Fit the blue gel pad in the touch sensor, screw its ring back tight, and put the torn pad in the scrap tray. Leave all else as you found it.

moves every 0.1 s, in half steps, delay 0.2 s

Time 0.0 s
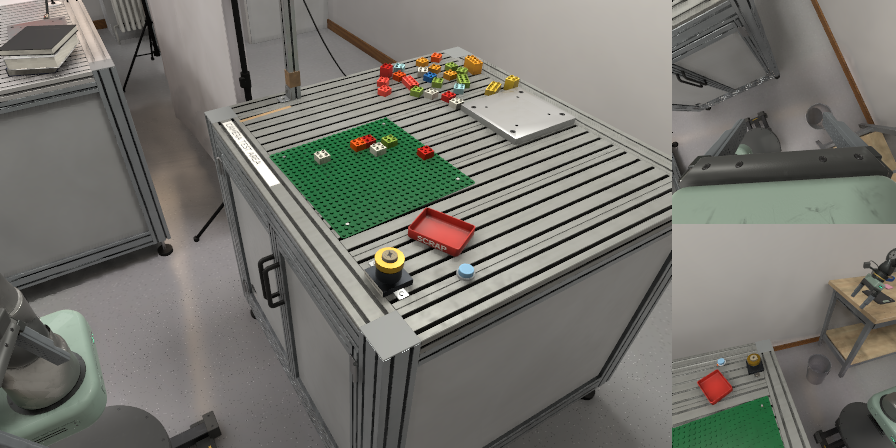C541 R411637328540591512516505402110e342615392

hold
B505500500
B517500500
B532500500
B545500500
B552499500
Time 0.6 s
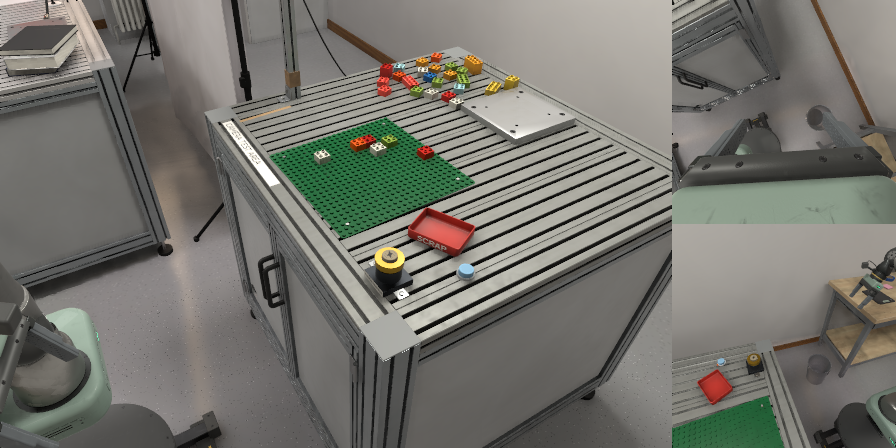C541 R417637331540591512516505402110e348615396

B553499500
B548500500
B538500500
B524500500
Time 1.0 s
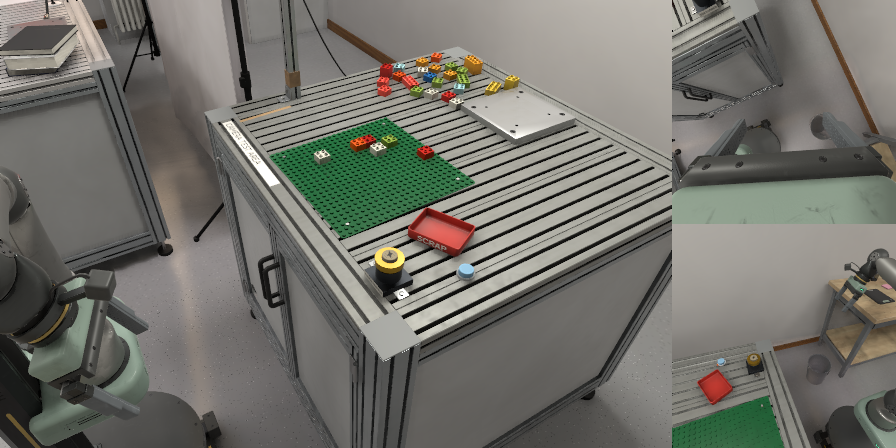C541 R438637342540591512517505402110e368615406

hold
hold
hold
hold
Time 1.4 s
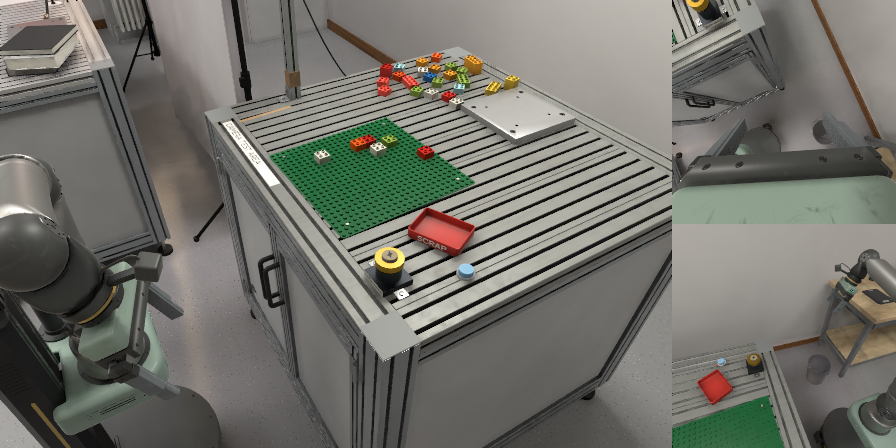C541 R443637345540591512516505402110e374615409

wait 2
R500498500
R500490500e500490500
R500480500e500478500
R500470500e500468500
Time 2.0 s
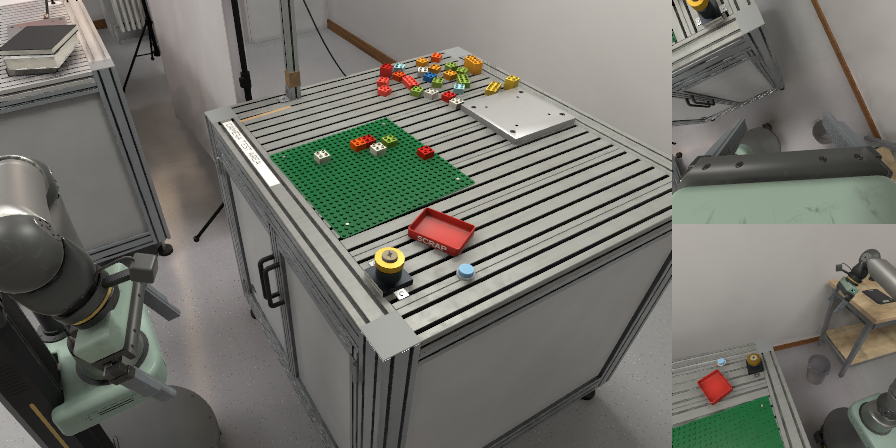C541 R443637345540591512516505402110e374615409

R500462500e500462500
R500454500e501460498
R500450500e502460497
R500454500e501460498
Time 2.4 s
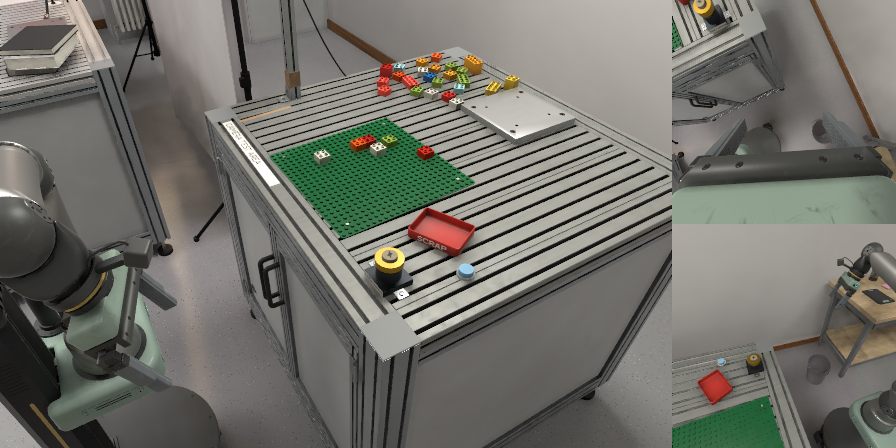C541 R443629345540591512516505402110e374607409

R500458500e501460498
R500462500e500460500
R500462500e500460500
R500460500e500460500
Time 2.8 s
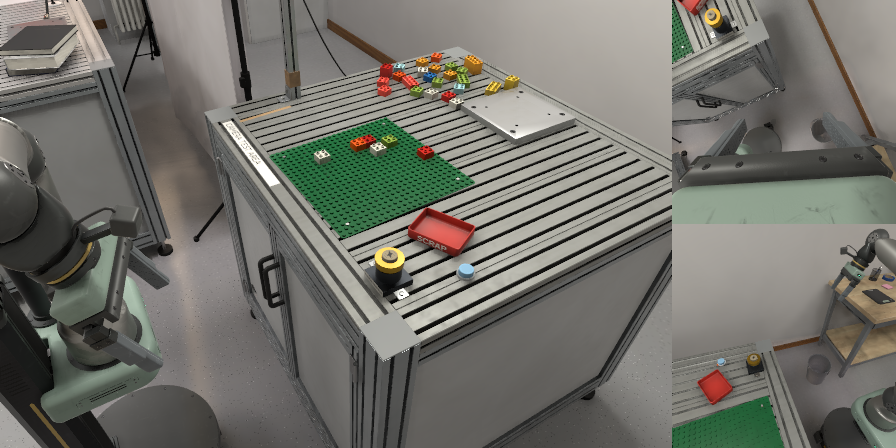C541 R443618345540591512517506402110e374598409

R500460500e500460500
R500460500e500460500
R500462500e500460500
R500462500e500460500
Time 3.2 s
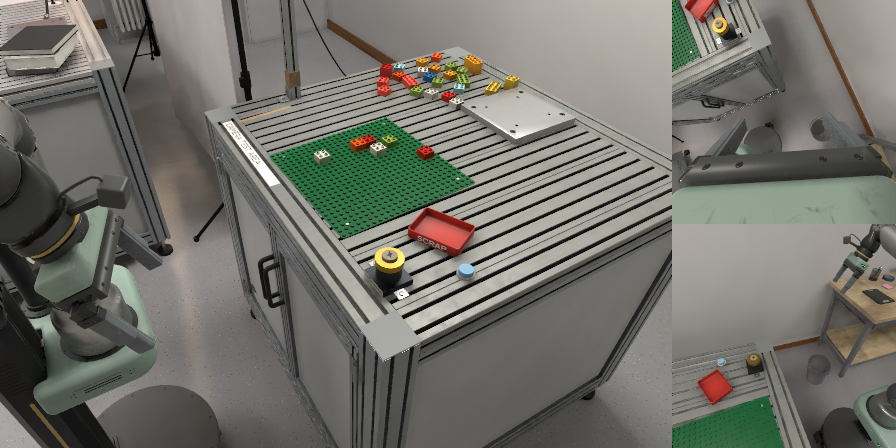C541 R443609345540591512516505402110e374589409

R500460500e500460500
R500458500e500460500
R500460500e500460500
R500462500e500460500
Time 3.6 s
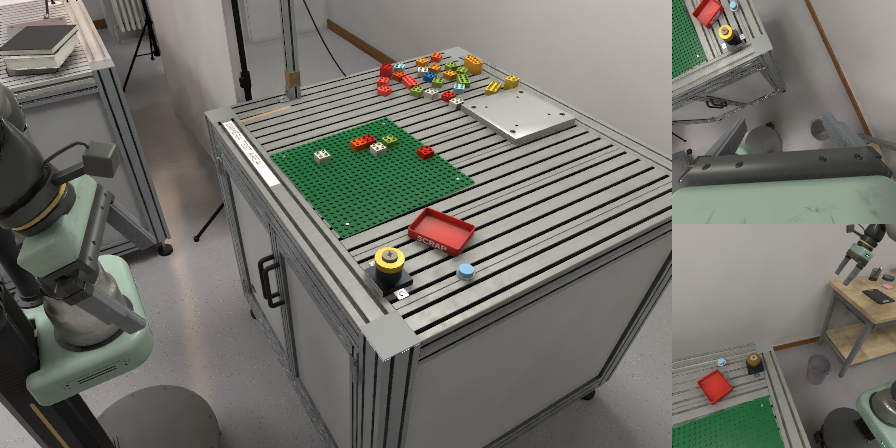C541 R443602345540591512516505402110e374582409

R500462500e500460500
R500460500e500460500
R500460500e500460500
R500462500e500460500
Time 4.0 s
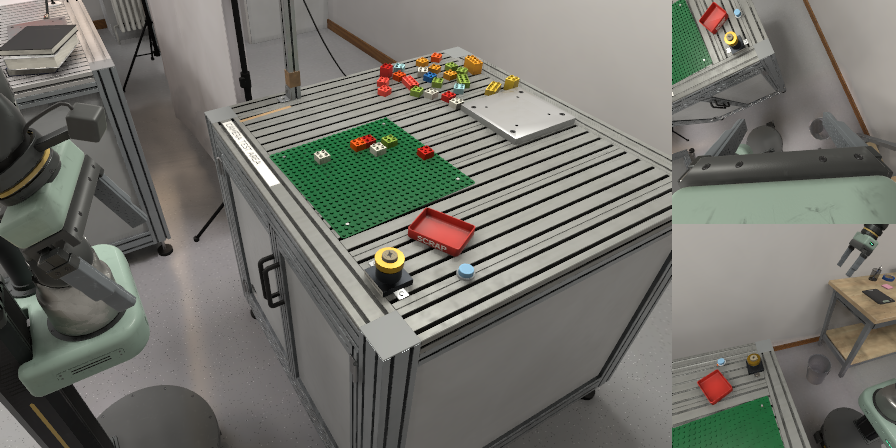C541 R443593345540591512516505402110e374573409

R500464500e499460502
R500470500e498460503
R500480500e498468503
R500490500e499484502
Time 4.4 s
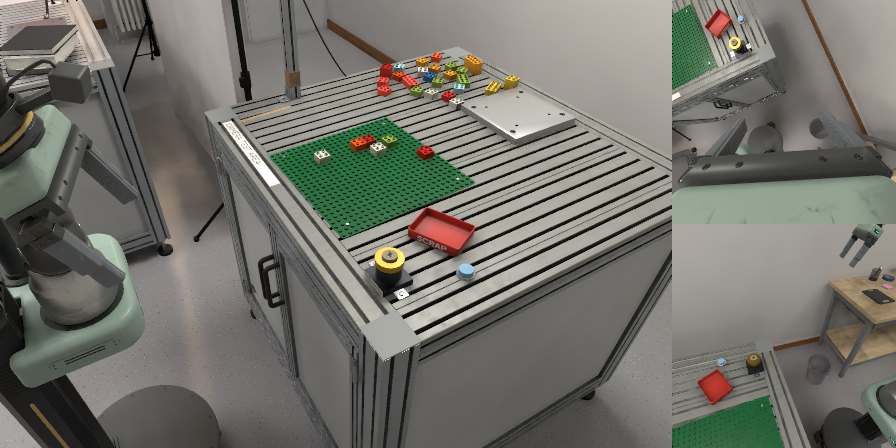C541 R443583345540591512516505402110e374562409

hold
hold
R518504516499500502464
R540510534500500504500
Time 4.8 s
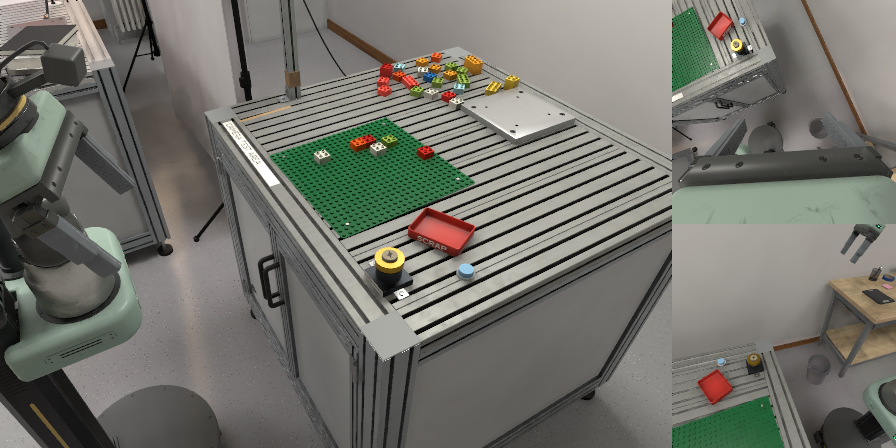C541 R443582345540591512517505402110e374560409

R560516551497500508500
R572522559497500508500
R578524565497500508500
R578526565497500508500
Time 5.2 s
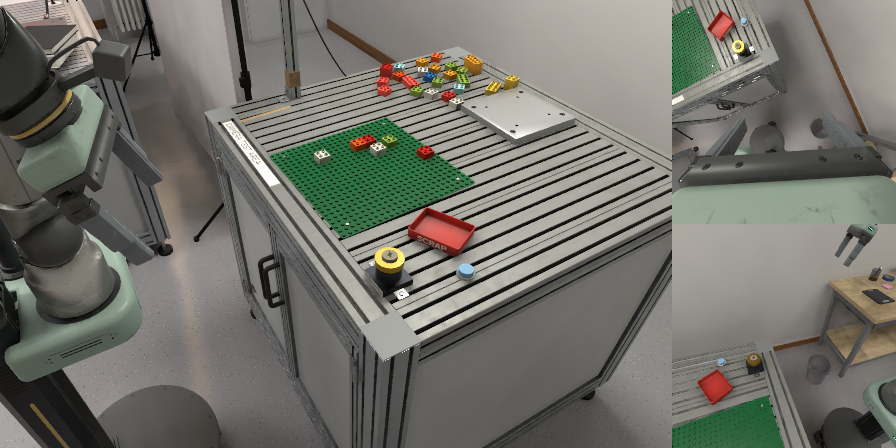C541 R453584354536593511516505401110e375560412

R575528565497500508500
R575530565497500508500
R576532564497500508500
R576534564496500510500
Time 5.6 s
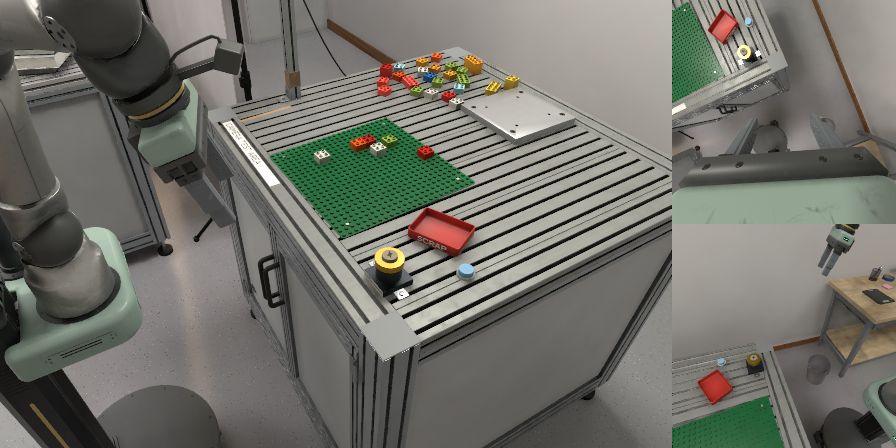C541 R468590367531595509516504401074e380560412

R574538563498500511500
R572540562499500509500
R572544562497500508500
R571548560497500508500e558522498
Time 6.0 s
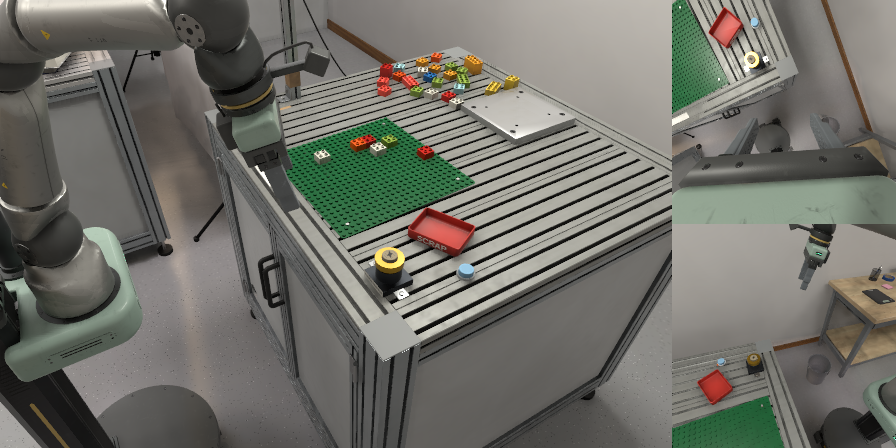C541 R487599383523597507515503401074e394564412

R570552558497500508500
R568556554497500508500
R564560556497500508500
R559566553497500508500
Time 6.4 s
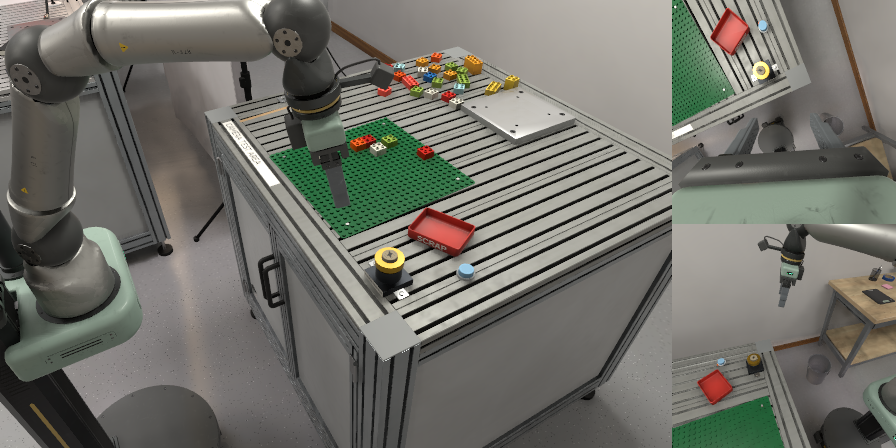C541 R502610397516599505515502401074e408570413

R555574548497500508500
R552580544497500508500
R545586537497500508500
R537590532497500508500
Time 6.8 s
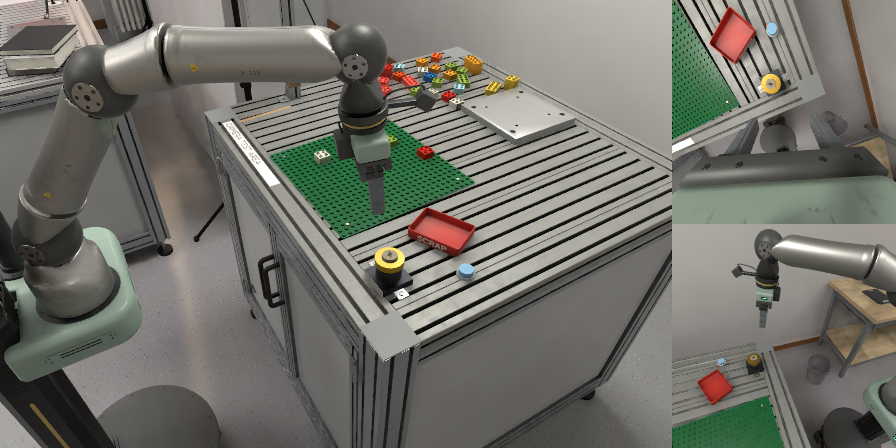C541 R515626409509600502515501401074e422579417

R527594524497502508500
R518594516499500506500e532532501
R509578508499500506500e521524497
R503554502500500504500
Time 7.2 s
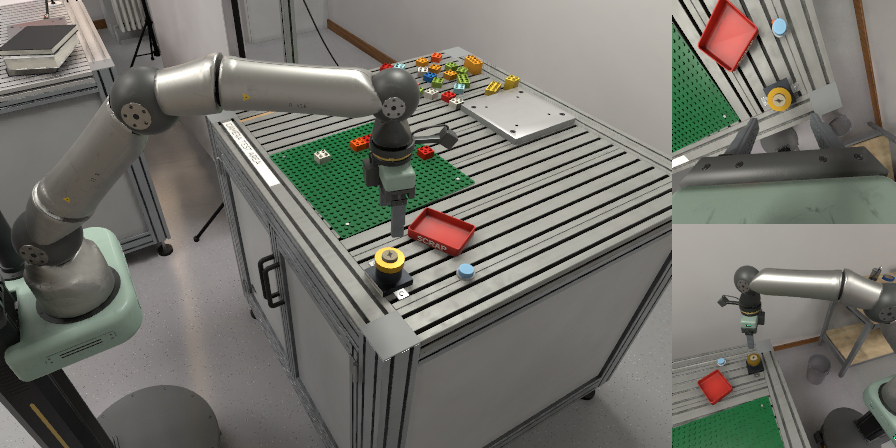C541 R522644415503600500514500401074e430586420

R501528503
hold
hold
hold
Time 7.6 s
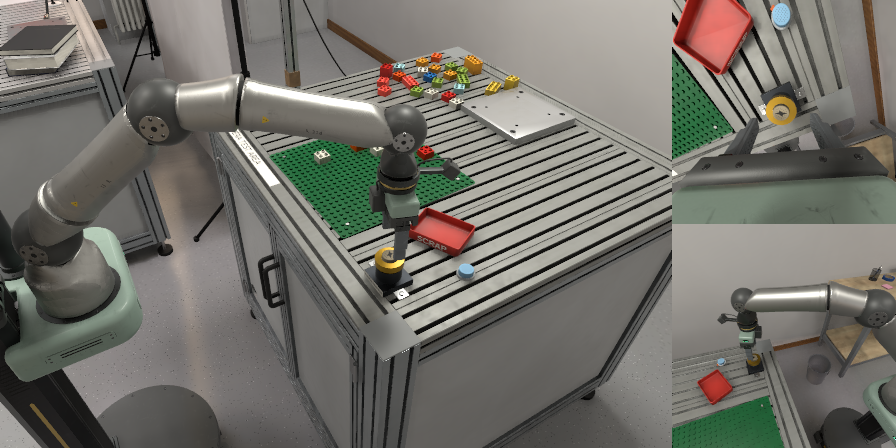C541 R523657416500600500515500401074e433589419

hold
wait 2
R498520503500502500500
R496542507
R497552505500502500500
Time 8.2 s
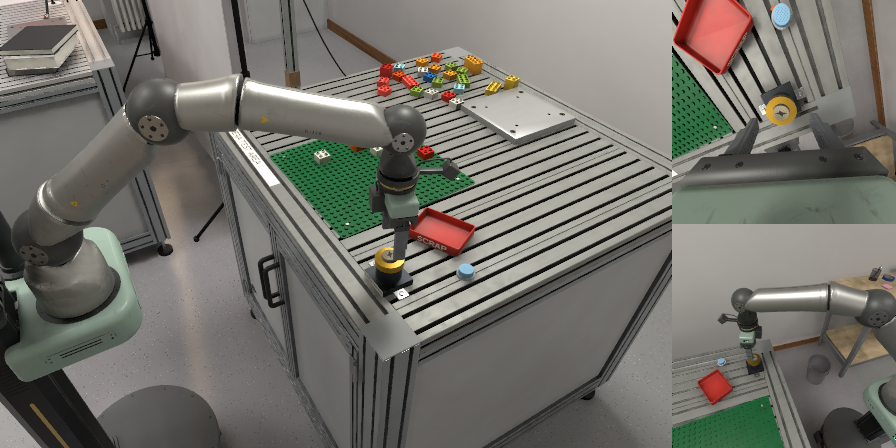C541 R523657416500600500514500401074e433589419

R496550502
R499538502500502500500
R500524500
R500512500
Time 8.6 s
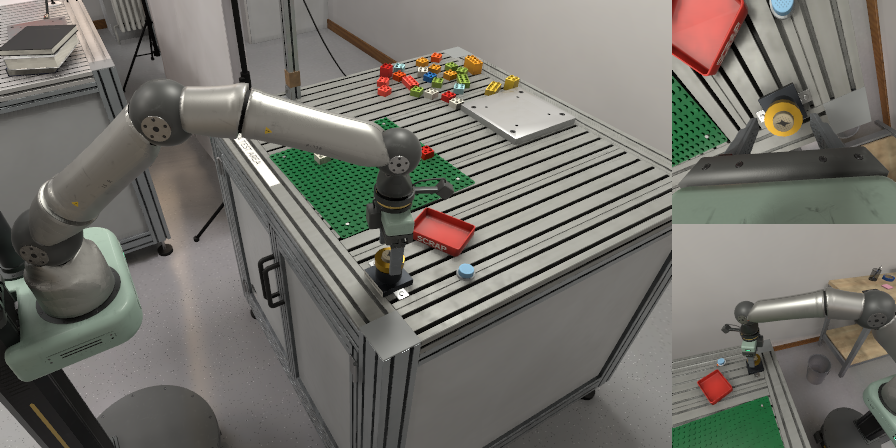C541 R522668417500600500513500401074e434590420

hold
hold
hold
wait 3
R500500500500500500460
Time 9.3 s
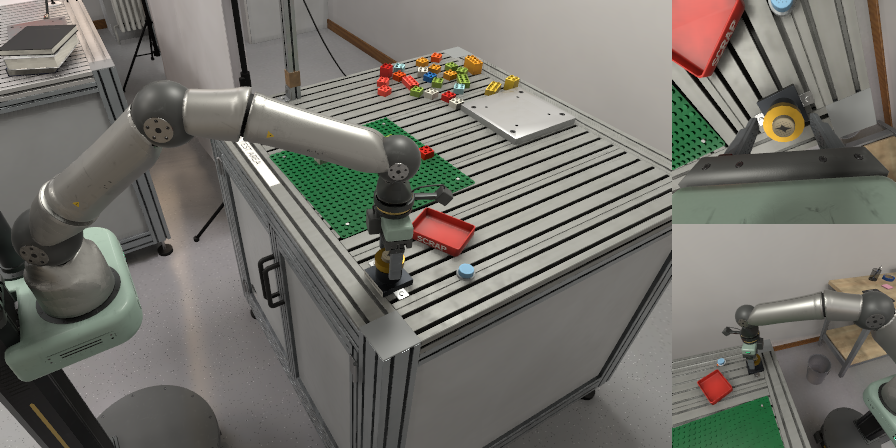C541 R523670417500600500513500401074e434591420

R500500500500500500460
R500500500500500500460
R500500500500500500490
R500500500500482500490
R500500500500448500490
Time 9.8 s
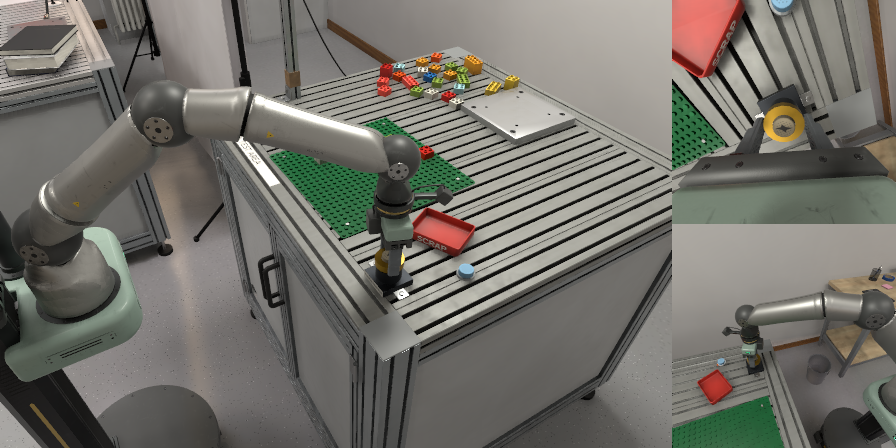C541 R523670417500600500513500401056e434591420

R500500500500420500500
R500500500500402500500
R500500500500394500500e499502471
R500500500500394500500
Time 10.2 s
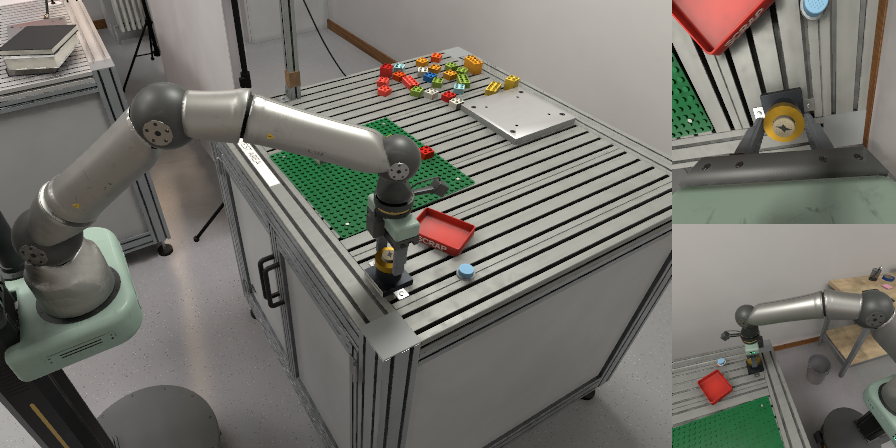C541 R523670417500600500555500417056e434591417

R500500500500394500500
R500500500500392500500
R500500500500392500500
R500500500500392500500e499508471
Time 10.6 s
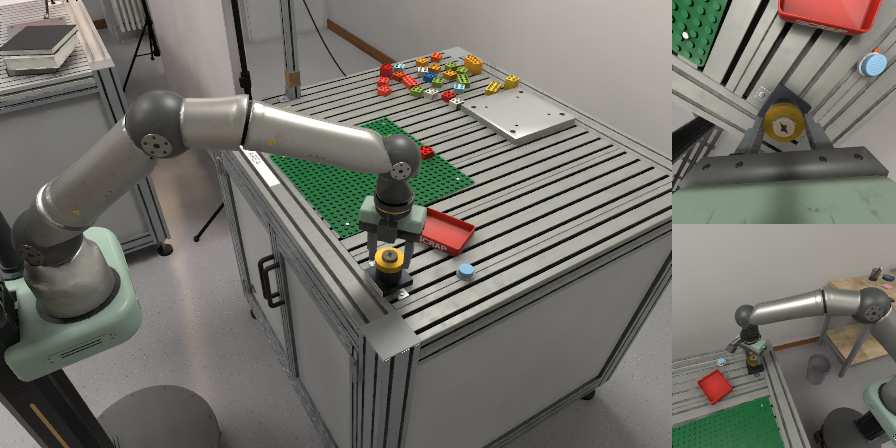C541 R523670417500600500599500484056e434591412

R500500500500392500500
R500500500502394501500
R500500500502394501500
R500500500500392500500
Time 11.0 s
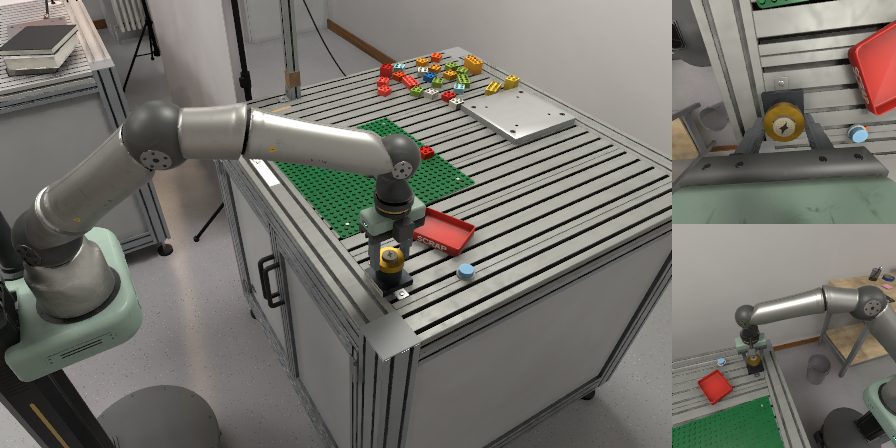C541 R523670417500600499577500563056e435593406

R500500500500392500500e501510472
R500500500500394500500
R500500500500394500500
R500500500502392501500
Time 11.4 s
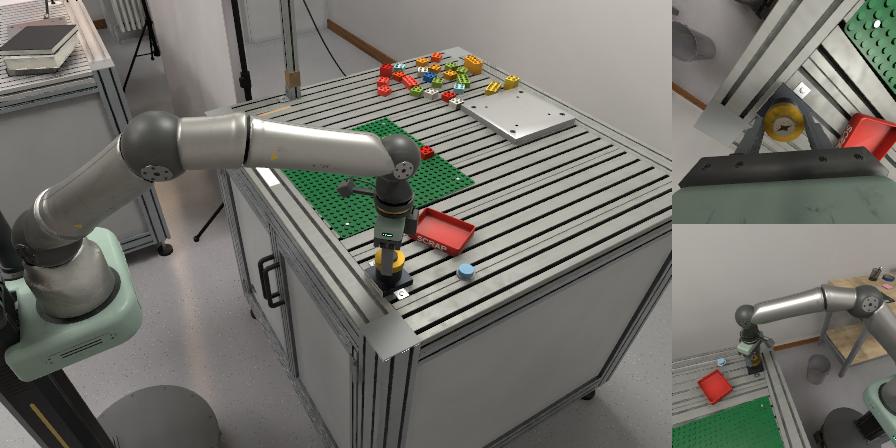C541 R523670417500600500505500600056e435595401

R500498500502392501500e503516476
R500498500500392500500
R500498500502394501500
R500498500502394501500e503518476
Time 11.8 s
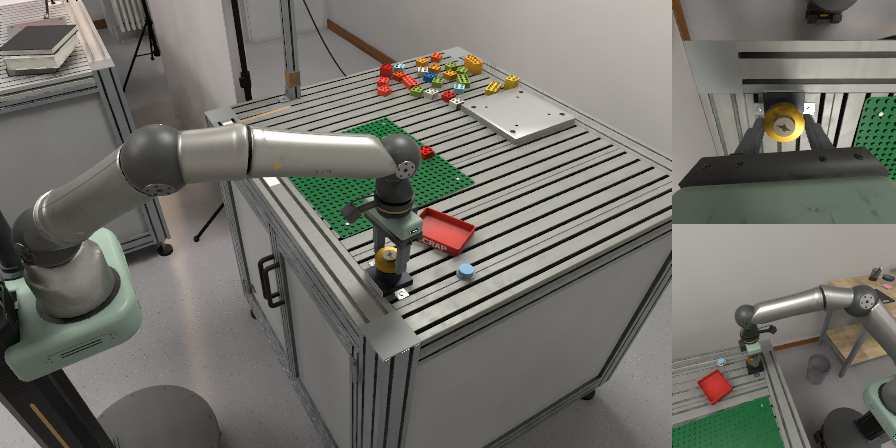C541 R523670417500600500437500578056e435597397

R500498500502392501500
R500498500502392501500
R500496500500392500500
R500496500500392500500e504520482
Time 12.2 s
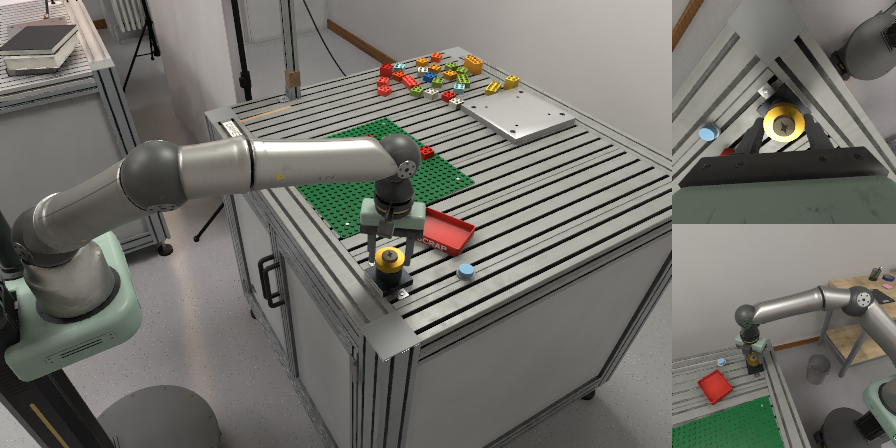C541 R523670417500600500400500496056e436601392

R500496500500394500500
R500496500500394500500
R500496500500392500500
R500496500500392500500e505520484
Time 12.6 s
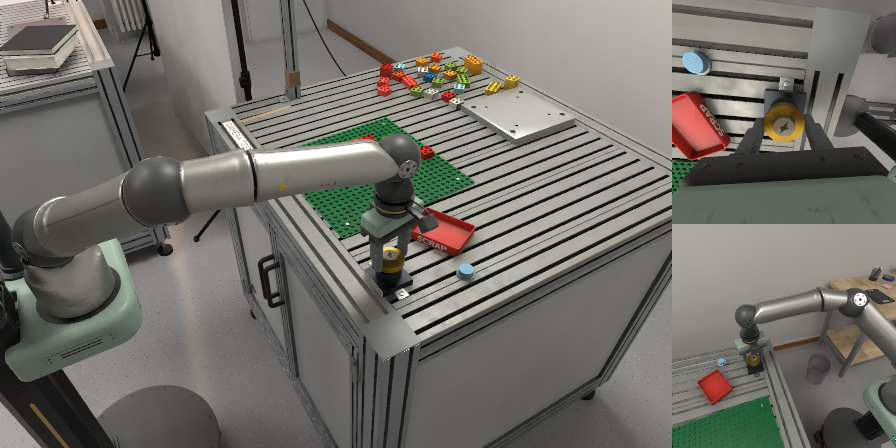C541 R523670417500600500436500423056e437605388

R500496500500400500500
R500494500500410500500
R500494500500436500500
R500494500500470500500
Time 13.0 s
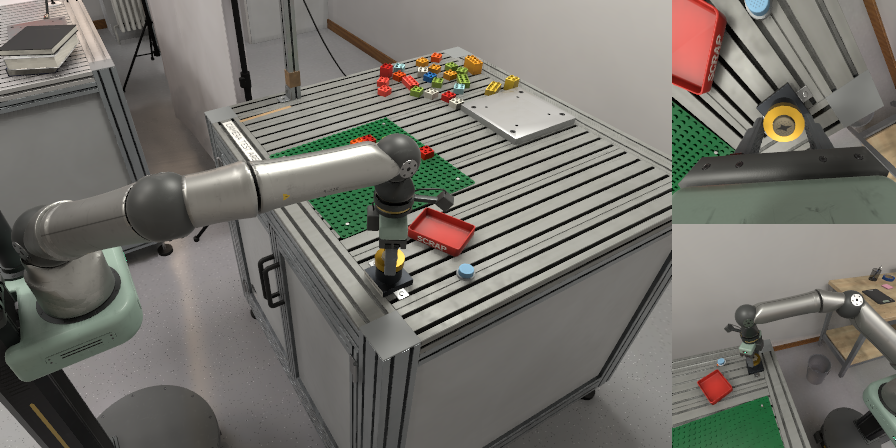C541 R523670417500600500510500400056e438609385

hold
hold
hold
hold
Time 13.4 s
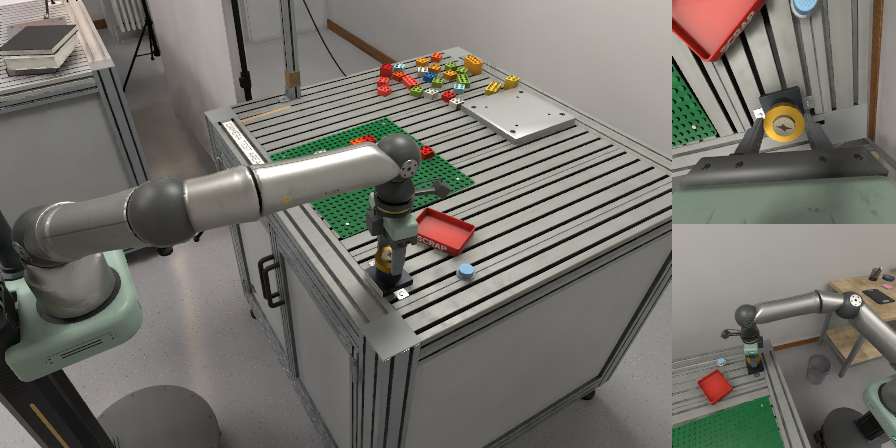C541 R523670417500600500531500405056e438610385

R500494500500502500510
hold
R500500500
hold
R498502499500518500500
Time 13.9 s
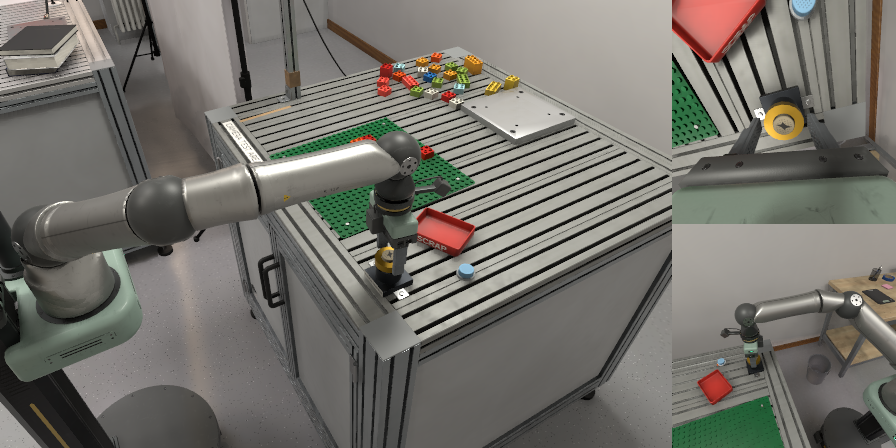C541 R523669417500600500530500405066e438609385

R498502499500552500500e499496502
R500500500500580500500
R502500501500598500500
R500500500500606500500e497484512
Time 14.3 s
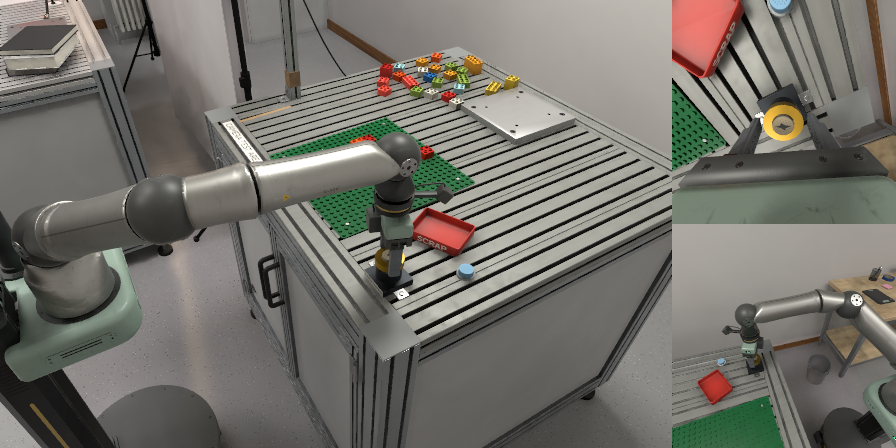C541 R523669417500600500494500400066e438608386

R498500499500606500500
R500500500500606500500
R499500502500608500500
R500500500500608500500e498486515
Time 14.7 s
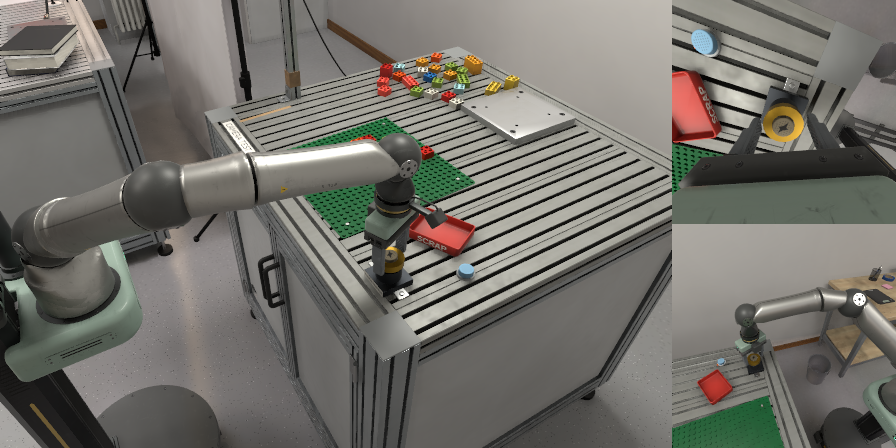C541 R523669417500600500430500429066e437605388

R500500500500606500500
R500500500500606500500
R500500500500608500500
R500500500500608500500e499488516
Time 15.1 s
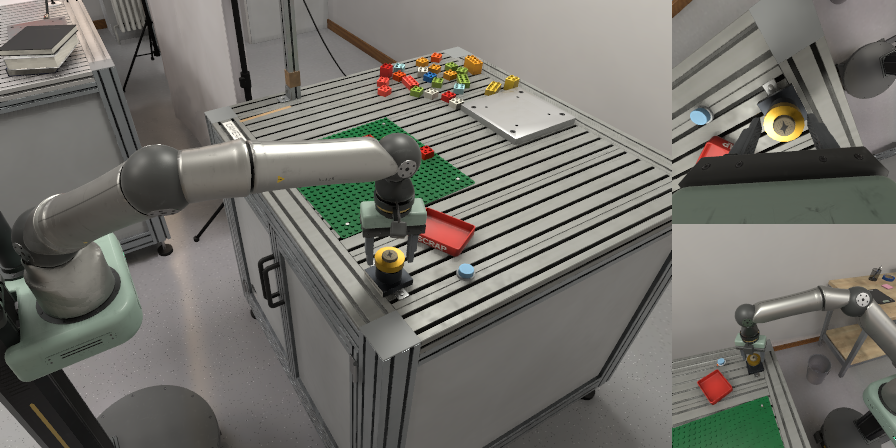C541 R523669417500600500401500514066e436600393

R500500500500606500500
R500500500500606500500
R499498502500608500500
R500500500500608500500
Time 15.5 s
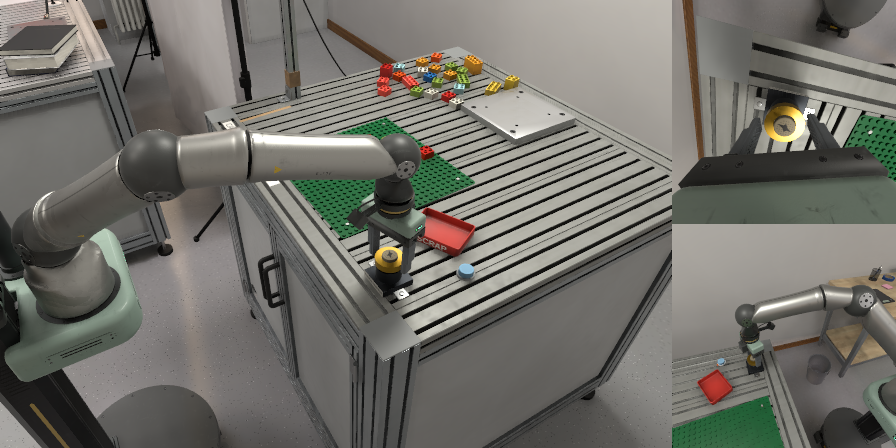C541 R523669417500600500444500583066e435597398

R501500498502606501500e499492516
R502500501500606500500
R500500500500608500500
R499500502500608500500
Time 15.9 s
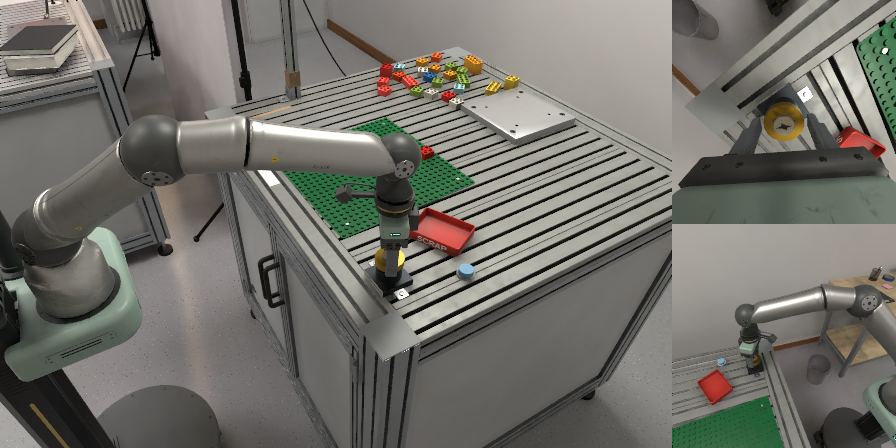C541 R523669417500600500524500597066e435594403

R498500499500608500500e498494518
R500500500500606500500
R500500500500606500500
R500500500500606500500
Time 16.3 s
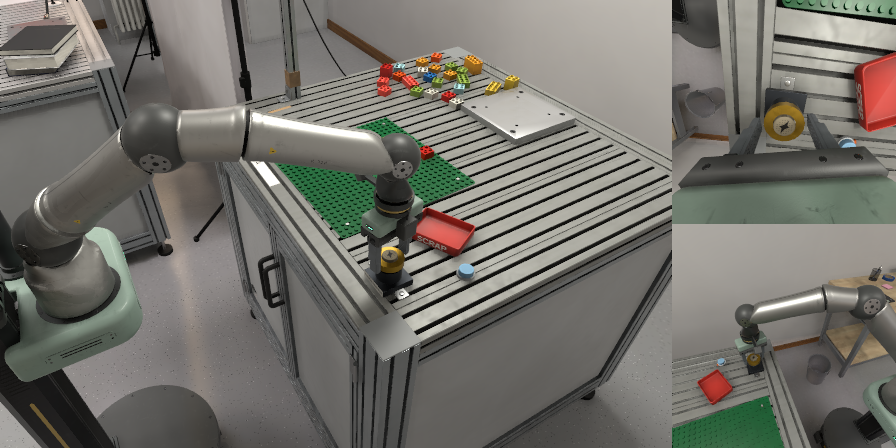C541 R522670417500600500588500547066e434593407

R500500500500608500500
R500500500500608500500e500496519
R500500500500606500500
R500500500500606500500
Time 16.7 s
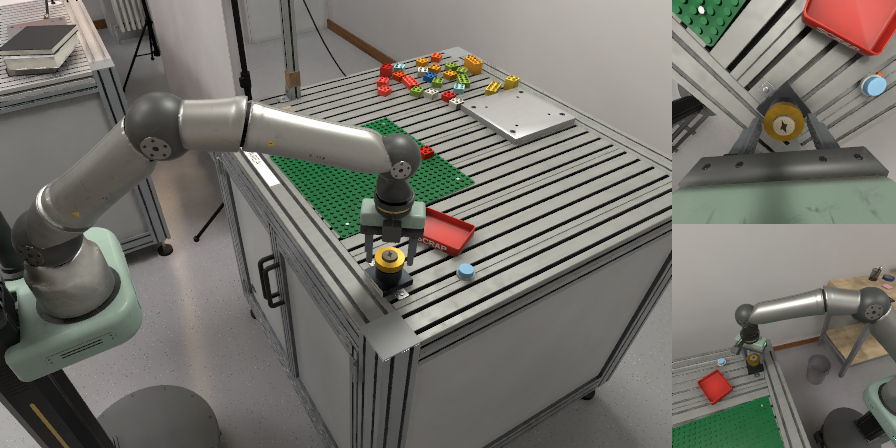C541 R523669417500600500594500466066e434591413

R501500503500608500500
R500500500500602500500
R501500498500590500500
R500500500500564500500
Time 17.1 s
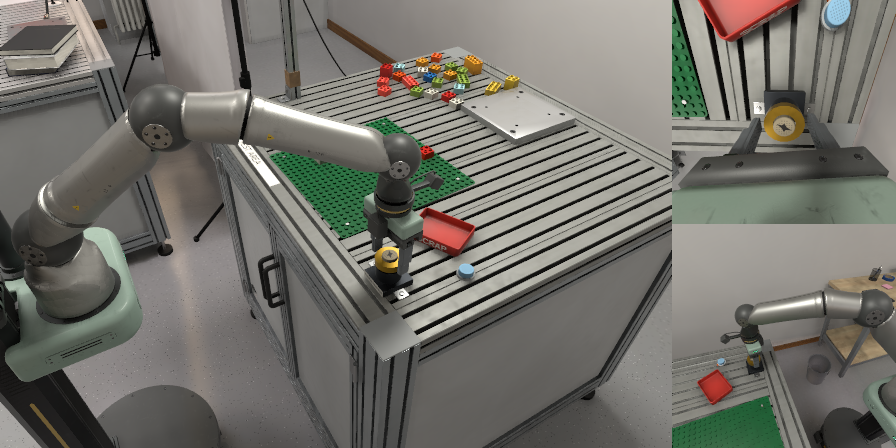C541 R523670417500600500548500412066e434591417

R500500500498530499500
hold
hold
hold
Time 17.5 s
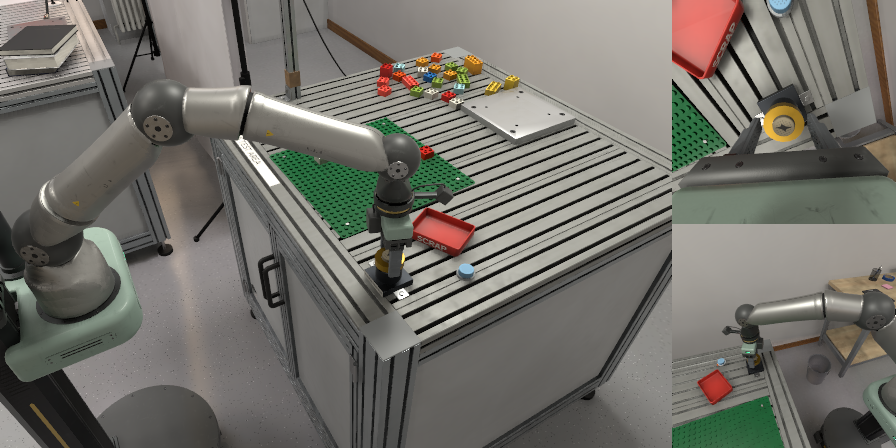C541 R523669417501600500511500401066e434590421

R500500500500498500460
R500500500500500500460
R500500500500500500460
R500500500500500500490
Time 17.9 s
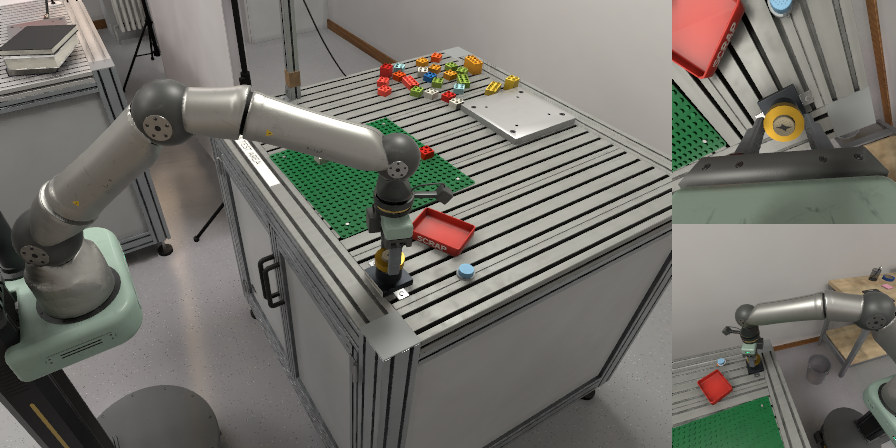C541 R523669417501600500511500401055e434590421

R500500500500480500490
R500500500500448500490
R500500500500420500500
R500500500500402500500
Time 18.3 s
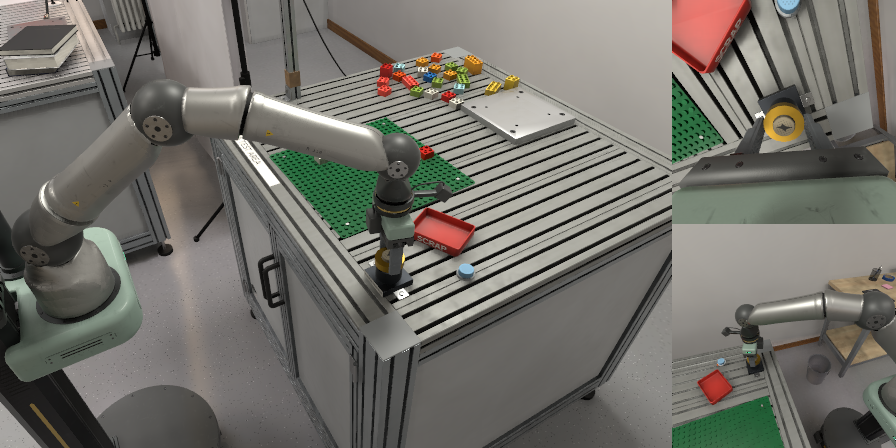C541 R523669417501600500530500405055e434590420

R500500500499394502500
R500500500500394500500e501504472
R500500500500394500500
R500500500500392500500
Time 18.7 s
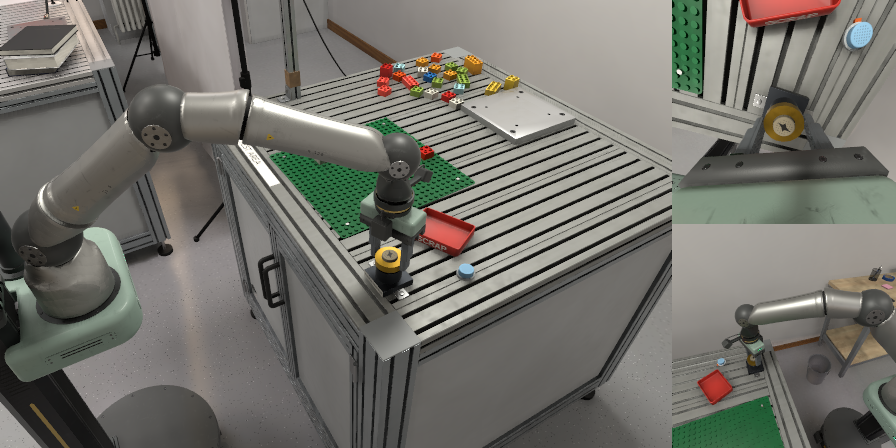C541 R523669417500600500589500454055e434591415

R500500500500392500500
R500500500500394500500e501506472
R500500500500394500500
R501500498500392500500
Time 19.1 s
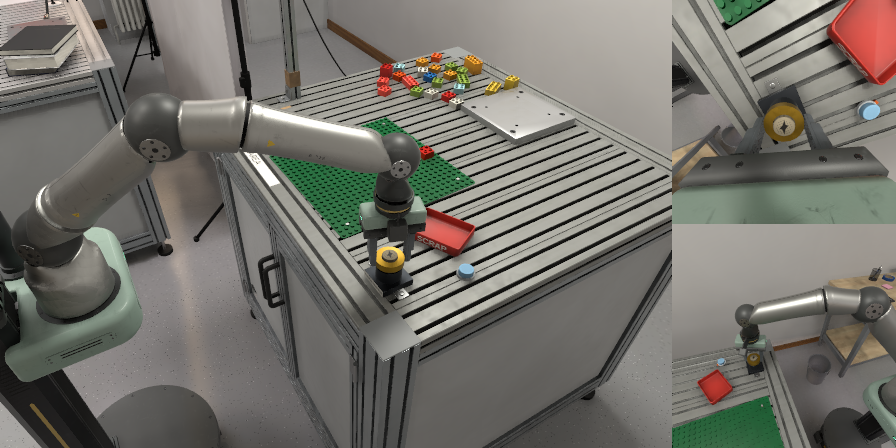C541 R523669417500600500597500525055e434591411

R500500500500392500500
R500500500500392500500
R500500500500392500500e504512472
R500500500500394500500
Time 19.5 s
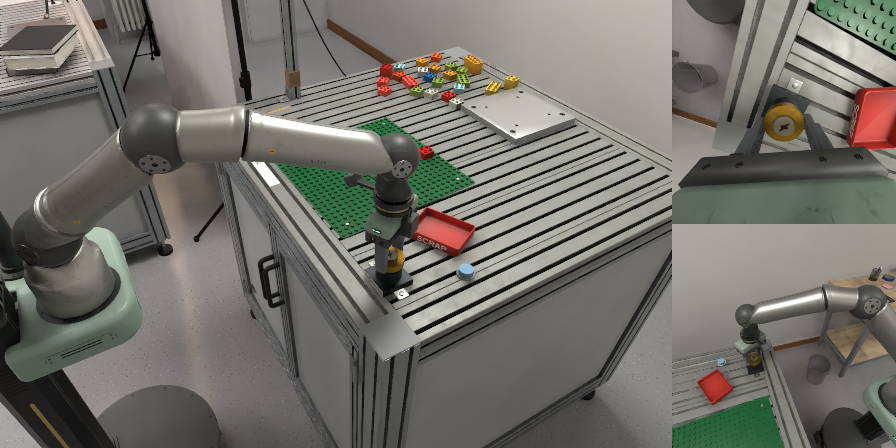C541 R523669417501600500537500593055e434593405

R500500500500394500500
R500500500500392500500
R500500500500392500500
R500498500500392500500e505516477
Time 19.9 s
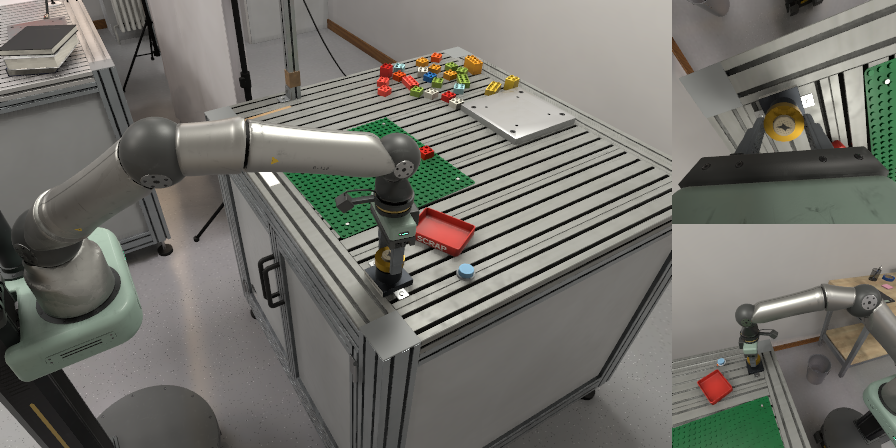C541 R523669417500600500456500590055e435596399

R500498500500392500500
R500498500500394500500
R500498500500394500500
R500498500500392500500e505518477
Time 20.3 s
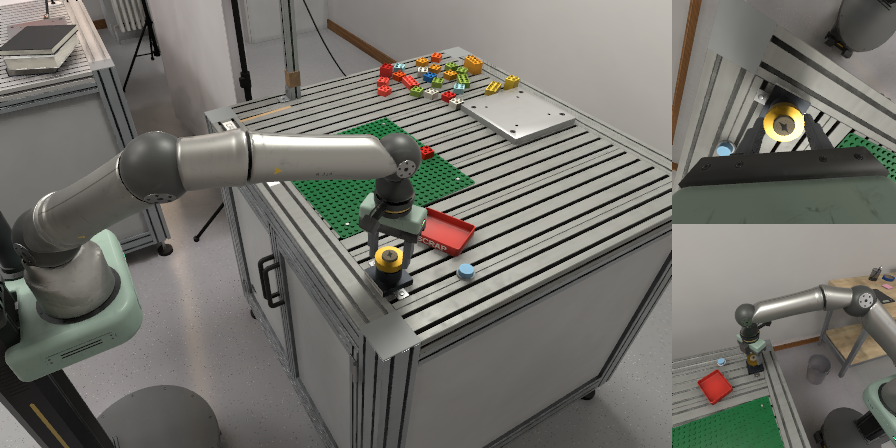C541 R523669417500600500407500537055e435598396

R500498500500392500500
R500498500500392500500
R500496500500392500500
R500496500500392500500e503518483
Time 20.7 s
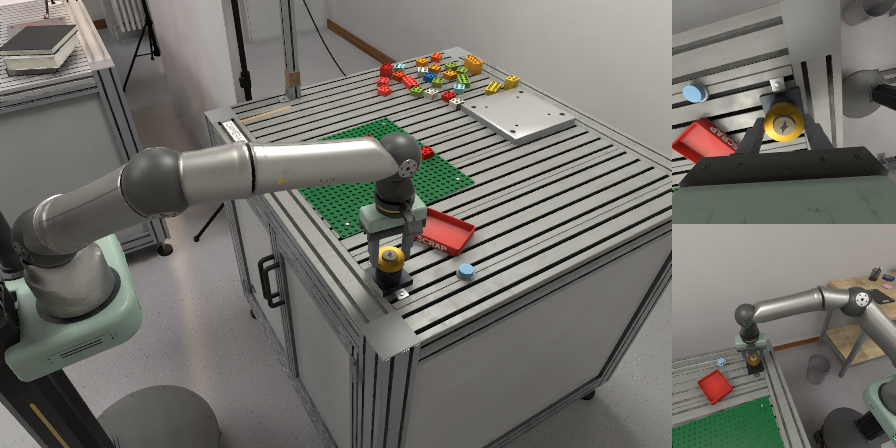C541 R523669417500600500415500447055e437603390

R500496500500394500500
R500496500500394500500
R500496500500398500500e502518485
R500496500500408500500
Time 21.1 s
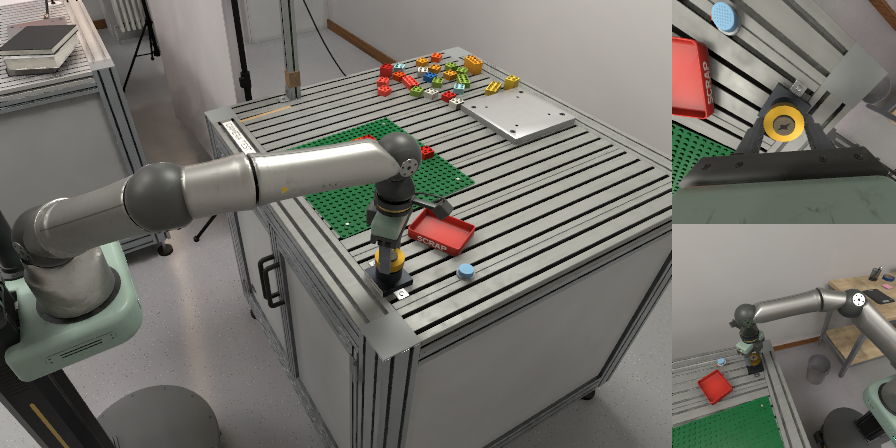C541 R523669417500600500482500402055e438606387

R500494500500436500500
R500496500500472500500
hold
hold
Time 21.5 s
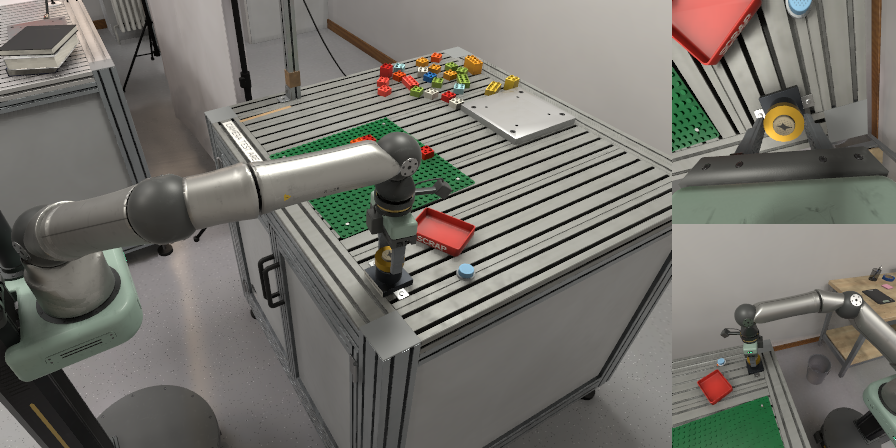C541 R523669417500600500529500404055e438609385

hold
hold
R500496500500500500511
hold
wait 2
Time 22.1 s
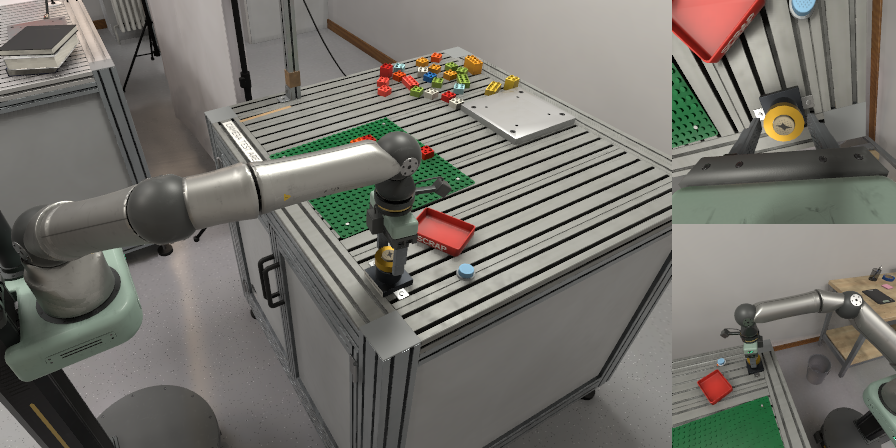C541 R523669417500600500530500405066e438609385

R498500499500518500500
R498500499500550500500
R500500500500578500500
R502500501500596500500e498488511
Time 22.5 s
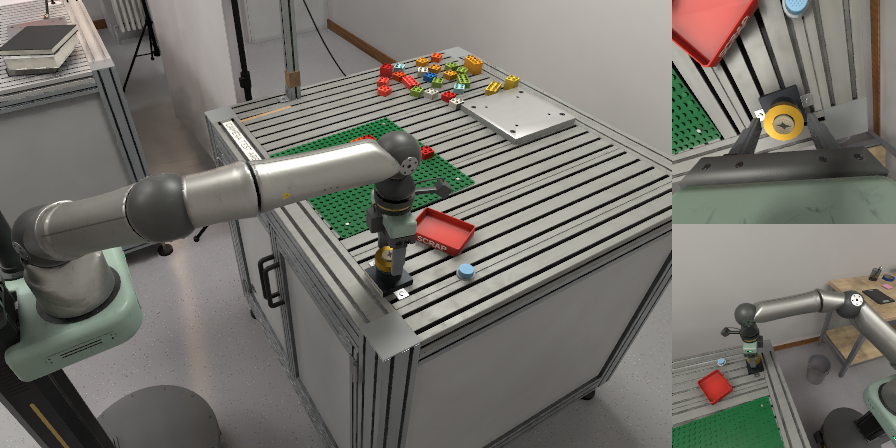C541 R522668417500600500512500401066e438608386

R500500500500604500500
R500502500500608500500
R500500500500608500500e496484514
R500500500500606500500
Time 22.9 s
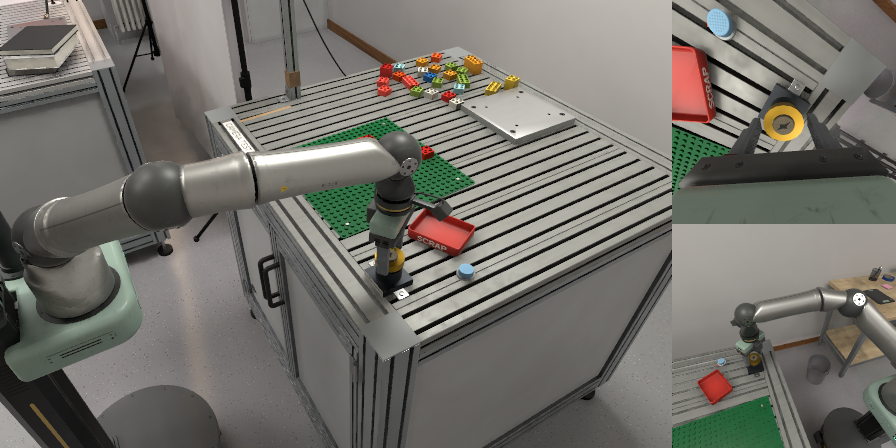C541 R523669417500600500438500421066e437604389

R500500500500606500500
R499500502500608500500
R501500498500608500500e497488517
R500500500500606500500
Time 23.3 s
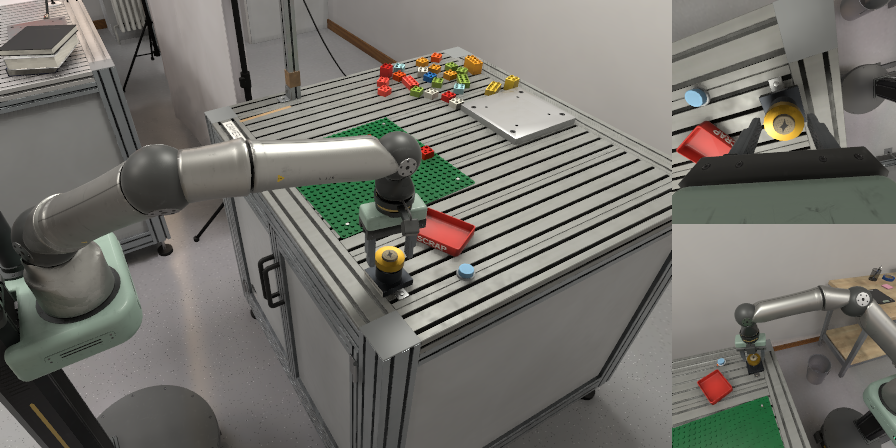C541 R523669417500600500400500493066e436600393

R500500500500606500500
R500498500500608500500
R500500500499608502500e498490518
R500500500500606500500
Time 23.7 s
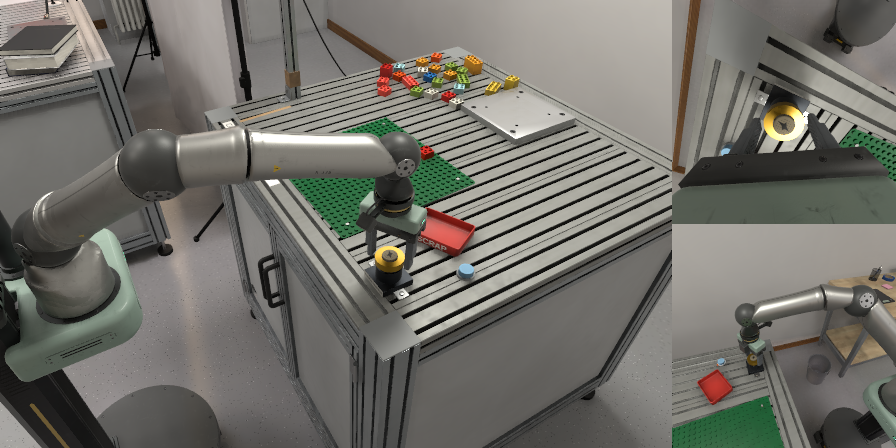C541 R523669417500600500428500569066e435597398

R500500500500606500500
R500500500500608500500
R500500500500608500500
R500500500500606500500e498492518
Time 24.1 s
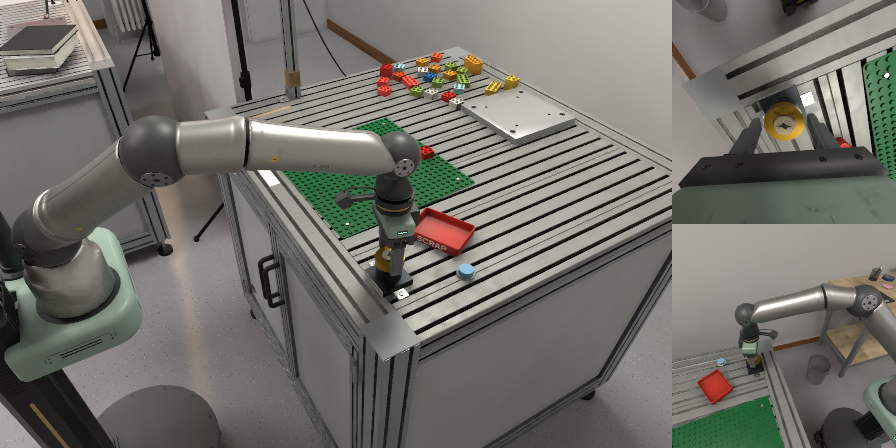C541 R523669417500600500503500600066e435594402

R500500500500606500500
R501502498500608500500
R500500500500608500500
R500498500500606500500
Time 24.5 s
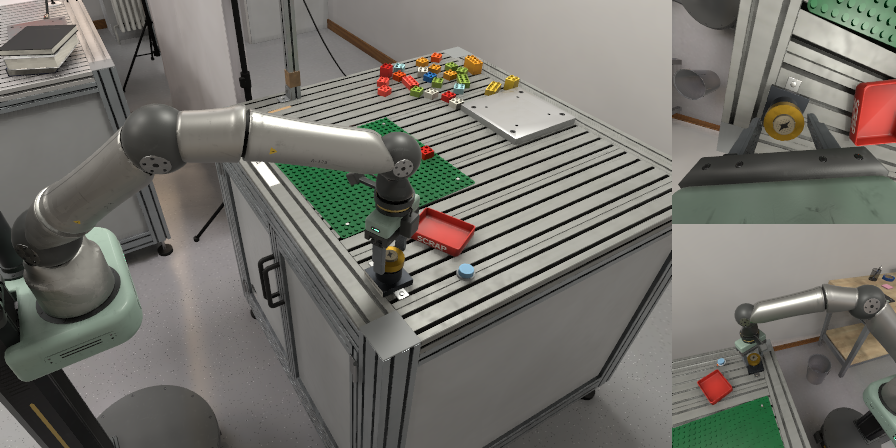C541 R523669417500600500576500565066e434592407

R500500500500606500500e498494518
R500500500500608500500
R500500500500608500500
R499500502500606500500
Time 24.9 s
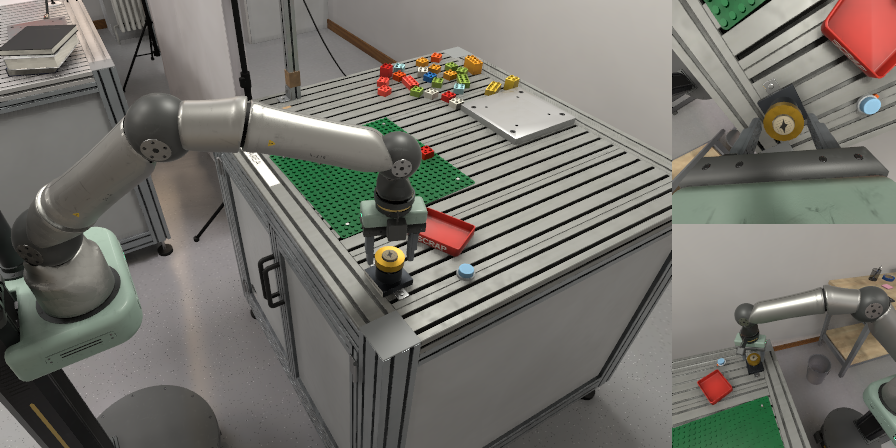C541 R523669417500600500599500488066e434591412

R500502500500606500500
R500500500500608500500e500498519
R500500500500600500500
R498500499500588500500
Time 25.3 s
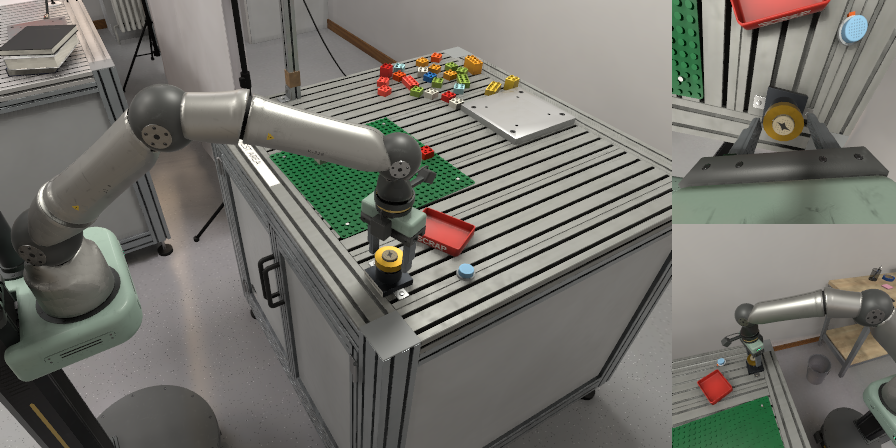C541 R523669417500600500557500418066e434590418

R500500500498562499500
R500500500498526499500
hold
hold
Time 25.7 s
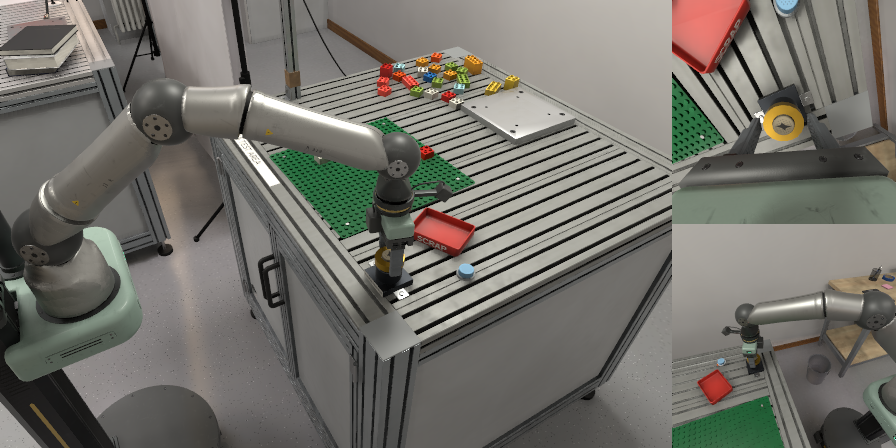C541 R522669417500600500515500401066e434590421

R500500500500500500460
R500500500500500500460
R501500498500500500460
R501500498500500500490
R501500498500494500490
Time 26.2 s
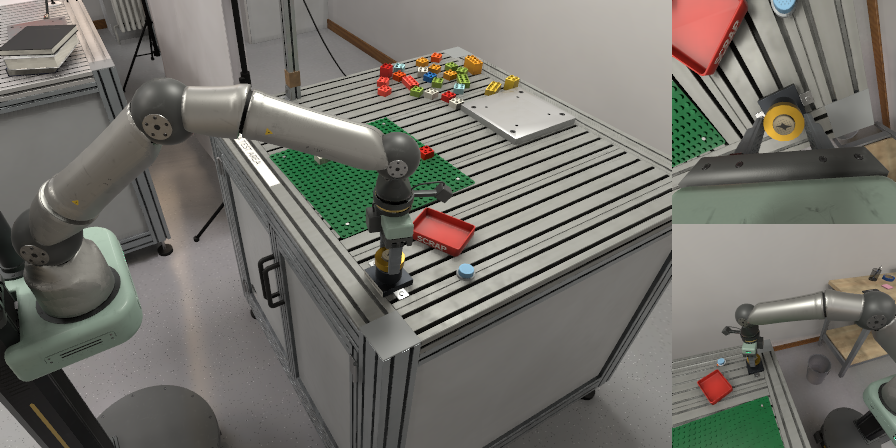C541 R522669417500600500514500401056e434590421

R500500500500466500490
R500500500500436500500
R500498500500412500500e501504475
R500498500500398500500
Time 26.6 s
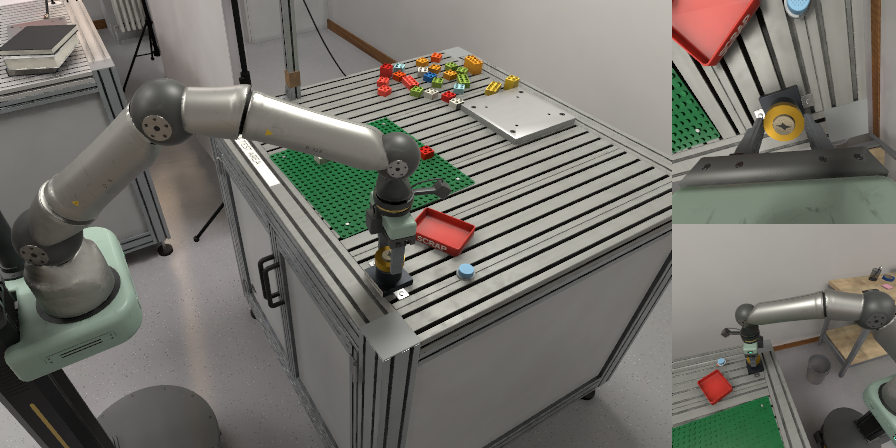C541 R522669417500600500532500405056e434590420

R500498500500394500500
R500498500500394500500
R500498500500394500500
R500498500500392500500e501504472
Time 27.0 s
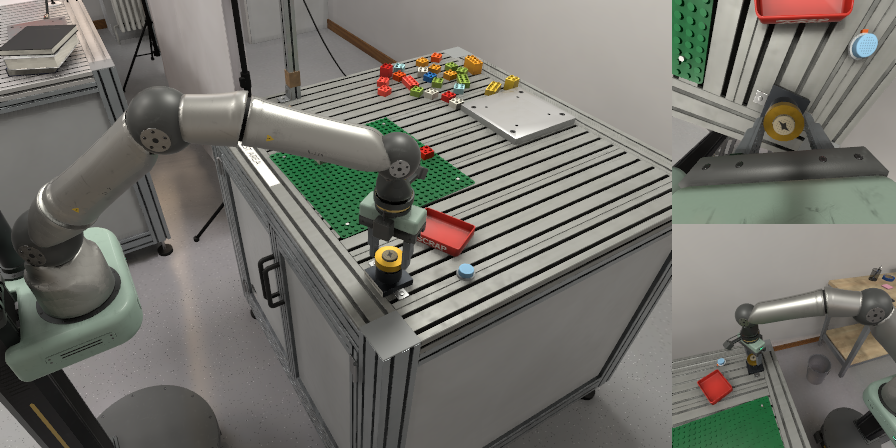C541 R523669417500600500594500465056e434591414

R500498500500392500500
R500498500500392500500
R500498500500394500500
R500498500500394500500
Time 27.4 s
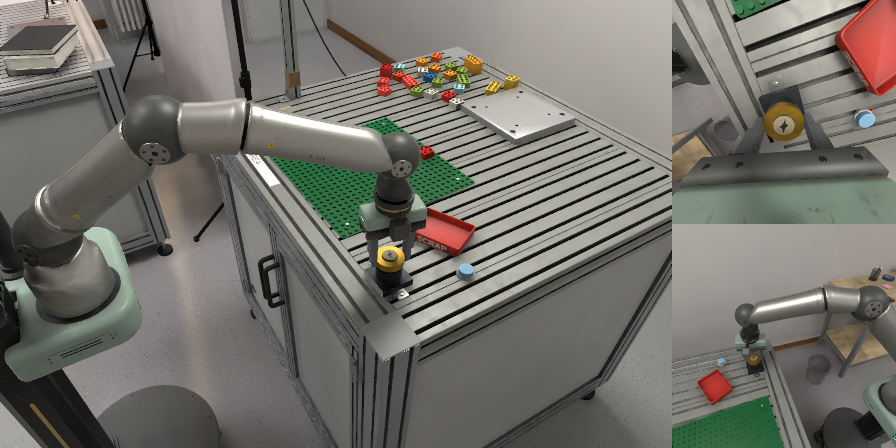C541 R523669417500600500593500536056e434592410

R500498500500392500500e502512471
R500498500500392500500
R500498500500392500500
R500498500500392500500
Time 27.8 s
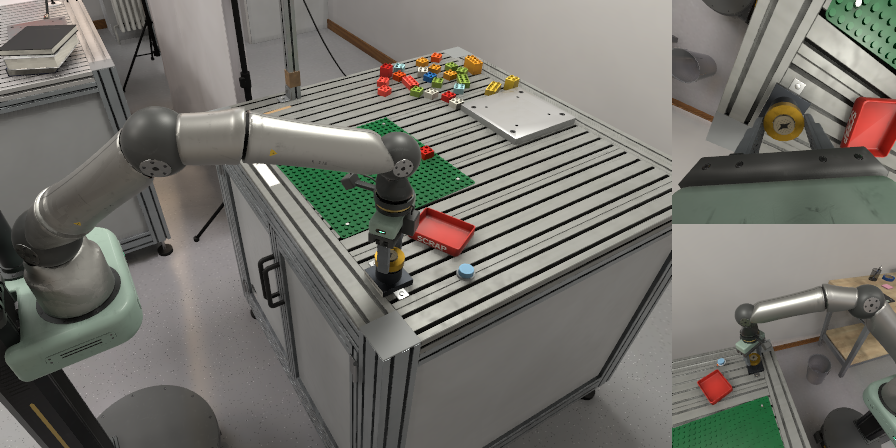C541 R523669417500600500526500597056e434594403

R500498500500392500500
R500498500500394500500e504514474
R498498499500394500500
R498498499500392500500
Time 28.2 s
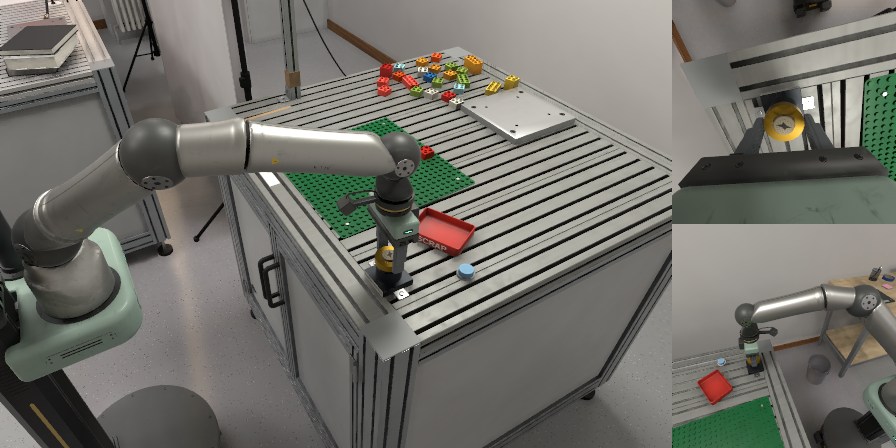C541 R523669417500600500446500584056e435596398

R500498500500392500500
R500496500500392500500
R500496500500392500500e504518479
R501496498500394500500
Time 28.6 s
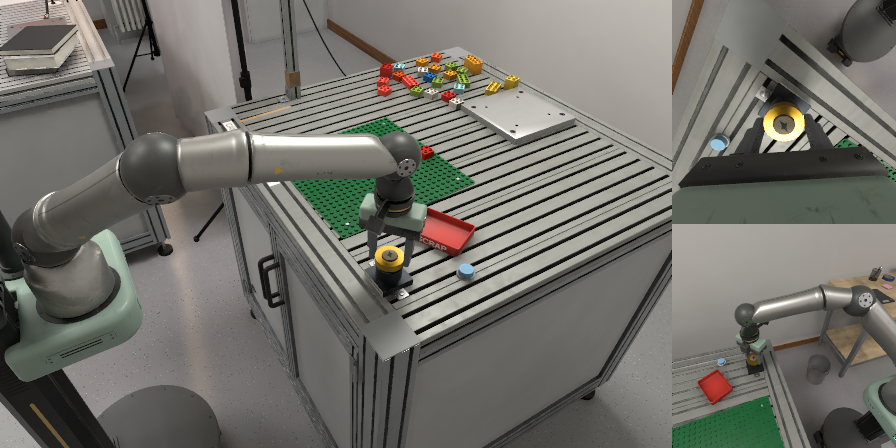C541 R523669417500600500403500526056e436599395

R501496498500394500500
R501496498500392500500
R501496498500392500500e504518482
R501496498500394500500
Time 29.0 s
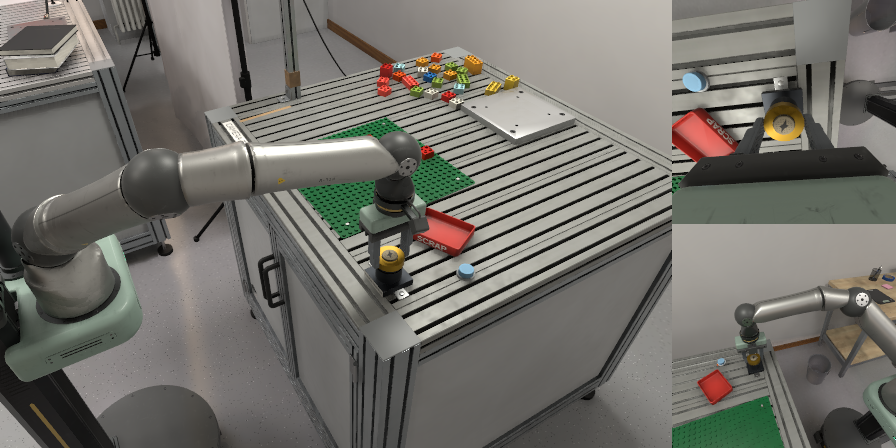C541 R523669417500600500416500446056e436602391

R501494498500394500500
R501494498500394500500
R501494498500406500500e504518486
R500498500500424500500
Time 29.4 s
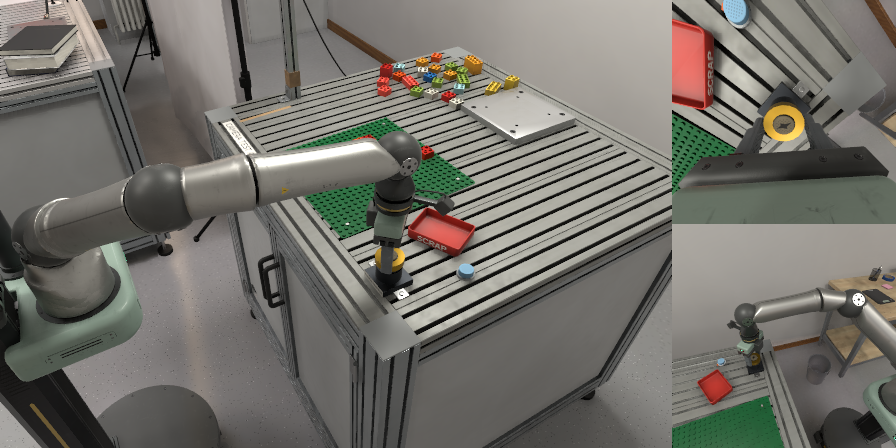C541 R523668417500600500493500400056e438607387

R500502500500456500500
R500502500500486500500
R500502500
R500502500500500500500
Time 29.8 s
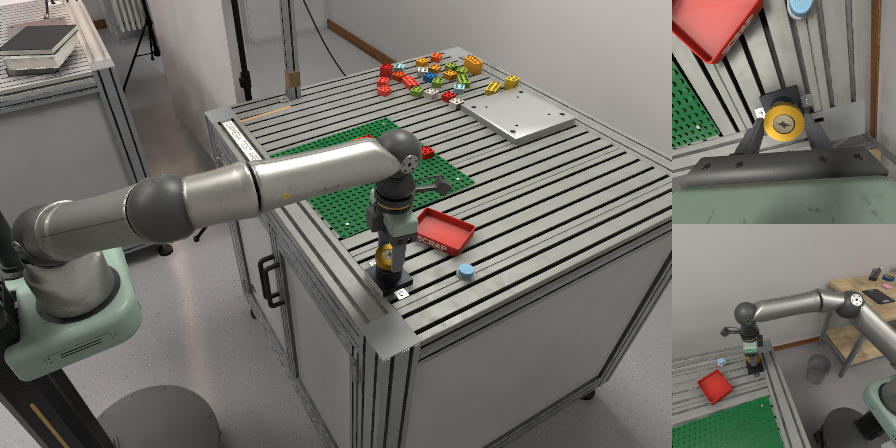C541 R523668417500600500529500404056e438609385

R500500500
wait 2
R500482500
R501466503
R500464519
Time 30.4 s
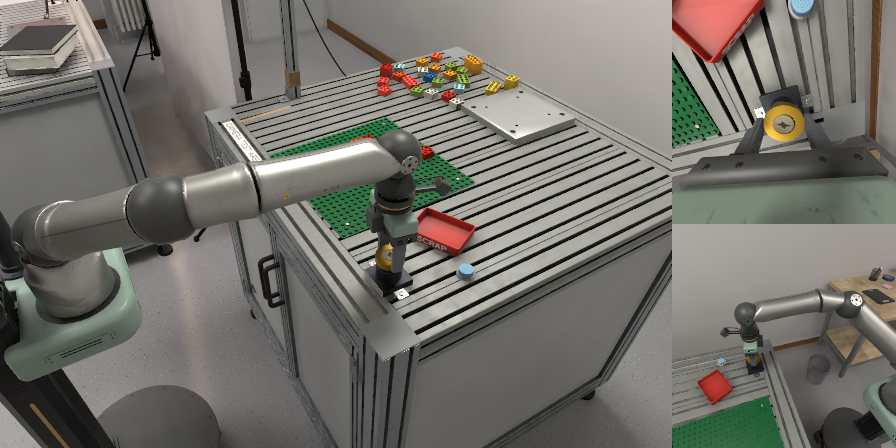C541 R523666417500600500529500404056e438608385

R499472539500502500500
R498494567500506500500
R499520589500506500500
R500546592500506500500e524518534
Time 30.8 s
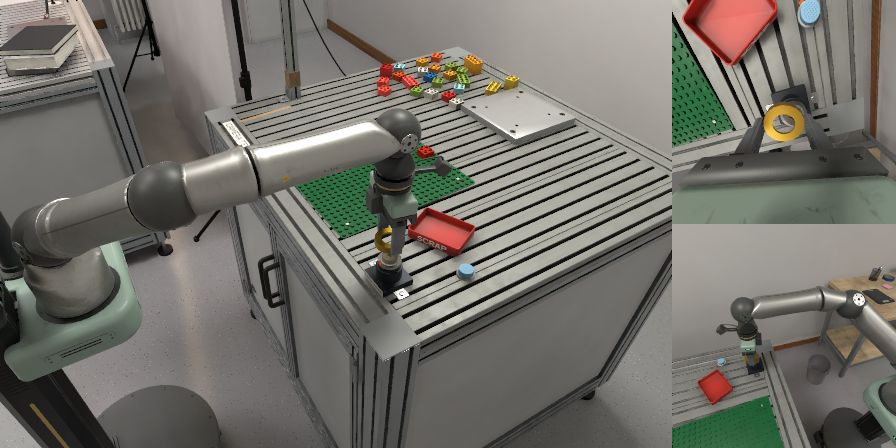C541 R522661426500600500527500404056e439606391

R498562579500508500500e524526526
R499570551e519526514
R498568529500504500500e514524504
R500552512
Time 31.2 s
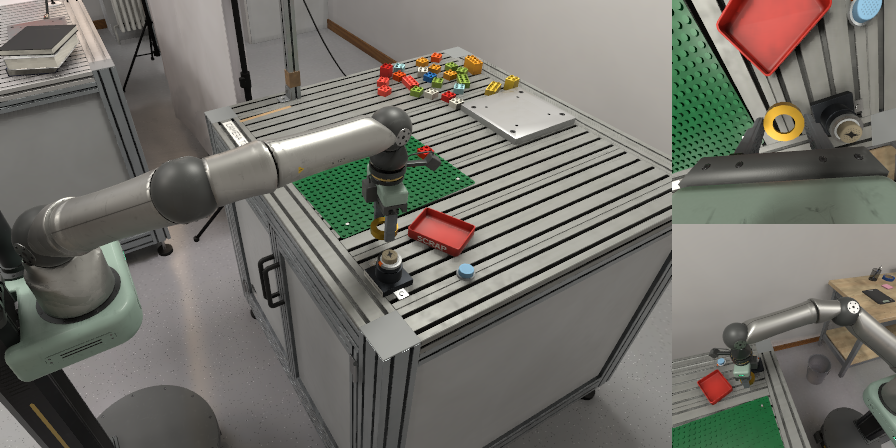C541 R522674443500600499523500403056e444610397

R501532503
R500514500
hold
hold
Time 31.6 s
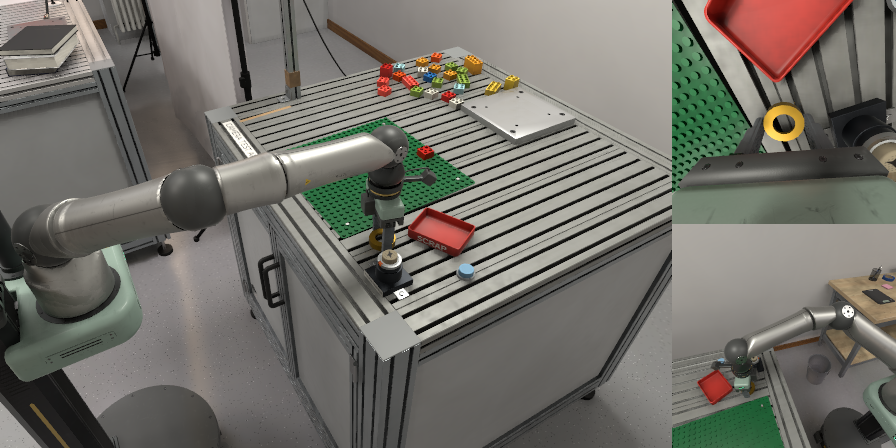C541 R522682444500600500522500402056e445613397

R499502497500500500510
hold
hold
hold
R502490501501500498500
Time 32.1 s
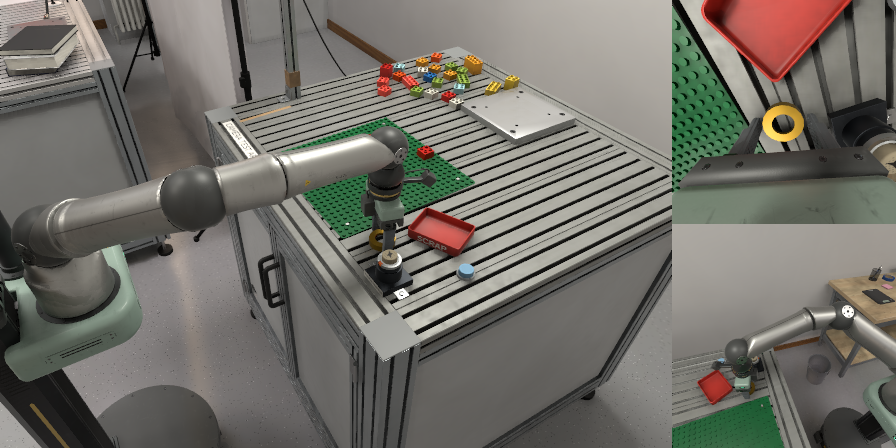C541 R522682444500600500521500402066e445613397

R502476501
R500464500503502492500
R504460498503506483500
R506456490504508474500
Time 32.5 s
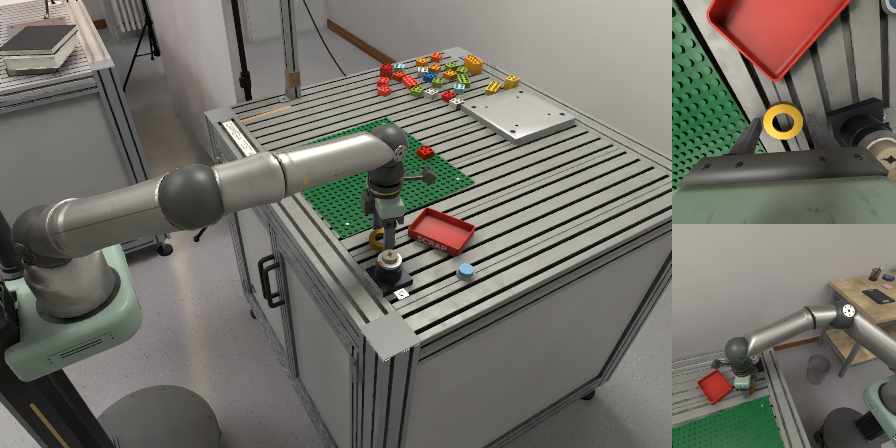C541 R522680444500600500521500402066e445612397

R506454483504510467500
R504454472505510465500e443450455
R503456464505510465500e441454454
R505462458503510464500
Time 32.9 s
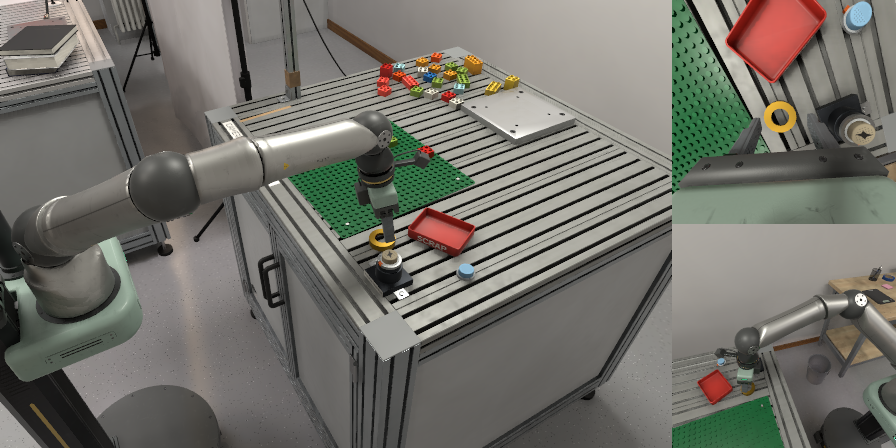C541 R523669441523597503515499401066e433600388

R502468454503510464500
R501476449502510466500
R502484444502510466500
R503492446501510465500
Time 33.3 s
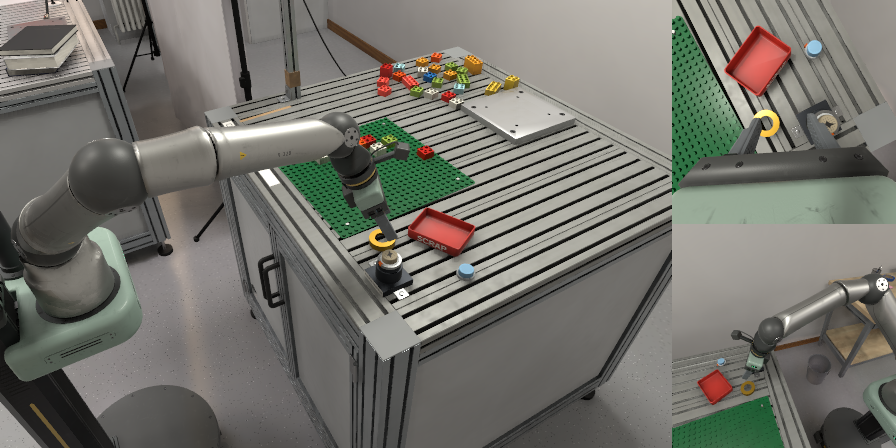C541 R524661433545589503508500400066e423592382

R502500447499510464500e453462508
R500512458500508469500
R500522474499508478500
R500526488500506486500
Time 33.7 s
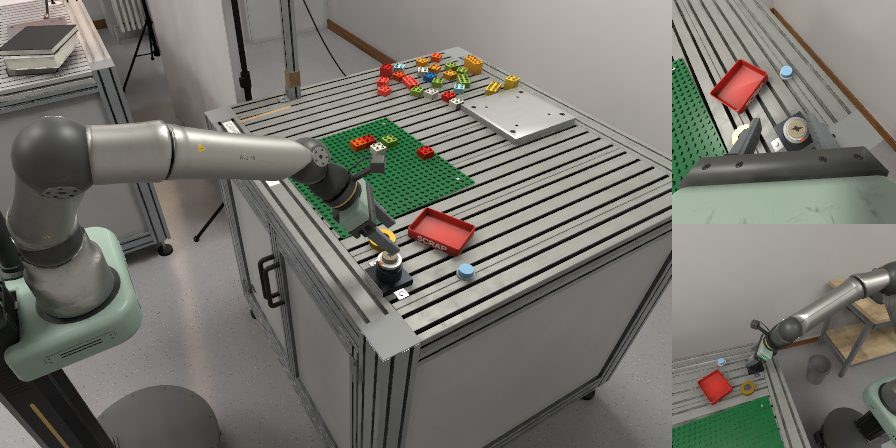C541 R524660420570572499499500400066e410581382

R501526498500502493500
R499518497
R500508500
hold
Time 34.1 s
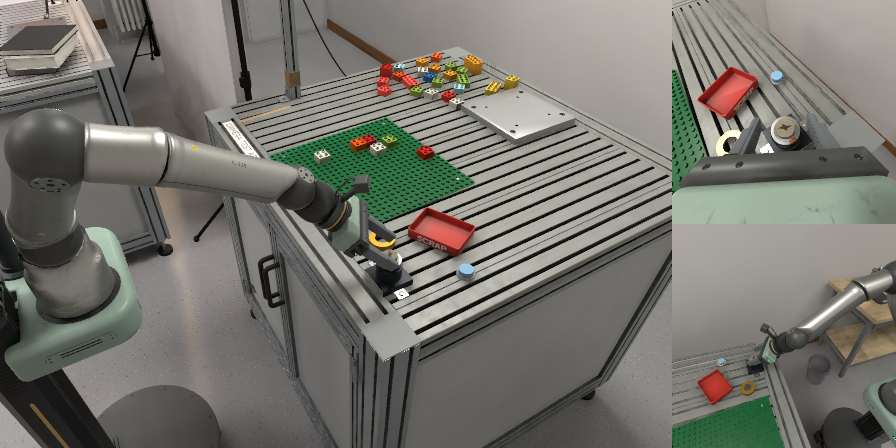C541 R524665417576565497496500400066e411582381

hold
hold
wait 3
R500500500500500500460
R500500500500500500460
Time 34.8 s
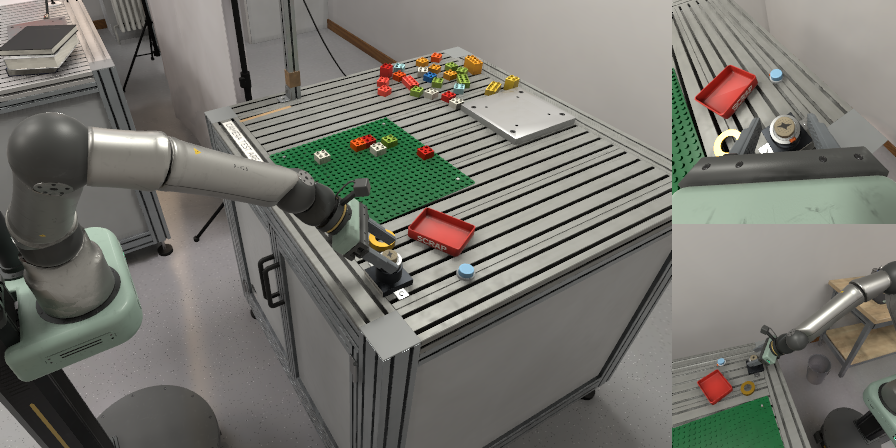C541 R524666417576565497496500400066e411583381

R500500500500500500460
R500500500500500500471
hold
hold
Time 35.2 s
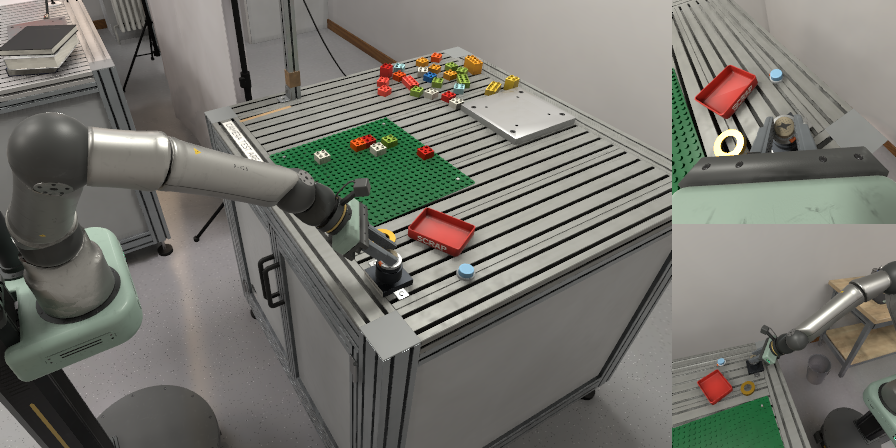C541 R524666417576565497496500400028e411583381

R500494500
R500482500
R511474509500498500500
R530476528500494500500
R549484547501492498500
R564492563499492497500e557534514
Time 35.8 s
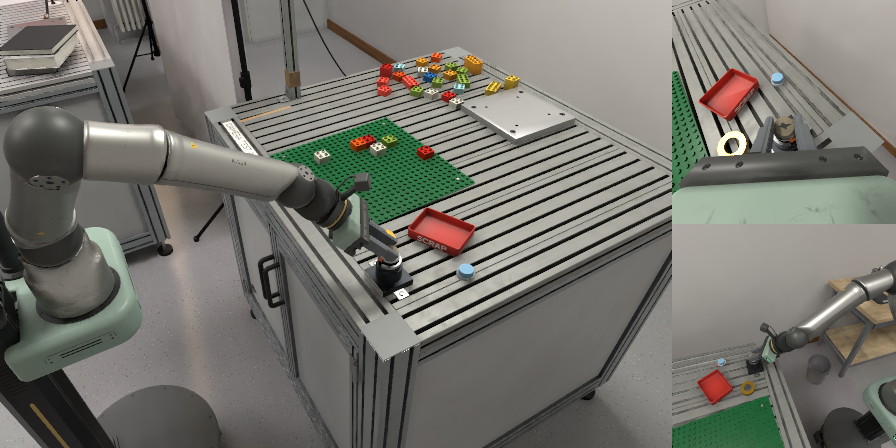C541 R525662418576565497497500400028e410581383

R572500570499490497500e569546517
R575508573499490497500e570550524
R572514570500490496500e569554529
R570522569500490496500e565556531
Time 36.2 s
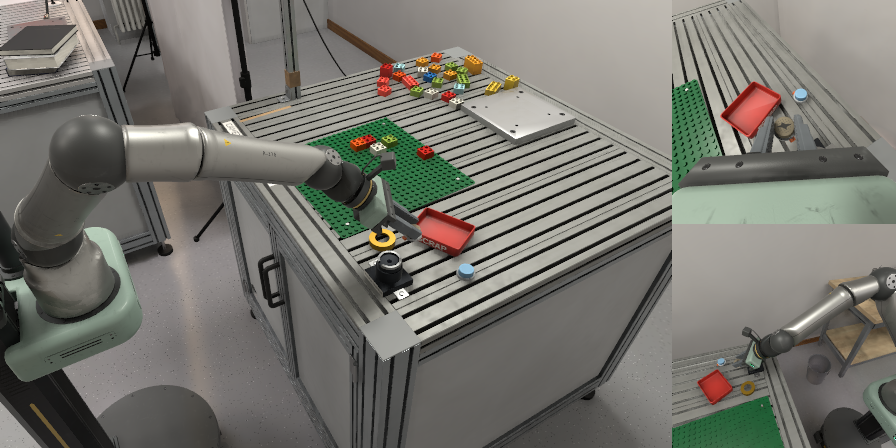C541 R538661431576564503503500400028e422588387

R557528556499490497500
R536534537501492498500
R517526518
R506512506
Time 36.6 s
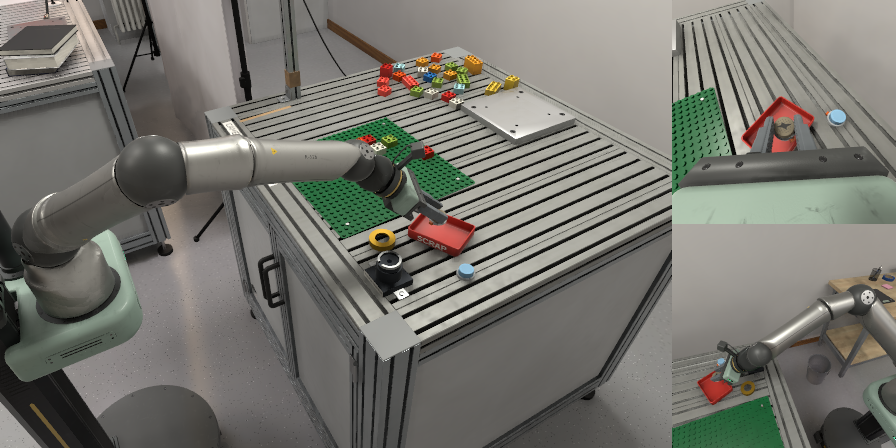C541 R554666447577563509512500401028e438602395

hold
hold
R501500498
hold
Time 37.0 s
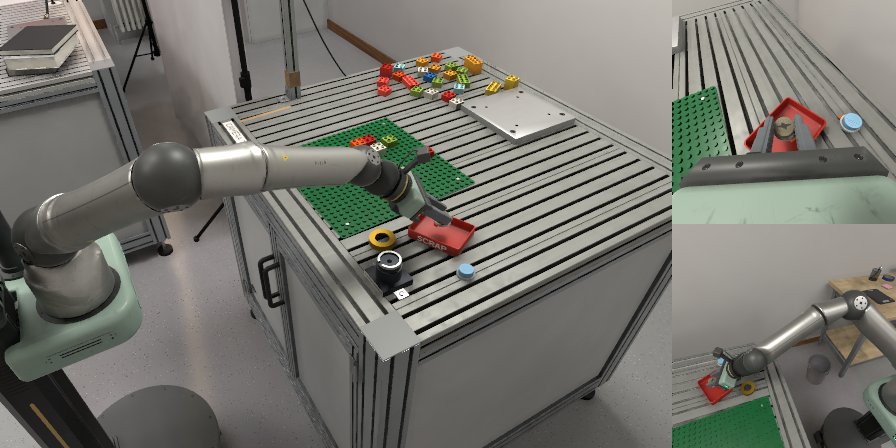C541 R555669449577563510513500401028e439603396

hold
R500514500
R500530500
R500534500
R500530500e508516495
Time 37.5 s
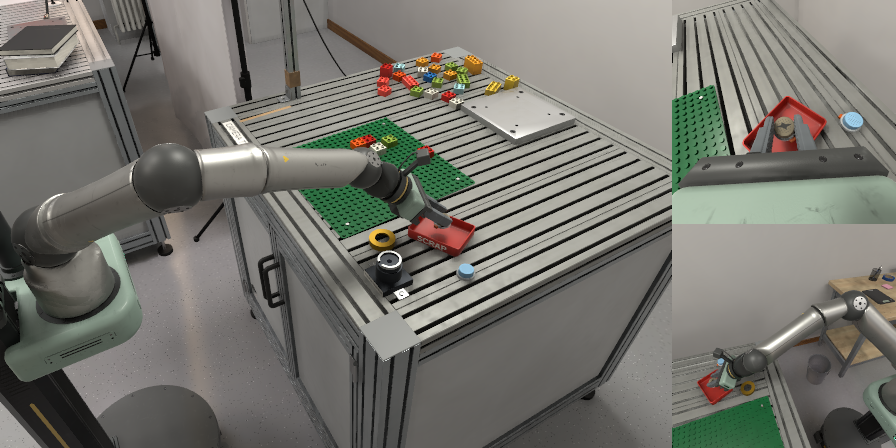C541 R555671449577563510513500401028e439603396

R500524500e508516495
R500518500
R499508502
R500502500
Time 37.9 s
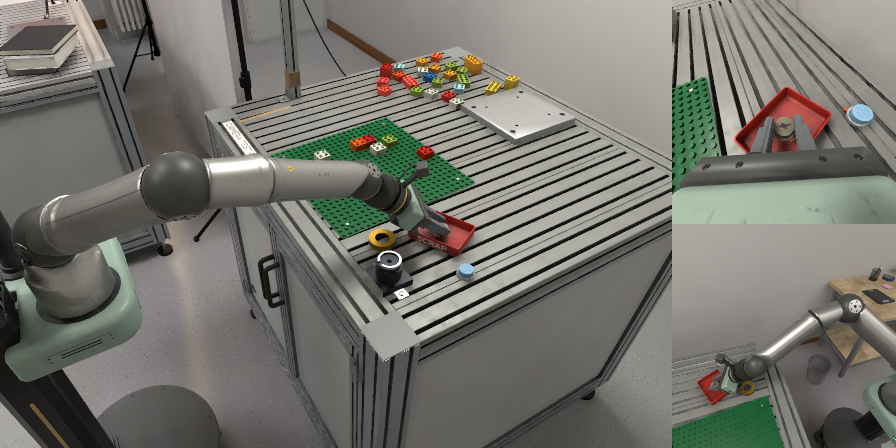C541 R556678449577563510513500401028e441607395

hold
hold
R500502500500500500514
hold
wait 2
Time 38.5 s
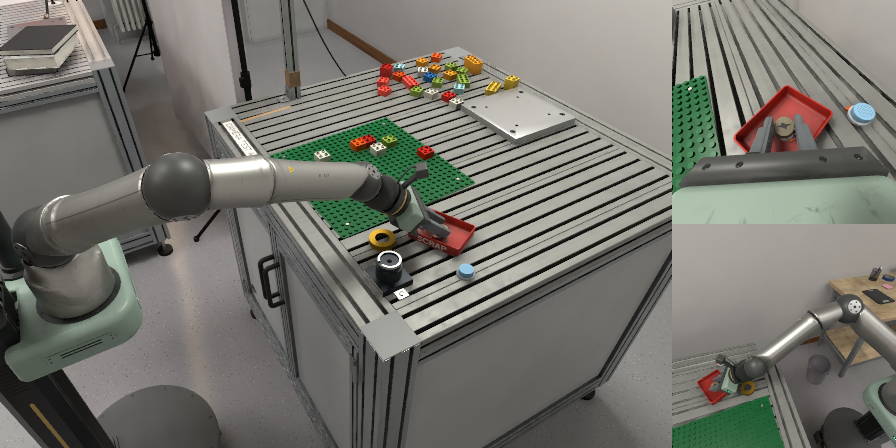C541 R555678449577563510513500401042e441607395

R500490500
R500474500
R500466496500504500500
R501472491500512500500
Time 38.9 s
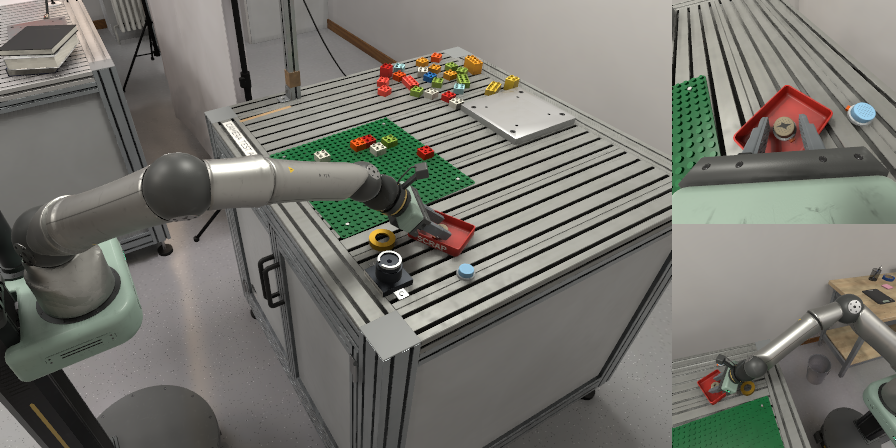C541 R555676449577563510513500401042e440605396

R504478482500522500500
R509482470500532500500e505496519
R512484462500536500500e509500520
R510490457500536500500e510502522
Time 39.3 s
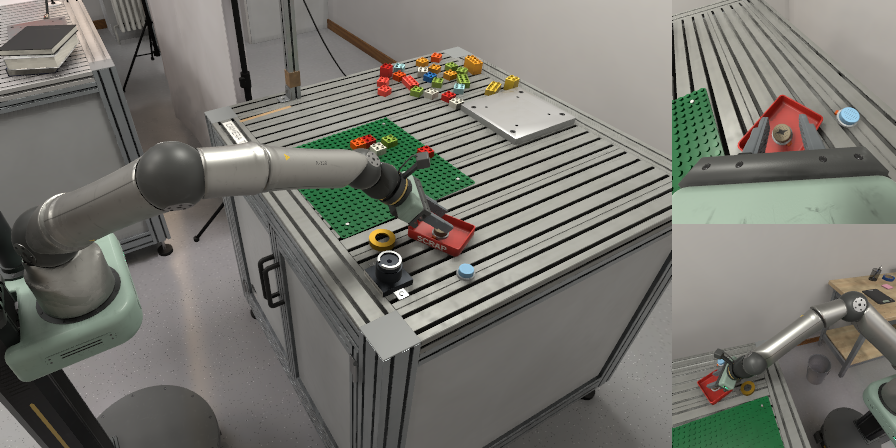C541 R556671446578563503503500400042e439603398

R510494457500538500500e512508526
R510496457499538502500e515512526
R510498457499536502500e516516527
R509500456498538499500e518520528
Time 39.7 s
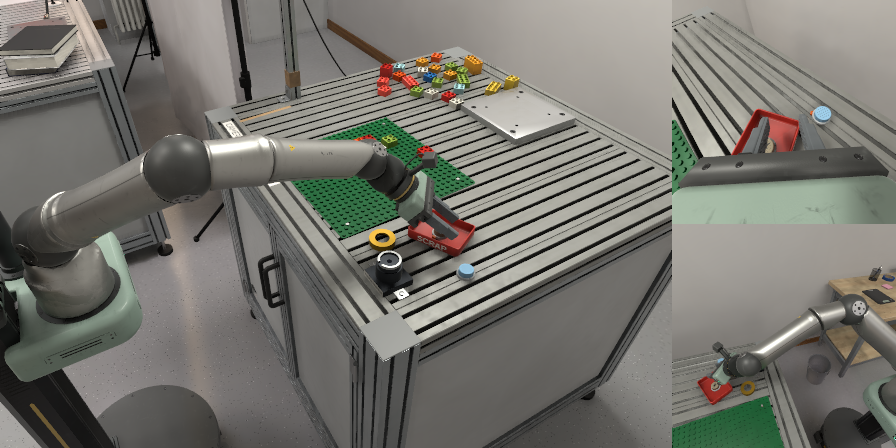C541 R559668436575563478472501404042e442604404

R508502458498538499500
R508504458500536500500
R508506458500536500500
R508510460500536500500
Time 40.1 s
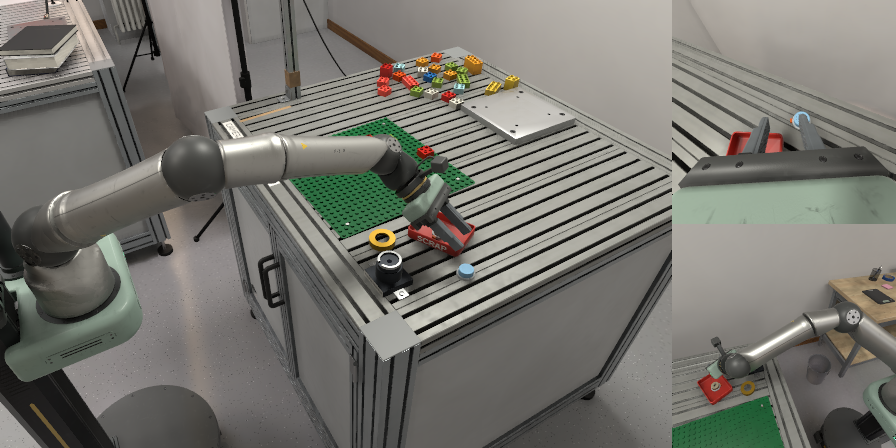C541 R561668426565563458446500416042e446609410

R506512471500532500500
R501514479500524500500
R499512490498516499500
hold
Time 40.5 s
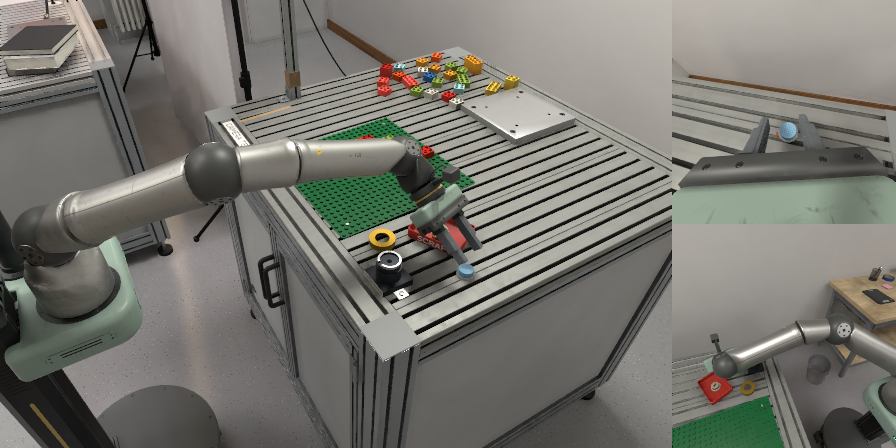C541 R562671419552563443426500433042e451617416

hold
hold
hold
hold
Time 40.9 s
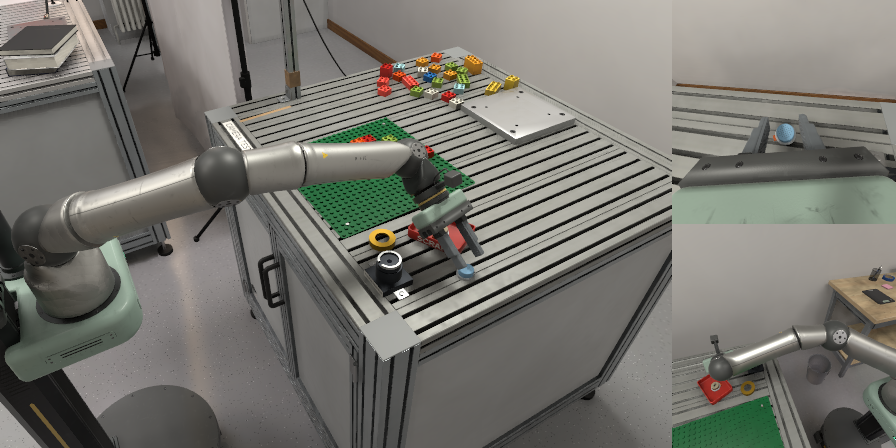C541 R562672418550563440423500436042e451619418

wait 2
R500518500
R500534500
R502534501
R500522500e506516494
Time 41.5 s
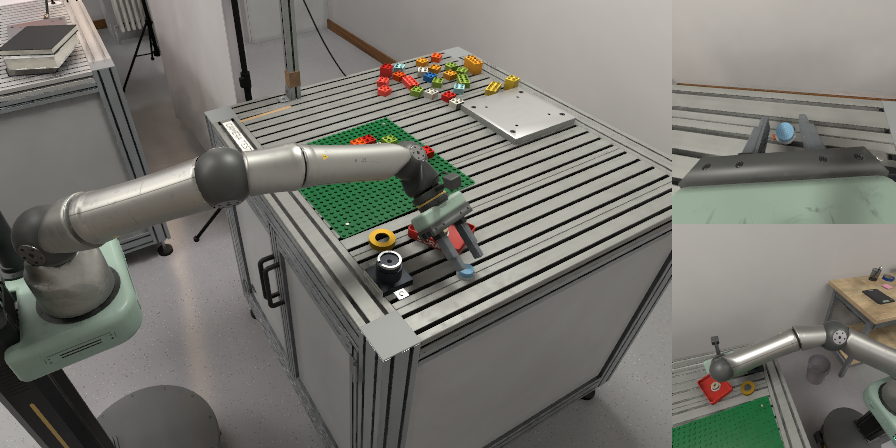C541 R562676418550563440423500436042e452620418

R498512499e504510493
hold
hold
hold
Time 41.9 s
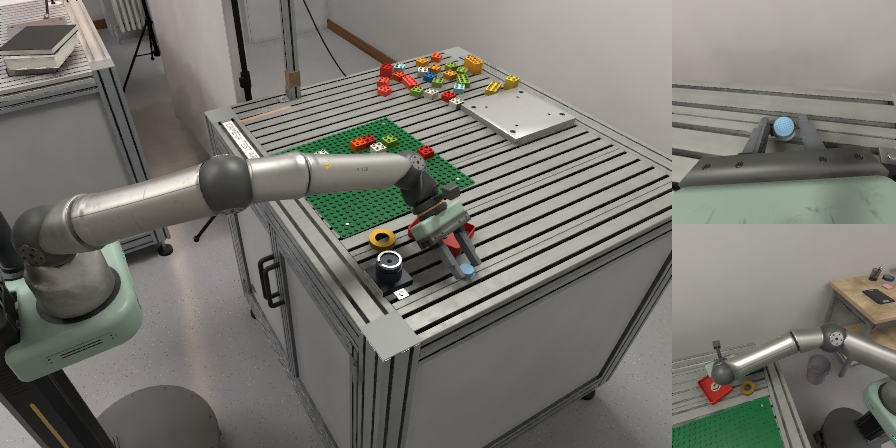C541 R562679418550563440423500436042e453622417

hold
R500500500
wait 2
R500500500500500500460
R500500500500500500460
R500500500499500502461
hold
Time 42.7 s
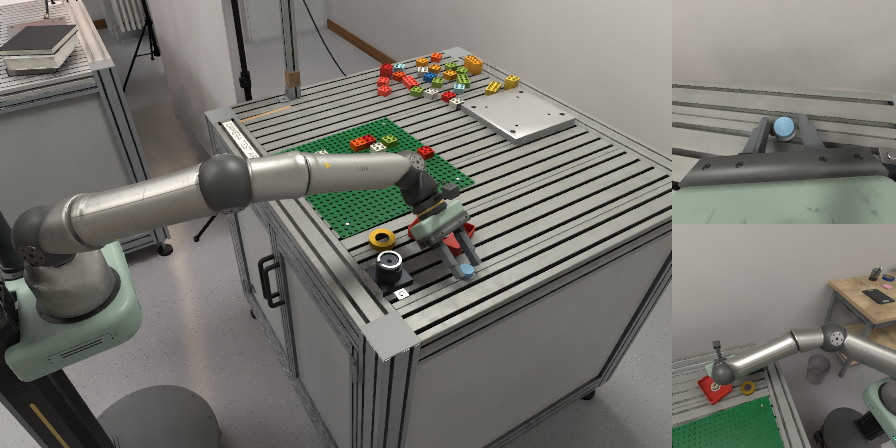C541 R562679418550563440423500436028e452622417

R502490501500494500500
R501470503499486497500
R491448504496470495500
R476434509494448494500
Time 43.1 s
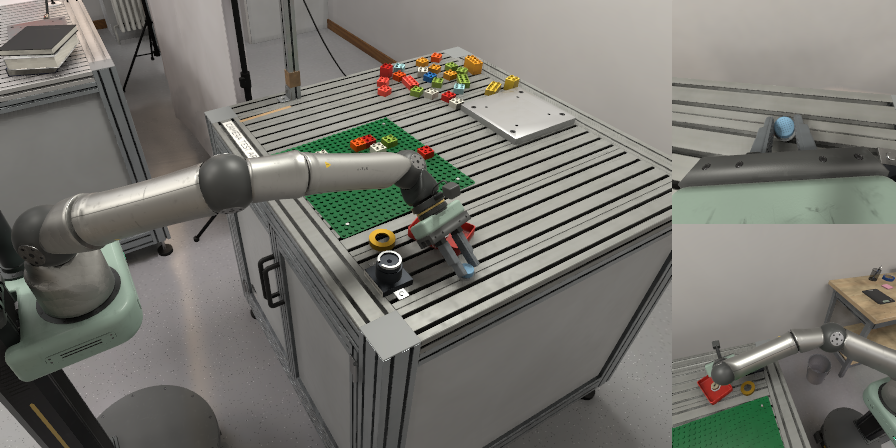C541 R563677418552562442425500433028e451619415

R457432513495434492500e414386411
R435442518498426492500e398394406
R420458523499424494500e388408414
R408474527499422497500e392428424
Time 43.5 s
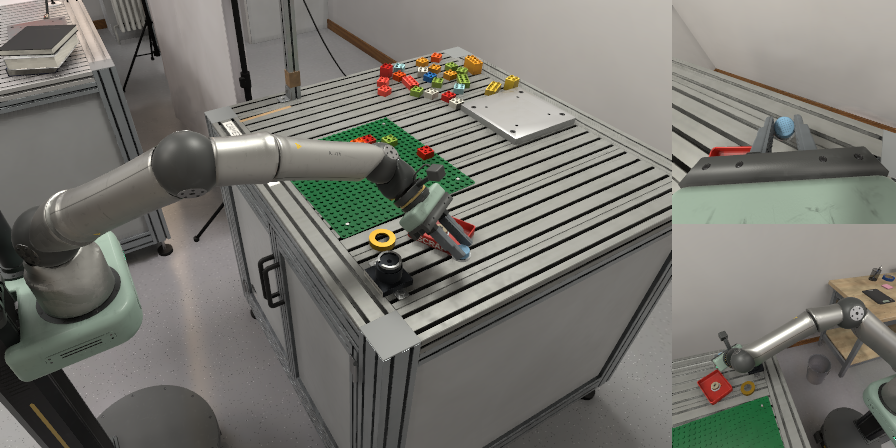C541 R555663420575557466458500409028e434595398

R402488529501420498500e398450425
R398498528502422501500e409472427
R396510527501422503500
R397522525500420504500
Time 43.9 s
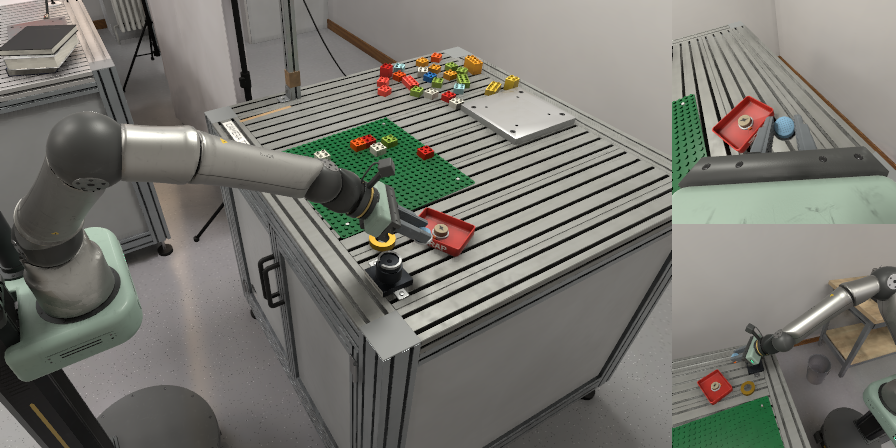C541 R534658426583554513516499401028e412583381

R399536522497420508500
R407552520495422508500
R425564515493428507500
R453566508493442507500e543522506
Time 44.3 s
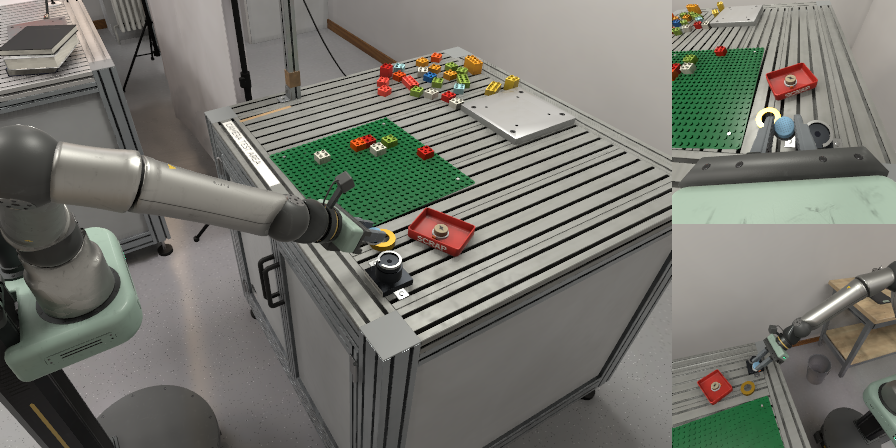C541 R514663430564557552563499423028e404582374

R478556505495462504500e547516520
R493538503499482502500e531512515
R498522499
hold
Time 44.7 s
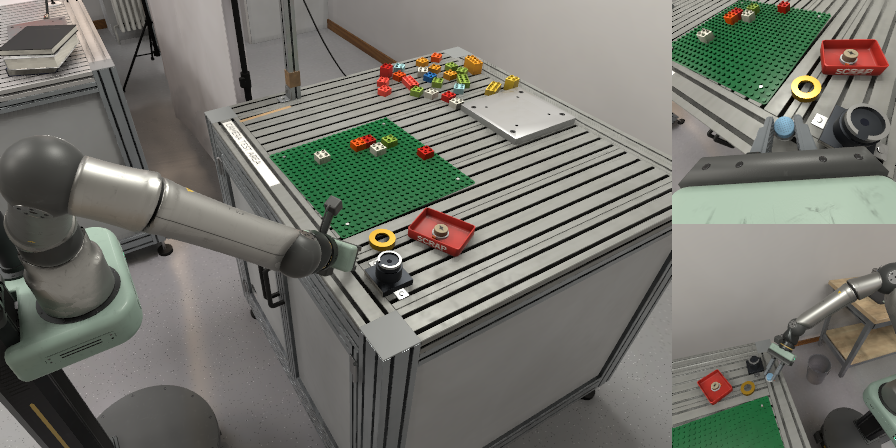C541 R502677433533563571591500458028e412587375

hold
hold
R502500501498500499514
hold
hold
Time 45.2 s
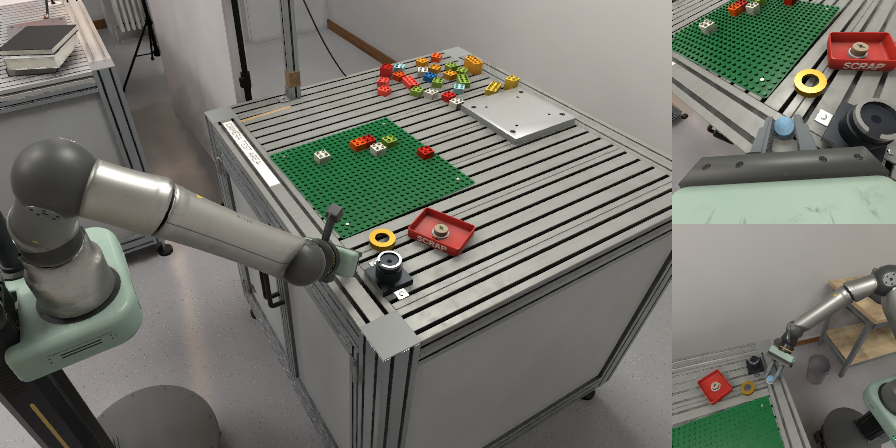C541 R502679432532563571591500459028e413588375

hold
R500494500502502501500
R500480500500504500500
R503476499500518500500
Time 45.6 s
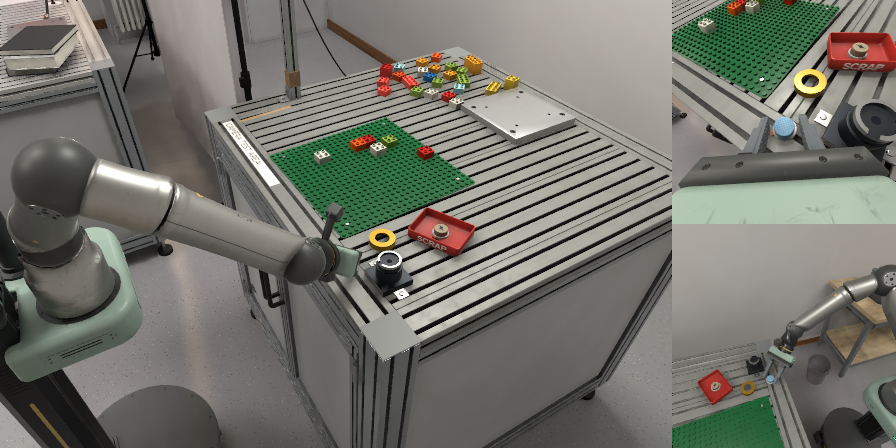C541 R502678432533563571591500458042e412587376

R507484500499542502500
R508494498499560502500
R506496499500562500500
R504502498499560502500
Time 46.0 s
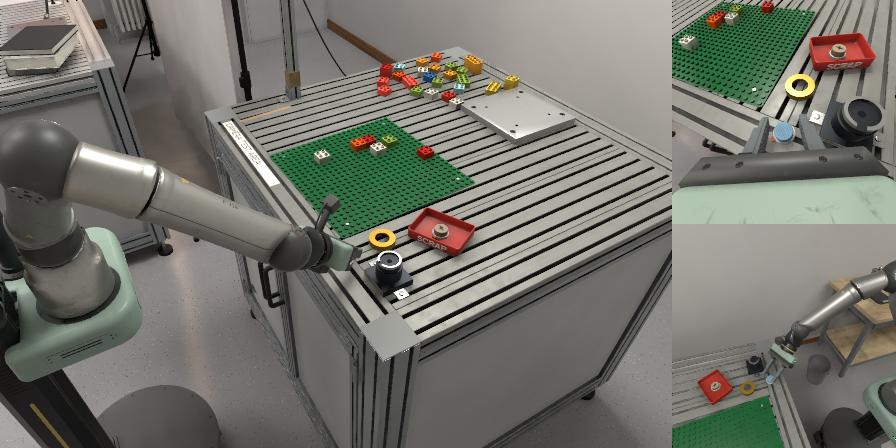C541 R504675433551563558575500434042e406582378

R500504496498560503500e491560416
R501500494496566502500e512558439
R504494493498572499500
R500498496500578500500
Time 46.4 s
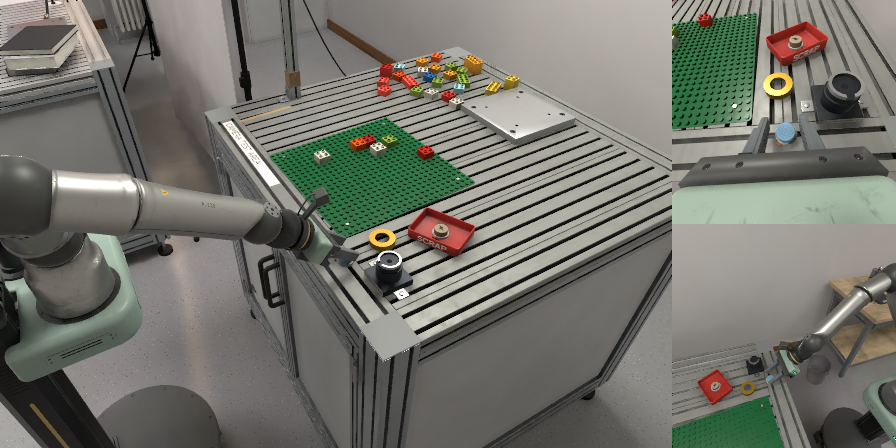C541 R504675432571565527536500407042e404591364

R499502494499580502500
R498506496497566501500
R498510496497548501500e550502552
R498518496500526500500
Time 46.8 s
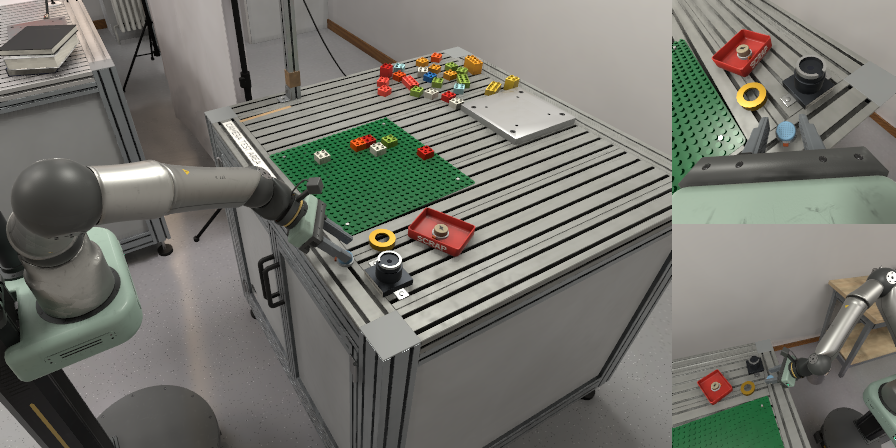C541 R504675431574566486481500402042e416591374

R501522498500510500500
R501512498
hold
hold
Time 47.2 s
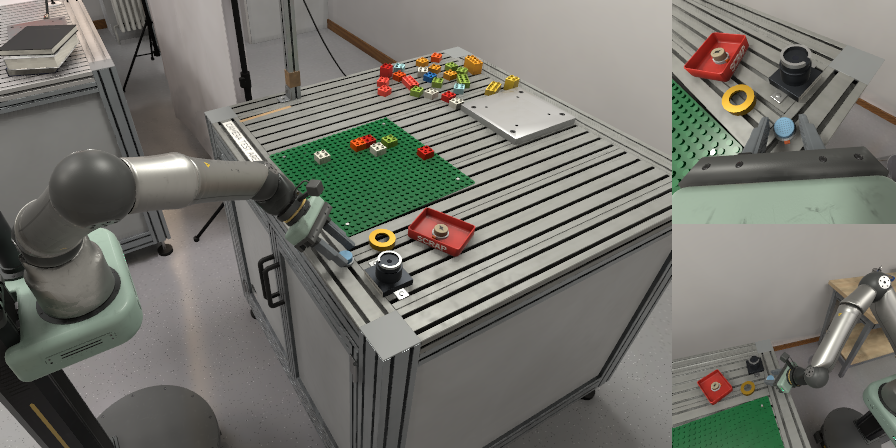C541 R503679430572566477469500405042e421594378

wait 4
R500500500500500500460
R500500500500500500460
R500500500500500500472
hold
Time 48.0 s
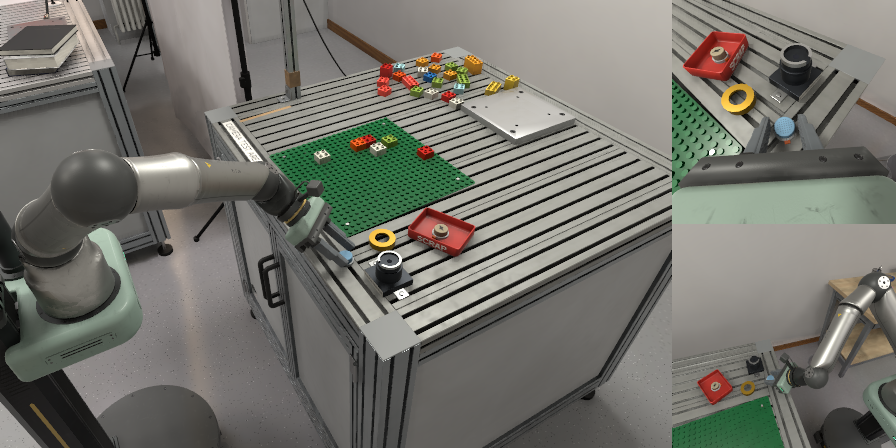C541 R503679430572566477469500405028e421594378

R500496500500498500500
R502482501500494500500
R503466499500488500500
R509454496500478500500e459478479
R520448491500470500500e451482469
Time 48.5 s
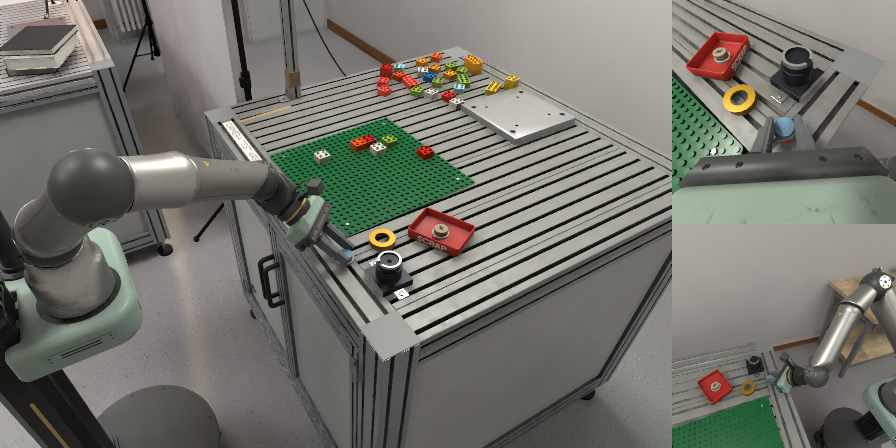C541 R504677430572566478471500404027e420592377

R529450483500466500500e450490467
R537456478500464500500e456498465
R543464473502464501500e468506468
R547472470502464501500e479512470
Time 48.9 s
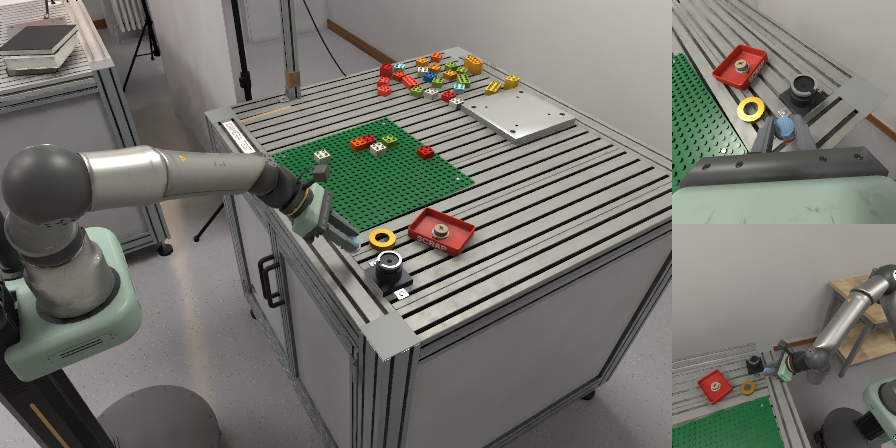C541 R509665428575566496495499400027e407588370

R548480468501464498500e491522469
R546488467499466497500e503538462
R539500472499470497500
R528514482500476500500
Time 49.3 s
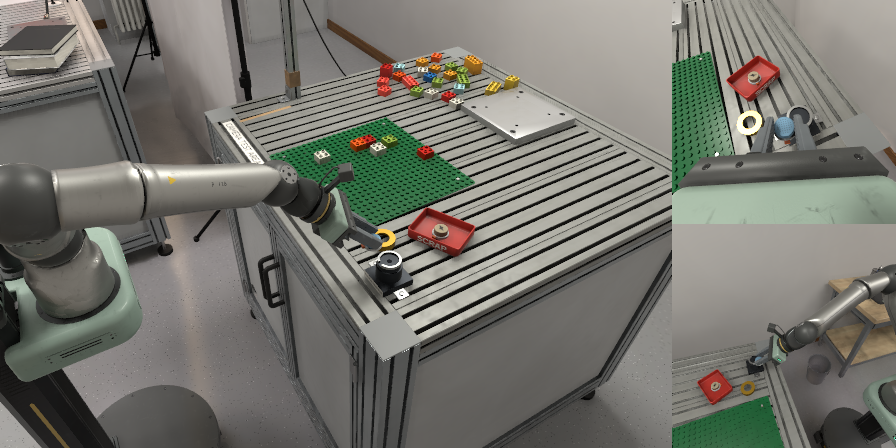C541 R519660421573566517522500402027e405593362

R515520491500486500500
R504520498
R497512501
hold
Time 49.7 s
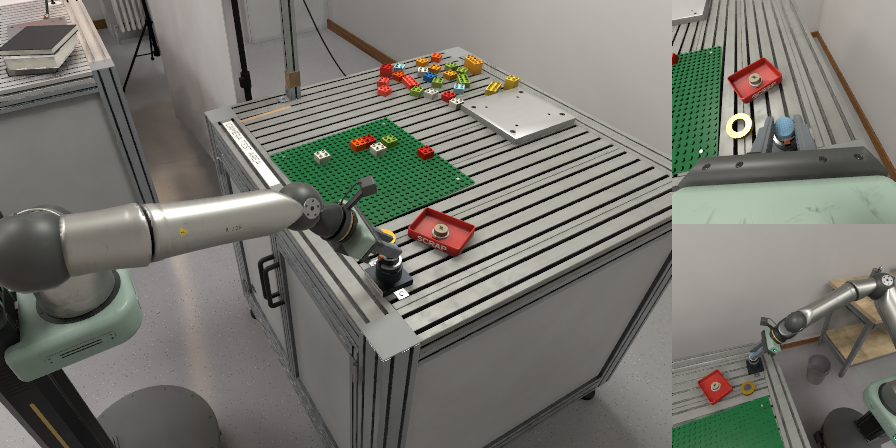C541 R525663418570566528536500407027e408602357

hold
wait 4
R502502501
hold
hold
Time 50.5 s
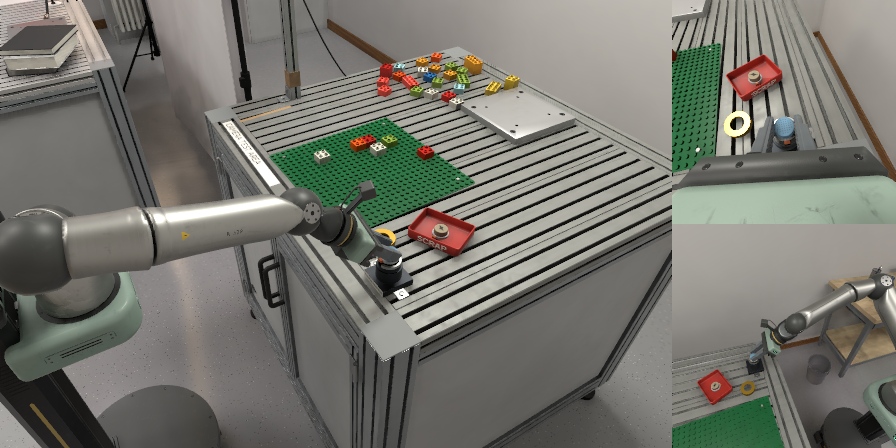C541 R524664418570566527536500407027e408602357

R500502500
hold
hold
hold
R500502500
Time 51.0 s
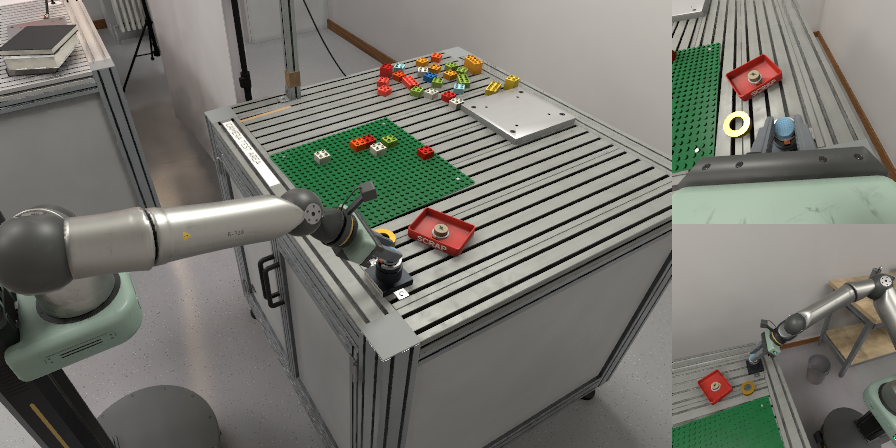C541 R524664418570566527536500407027e408602357

R500504500
R500506500
hold
hold
R500500500
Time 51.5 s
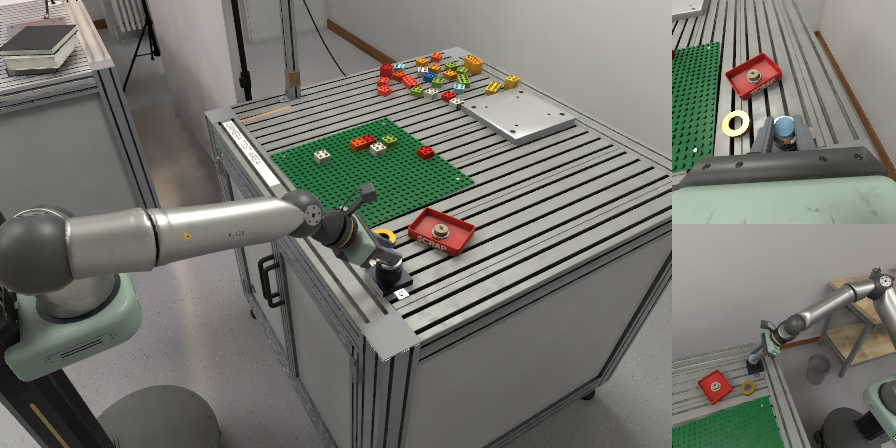C541 R524665418570566527536500407027e409602357

hold
hold
R500504500
R500508500
R500506500
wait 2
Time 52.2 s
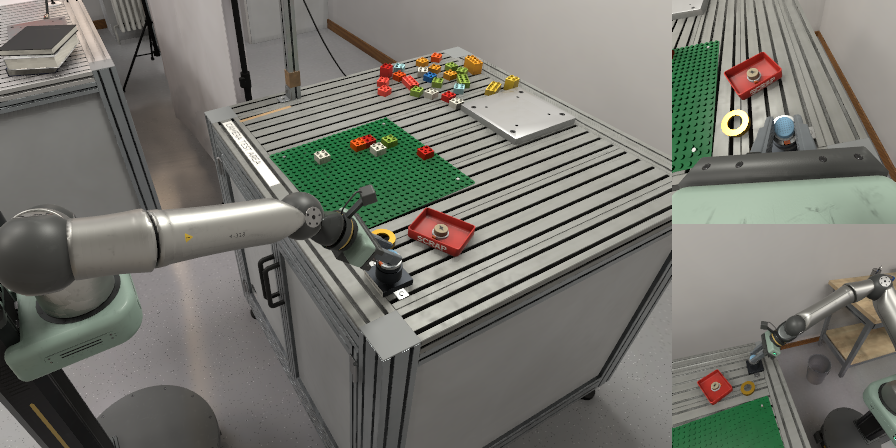C541 R524666418570565527536500407027e409602357

R500504500500500500540
R500504500500500500540
R500502500500500500534
hold
R500492500499500502500
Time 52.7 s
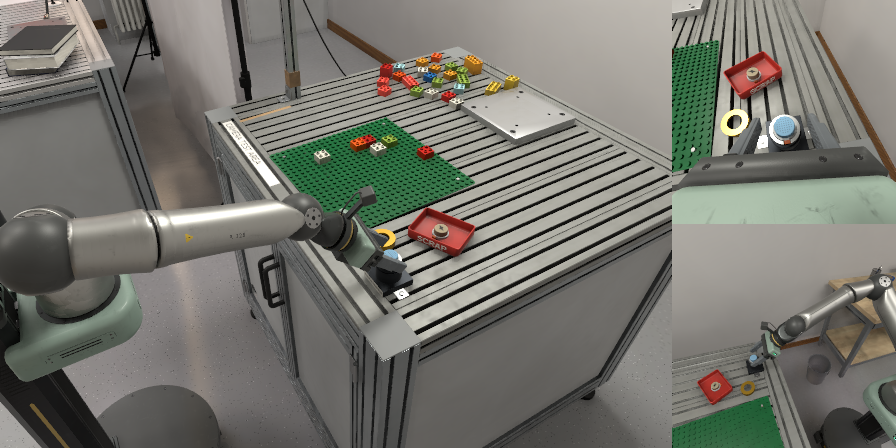C541 R524666418570565527536500407070e409602357

R500480500
R500474507497500508500
R500476519493500519500
R501486533490500527500
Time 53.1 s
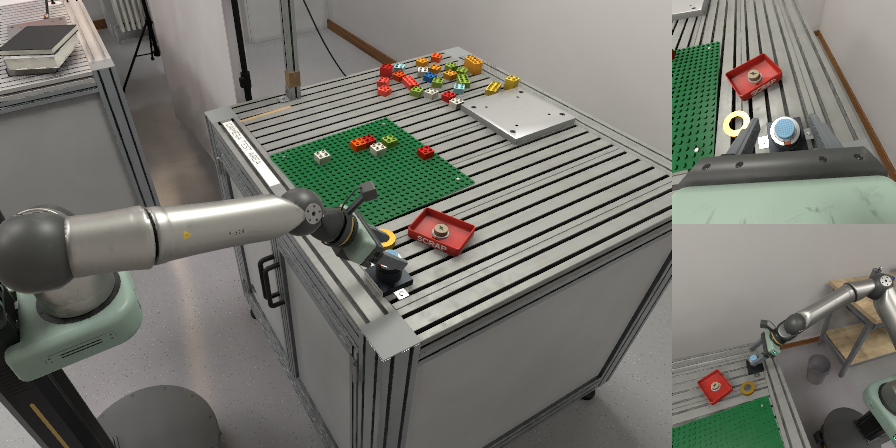C541 R524663418569568526536500407070e409601358

R500496542488500530500
R499502547487500532500
R498508548487500532500
R498514546489500533500
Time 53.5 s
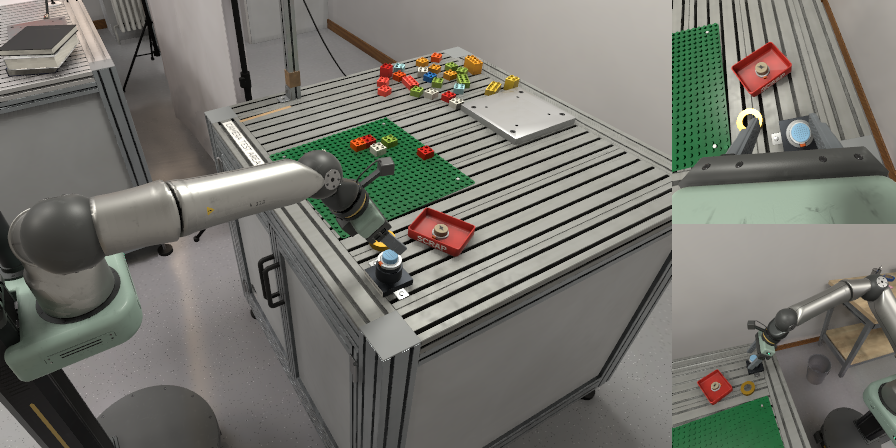C541 R524661426554581521536500407070e415600364

R498518546489500533500
R499522544487500532500e561522561
R498526541487500532500e561528564
R497532536487500532500e556530565
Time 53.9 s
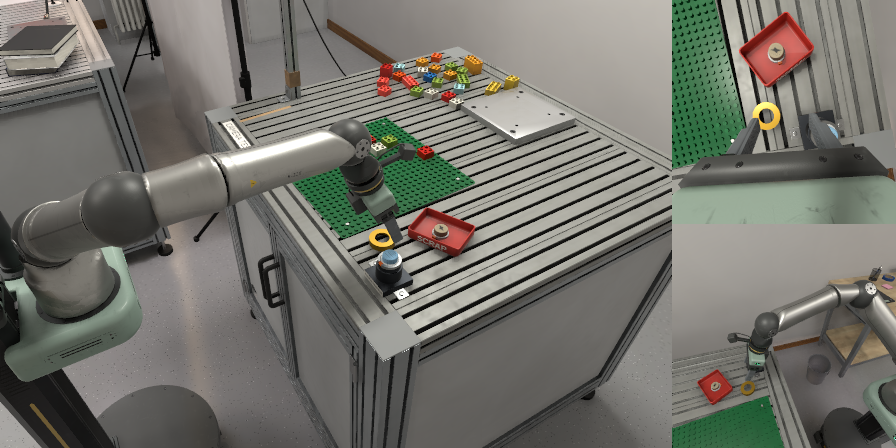C541 R523665437529595511537500407070e432603380

R495536530487500532500e551534565
R495536520490500527500e543534552
R496528510493500519500e530528535
R496518502494500513500
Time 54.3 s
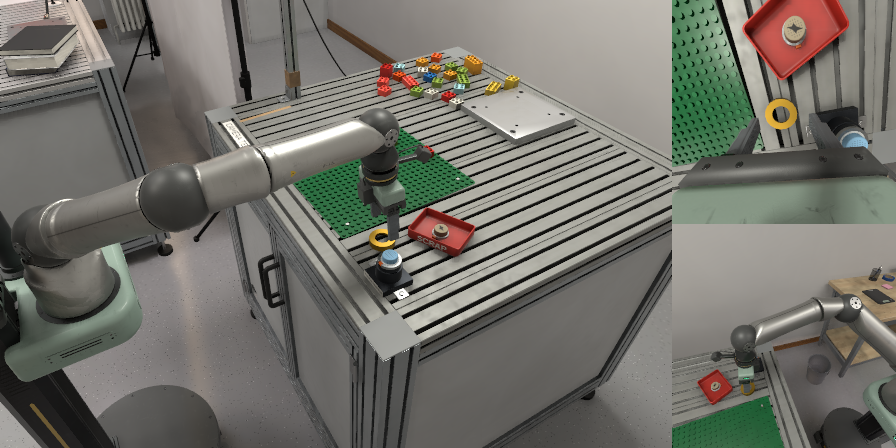C541 R522672444508600503537500407070e441609391

hold
hold
hold
hold
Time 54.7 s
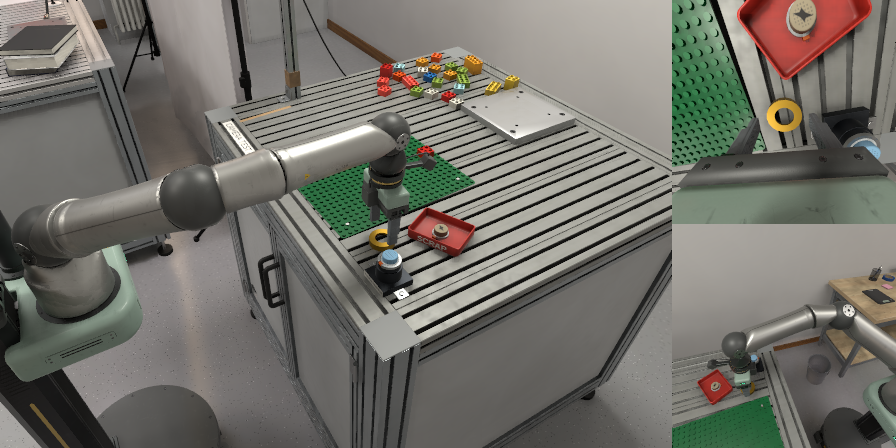C541 R522675444500600500537500407070e445613397

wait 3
R500518500
R500534500
R501534498
R500524500
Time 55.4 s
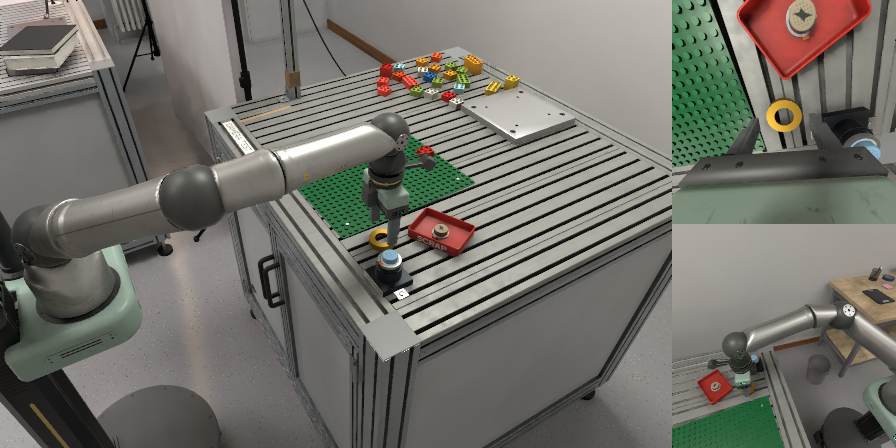C541 R522676444500600500537500407070e445613397

R498512499
R500504500
hold
hold
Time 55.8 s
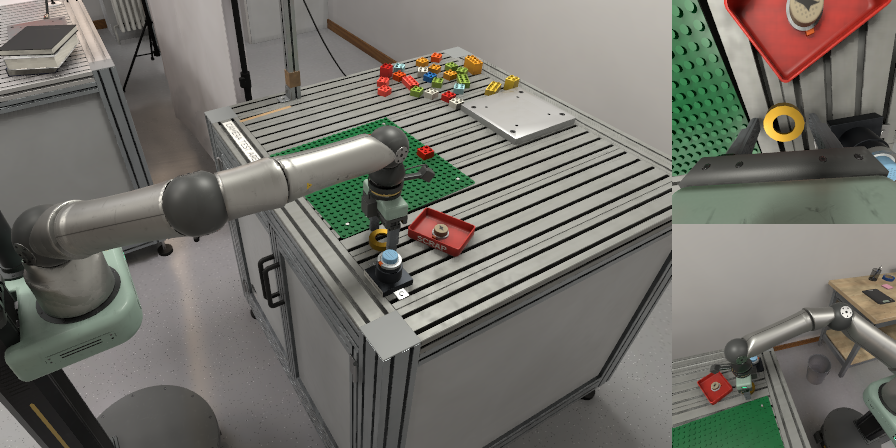C541 R522682444500600500537500407070e446615396

hold
R500500500500500500460
R500500500500500500460
R500500500500500500460
R500500500500500500490
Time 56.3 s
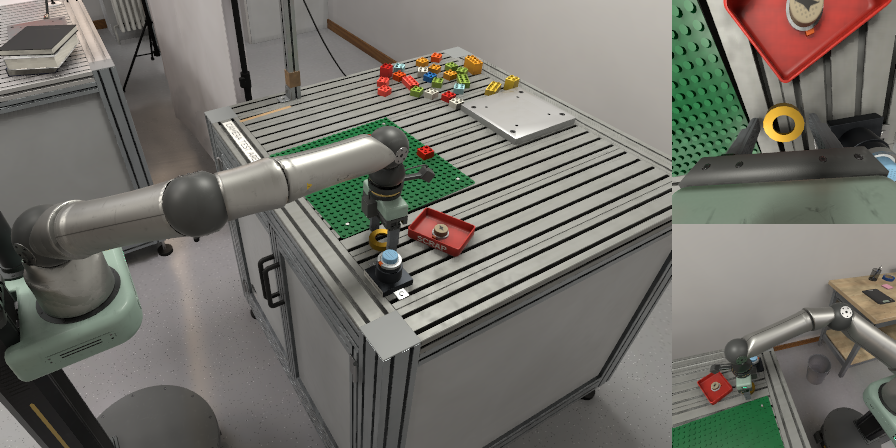C541 R522682444500600500537500407055e446615396

R500496500500500500490
R498480499500500500490
R499460494500502500500
R501442479500504500500
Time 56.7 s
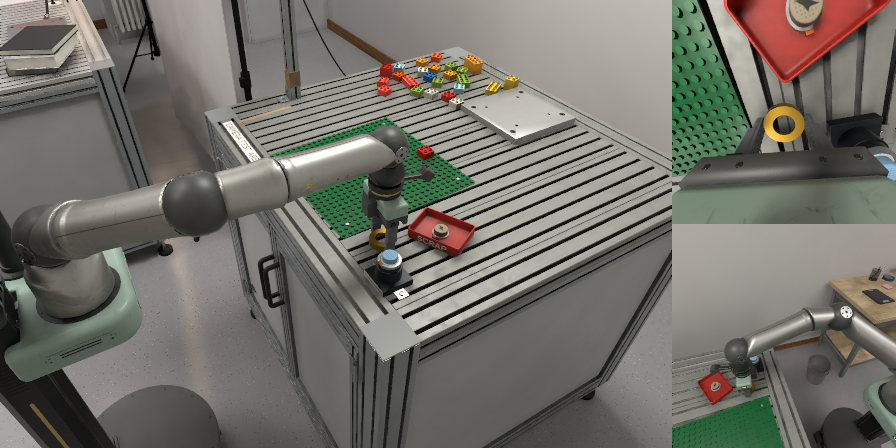C541 R522681444500600500537500407055e446615396

R501430461500506500500
R500434439500506500500
R501448423500506500500e480486468
R501468416500506500500
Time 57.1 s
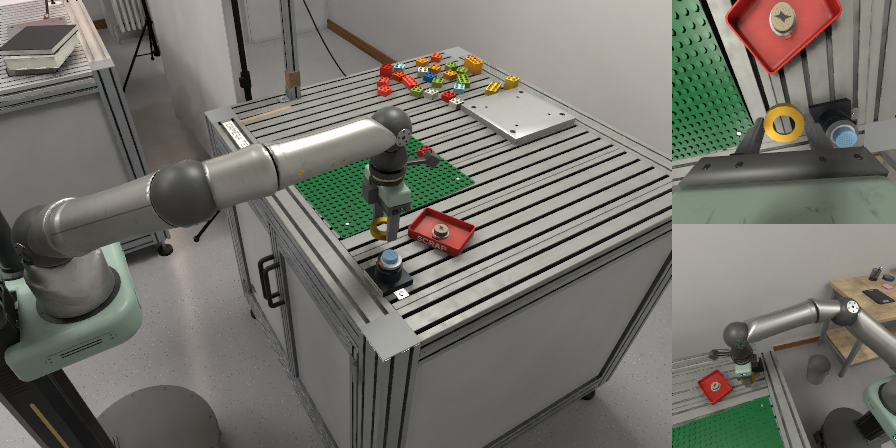C541 R522666436500600500533500406055e442608394

R501484418499506502500
R502502440
R501520465500502500500
R500526486
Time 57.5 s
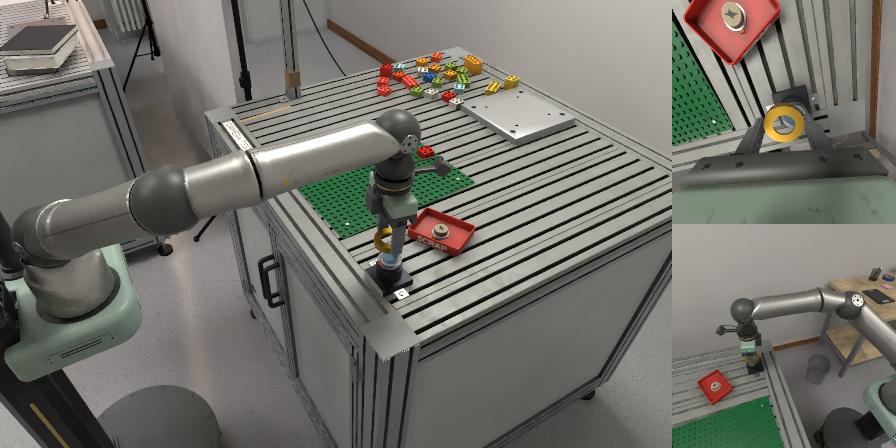C541 R523662419500600500529500404055e438608387

R500522496
R500512500
hold
hold
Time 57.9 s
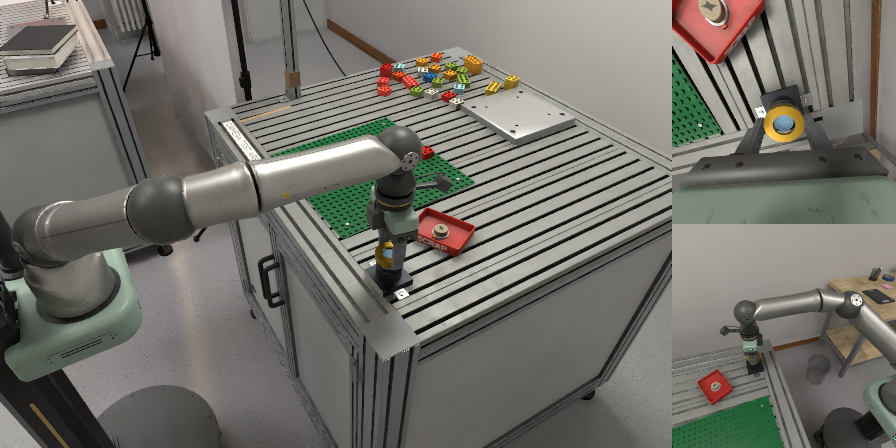C541 R523667417500600500529500404055e438609385

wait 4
R502502501
hold
R501502503
hold
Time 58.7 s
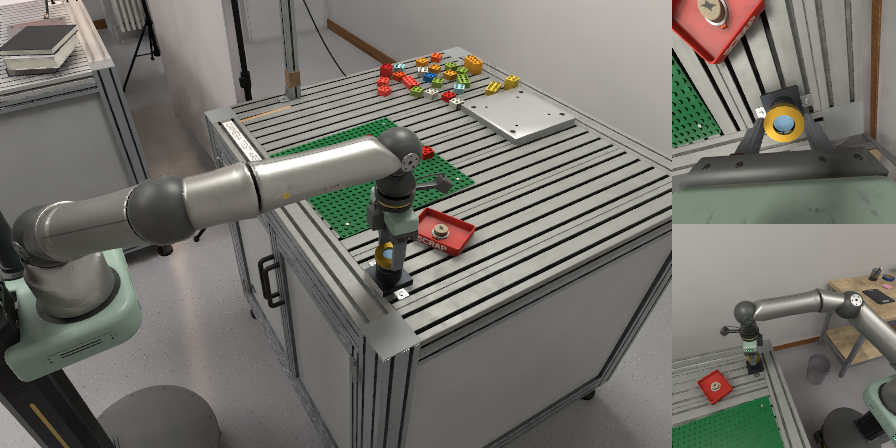C541 R523667417500600500529500404055e438609385

R500502500
hold
hold
R500502500
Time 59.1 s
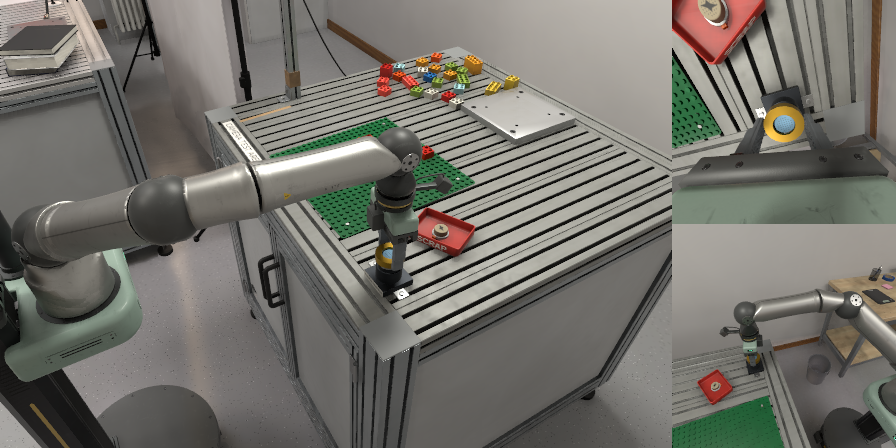C541 R523667417500600500529500404055e438609385

R500504500
R500506500
hold
hold
hold
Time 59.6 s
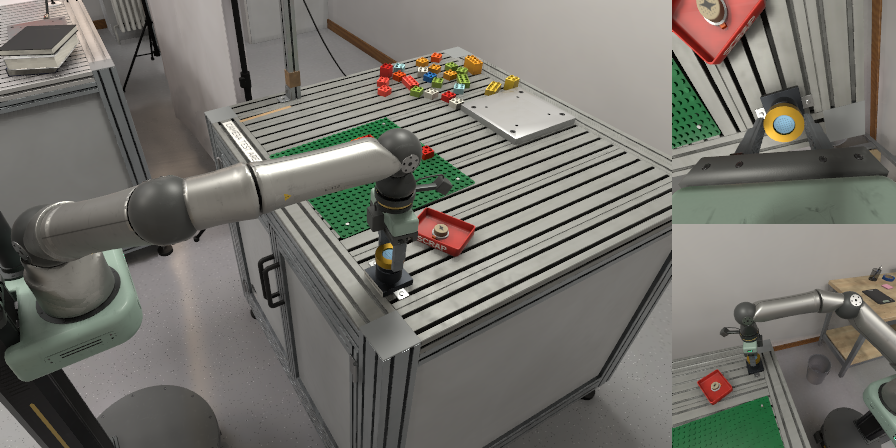C541 R523668417500600500529500404055e438610385

R500504500
R500506500500506500500
R502504501500534500500
R502502501500566500500e500494504
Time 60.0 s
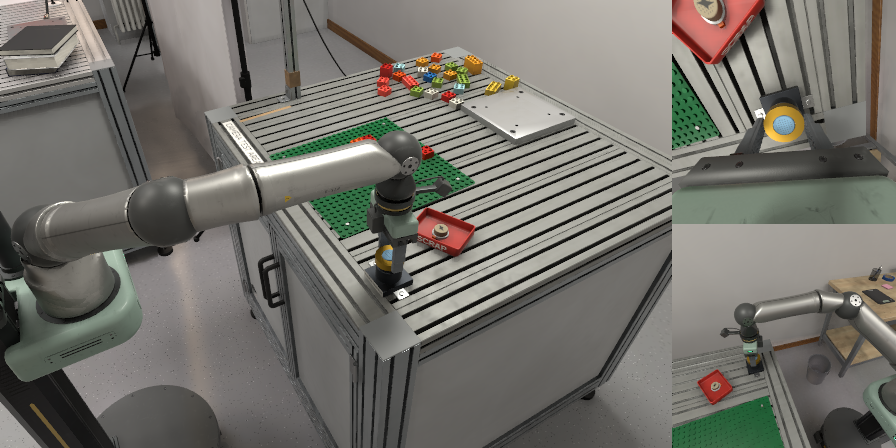C541 R523669417500600500527500404055e438610385

R502502501500588500500
R502502501500602500500
R501502503500608500500e498486515
R501502503500608500500
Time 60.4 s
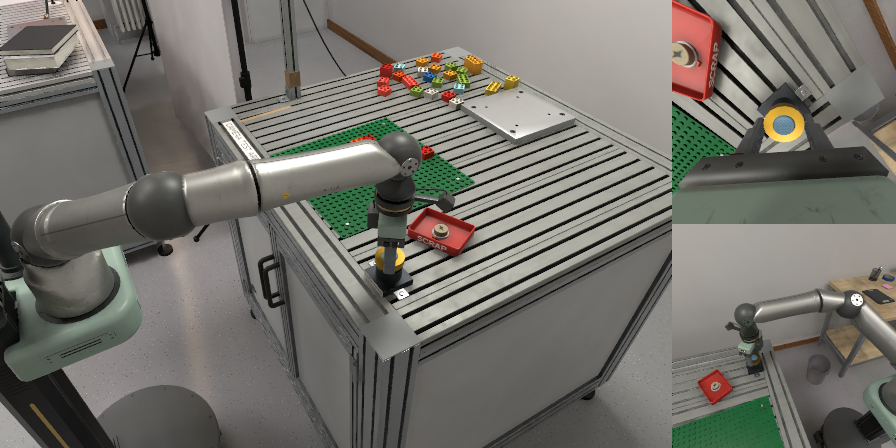C541 R523669417500600500465500406055e438607387

R501502503500608500500
R501502503500608500500
R502502504500608500500e499486516
R502502504500608500500
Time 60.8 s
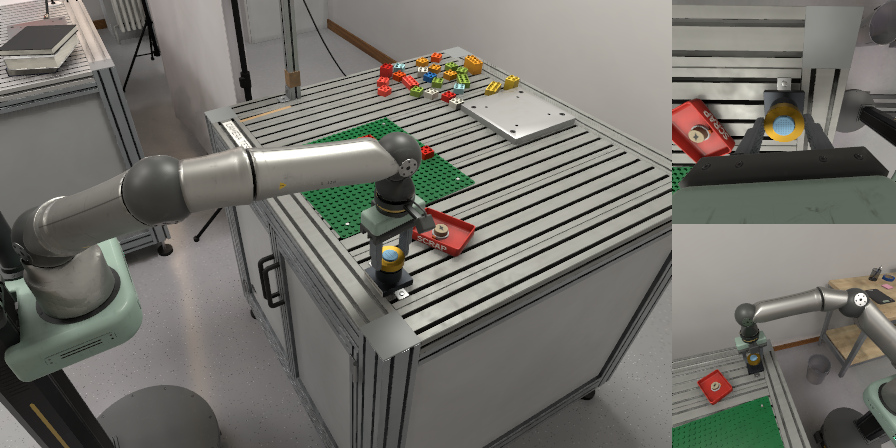C541 R523669417500600500407500463055e437603391

R502502504500608500500
R502502504500608500500
R502502504500608500500e500490519
R502502504500608500500
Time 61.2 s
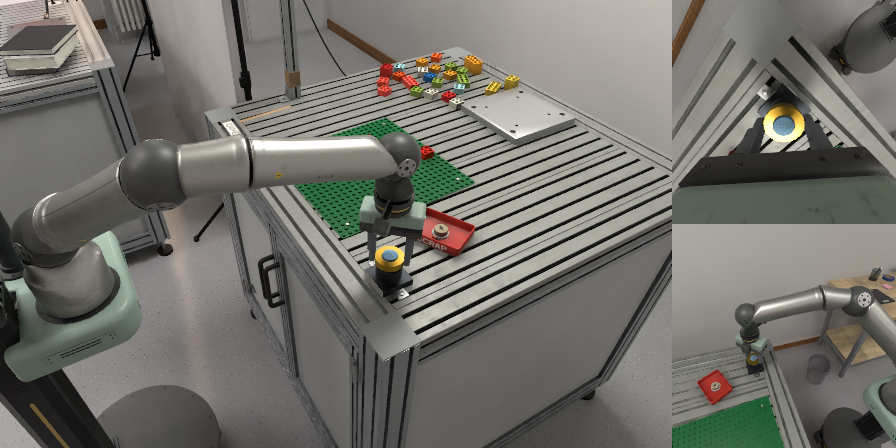C541 R522669417500600500410500544055e436599395

R505502503500608500500
R505502503500608500500
R505502503501608498500
R505502503501610498500e499490516
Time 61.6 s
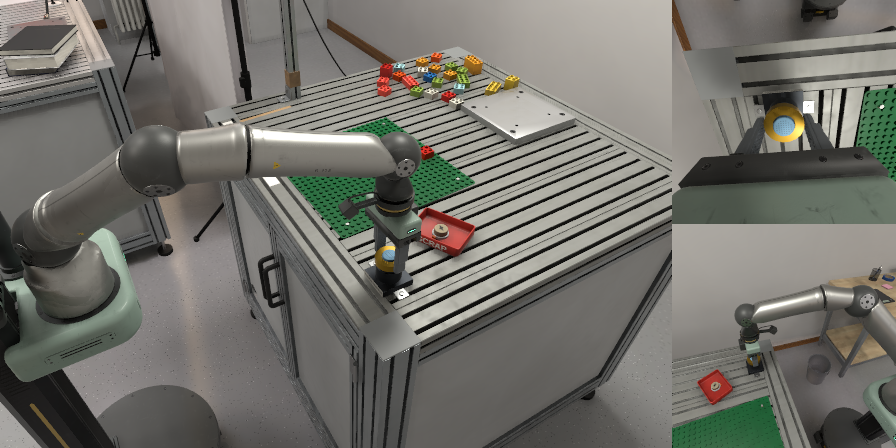C541 R522669417499600500472500596055e435596400

R505502503501610498500
R503502502501608498500
R504502500501608498500
R504502500498608499500
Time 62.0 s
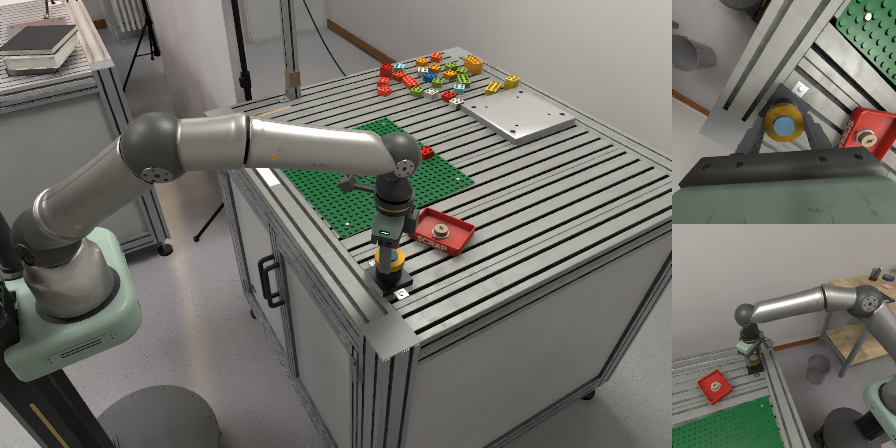C541 R522669417500600500543500590055e435594403

R504502500498608499500e499494521
R504502500498610499500
R504502500500610500500
R503502499500608500500
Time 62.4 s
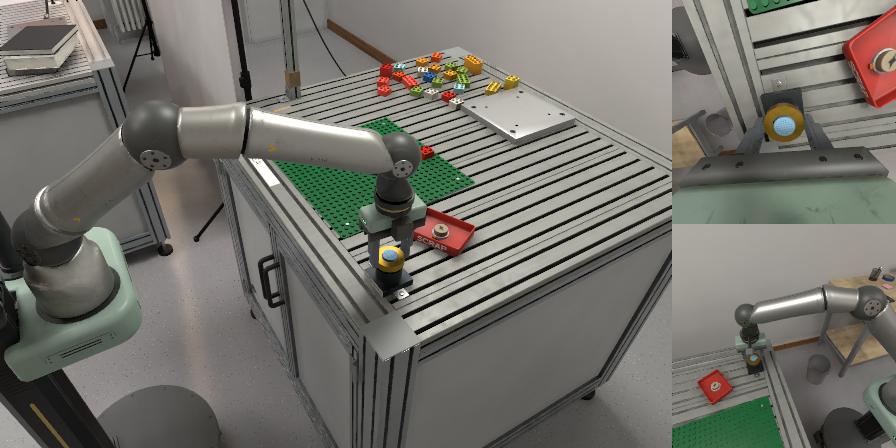C541 R522669417500600500596500528055e435592408

R503502499498608499500
R502502501498608499500e502498520
R502502501500608500500
R502502501500606500500
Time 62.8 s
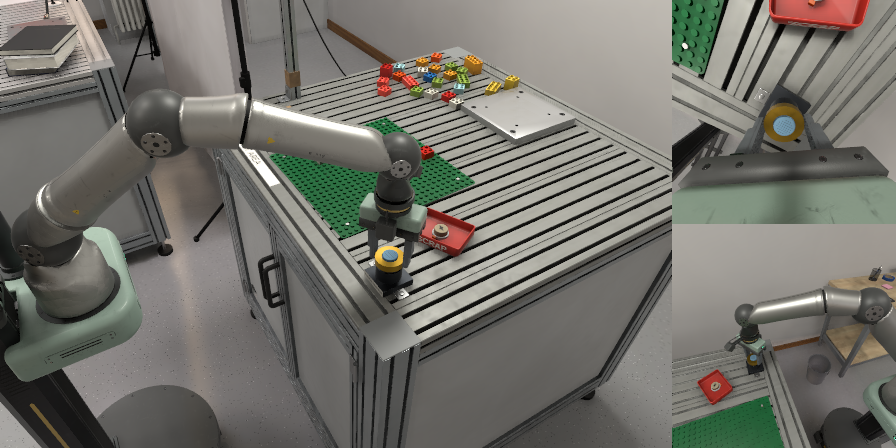C541 R523669417500600500585500448055e434591414

R502502501500596500500
R502502501500578500500
R502502501500546500500
hold
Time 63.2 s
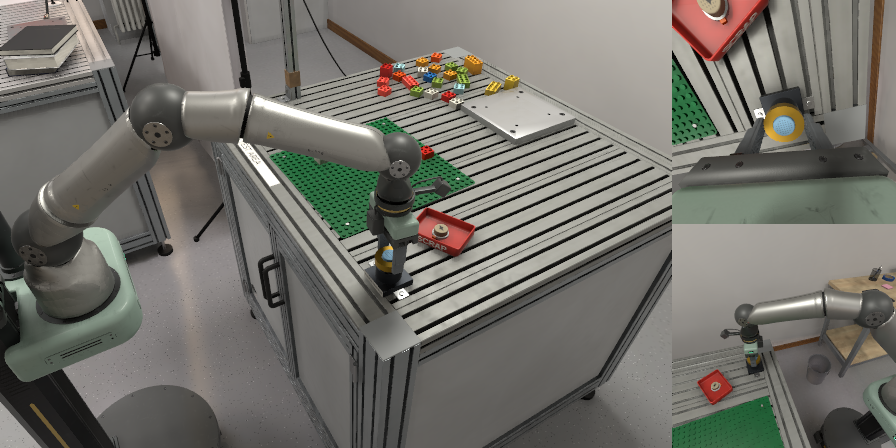C541 R523669417500600500525500403055e434591418

hold
R502502501500498500511
hold
hold
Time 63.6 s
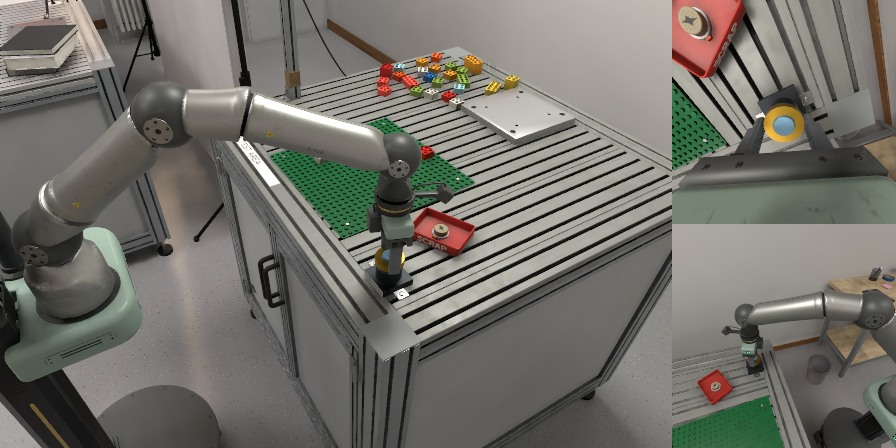C541 R523669417500600500512500401055e435591420

hold
R500500500500494500500
R500500500500466500500
R500500500500434500500
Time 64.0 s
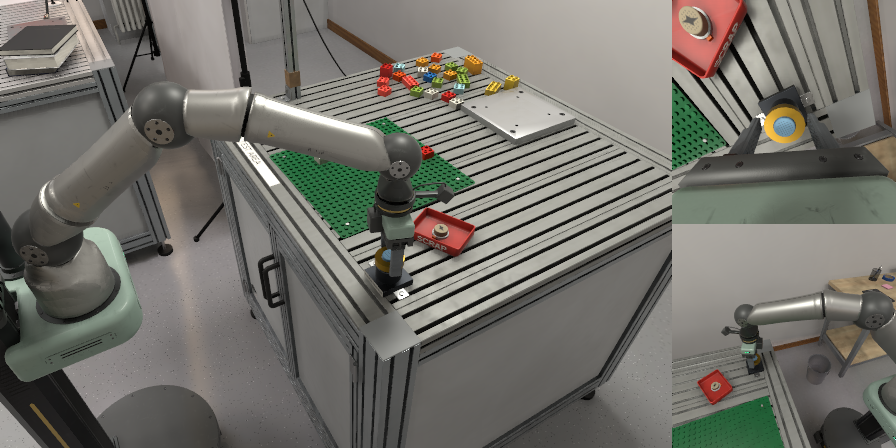C541 R523669418500600500514500401066e435591420

R498500499500410500500
R500500500500398500500
R500500500500394500500
R500500500500392500500
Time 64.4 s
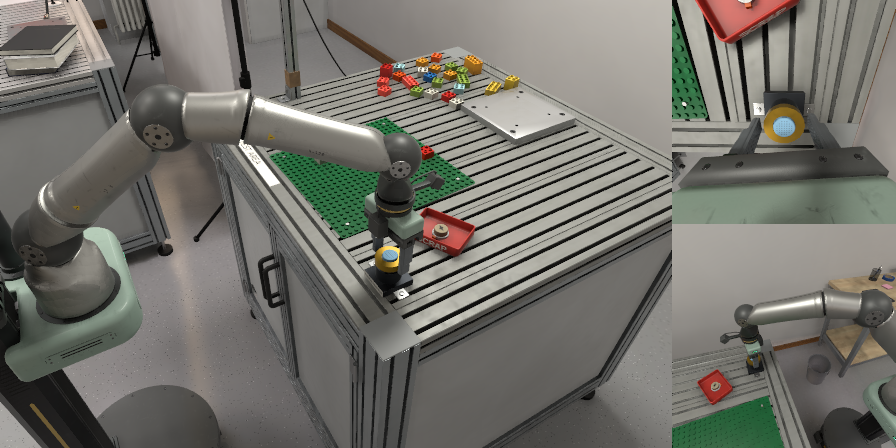C541 R523669417500600500564500423066e435591417

R500500500500392500500
R500500500500394500500e499504471
R500500500500394500500
R500500500500394500500
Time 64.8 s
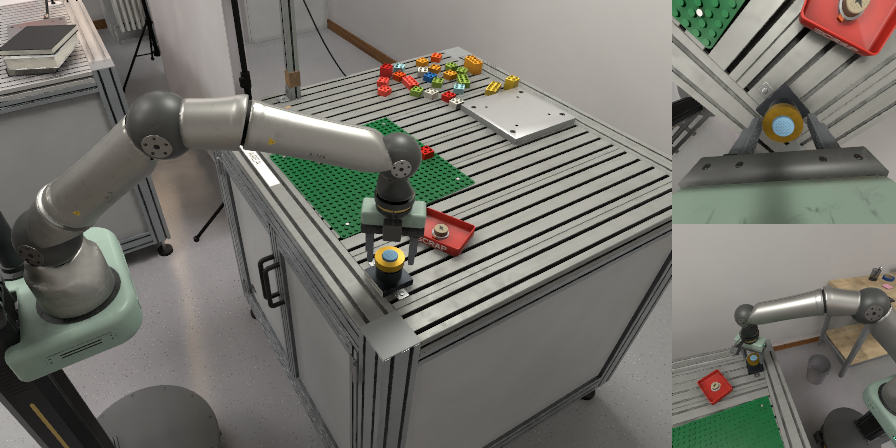C541 R523669418500600500600500506066e434592411

R499500502500392500500
R500500500500392500500
R500500500500394500500e504512472
R500500500500394500500
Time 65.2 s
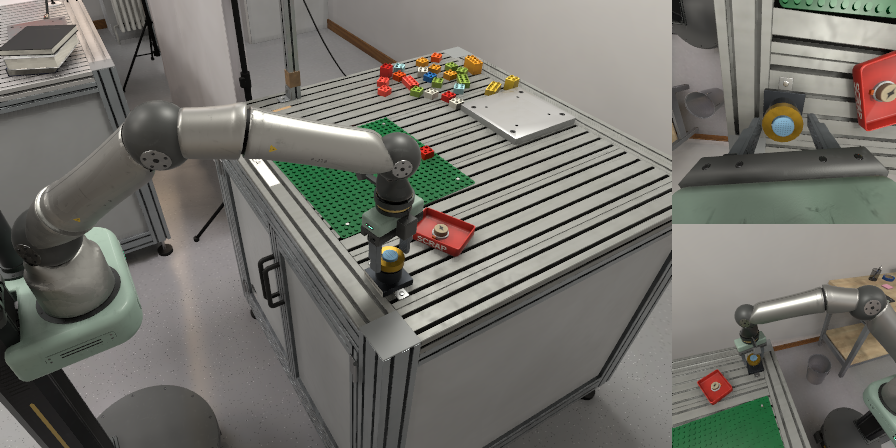C541 R523669418501600500570500571066e434592407

R501500498500392500500
R500498500500392500500
R500500500500394500500
R500502500499394502500e505516477
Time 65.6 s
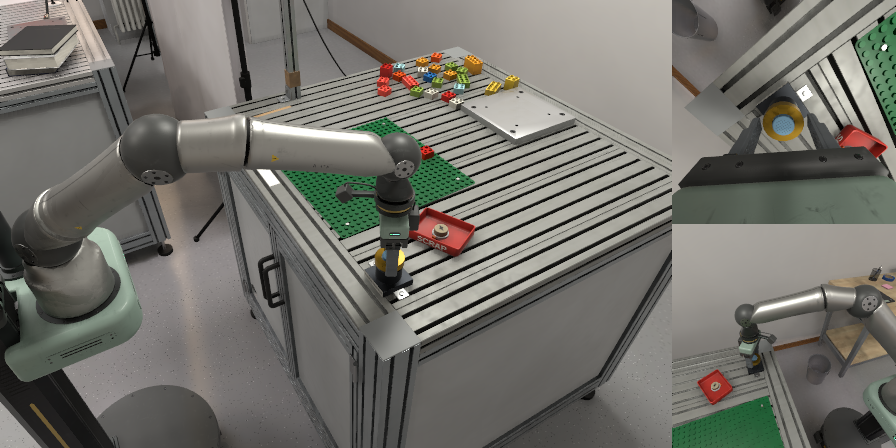C541 R523669418500600500485500599066e435595401

R499500502499392502500
R500500500500392500500
R500500500500394500500
R500500500500394500500e503518476
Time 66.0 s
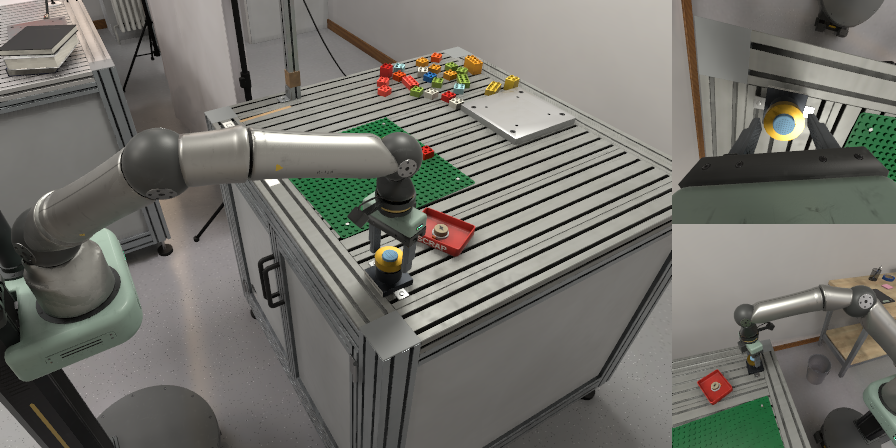C541 R523669417500600500423500563066e436598397

R500500500500392500500
R500500500500392500500
R501500503500392500500
R501500498500394500500
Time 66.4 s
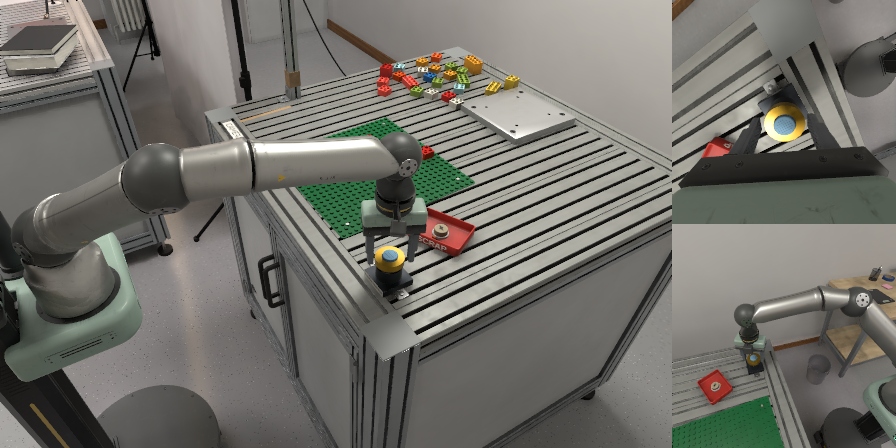C541 R523669418500600500403500475066e437602392

R499500497500394500500e504520479
R500500500500392500500
R500500500500392500500
R500500500500396500500
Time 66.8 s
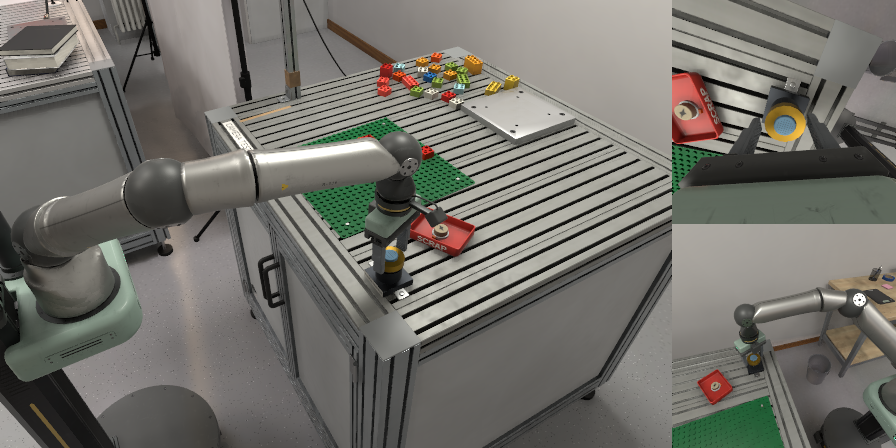C541 R523669417500600499454499411066e438606388

R499500502502404501500e504520486
R500500500502420501500
R501500498500454500500
hold
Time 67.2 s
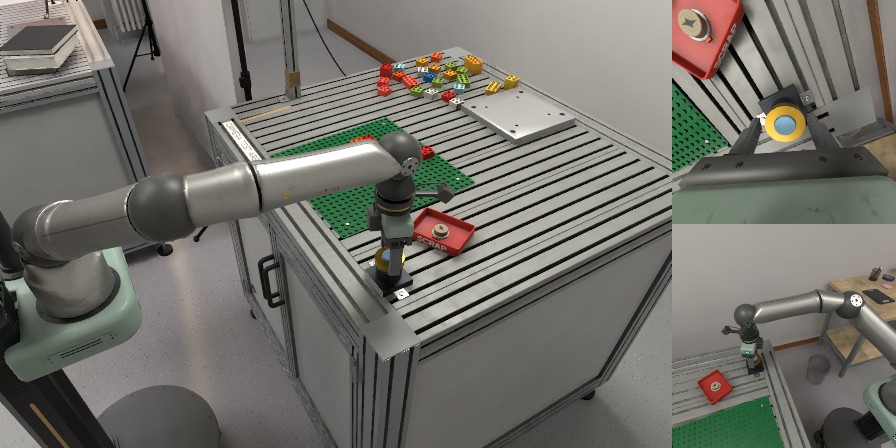C541 R523669417500600500524500403066e438609385

hold
hold
R500500500500500500460
R500500500500500500460
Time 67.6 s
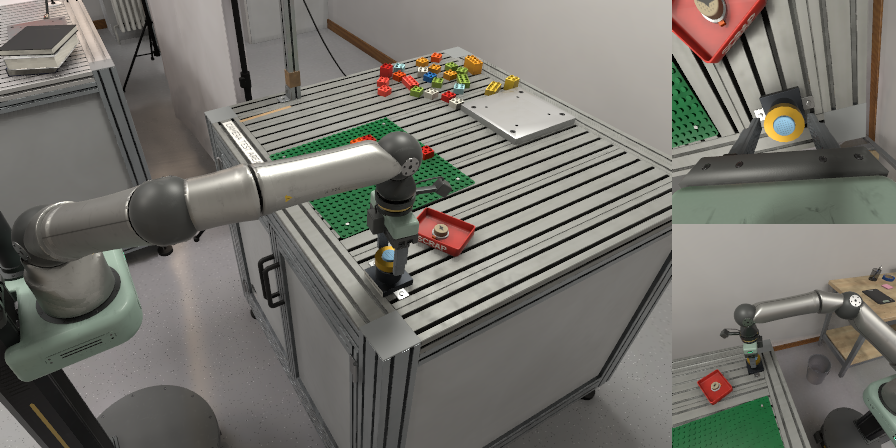C541 R523669417500600500530500405066e439610385

R499500502500500500460
R500500500500500500490
R500500500500520500490
R500500500500552500490
R499500502500580500500
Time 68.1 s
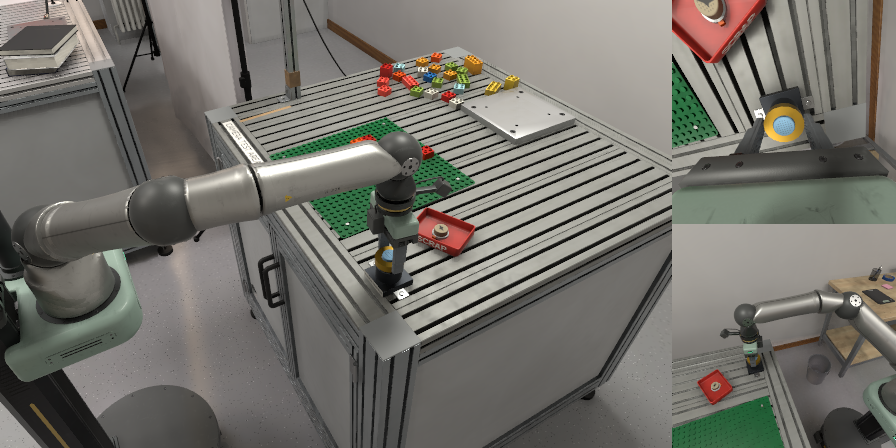C541 R523669417500600500528500404056e438609386

R499502502500598500500e496488510
R499502502500604500500
R501502503500606500500
R501502503500608500500
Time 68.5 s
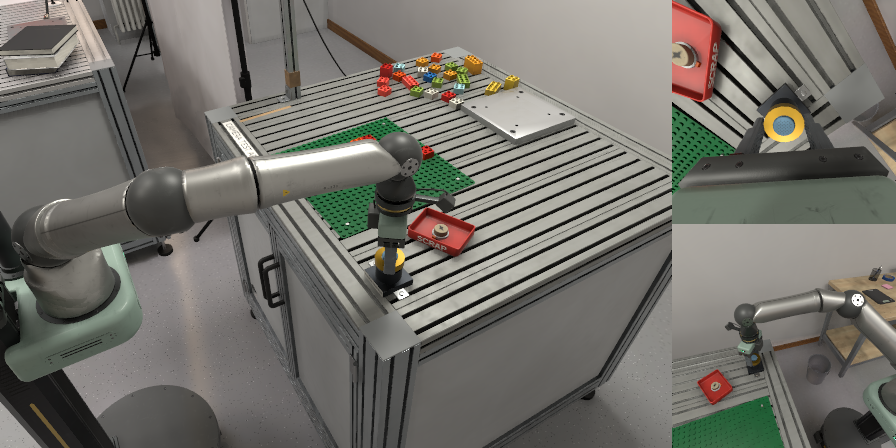C541 R523669417500600500465500406056e437606388

R501502503500608500500e499486513
R500502504500606500500
R501502506500606500500
R501502506500608500500
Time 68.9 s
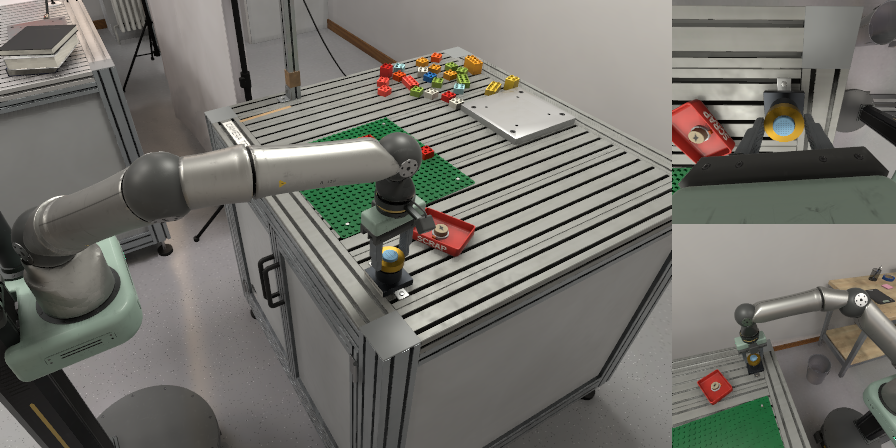C541 R523669417500600500411500454056e437603390

R502502504500608500500e498488518
R504502505500606500500
R504502505501606498500
R504502505501608498500
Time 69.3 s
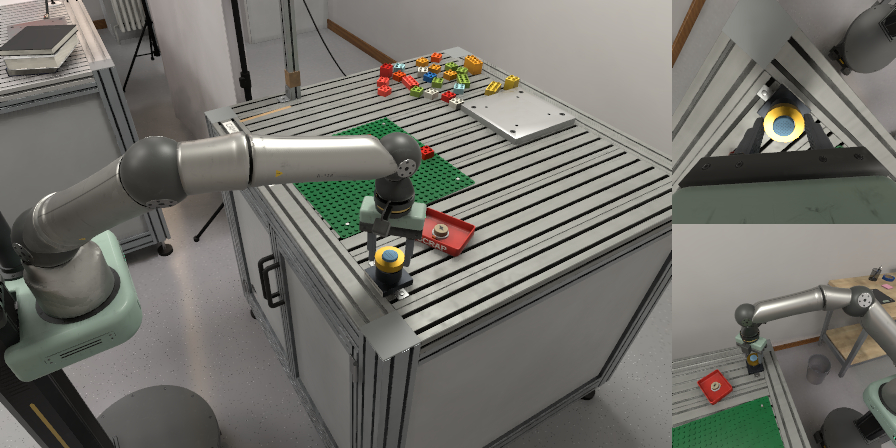C541 R522669417500600500410500544056e436598396

R504502505501608498500e498490518
R505502503501608498500
R505502503501608498500
R505502503501606498500
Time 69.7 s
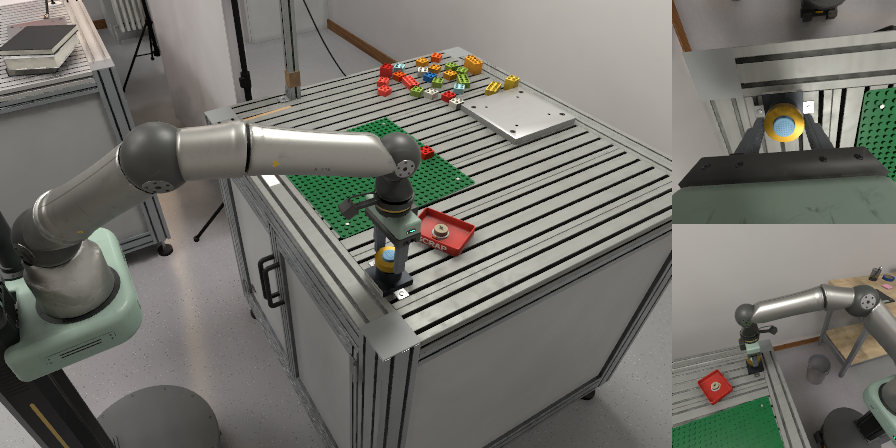C541 R522669417499600500463500593056e435596399

R506502501500606500500
R506502501500608500500e500494519
R506502501498608499500
R504502500498606499500
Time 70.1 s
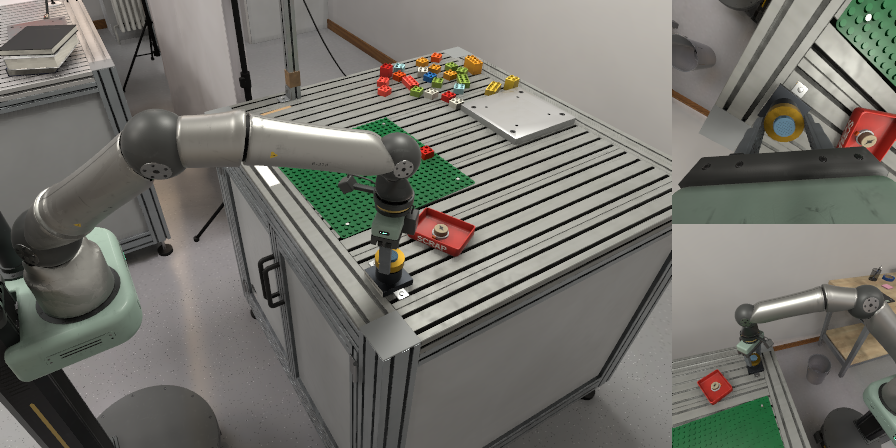C541 R522669417499600501553500585056e435593405

R504502500498608499500
R504502500498608499500
R503502499498606499500e502498520
R503502499498608499500
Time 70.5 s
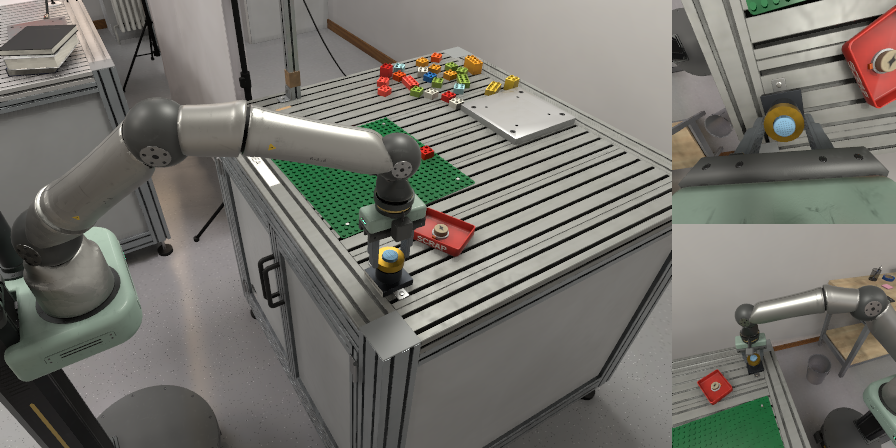C541 R523669418500600501598500518056e434591411

R503502499500608500500
R503502499500606500500
R501502498499606502500
R500502500499602502500e503500518
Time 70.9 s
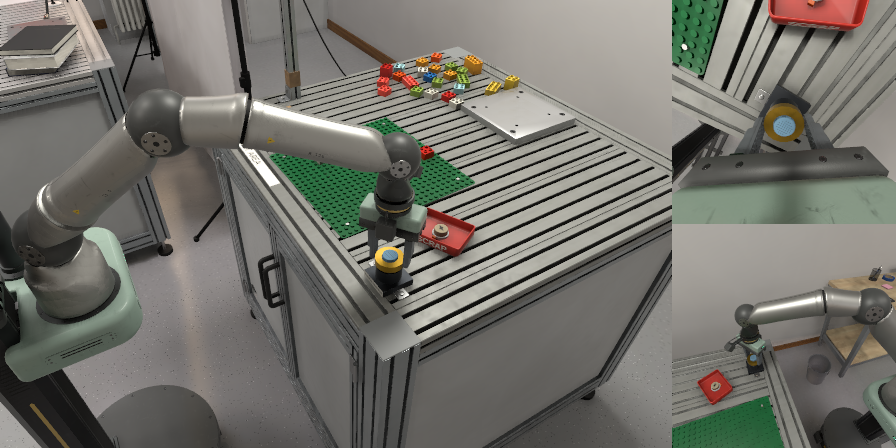C541 R523669418500600500579500439056e434591416

R500502500500590500500
R500502500500564500500
R500502500500530500500
hold
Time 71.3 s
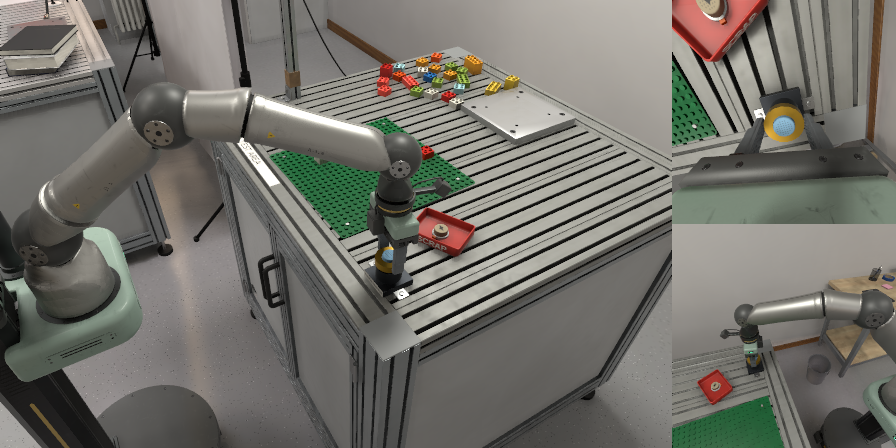C541 R523669417500600500519500402056e435591420

hold
R499502502500498500510
hold
R502500501
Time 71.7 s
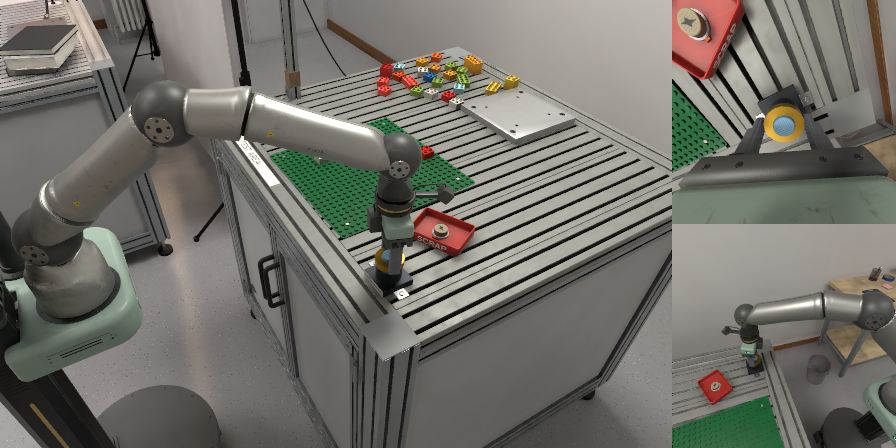C541 R523669417500600500511500401056e435591420

hold
R500500500500494500500
R500500500500466500500
R500500500500434500500
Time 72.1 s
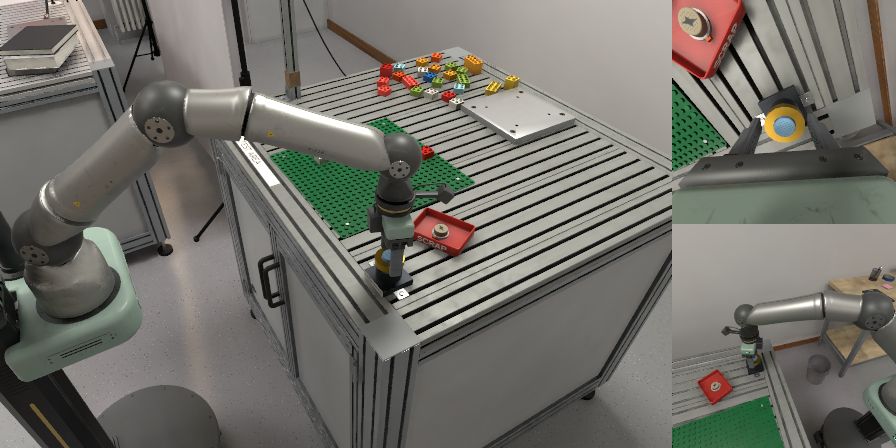C541 R523669418500600500512500401066e435591420

R498500499500410500500
R498500499500398500500e498500473
R500500500500394500500
R501500498500392500500
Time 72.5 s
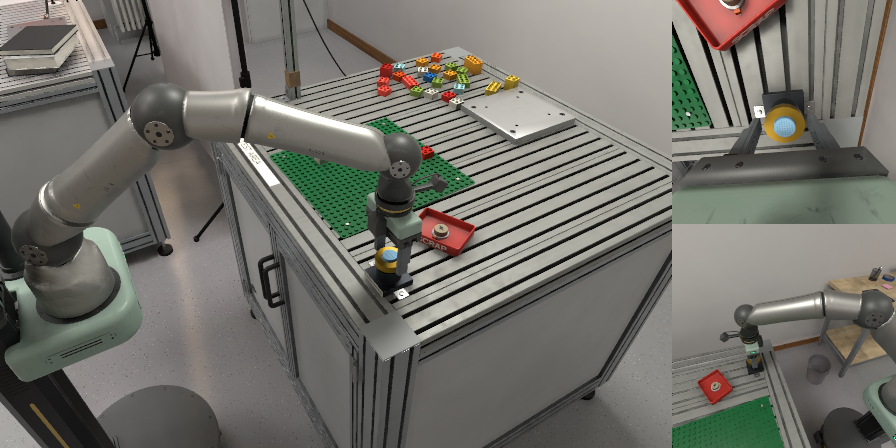C541 R523670418500600500563500422066e434591416

R502500501500392500500
R500500500500394500500
R500500500500394500500e499506471
R500500500502392501500
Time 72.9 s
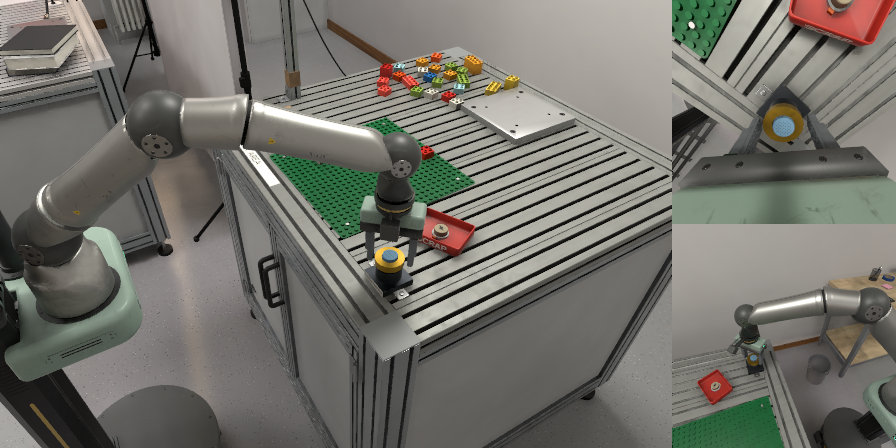C541 R523669418500600500600500495066e434592412

R501500498502392501500
R500500500500394500500
R499500502500394500500
R500502500500392500500e502512473
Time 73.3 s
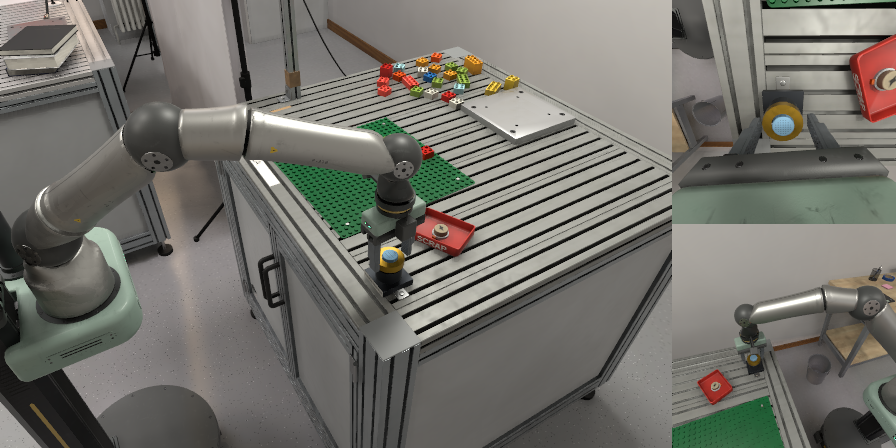C541 R523669418500600500571500570066e435593406

R500502500500392500500
R500500500500394500500
R499500502500394500500
R500500500500392500500e501514475
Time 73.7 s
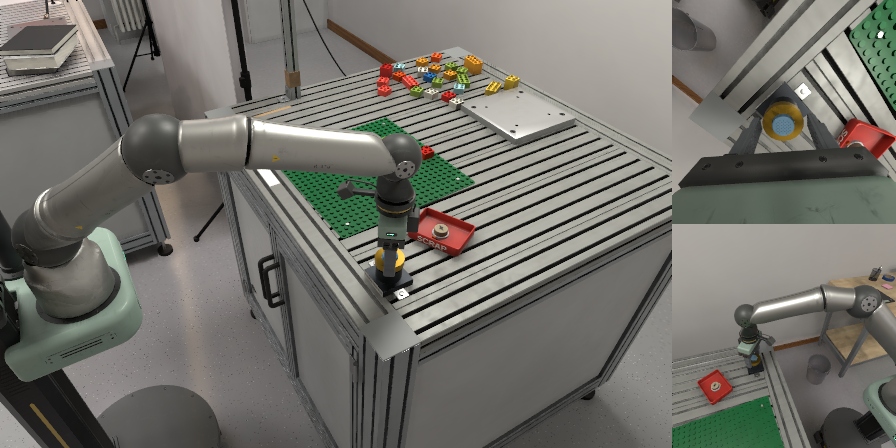C541 R523670417500600500495500600066e435596401

R500500500500392500500
R501500498500394500500
R500500500500394500500
R498500499500392500500e502516478
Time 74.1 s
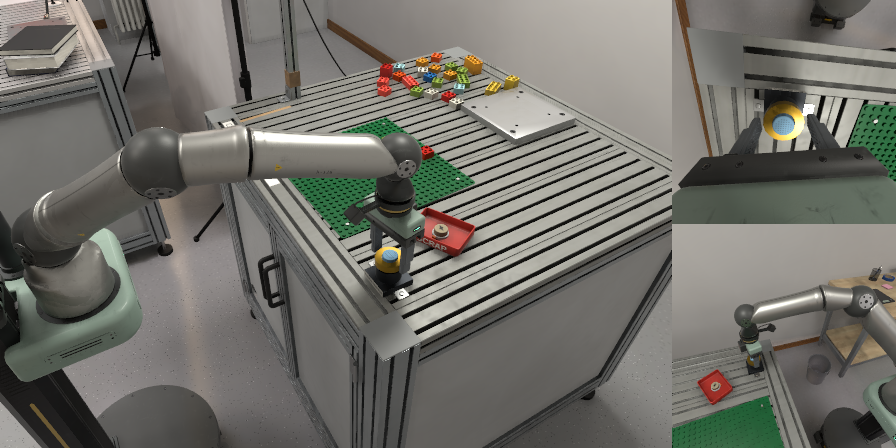C541 R523670418500600500423500564066e436599396

R500500500500392500500
R501500498500394500500
R500502500500394500500
R500500500500392500500e504518479
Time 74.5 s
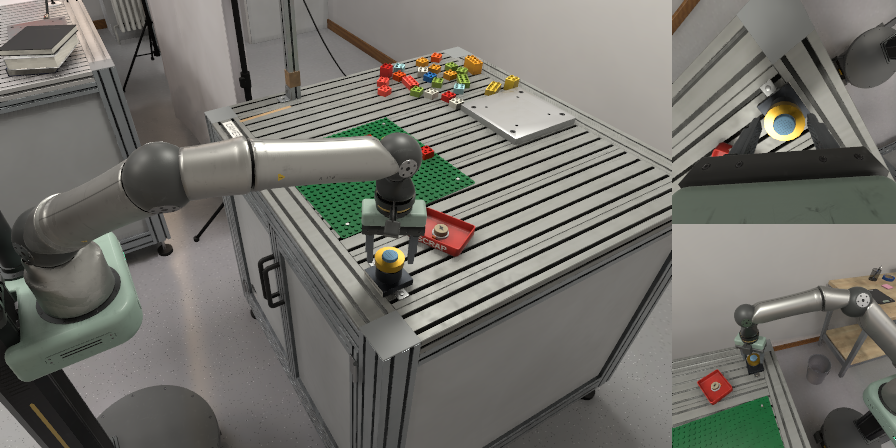C541 R523669417500600500401500486066e437602392

R500500500500392500500
R500500500500394500500
R499500502500394500500
R500500500500394500500e503522483
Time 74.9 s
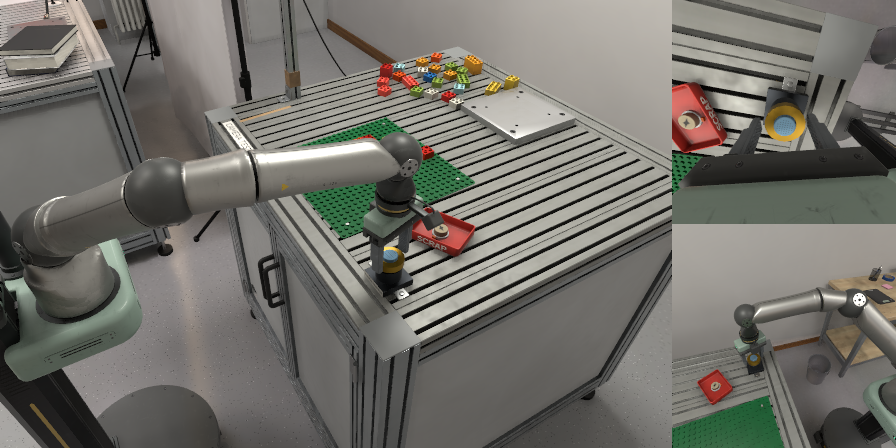C541 R523670417500600500444499417066e438606388

R500500500500404500500
R500502500502420501500
R500500500500454500500
R501500498500486500500
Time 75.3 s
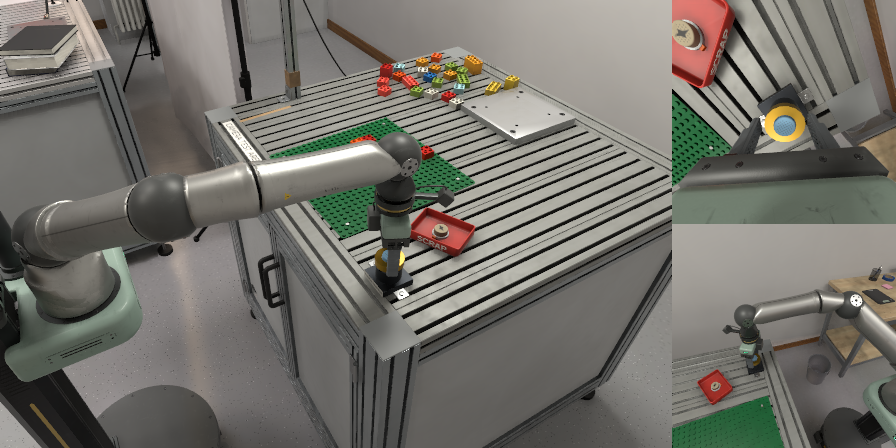C541 R523669418500600499517499401066e438610385

R500500500
R500500500500500500500
R500500500
R500500500500500500460
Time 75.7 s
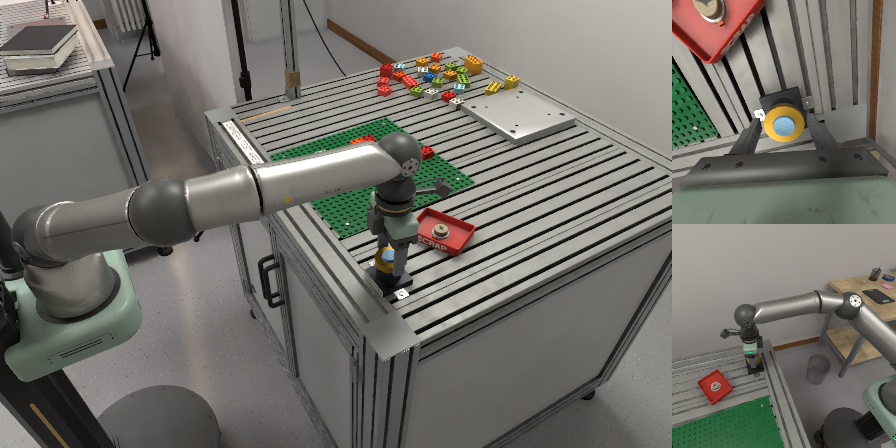C541 R523670417500600500530500405066e439610385

R500500500500500500460
R499500502500500500460
R500500500500500500490
R500500500500504500490
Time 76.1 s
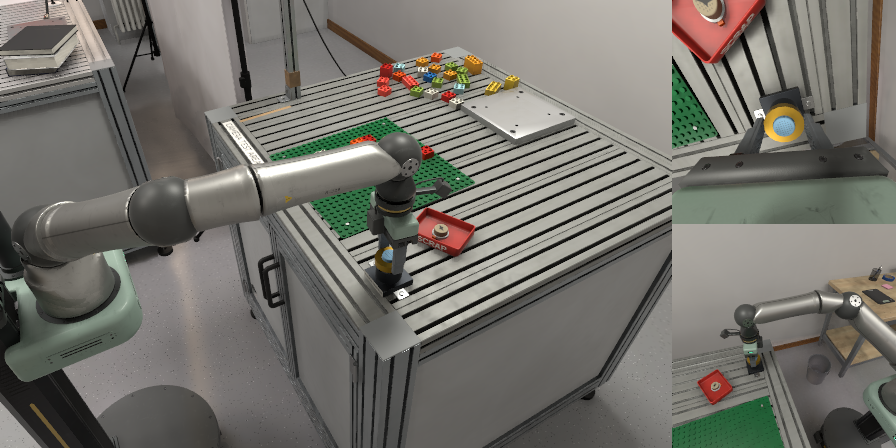C541 R523669417500600500530500405055e439610385

R500500500500526500490
R500500500500554500500
R499500502500580500500e499490506
R499500502500598500500
R499500502500606500500
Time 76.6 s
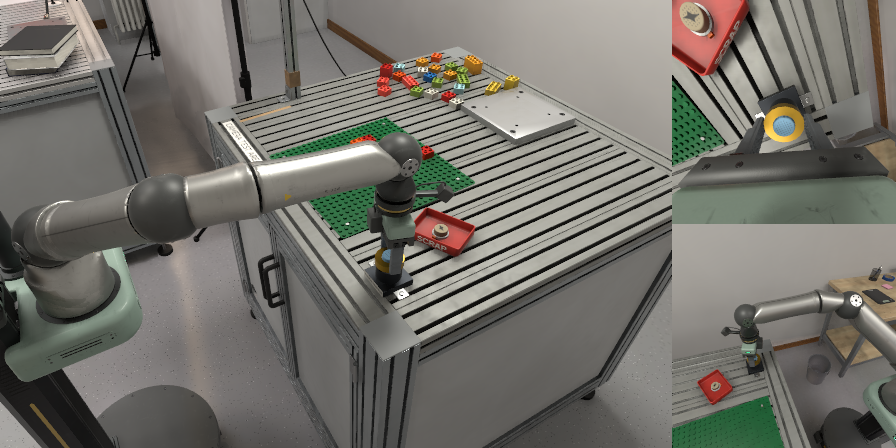C541 R523669417500600500501500400055e438608386

R501502503500606500500
R501502503500606500500e498486515
R501502503500608500500
R500502504500608500500
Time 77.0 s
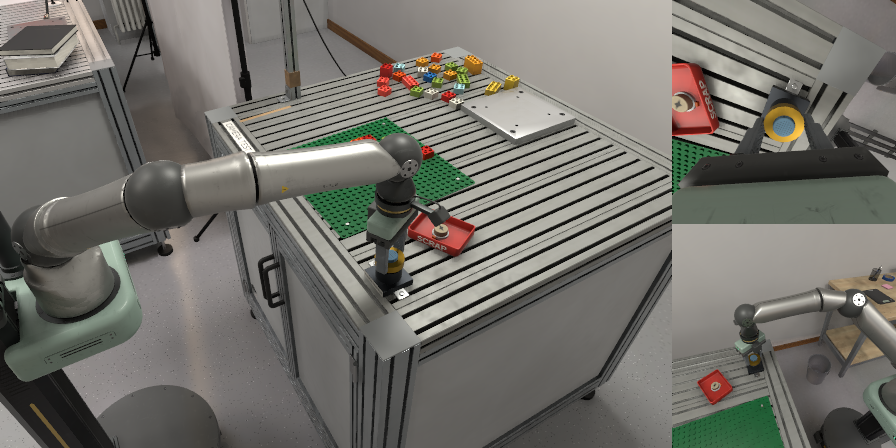C541 R523669417500600500428500430055e437604389

R501502506500608500500
R501502506500608500500e498488518
R502502504500606500500
R504502505500606500500
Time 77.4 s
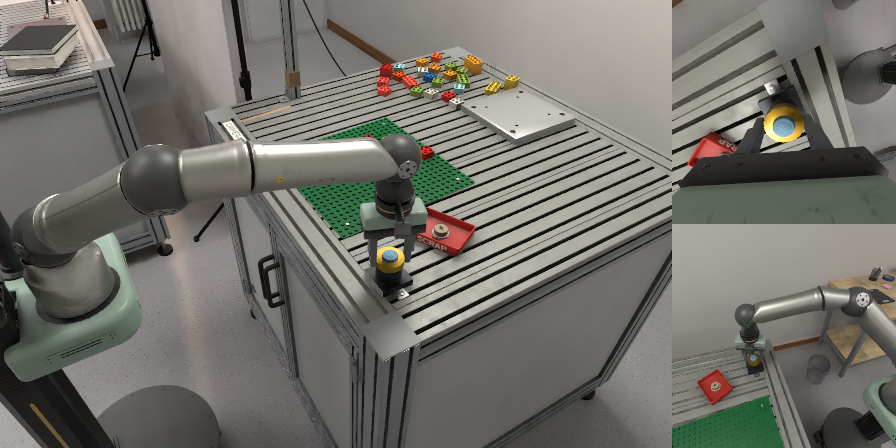C541 R523670417500600500400500497055e436601393

R504502505500608500500
R504502505500608500500e500490519
R504502505500606500500
R505502503501606498500
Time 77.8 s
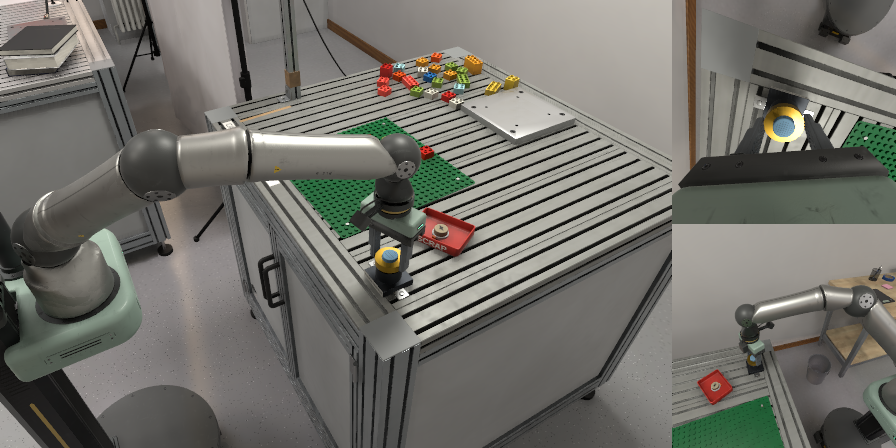C541 R522670417499600500438500579055e436597398

R505502503501608498500
R505502503499608497500
R506502501498608499500e499492521
R506502501498608499500
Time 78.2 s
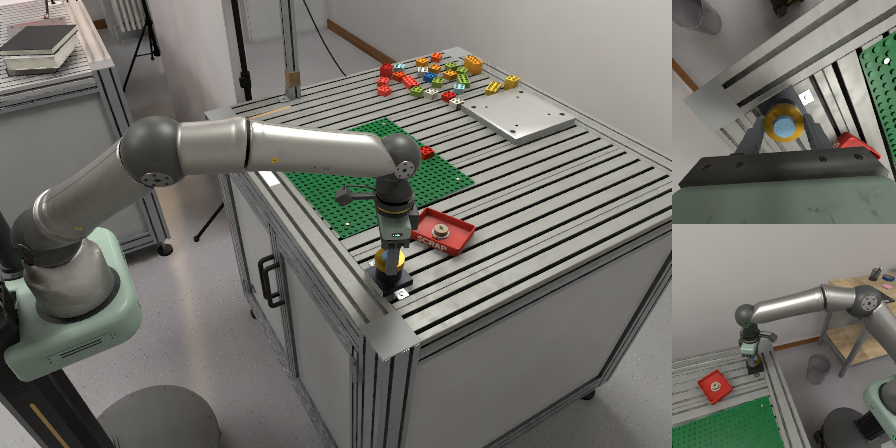C541 R522670417499600500517500599055e435594403

R506502501498606499500
R504502500498606499500
R504502500498608499500
R504502500498608499500e502498520
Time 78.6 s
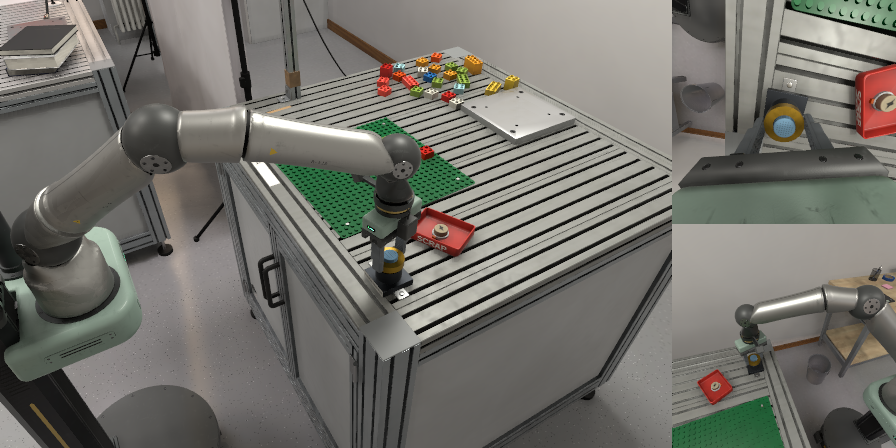C541 R522670418500600501584500554055e435592408

R503502499498606499500
R503502499500608500500
R503502499500608500500
R503502499499608502500
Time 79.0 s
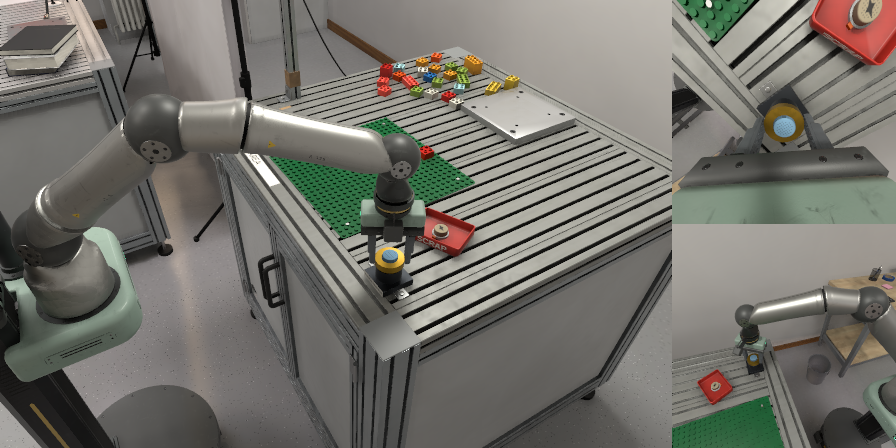C541 R523670418500600500597500474055e434591413

R501502498499604502500
R500502500500580500500e502500513
R500502500500556500500
R500502500500542500500
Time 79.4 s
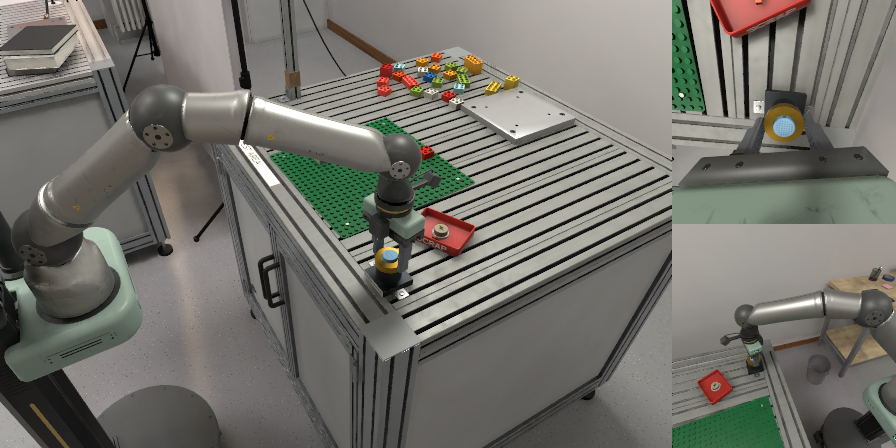C541 R523670417500600500549500413055e435591418

R500502500500532500500
R500500500500520500500
hold
hold
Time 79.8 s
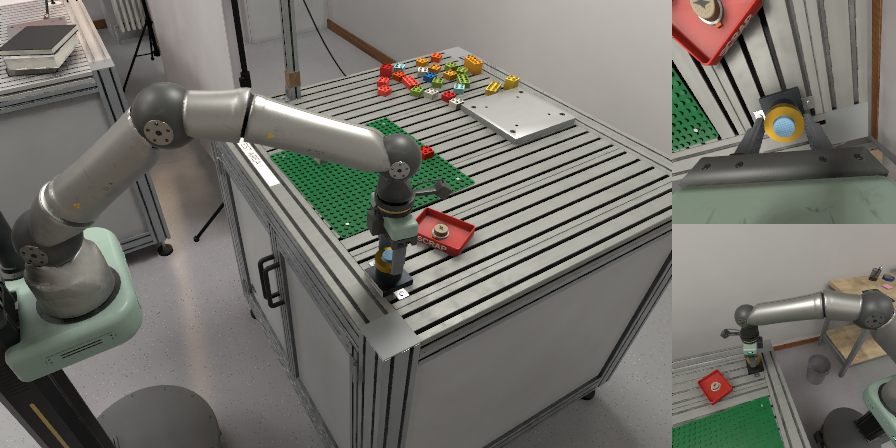C541 R523670417500600500525500403055e435591419

R500500500500506500525
hold
hold
hold
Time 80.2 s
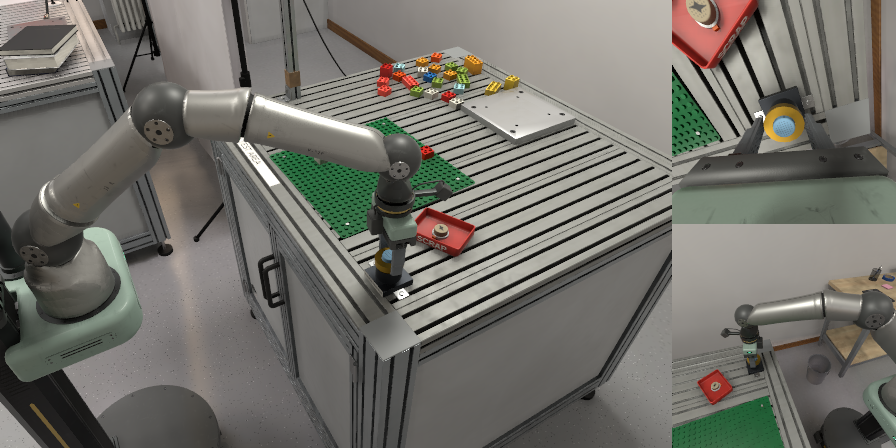C541 R523670417500600500523500403080e435591420

R500498500
R500480500
R500462500
R502462501501500491500
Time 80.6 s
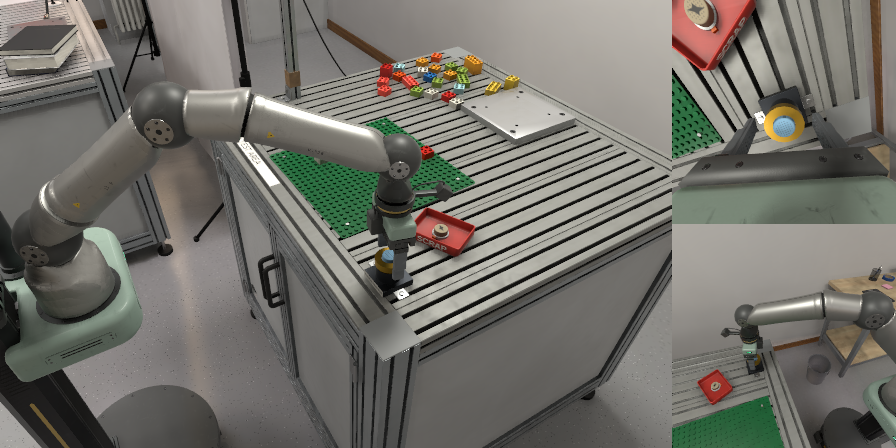C541 R523669417500600500522500402080e434591420

R503470502503500480500
R501470503505500473500
R499468502508500468500
R492466502508500465500
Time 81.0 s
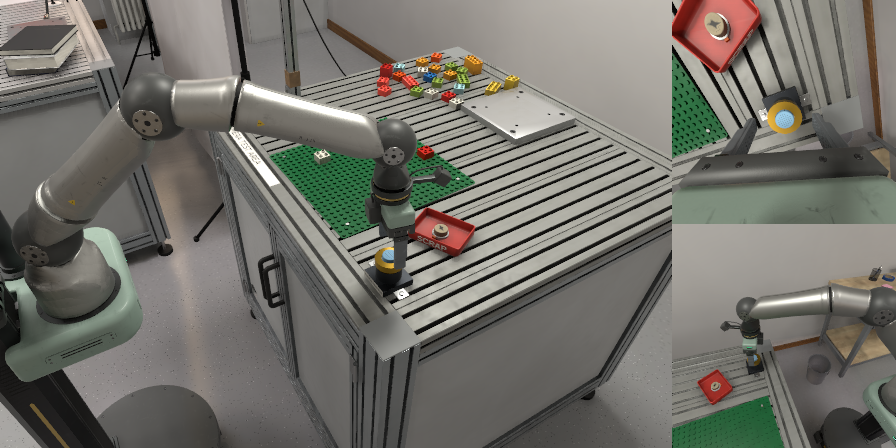C541 R523661418510599502522499402080e427583419

R486468503508500465500
R481474505508500465500
R476480504507498466500
R474482505507498466500
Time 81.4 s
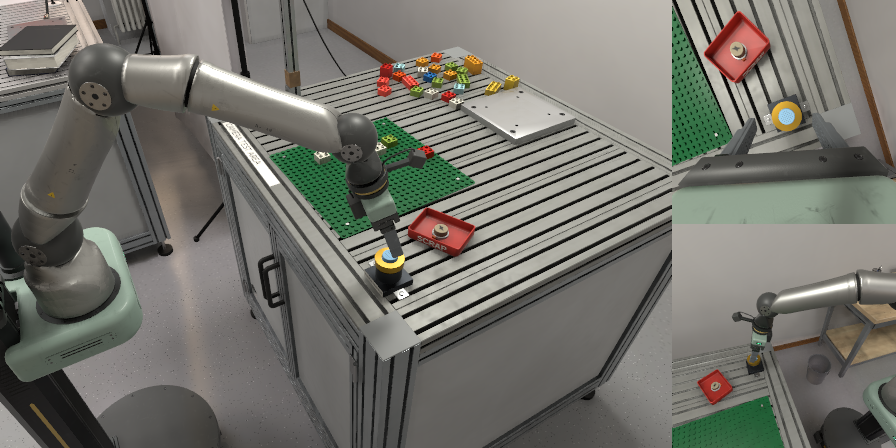C541 R522655418533594507522500402080e416574418

R472484504508500465500
R473486502508500465500e438474475
R475488503508500468500
R480492502506500475500
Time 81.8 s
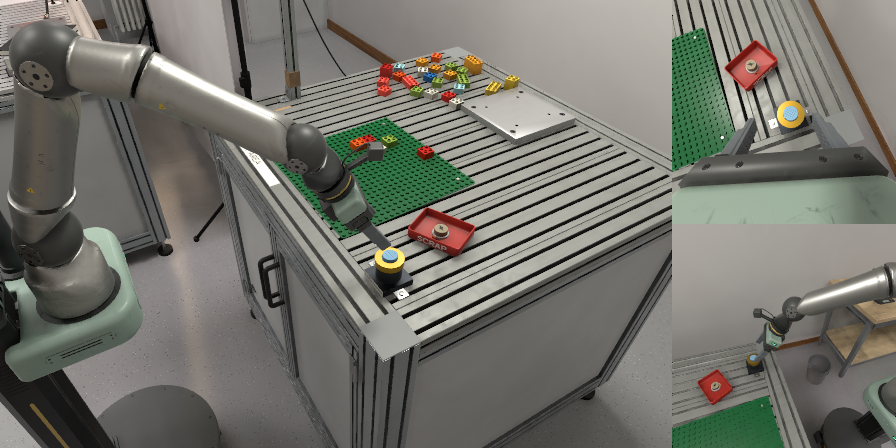C541 R515650419560579514522500403080e397565414

R485494502503500483500
R493496500501500491500
hold
R501500503
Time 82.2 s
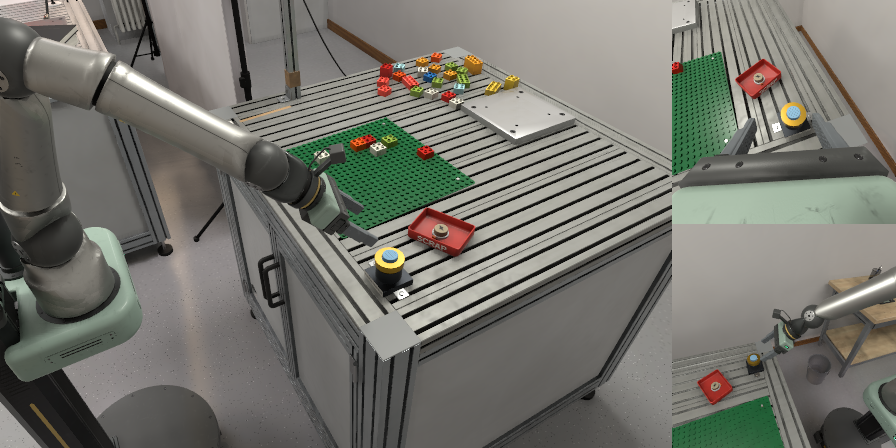C541 R511649419572567516522500402080e390563408

hold
hold
hold
hold
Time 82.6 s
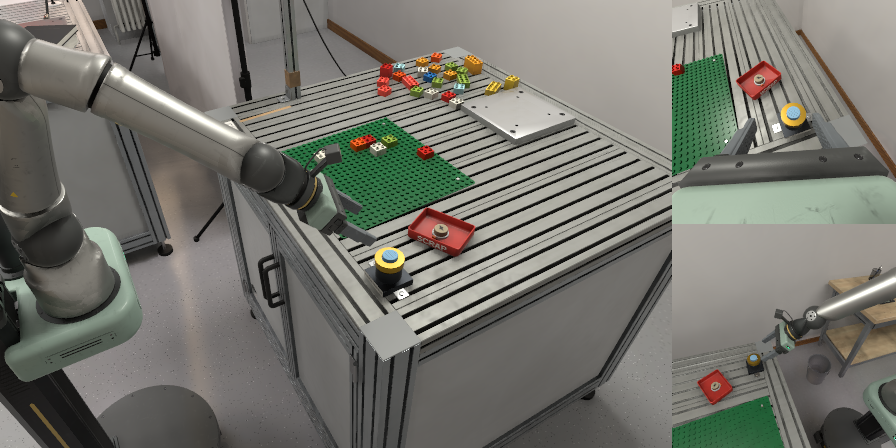C541 R511649419572567516522500402080e390563408

hold
hold
hold
hold
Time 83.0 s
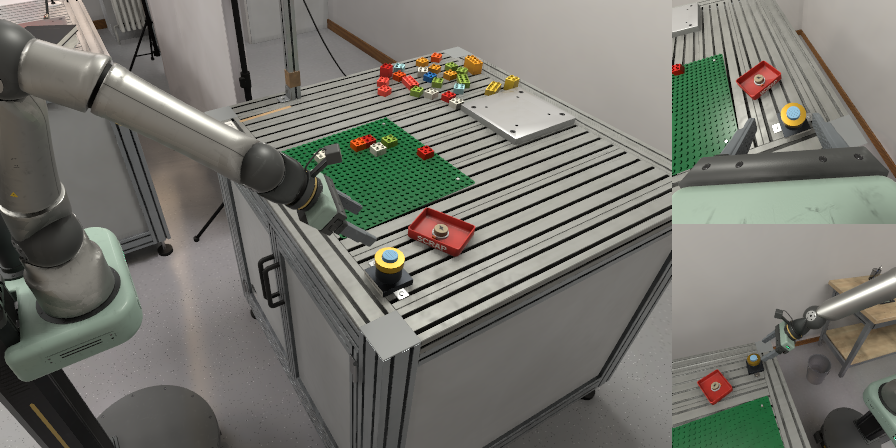C541 R511649419572567516522500402080e390563408

hold
hold
hold
hold
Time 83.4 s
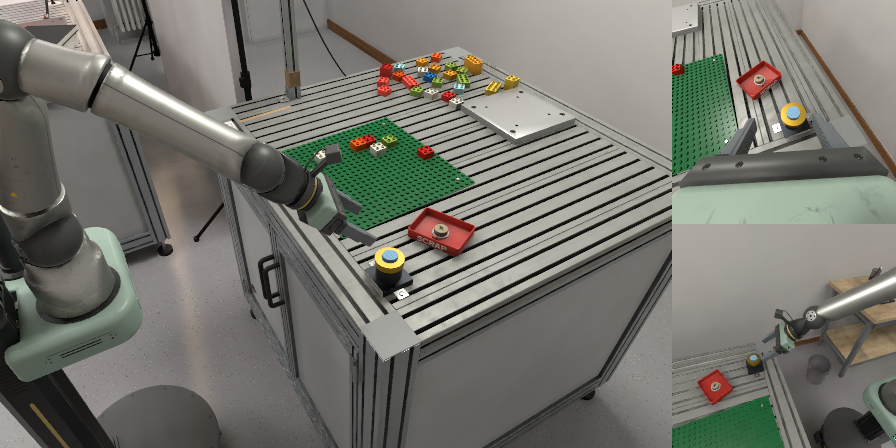C541 R511649419572567516522500402080e390563408

done
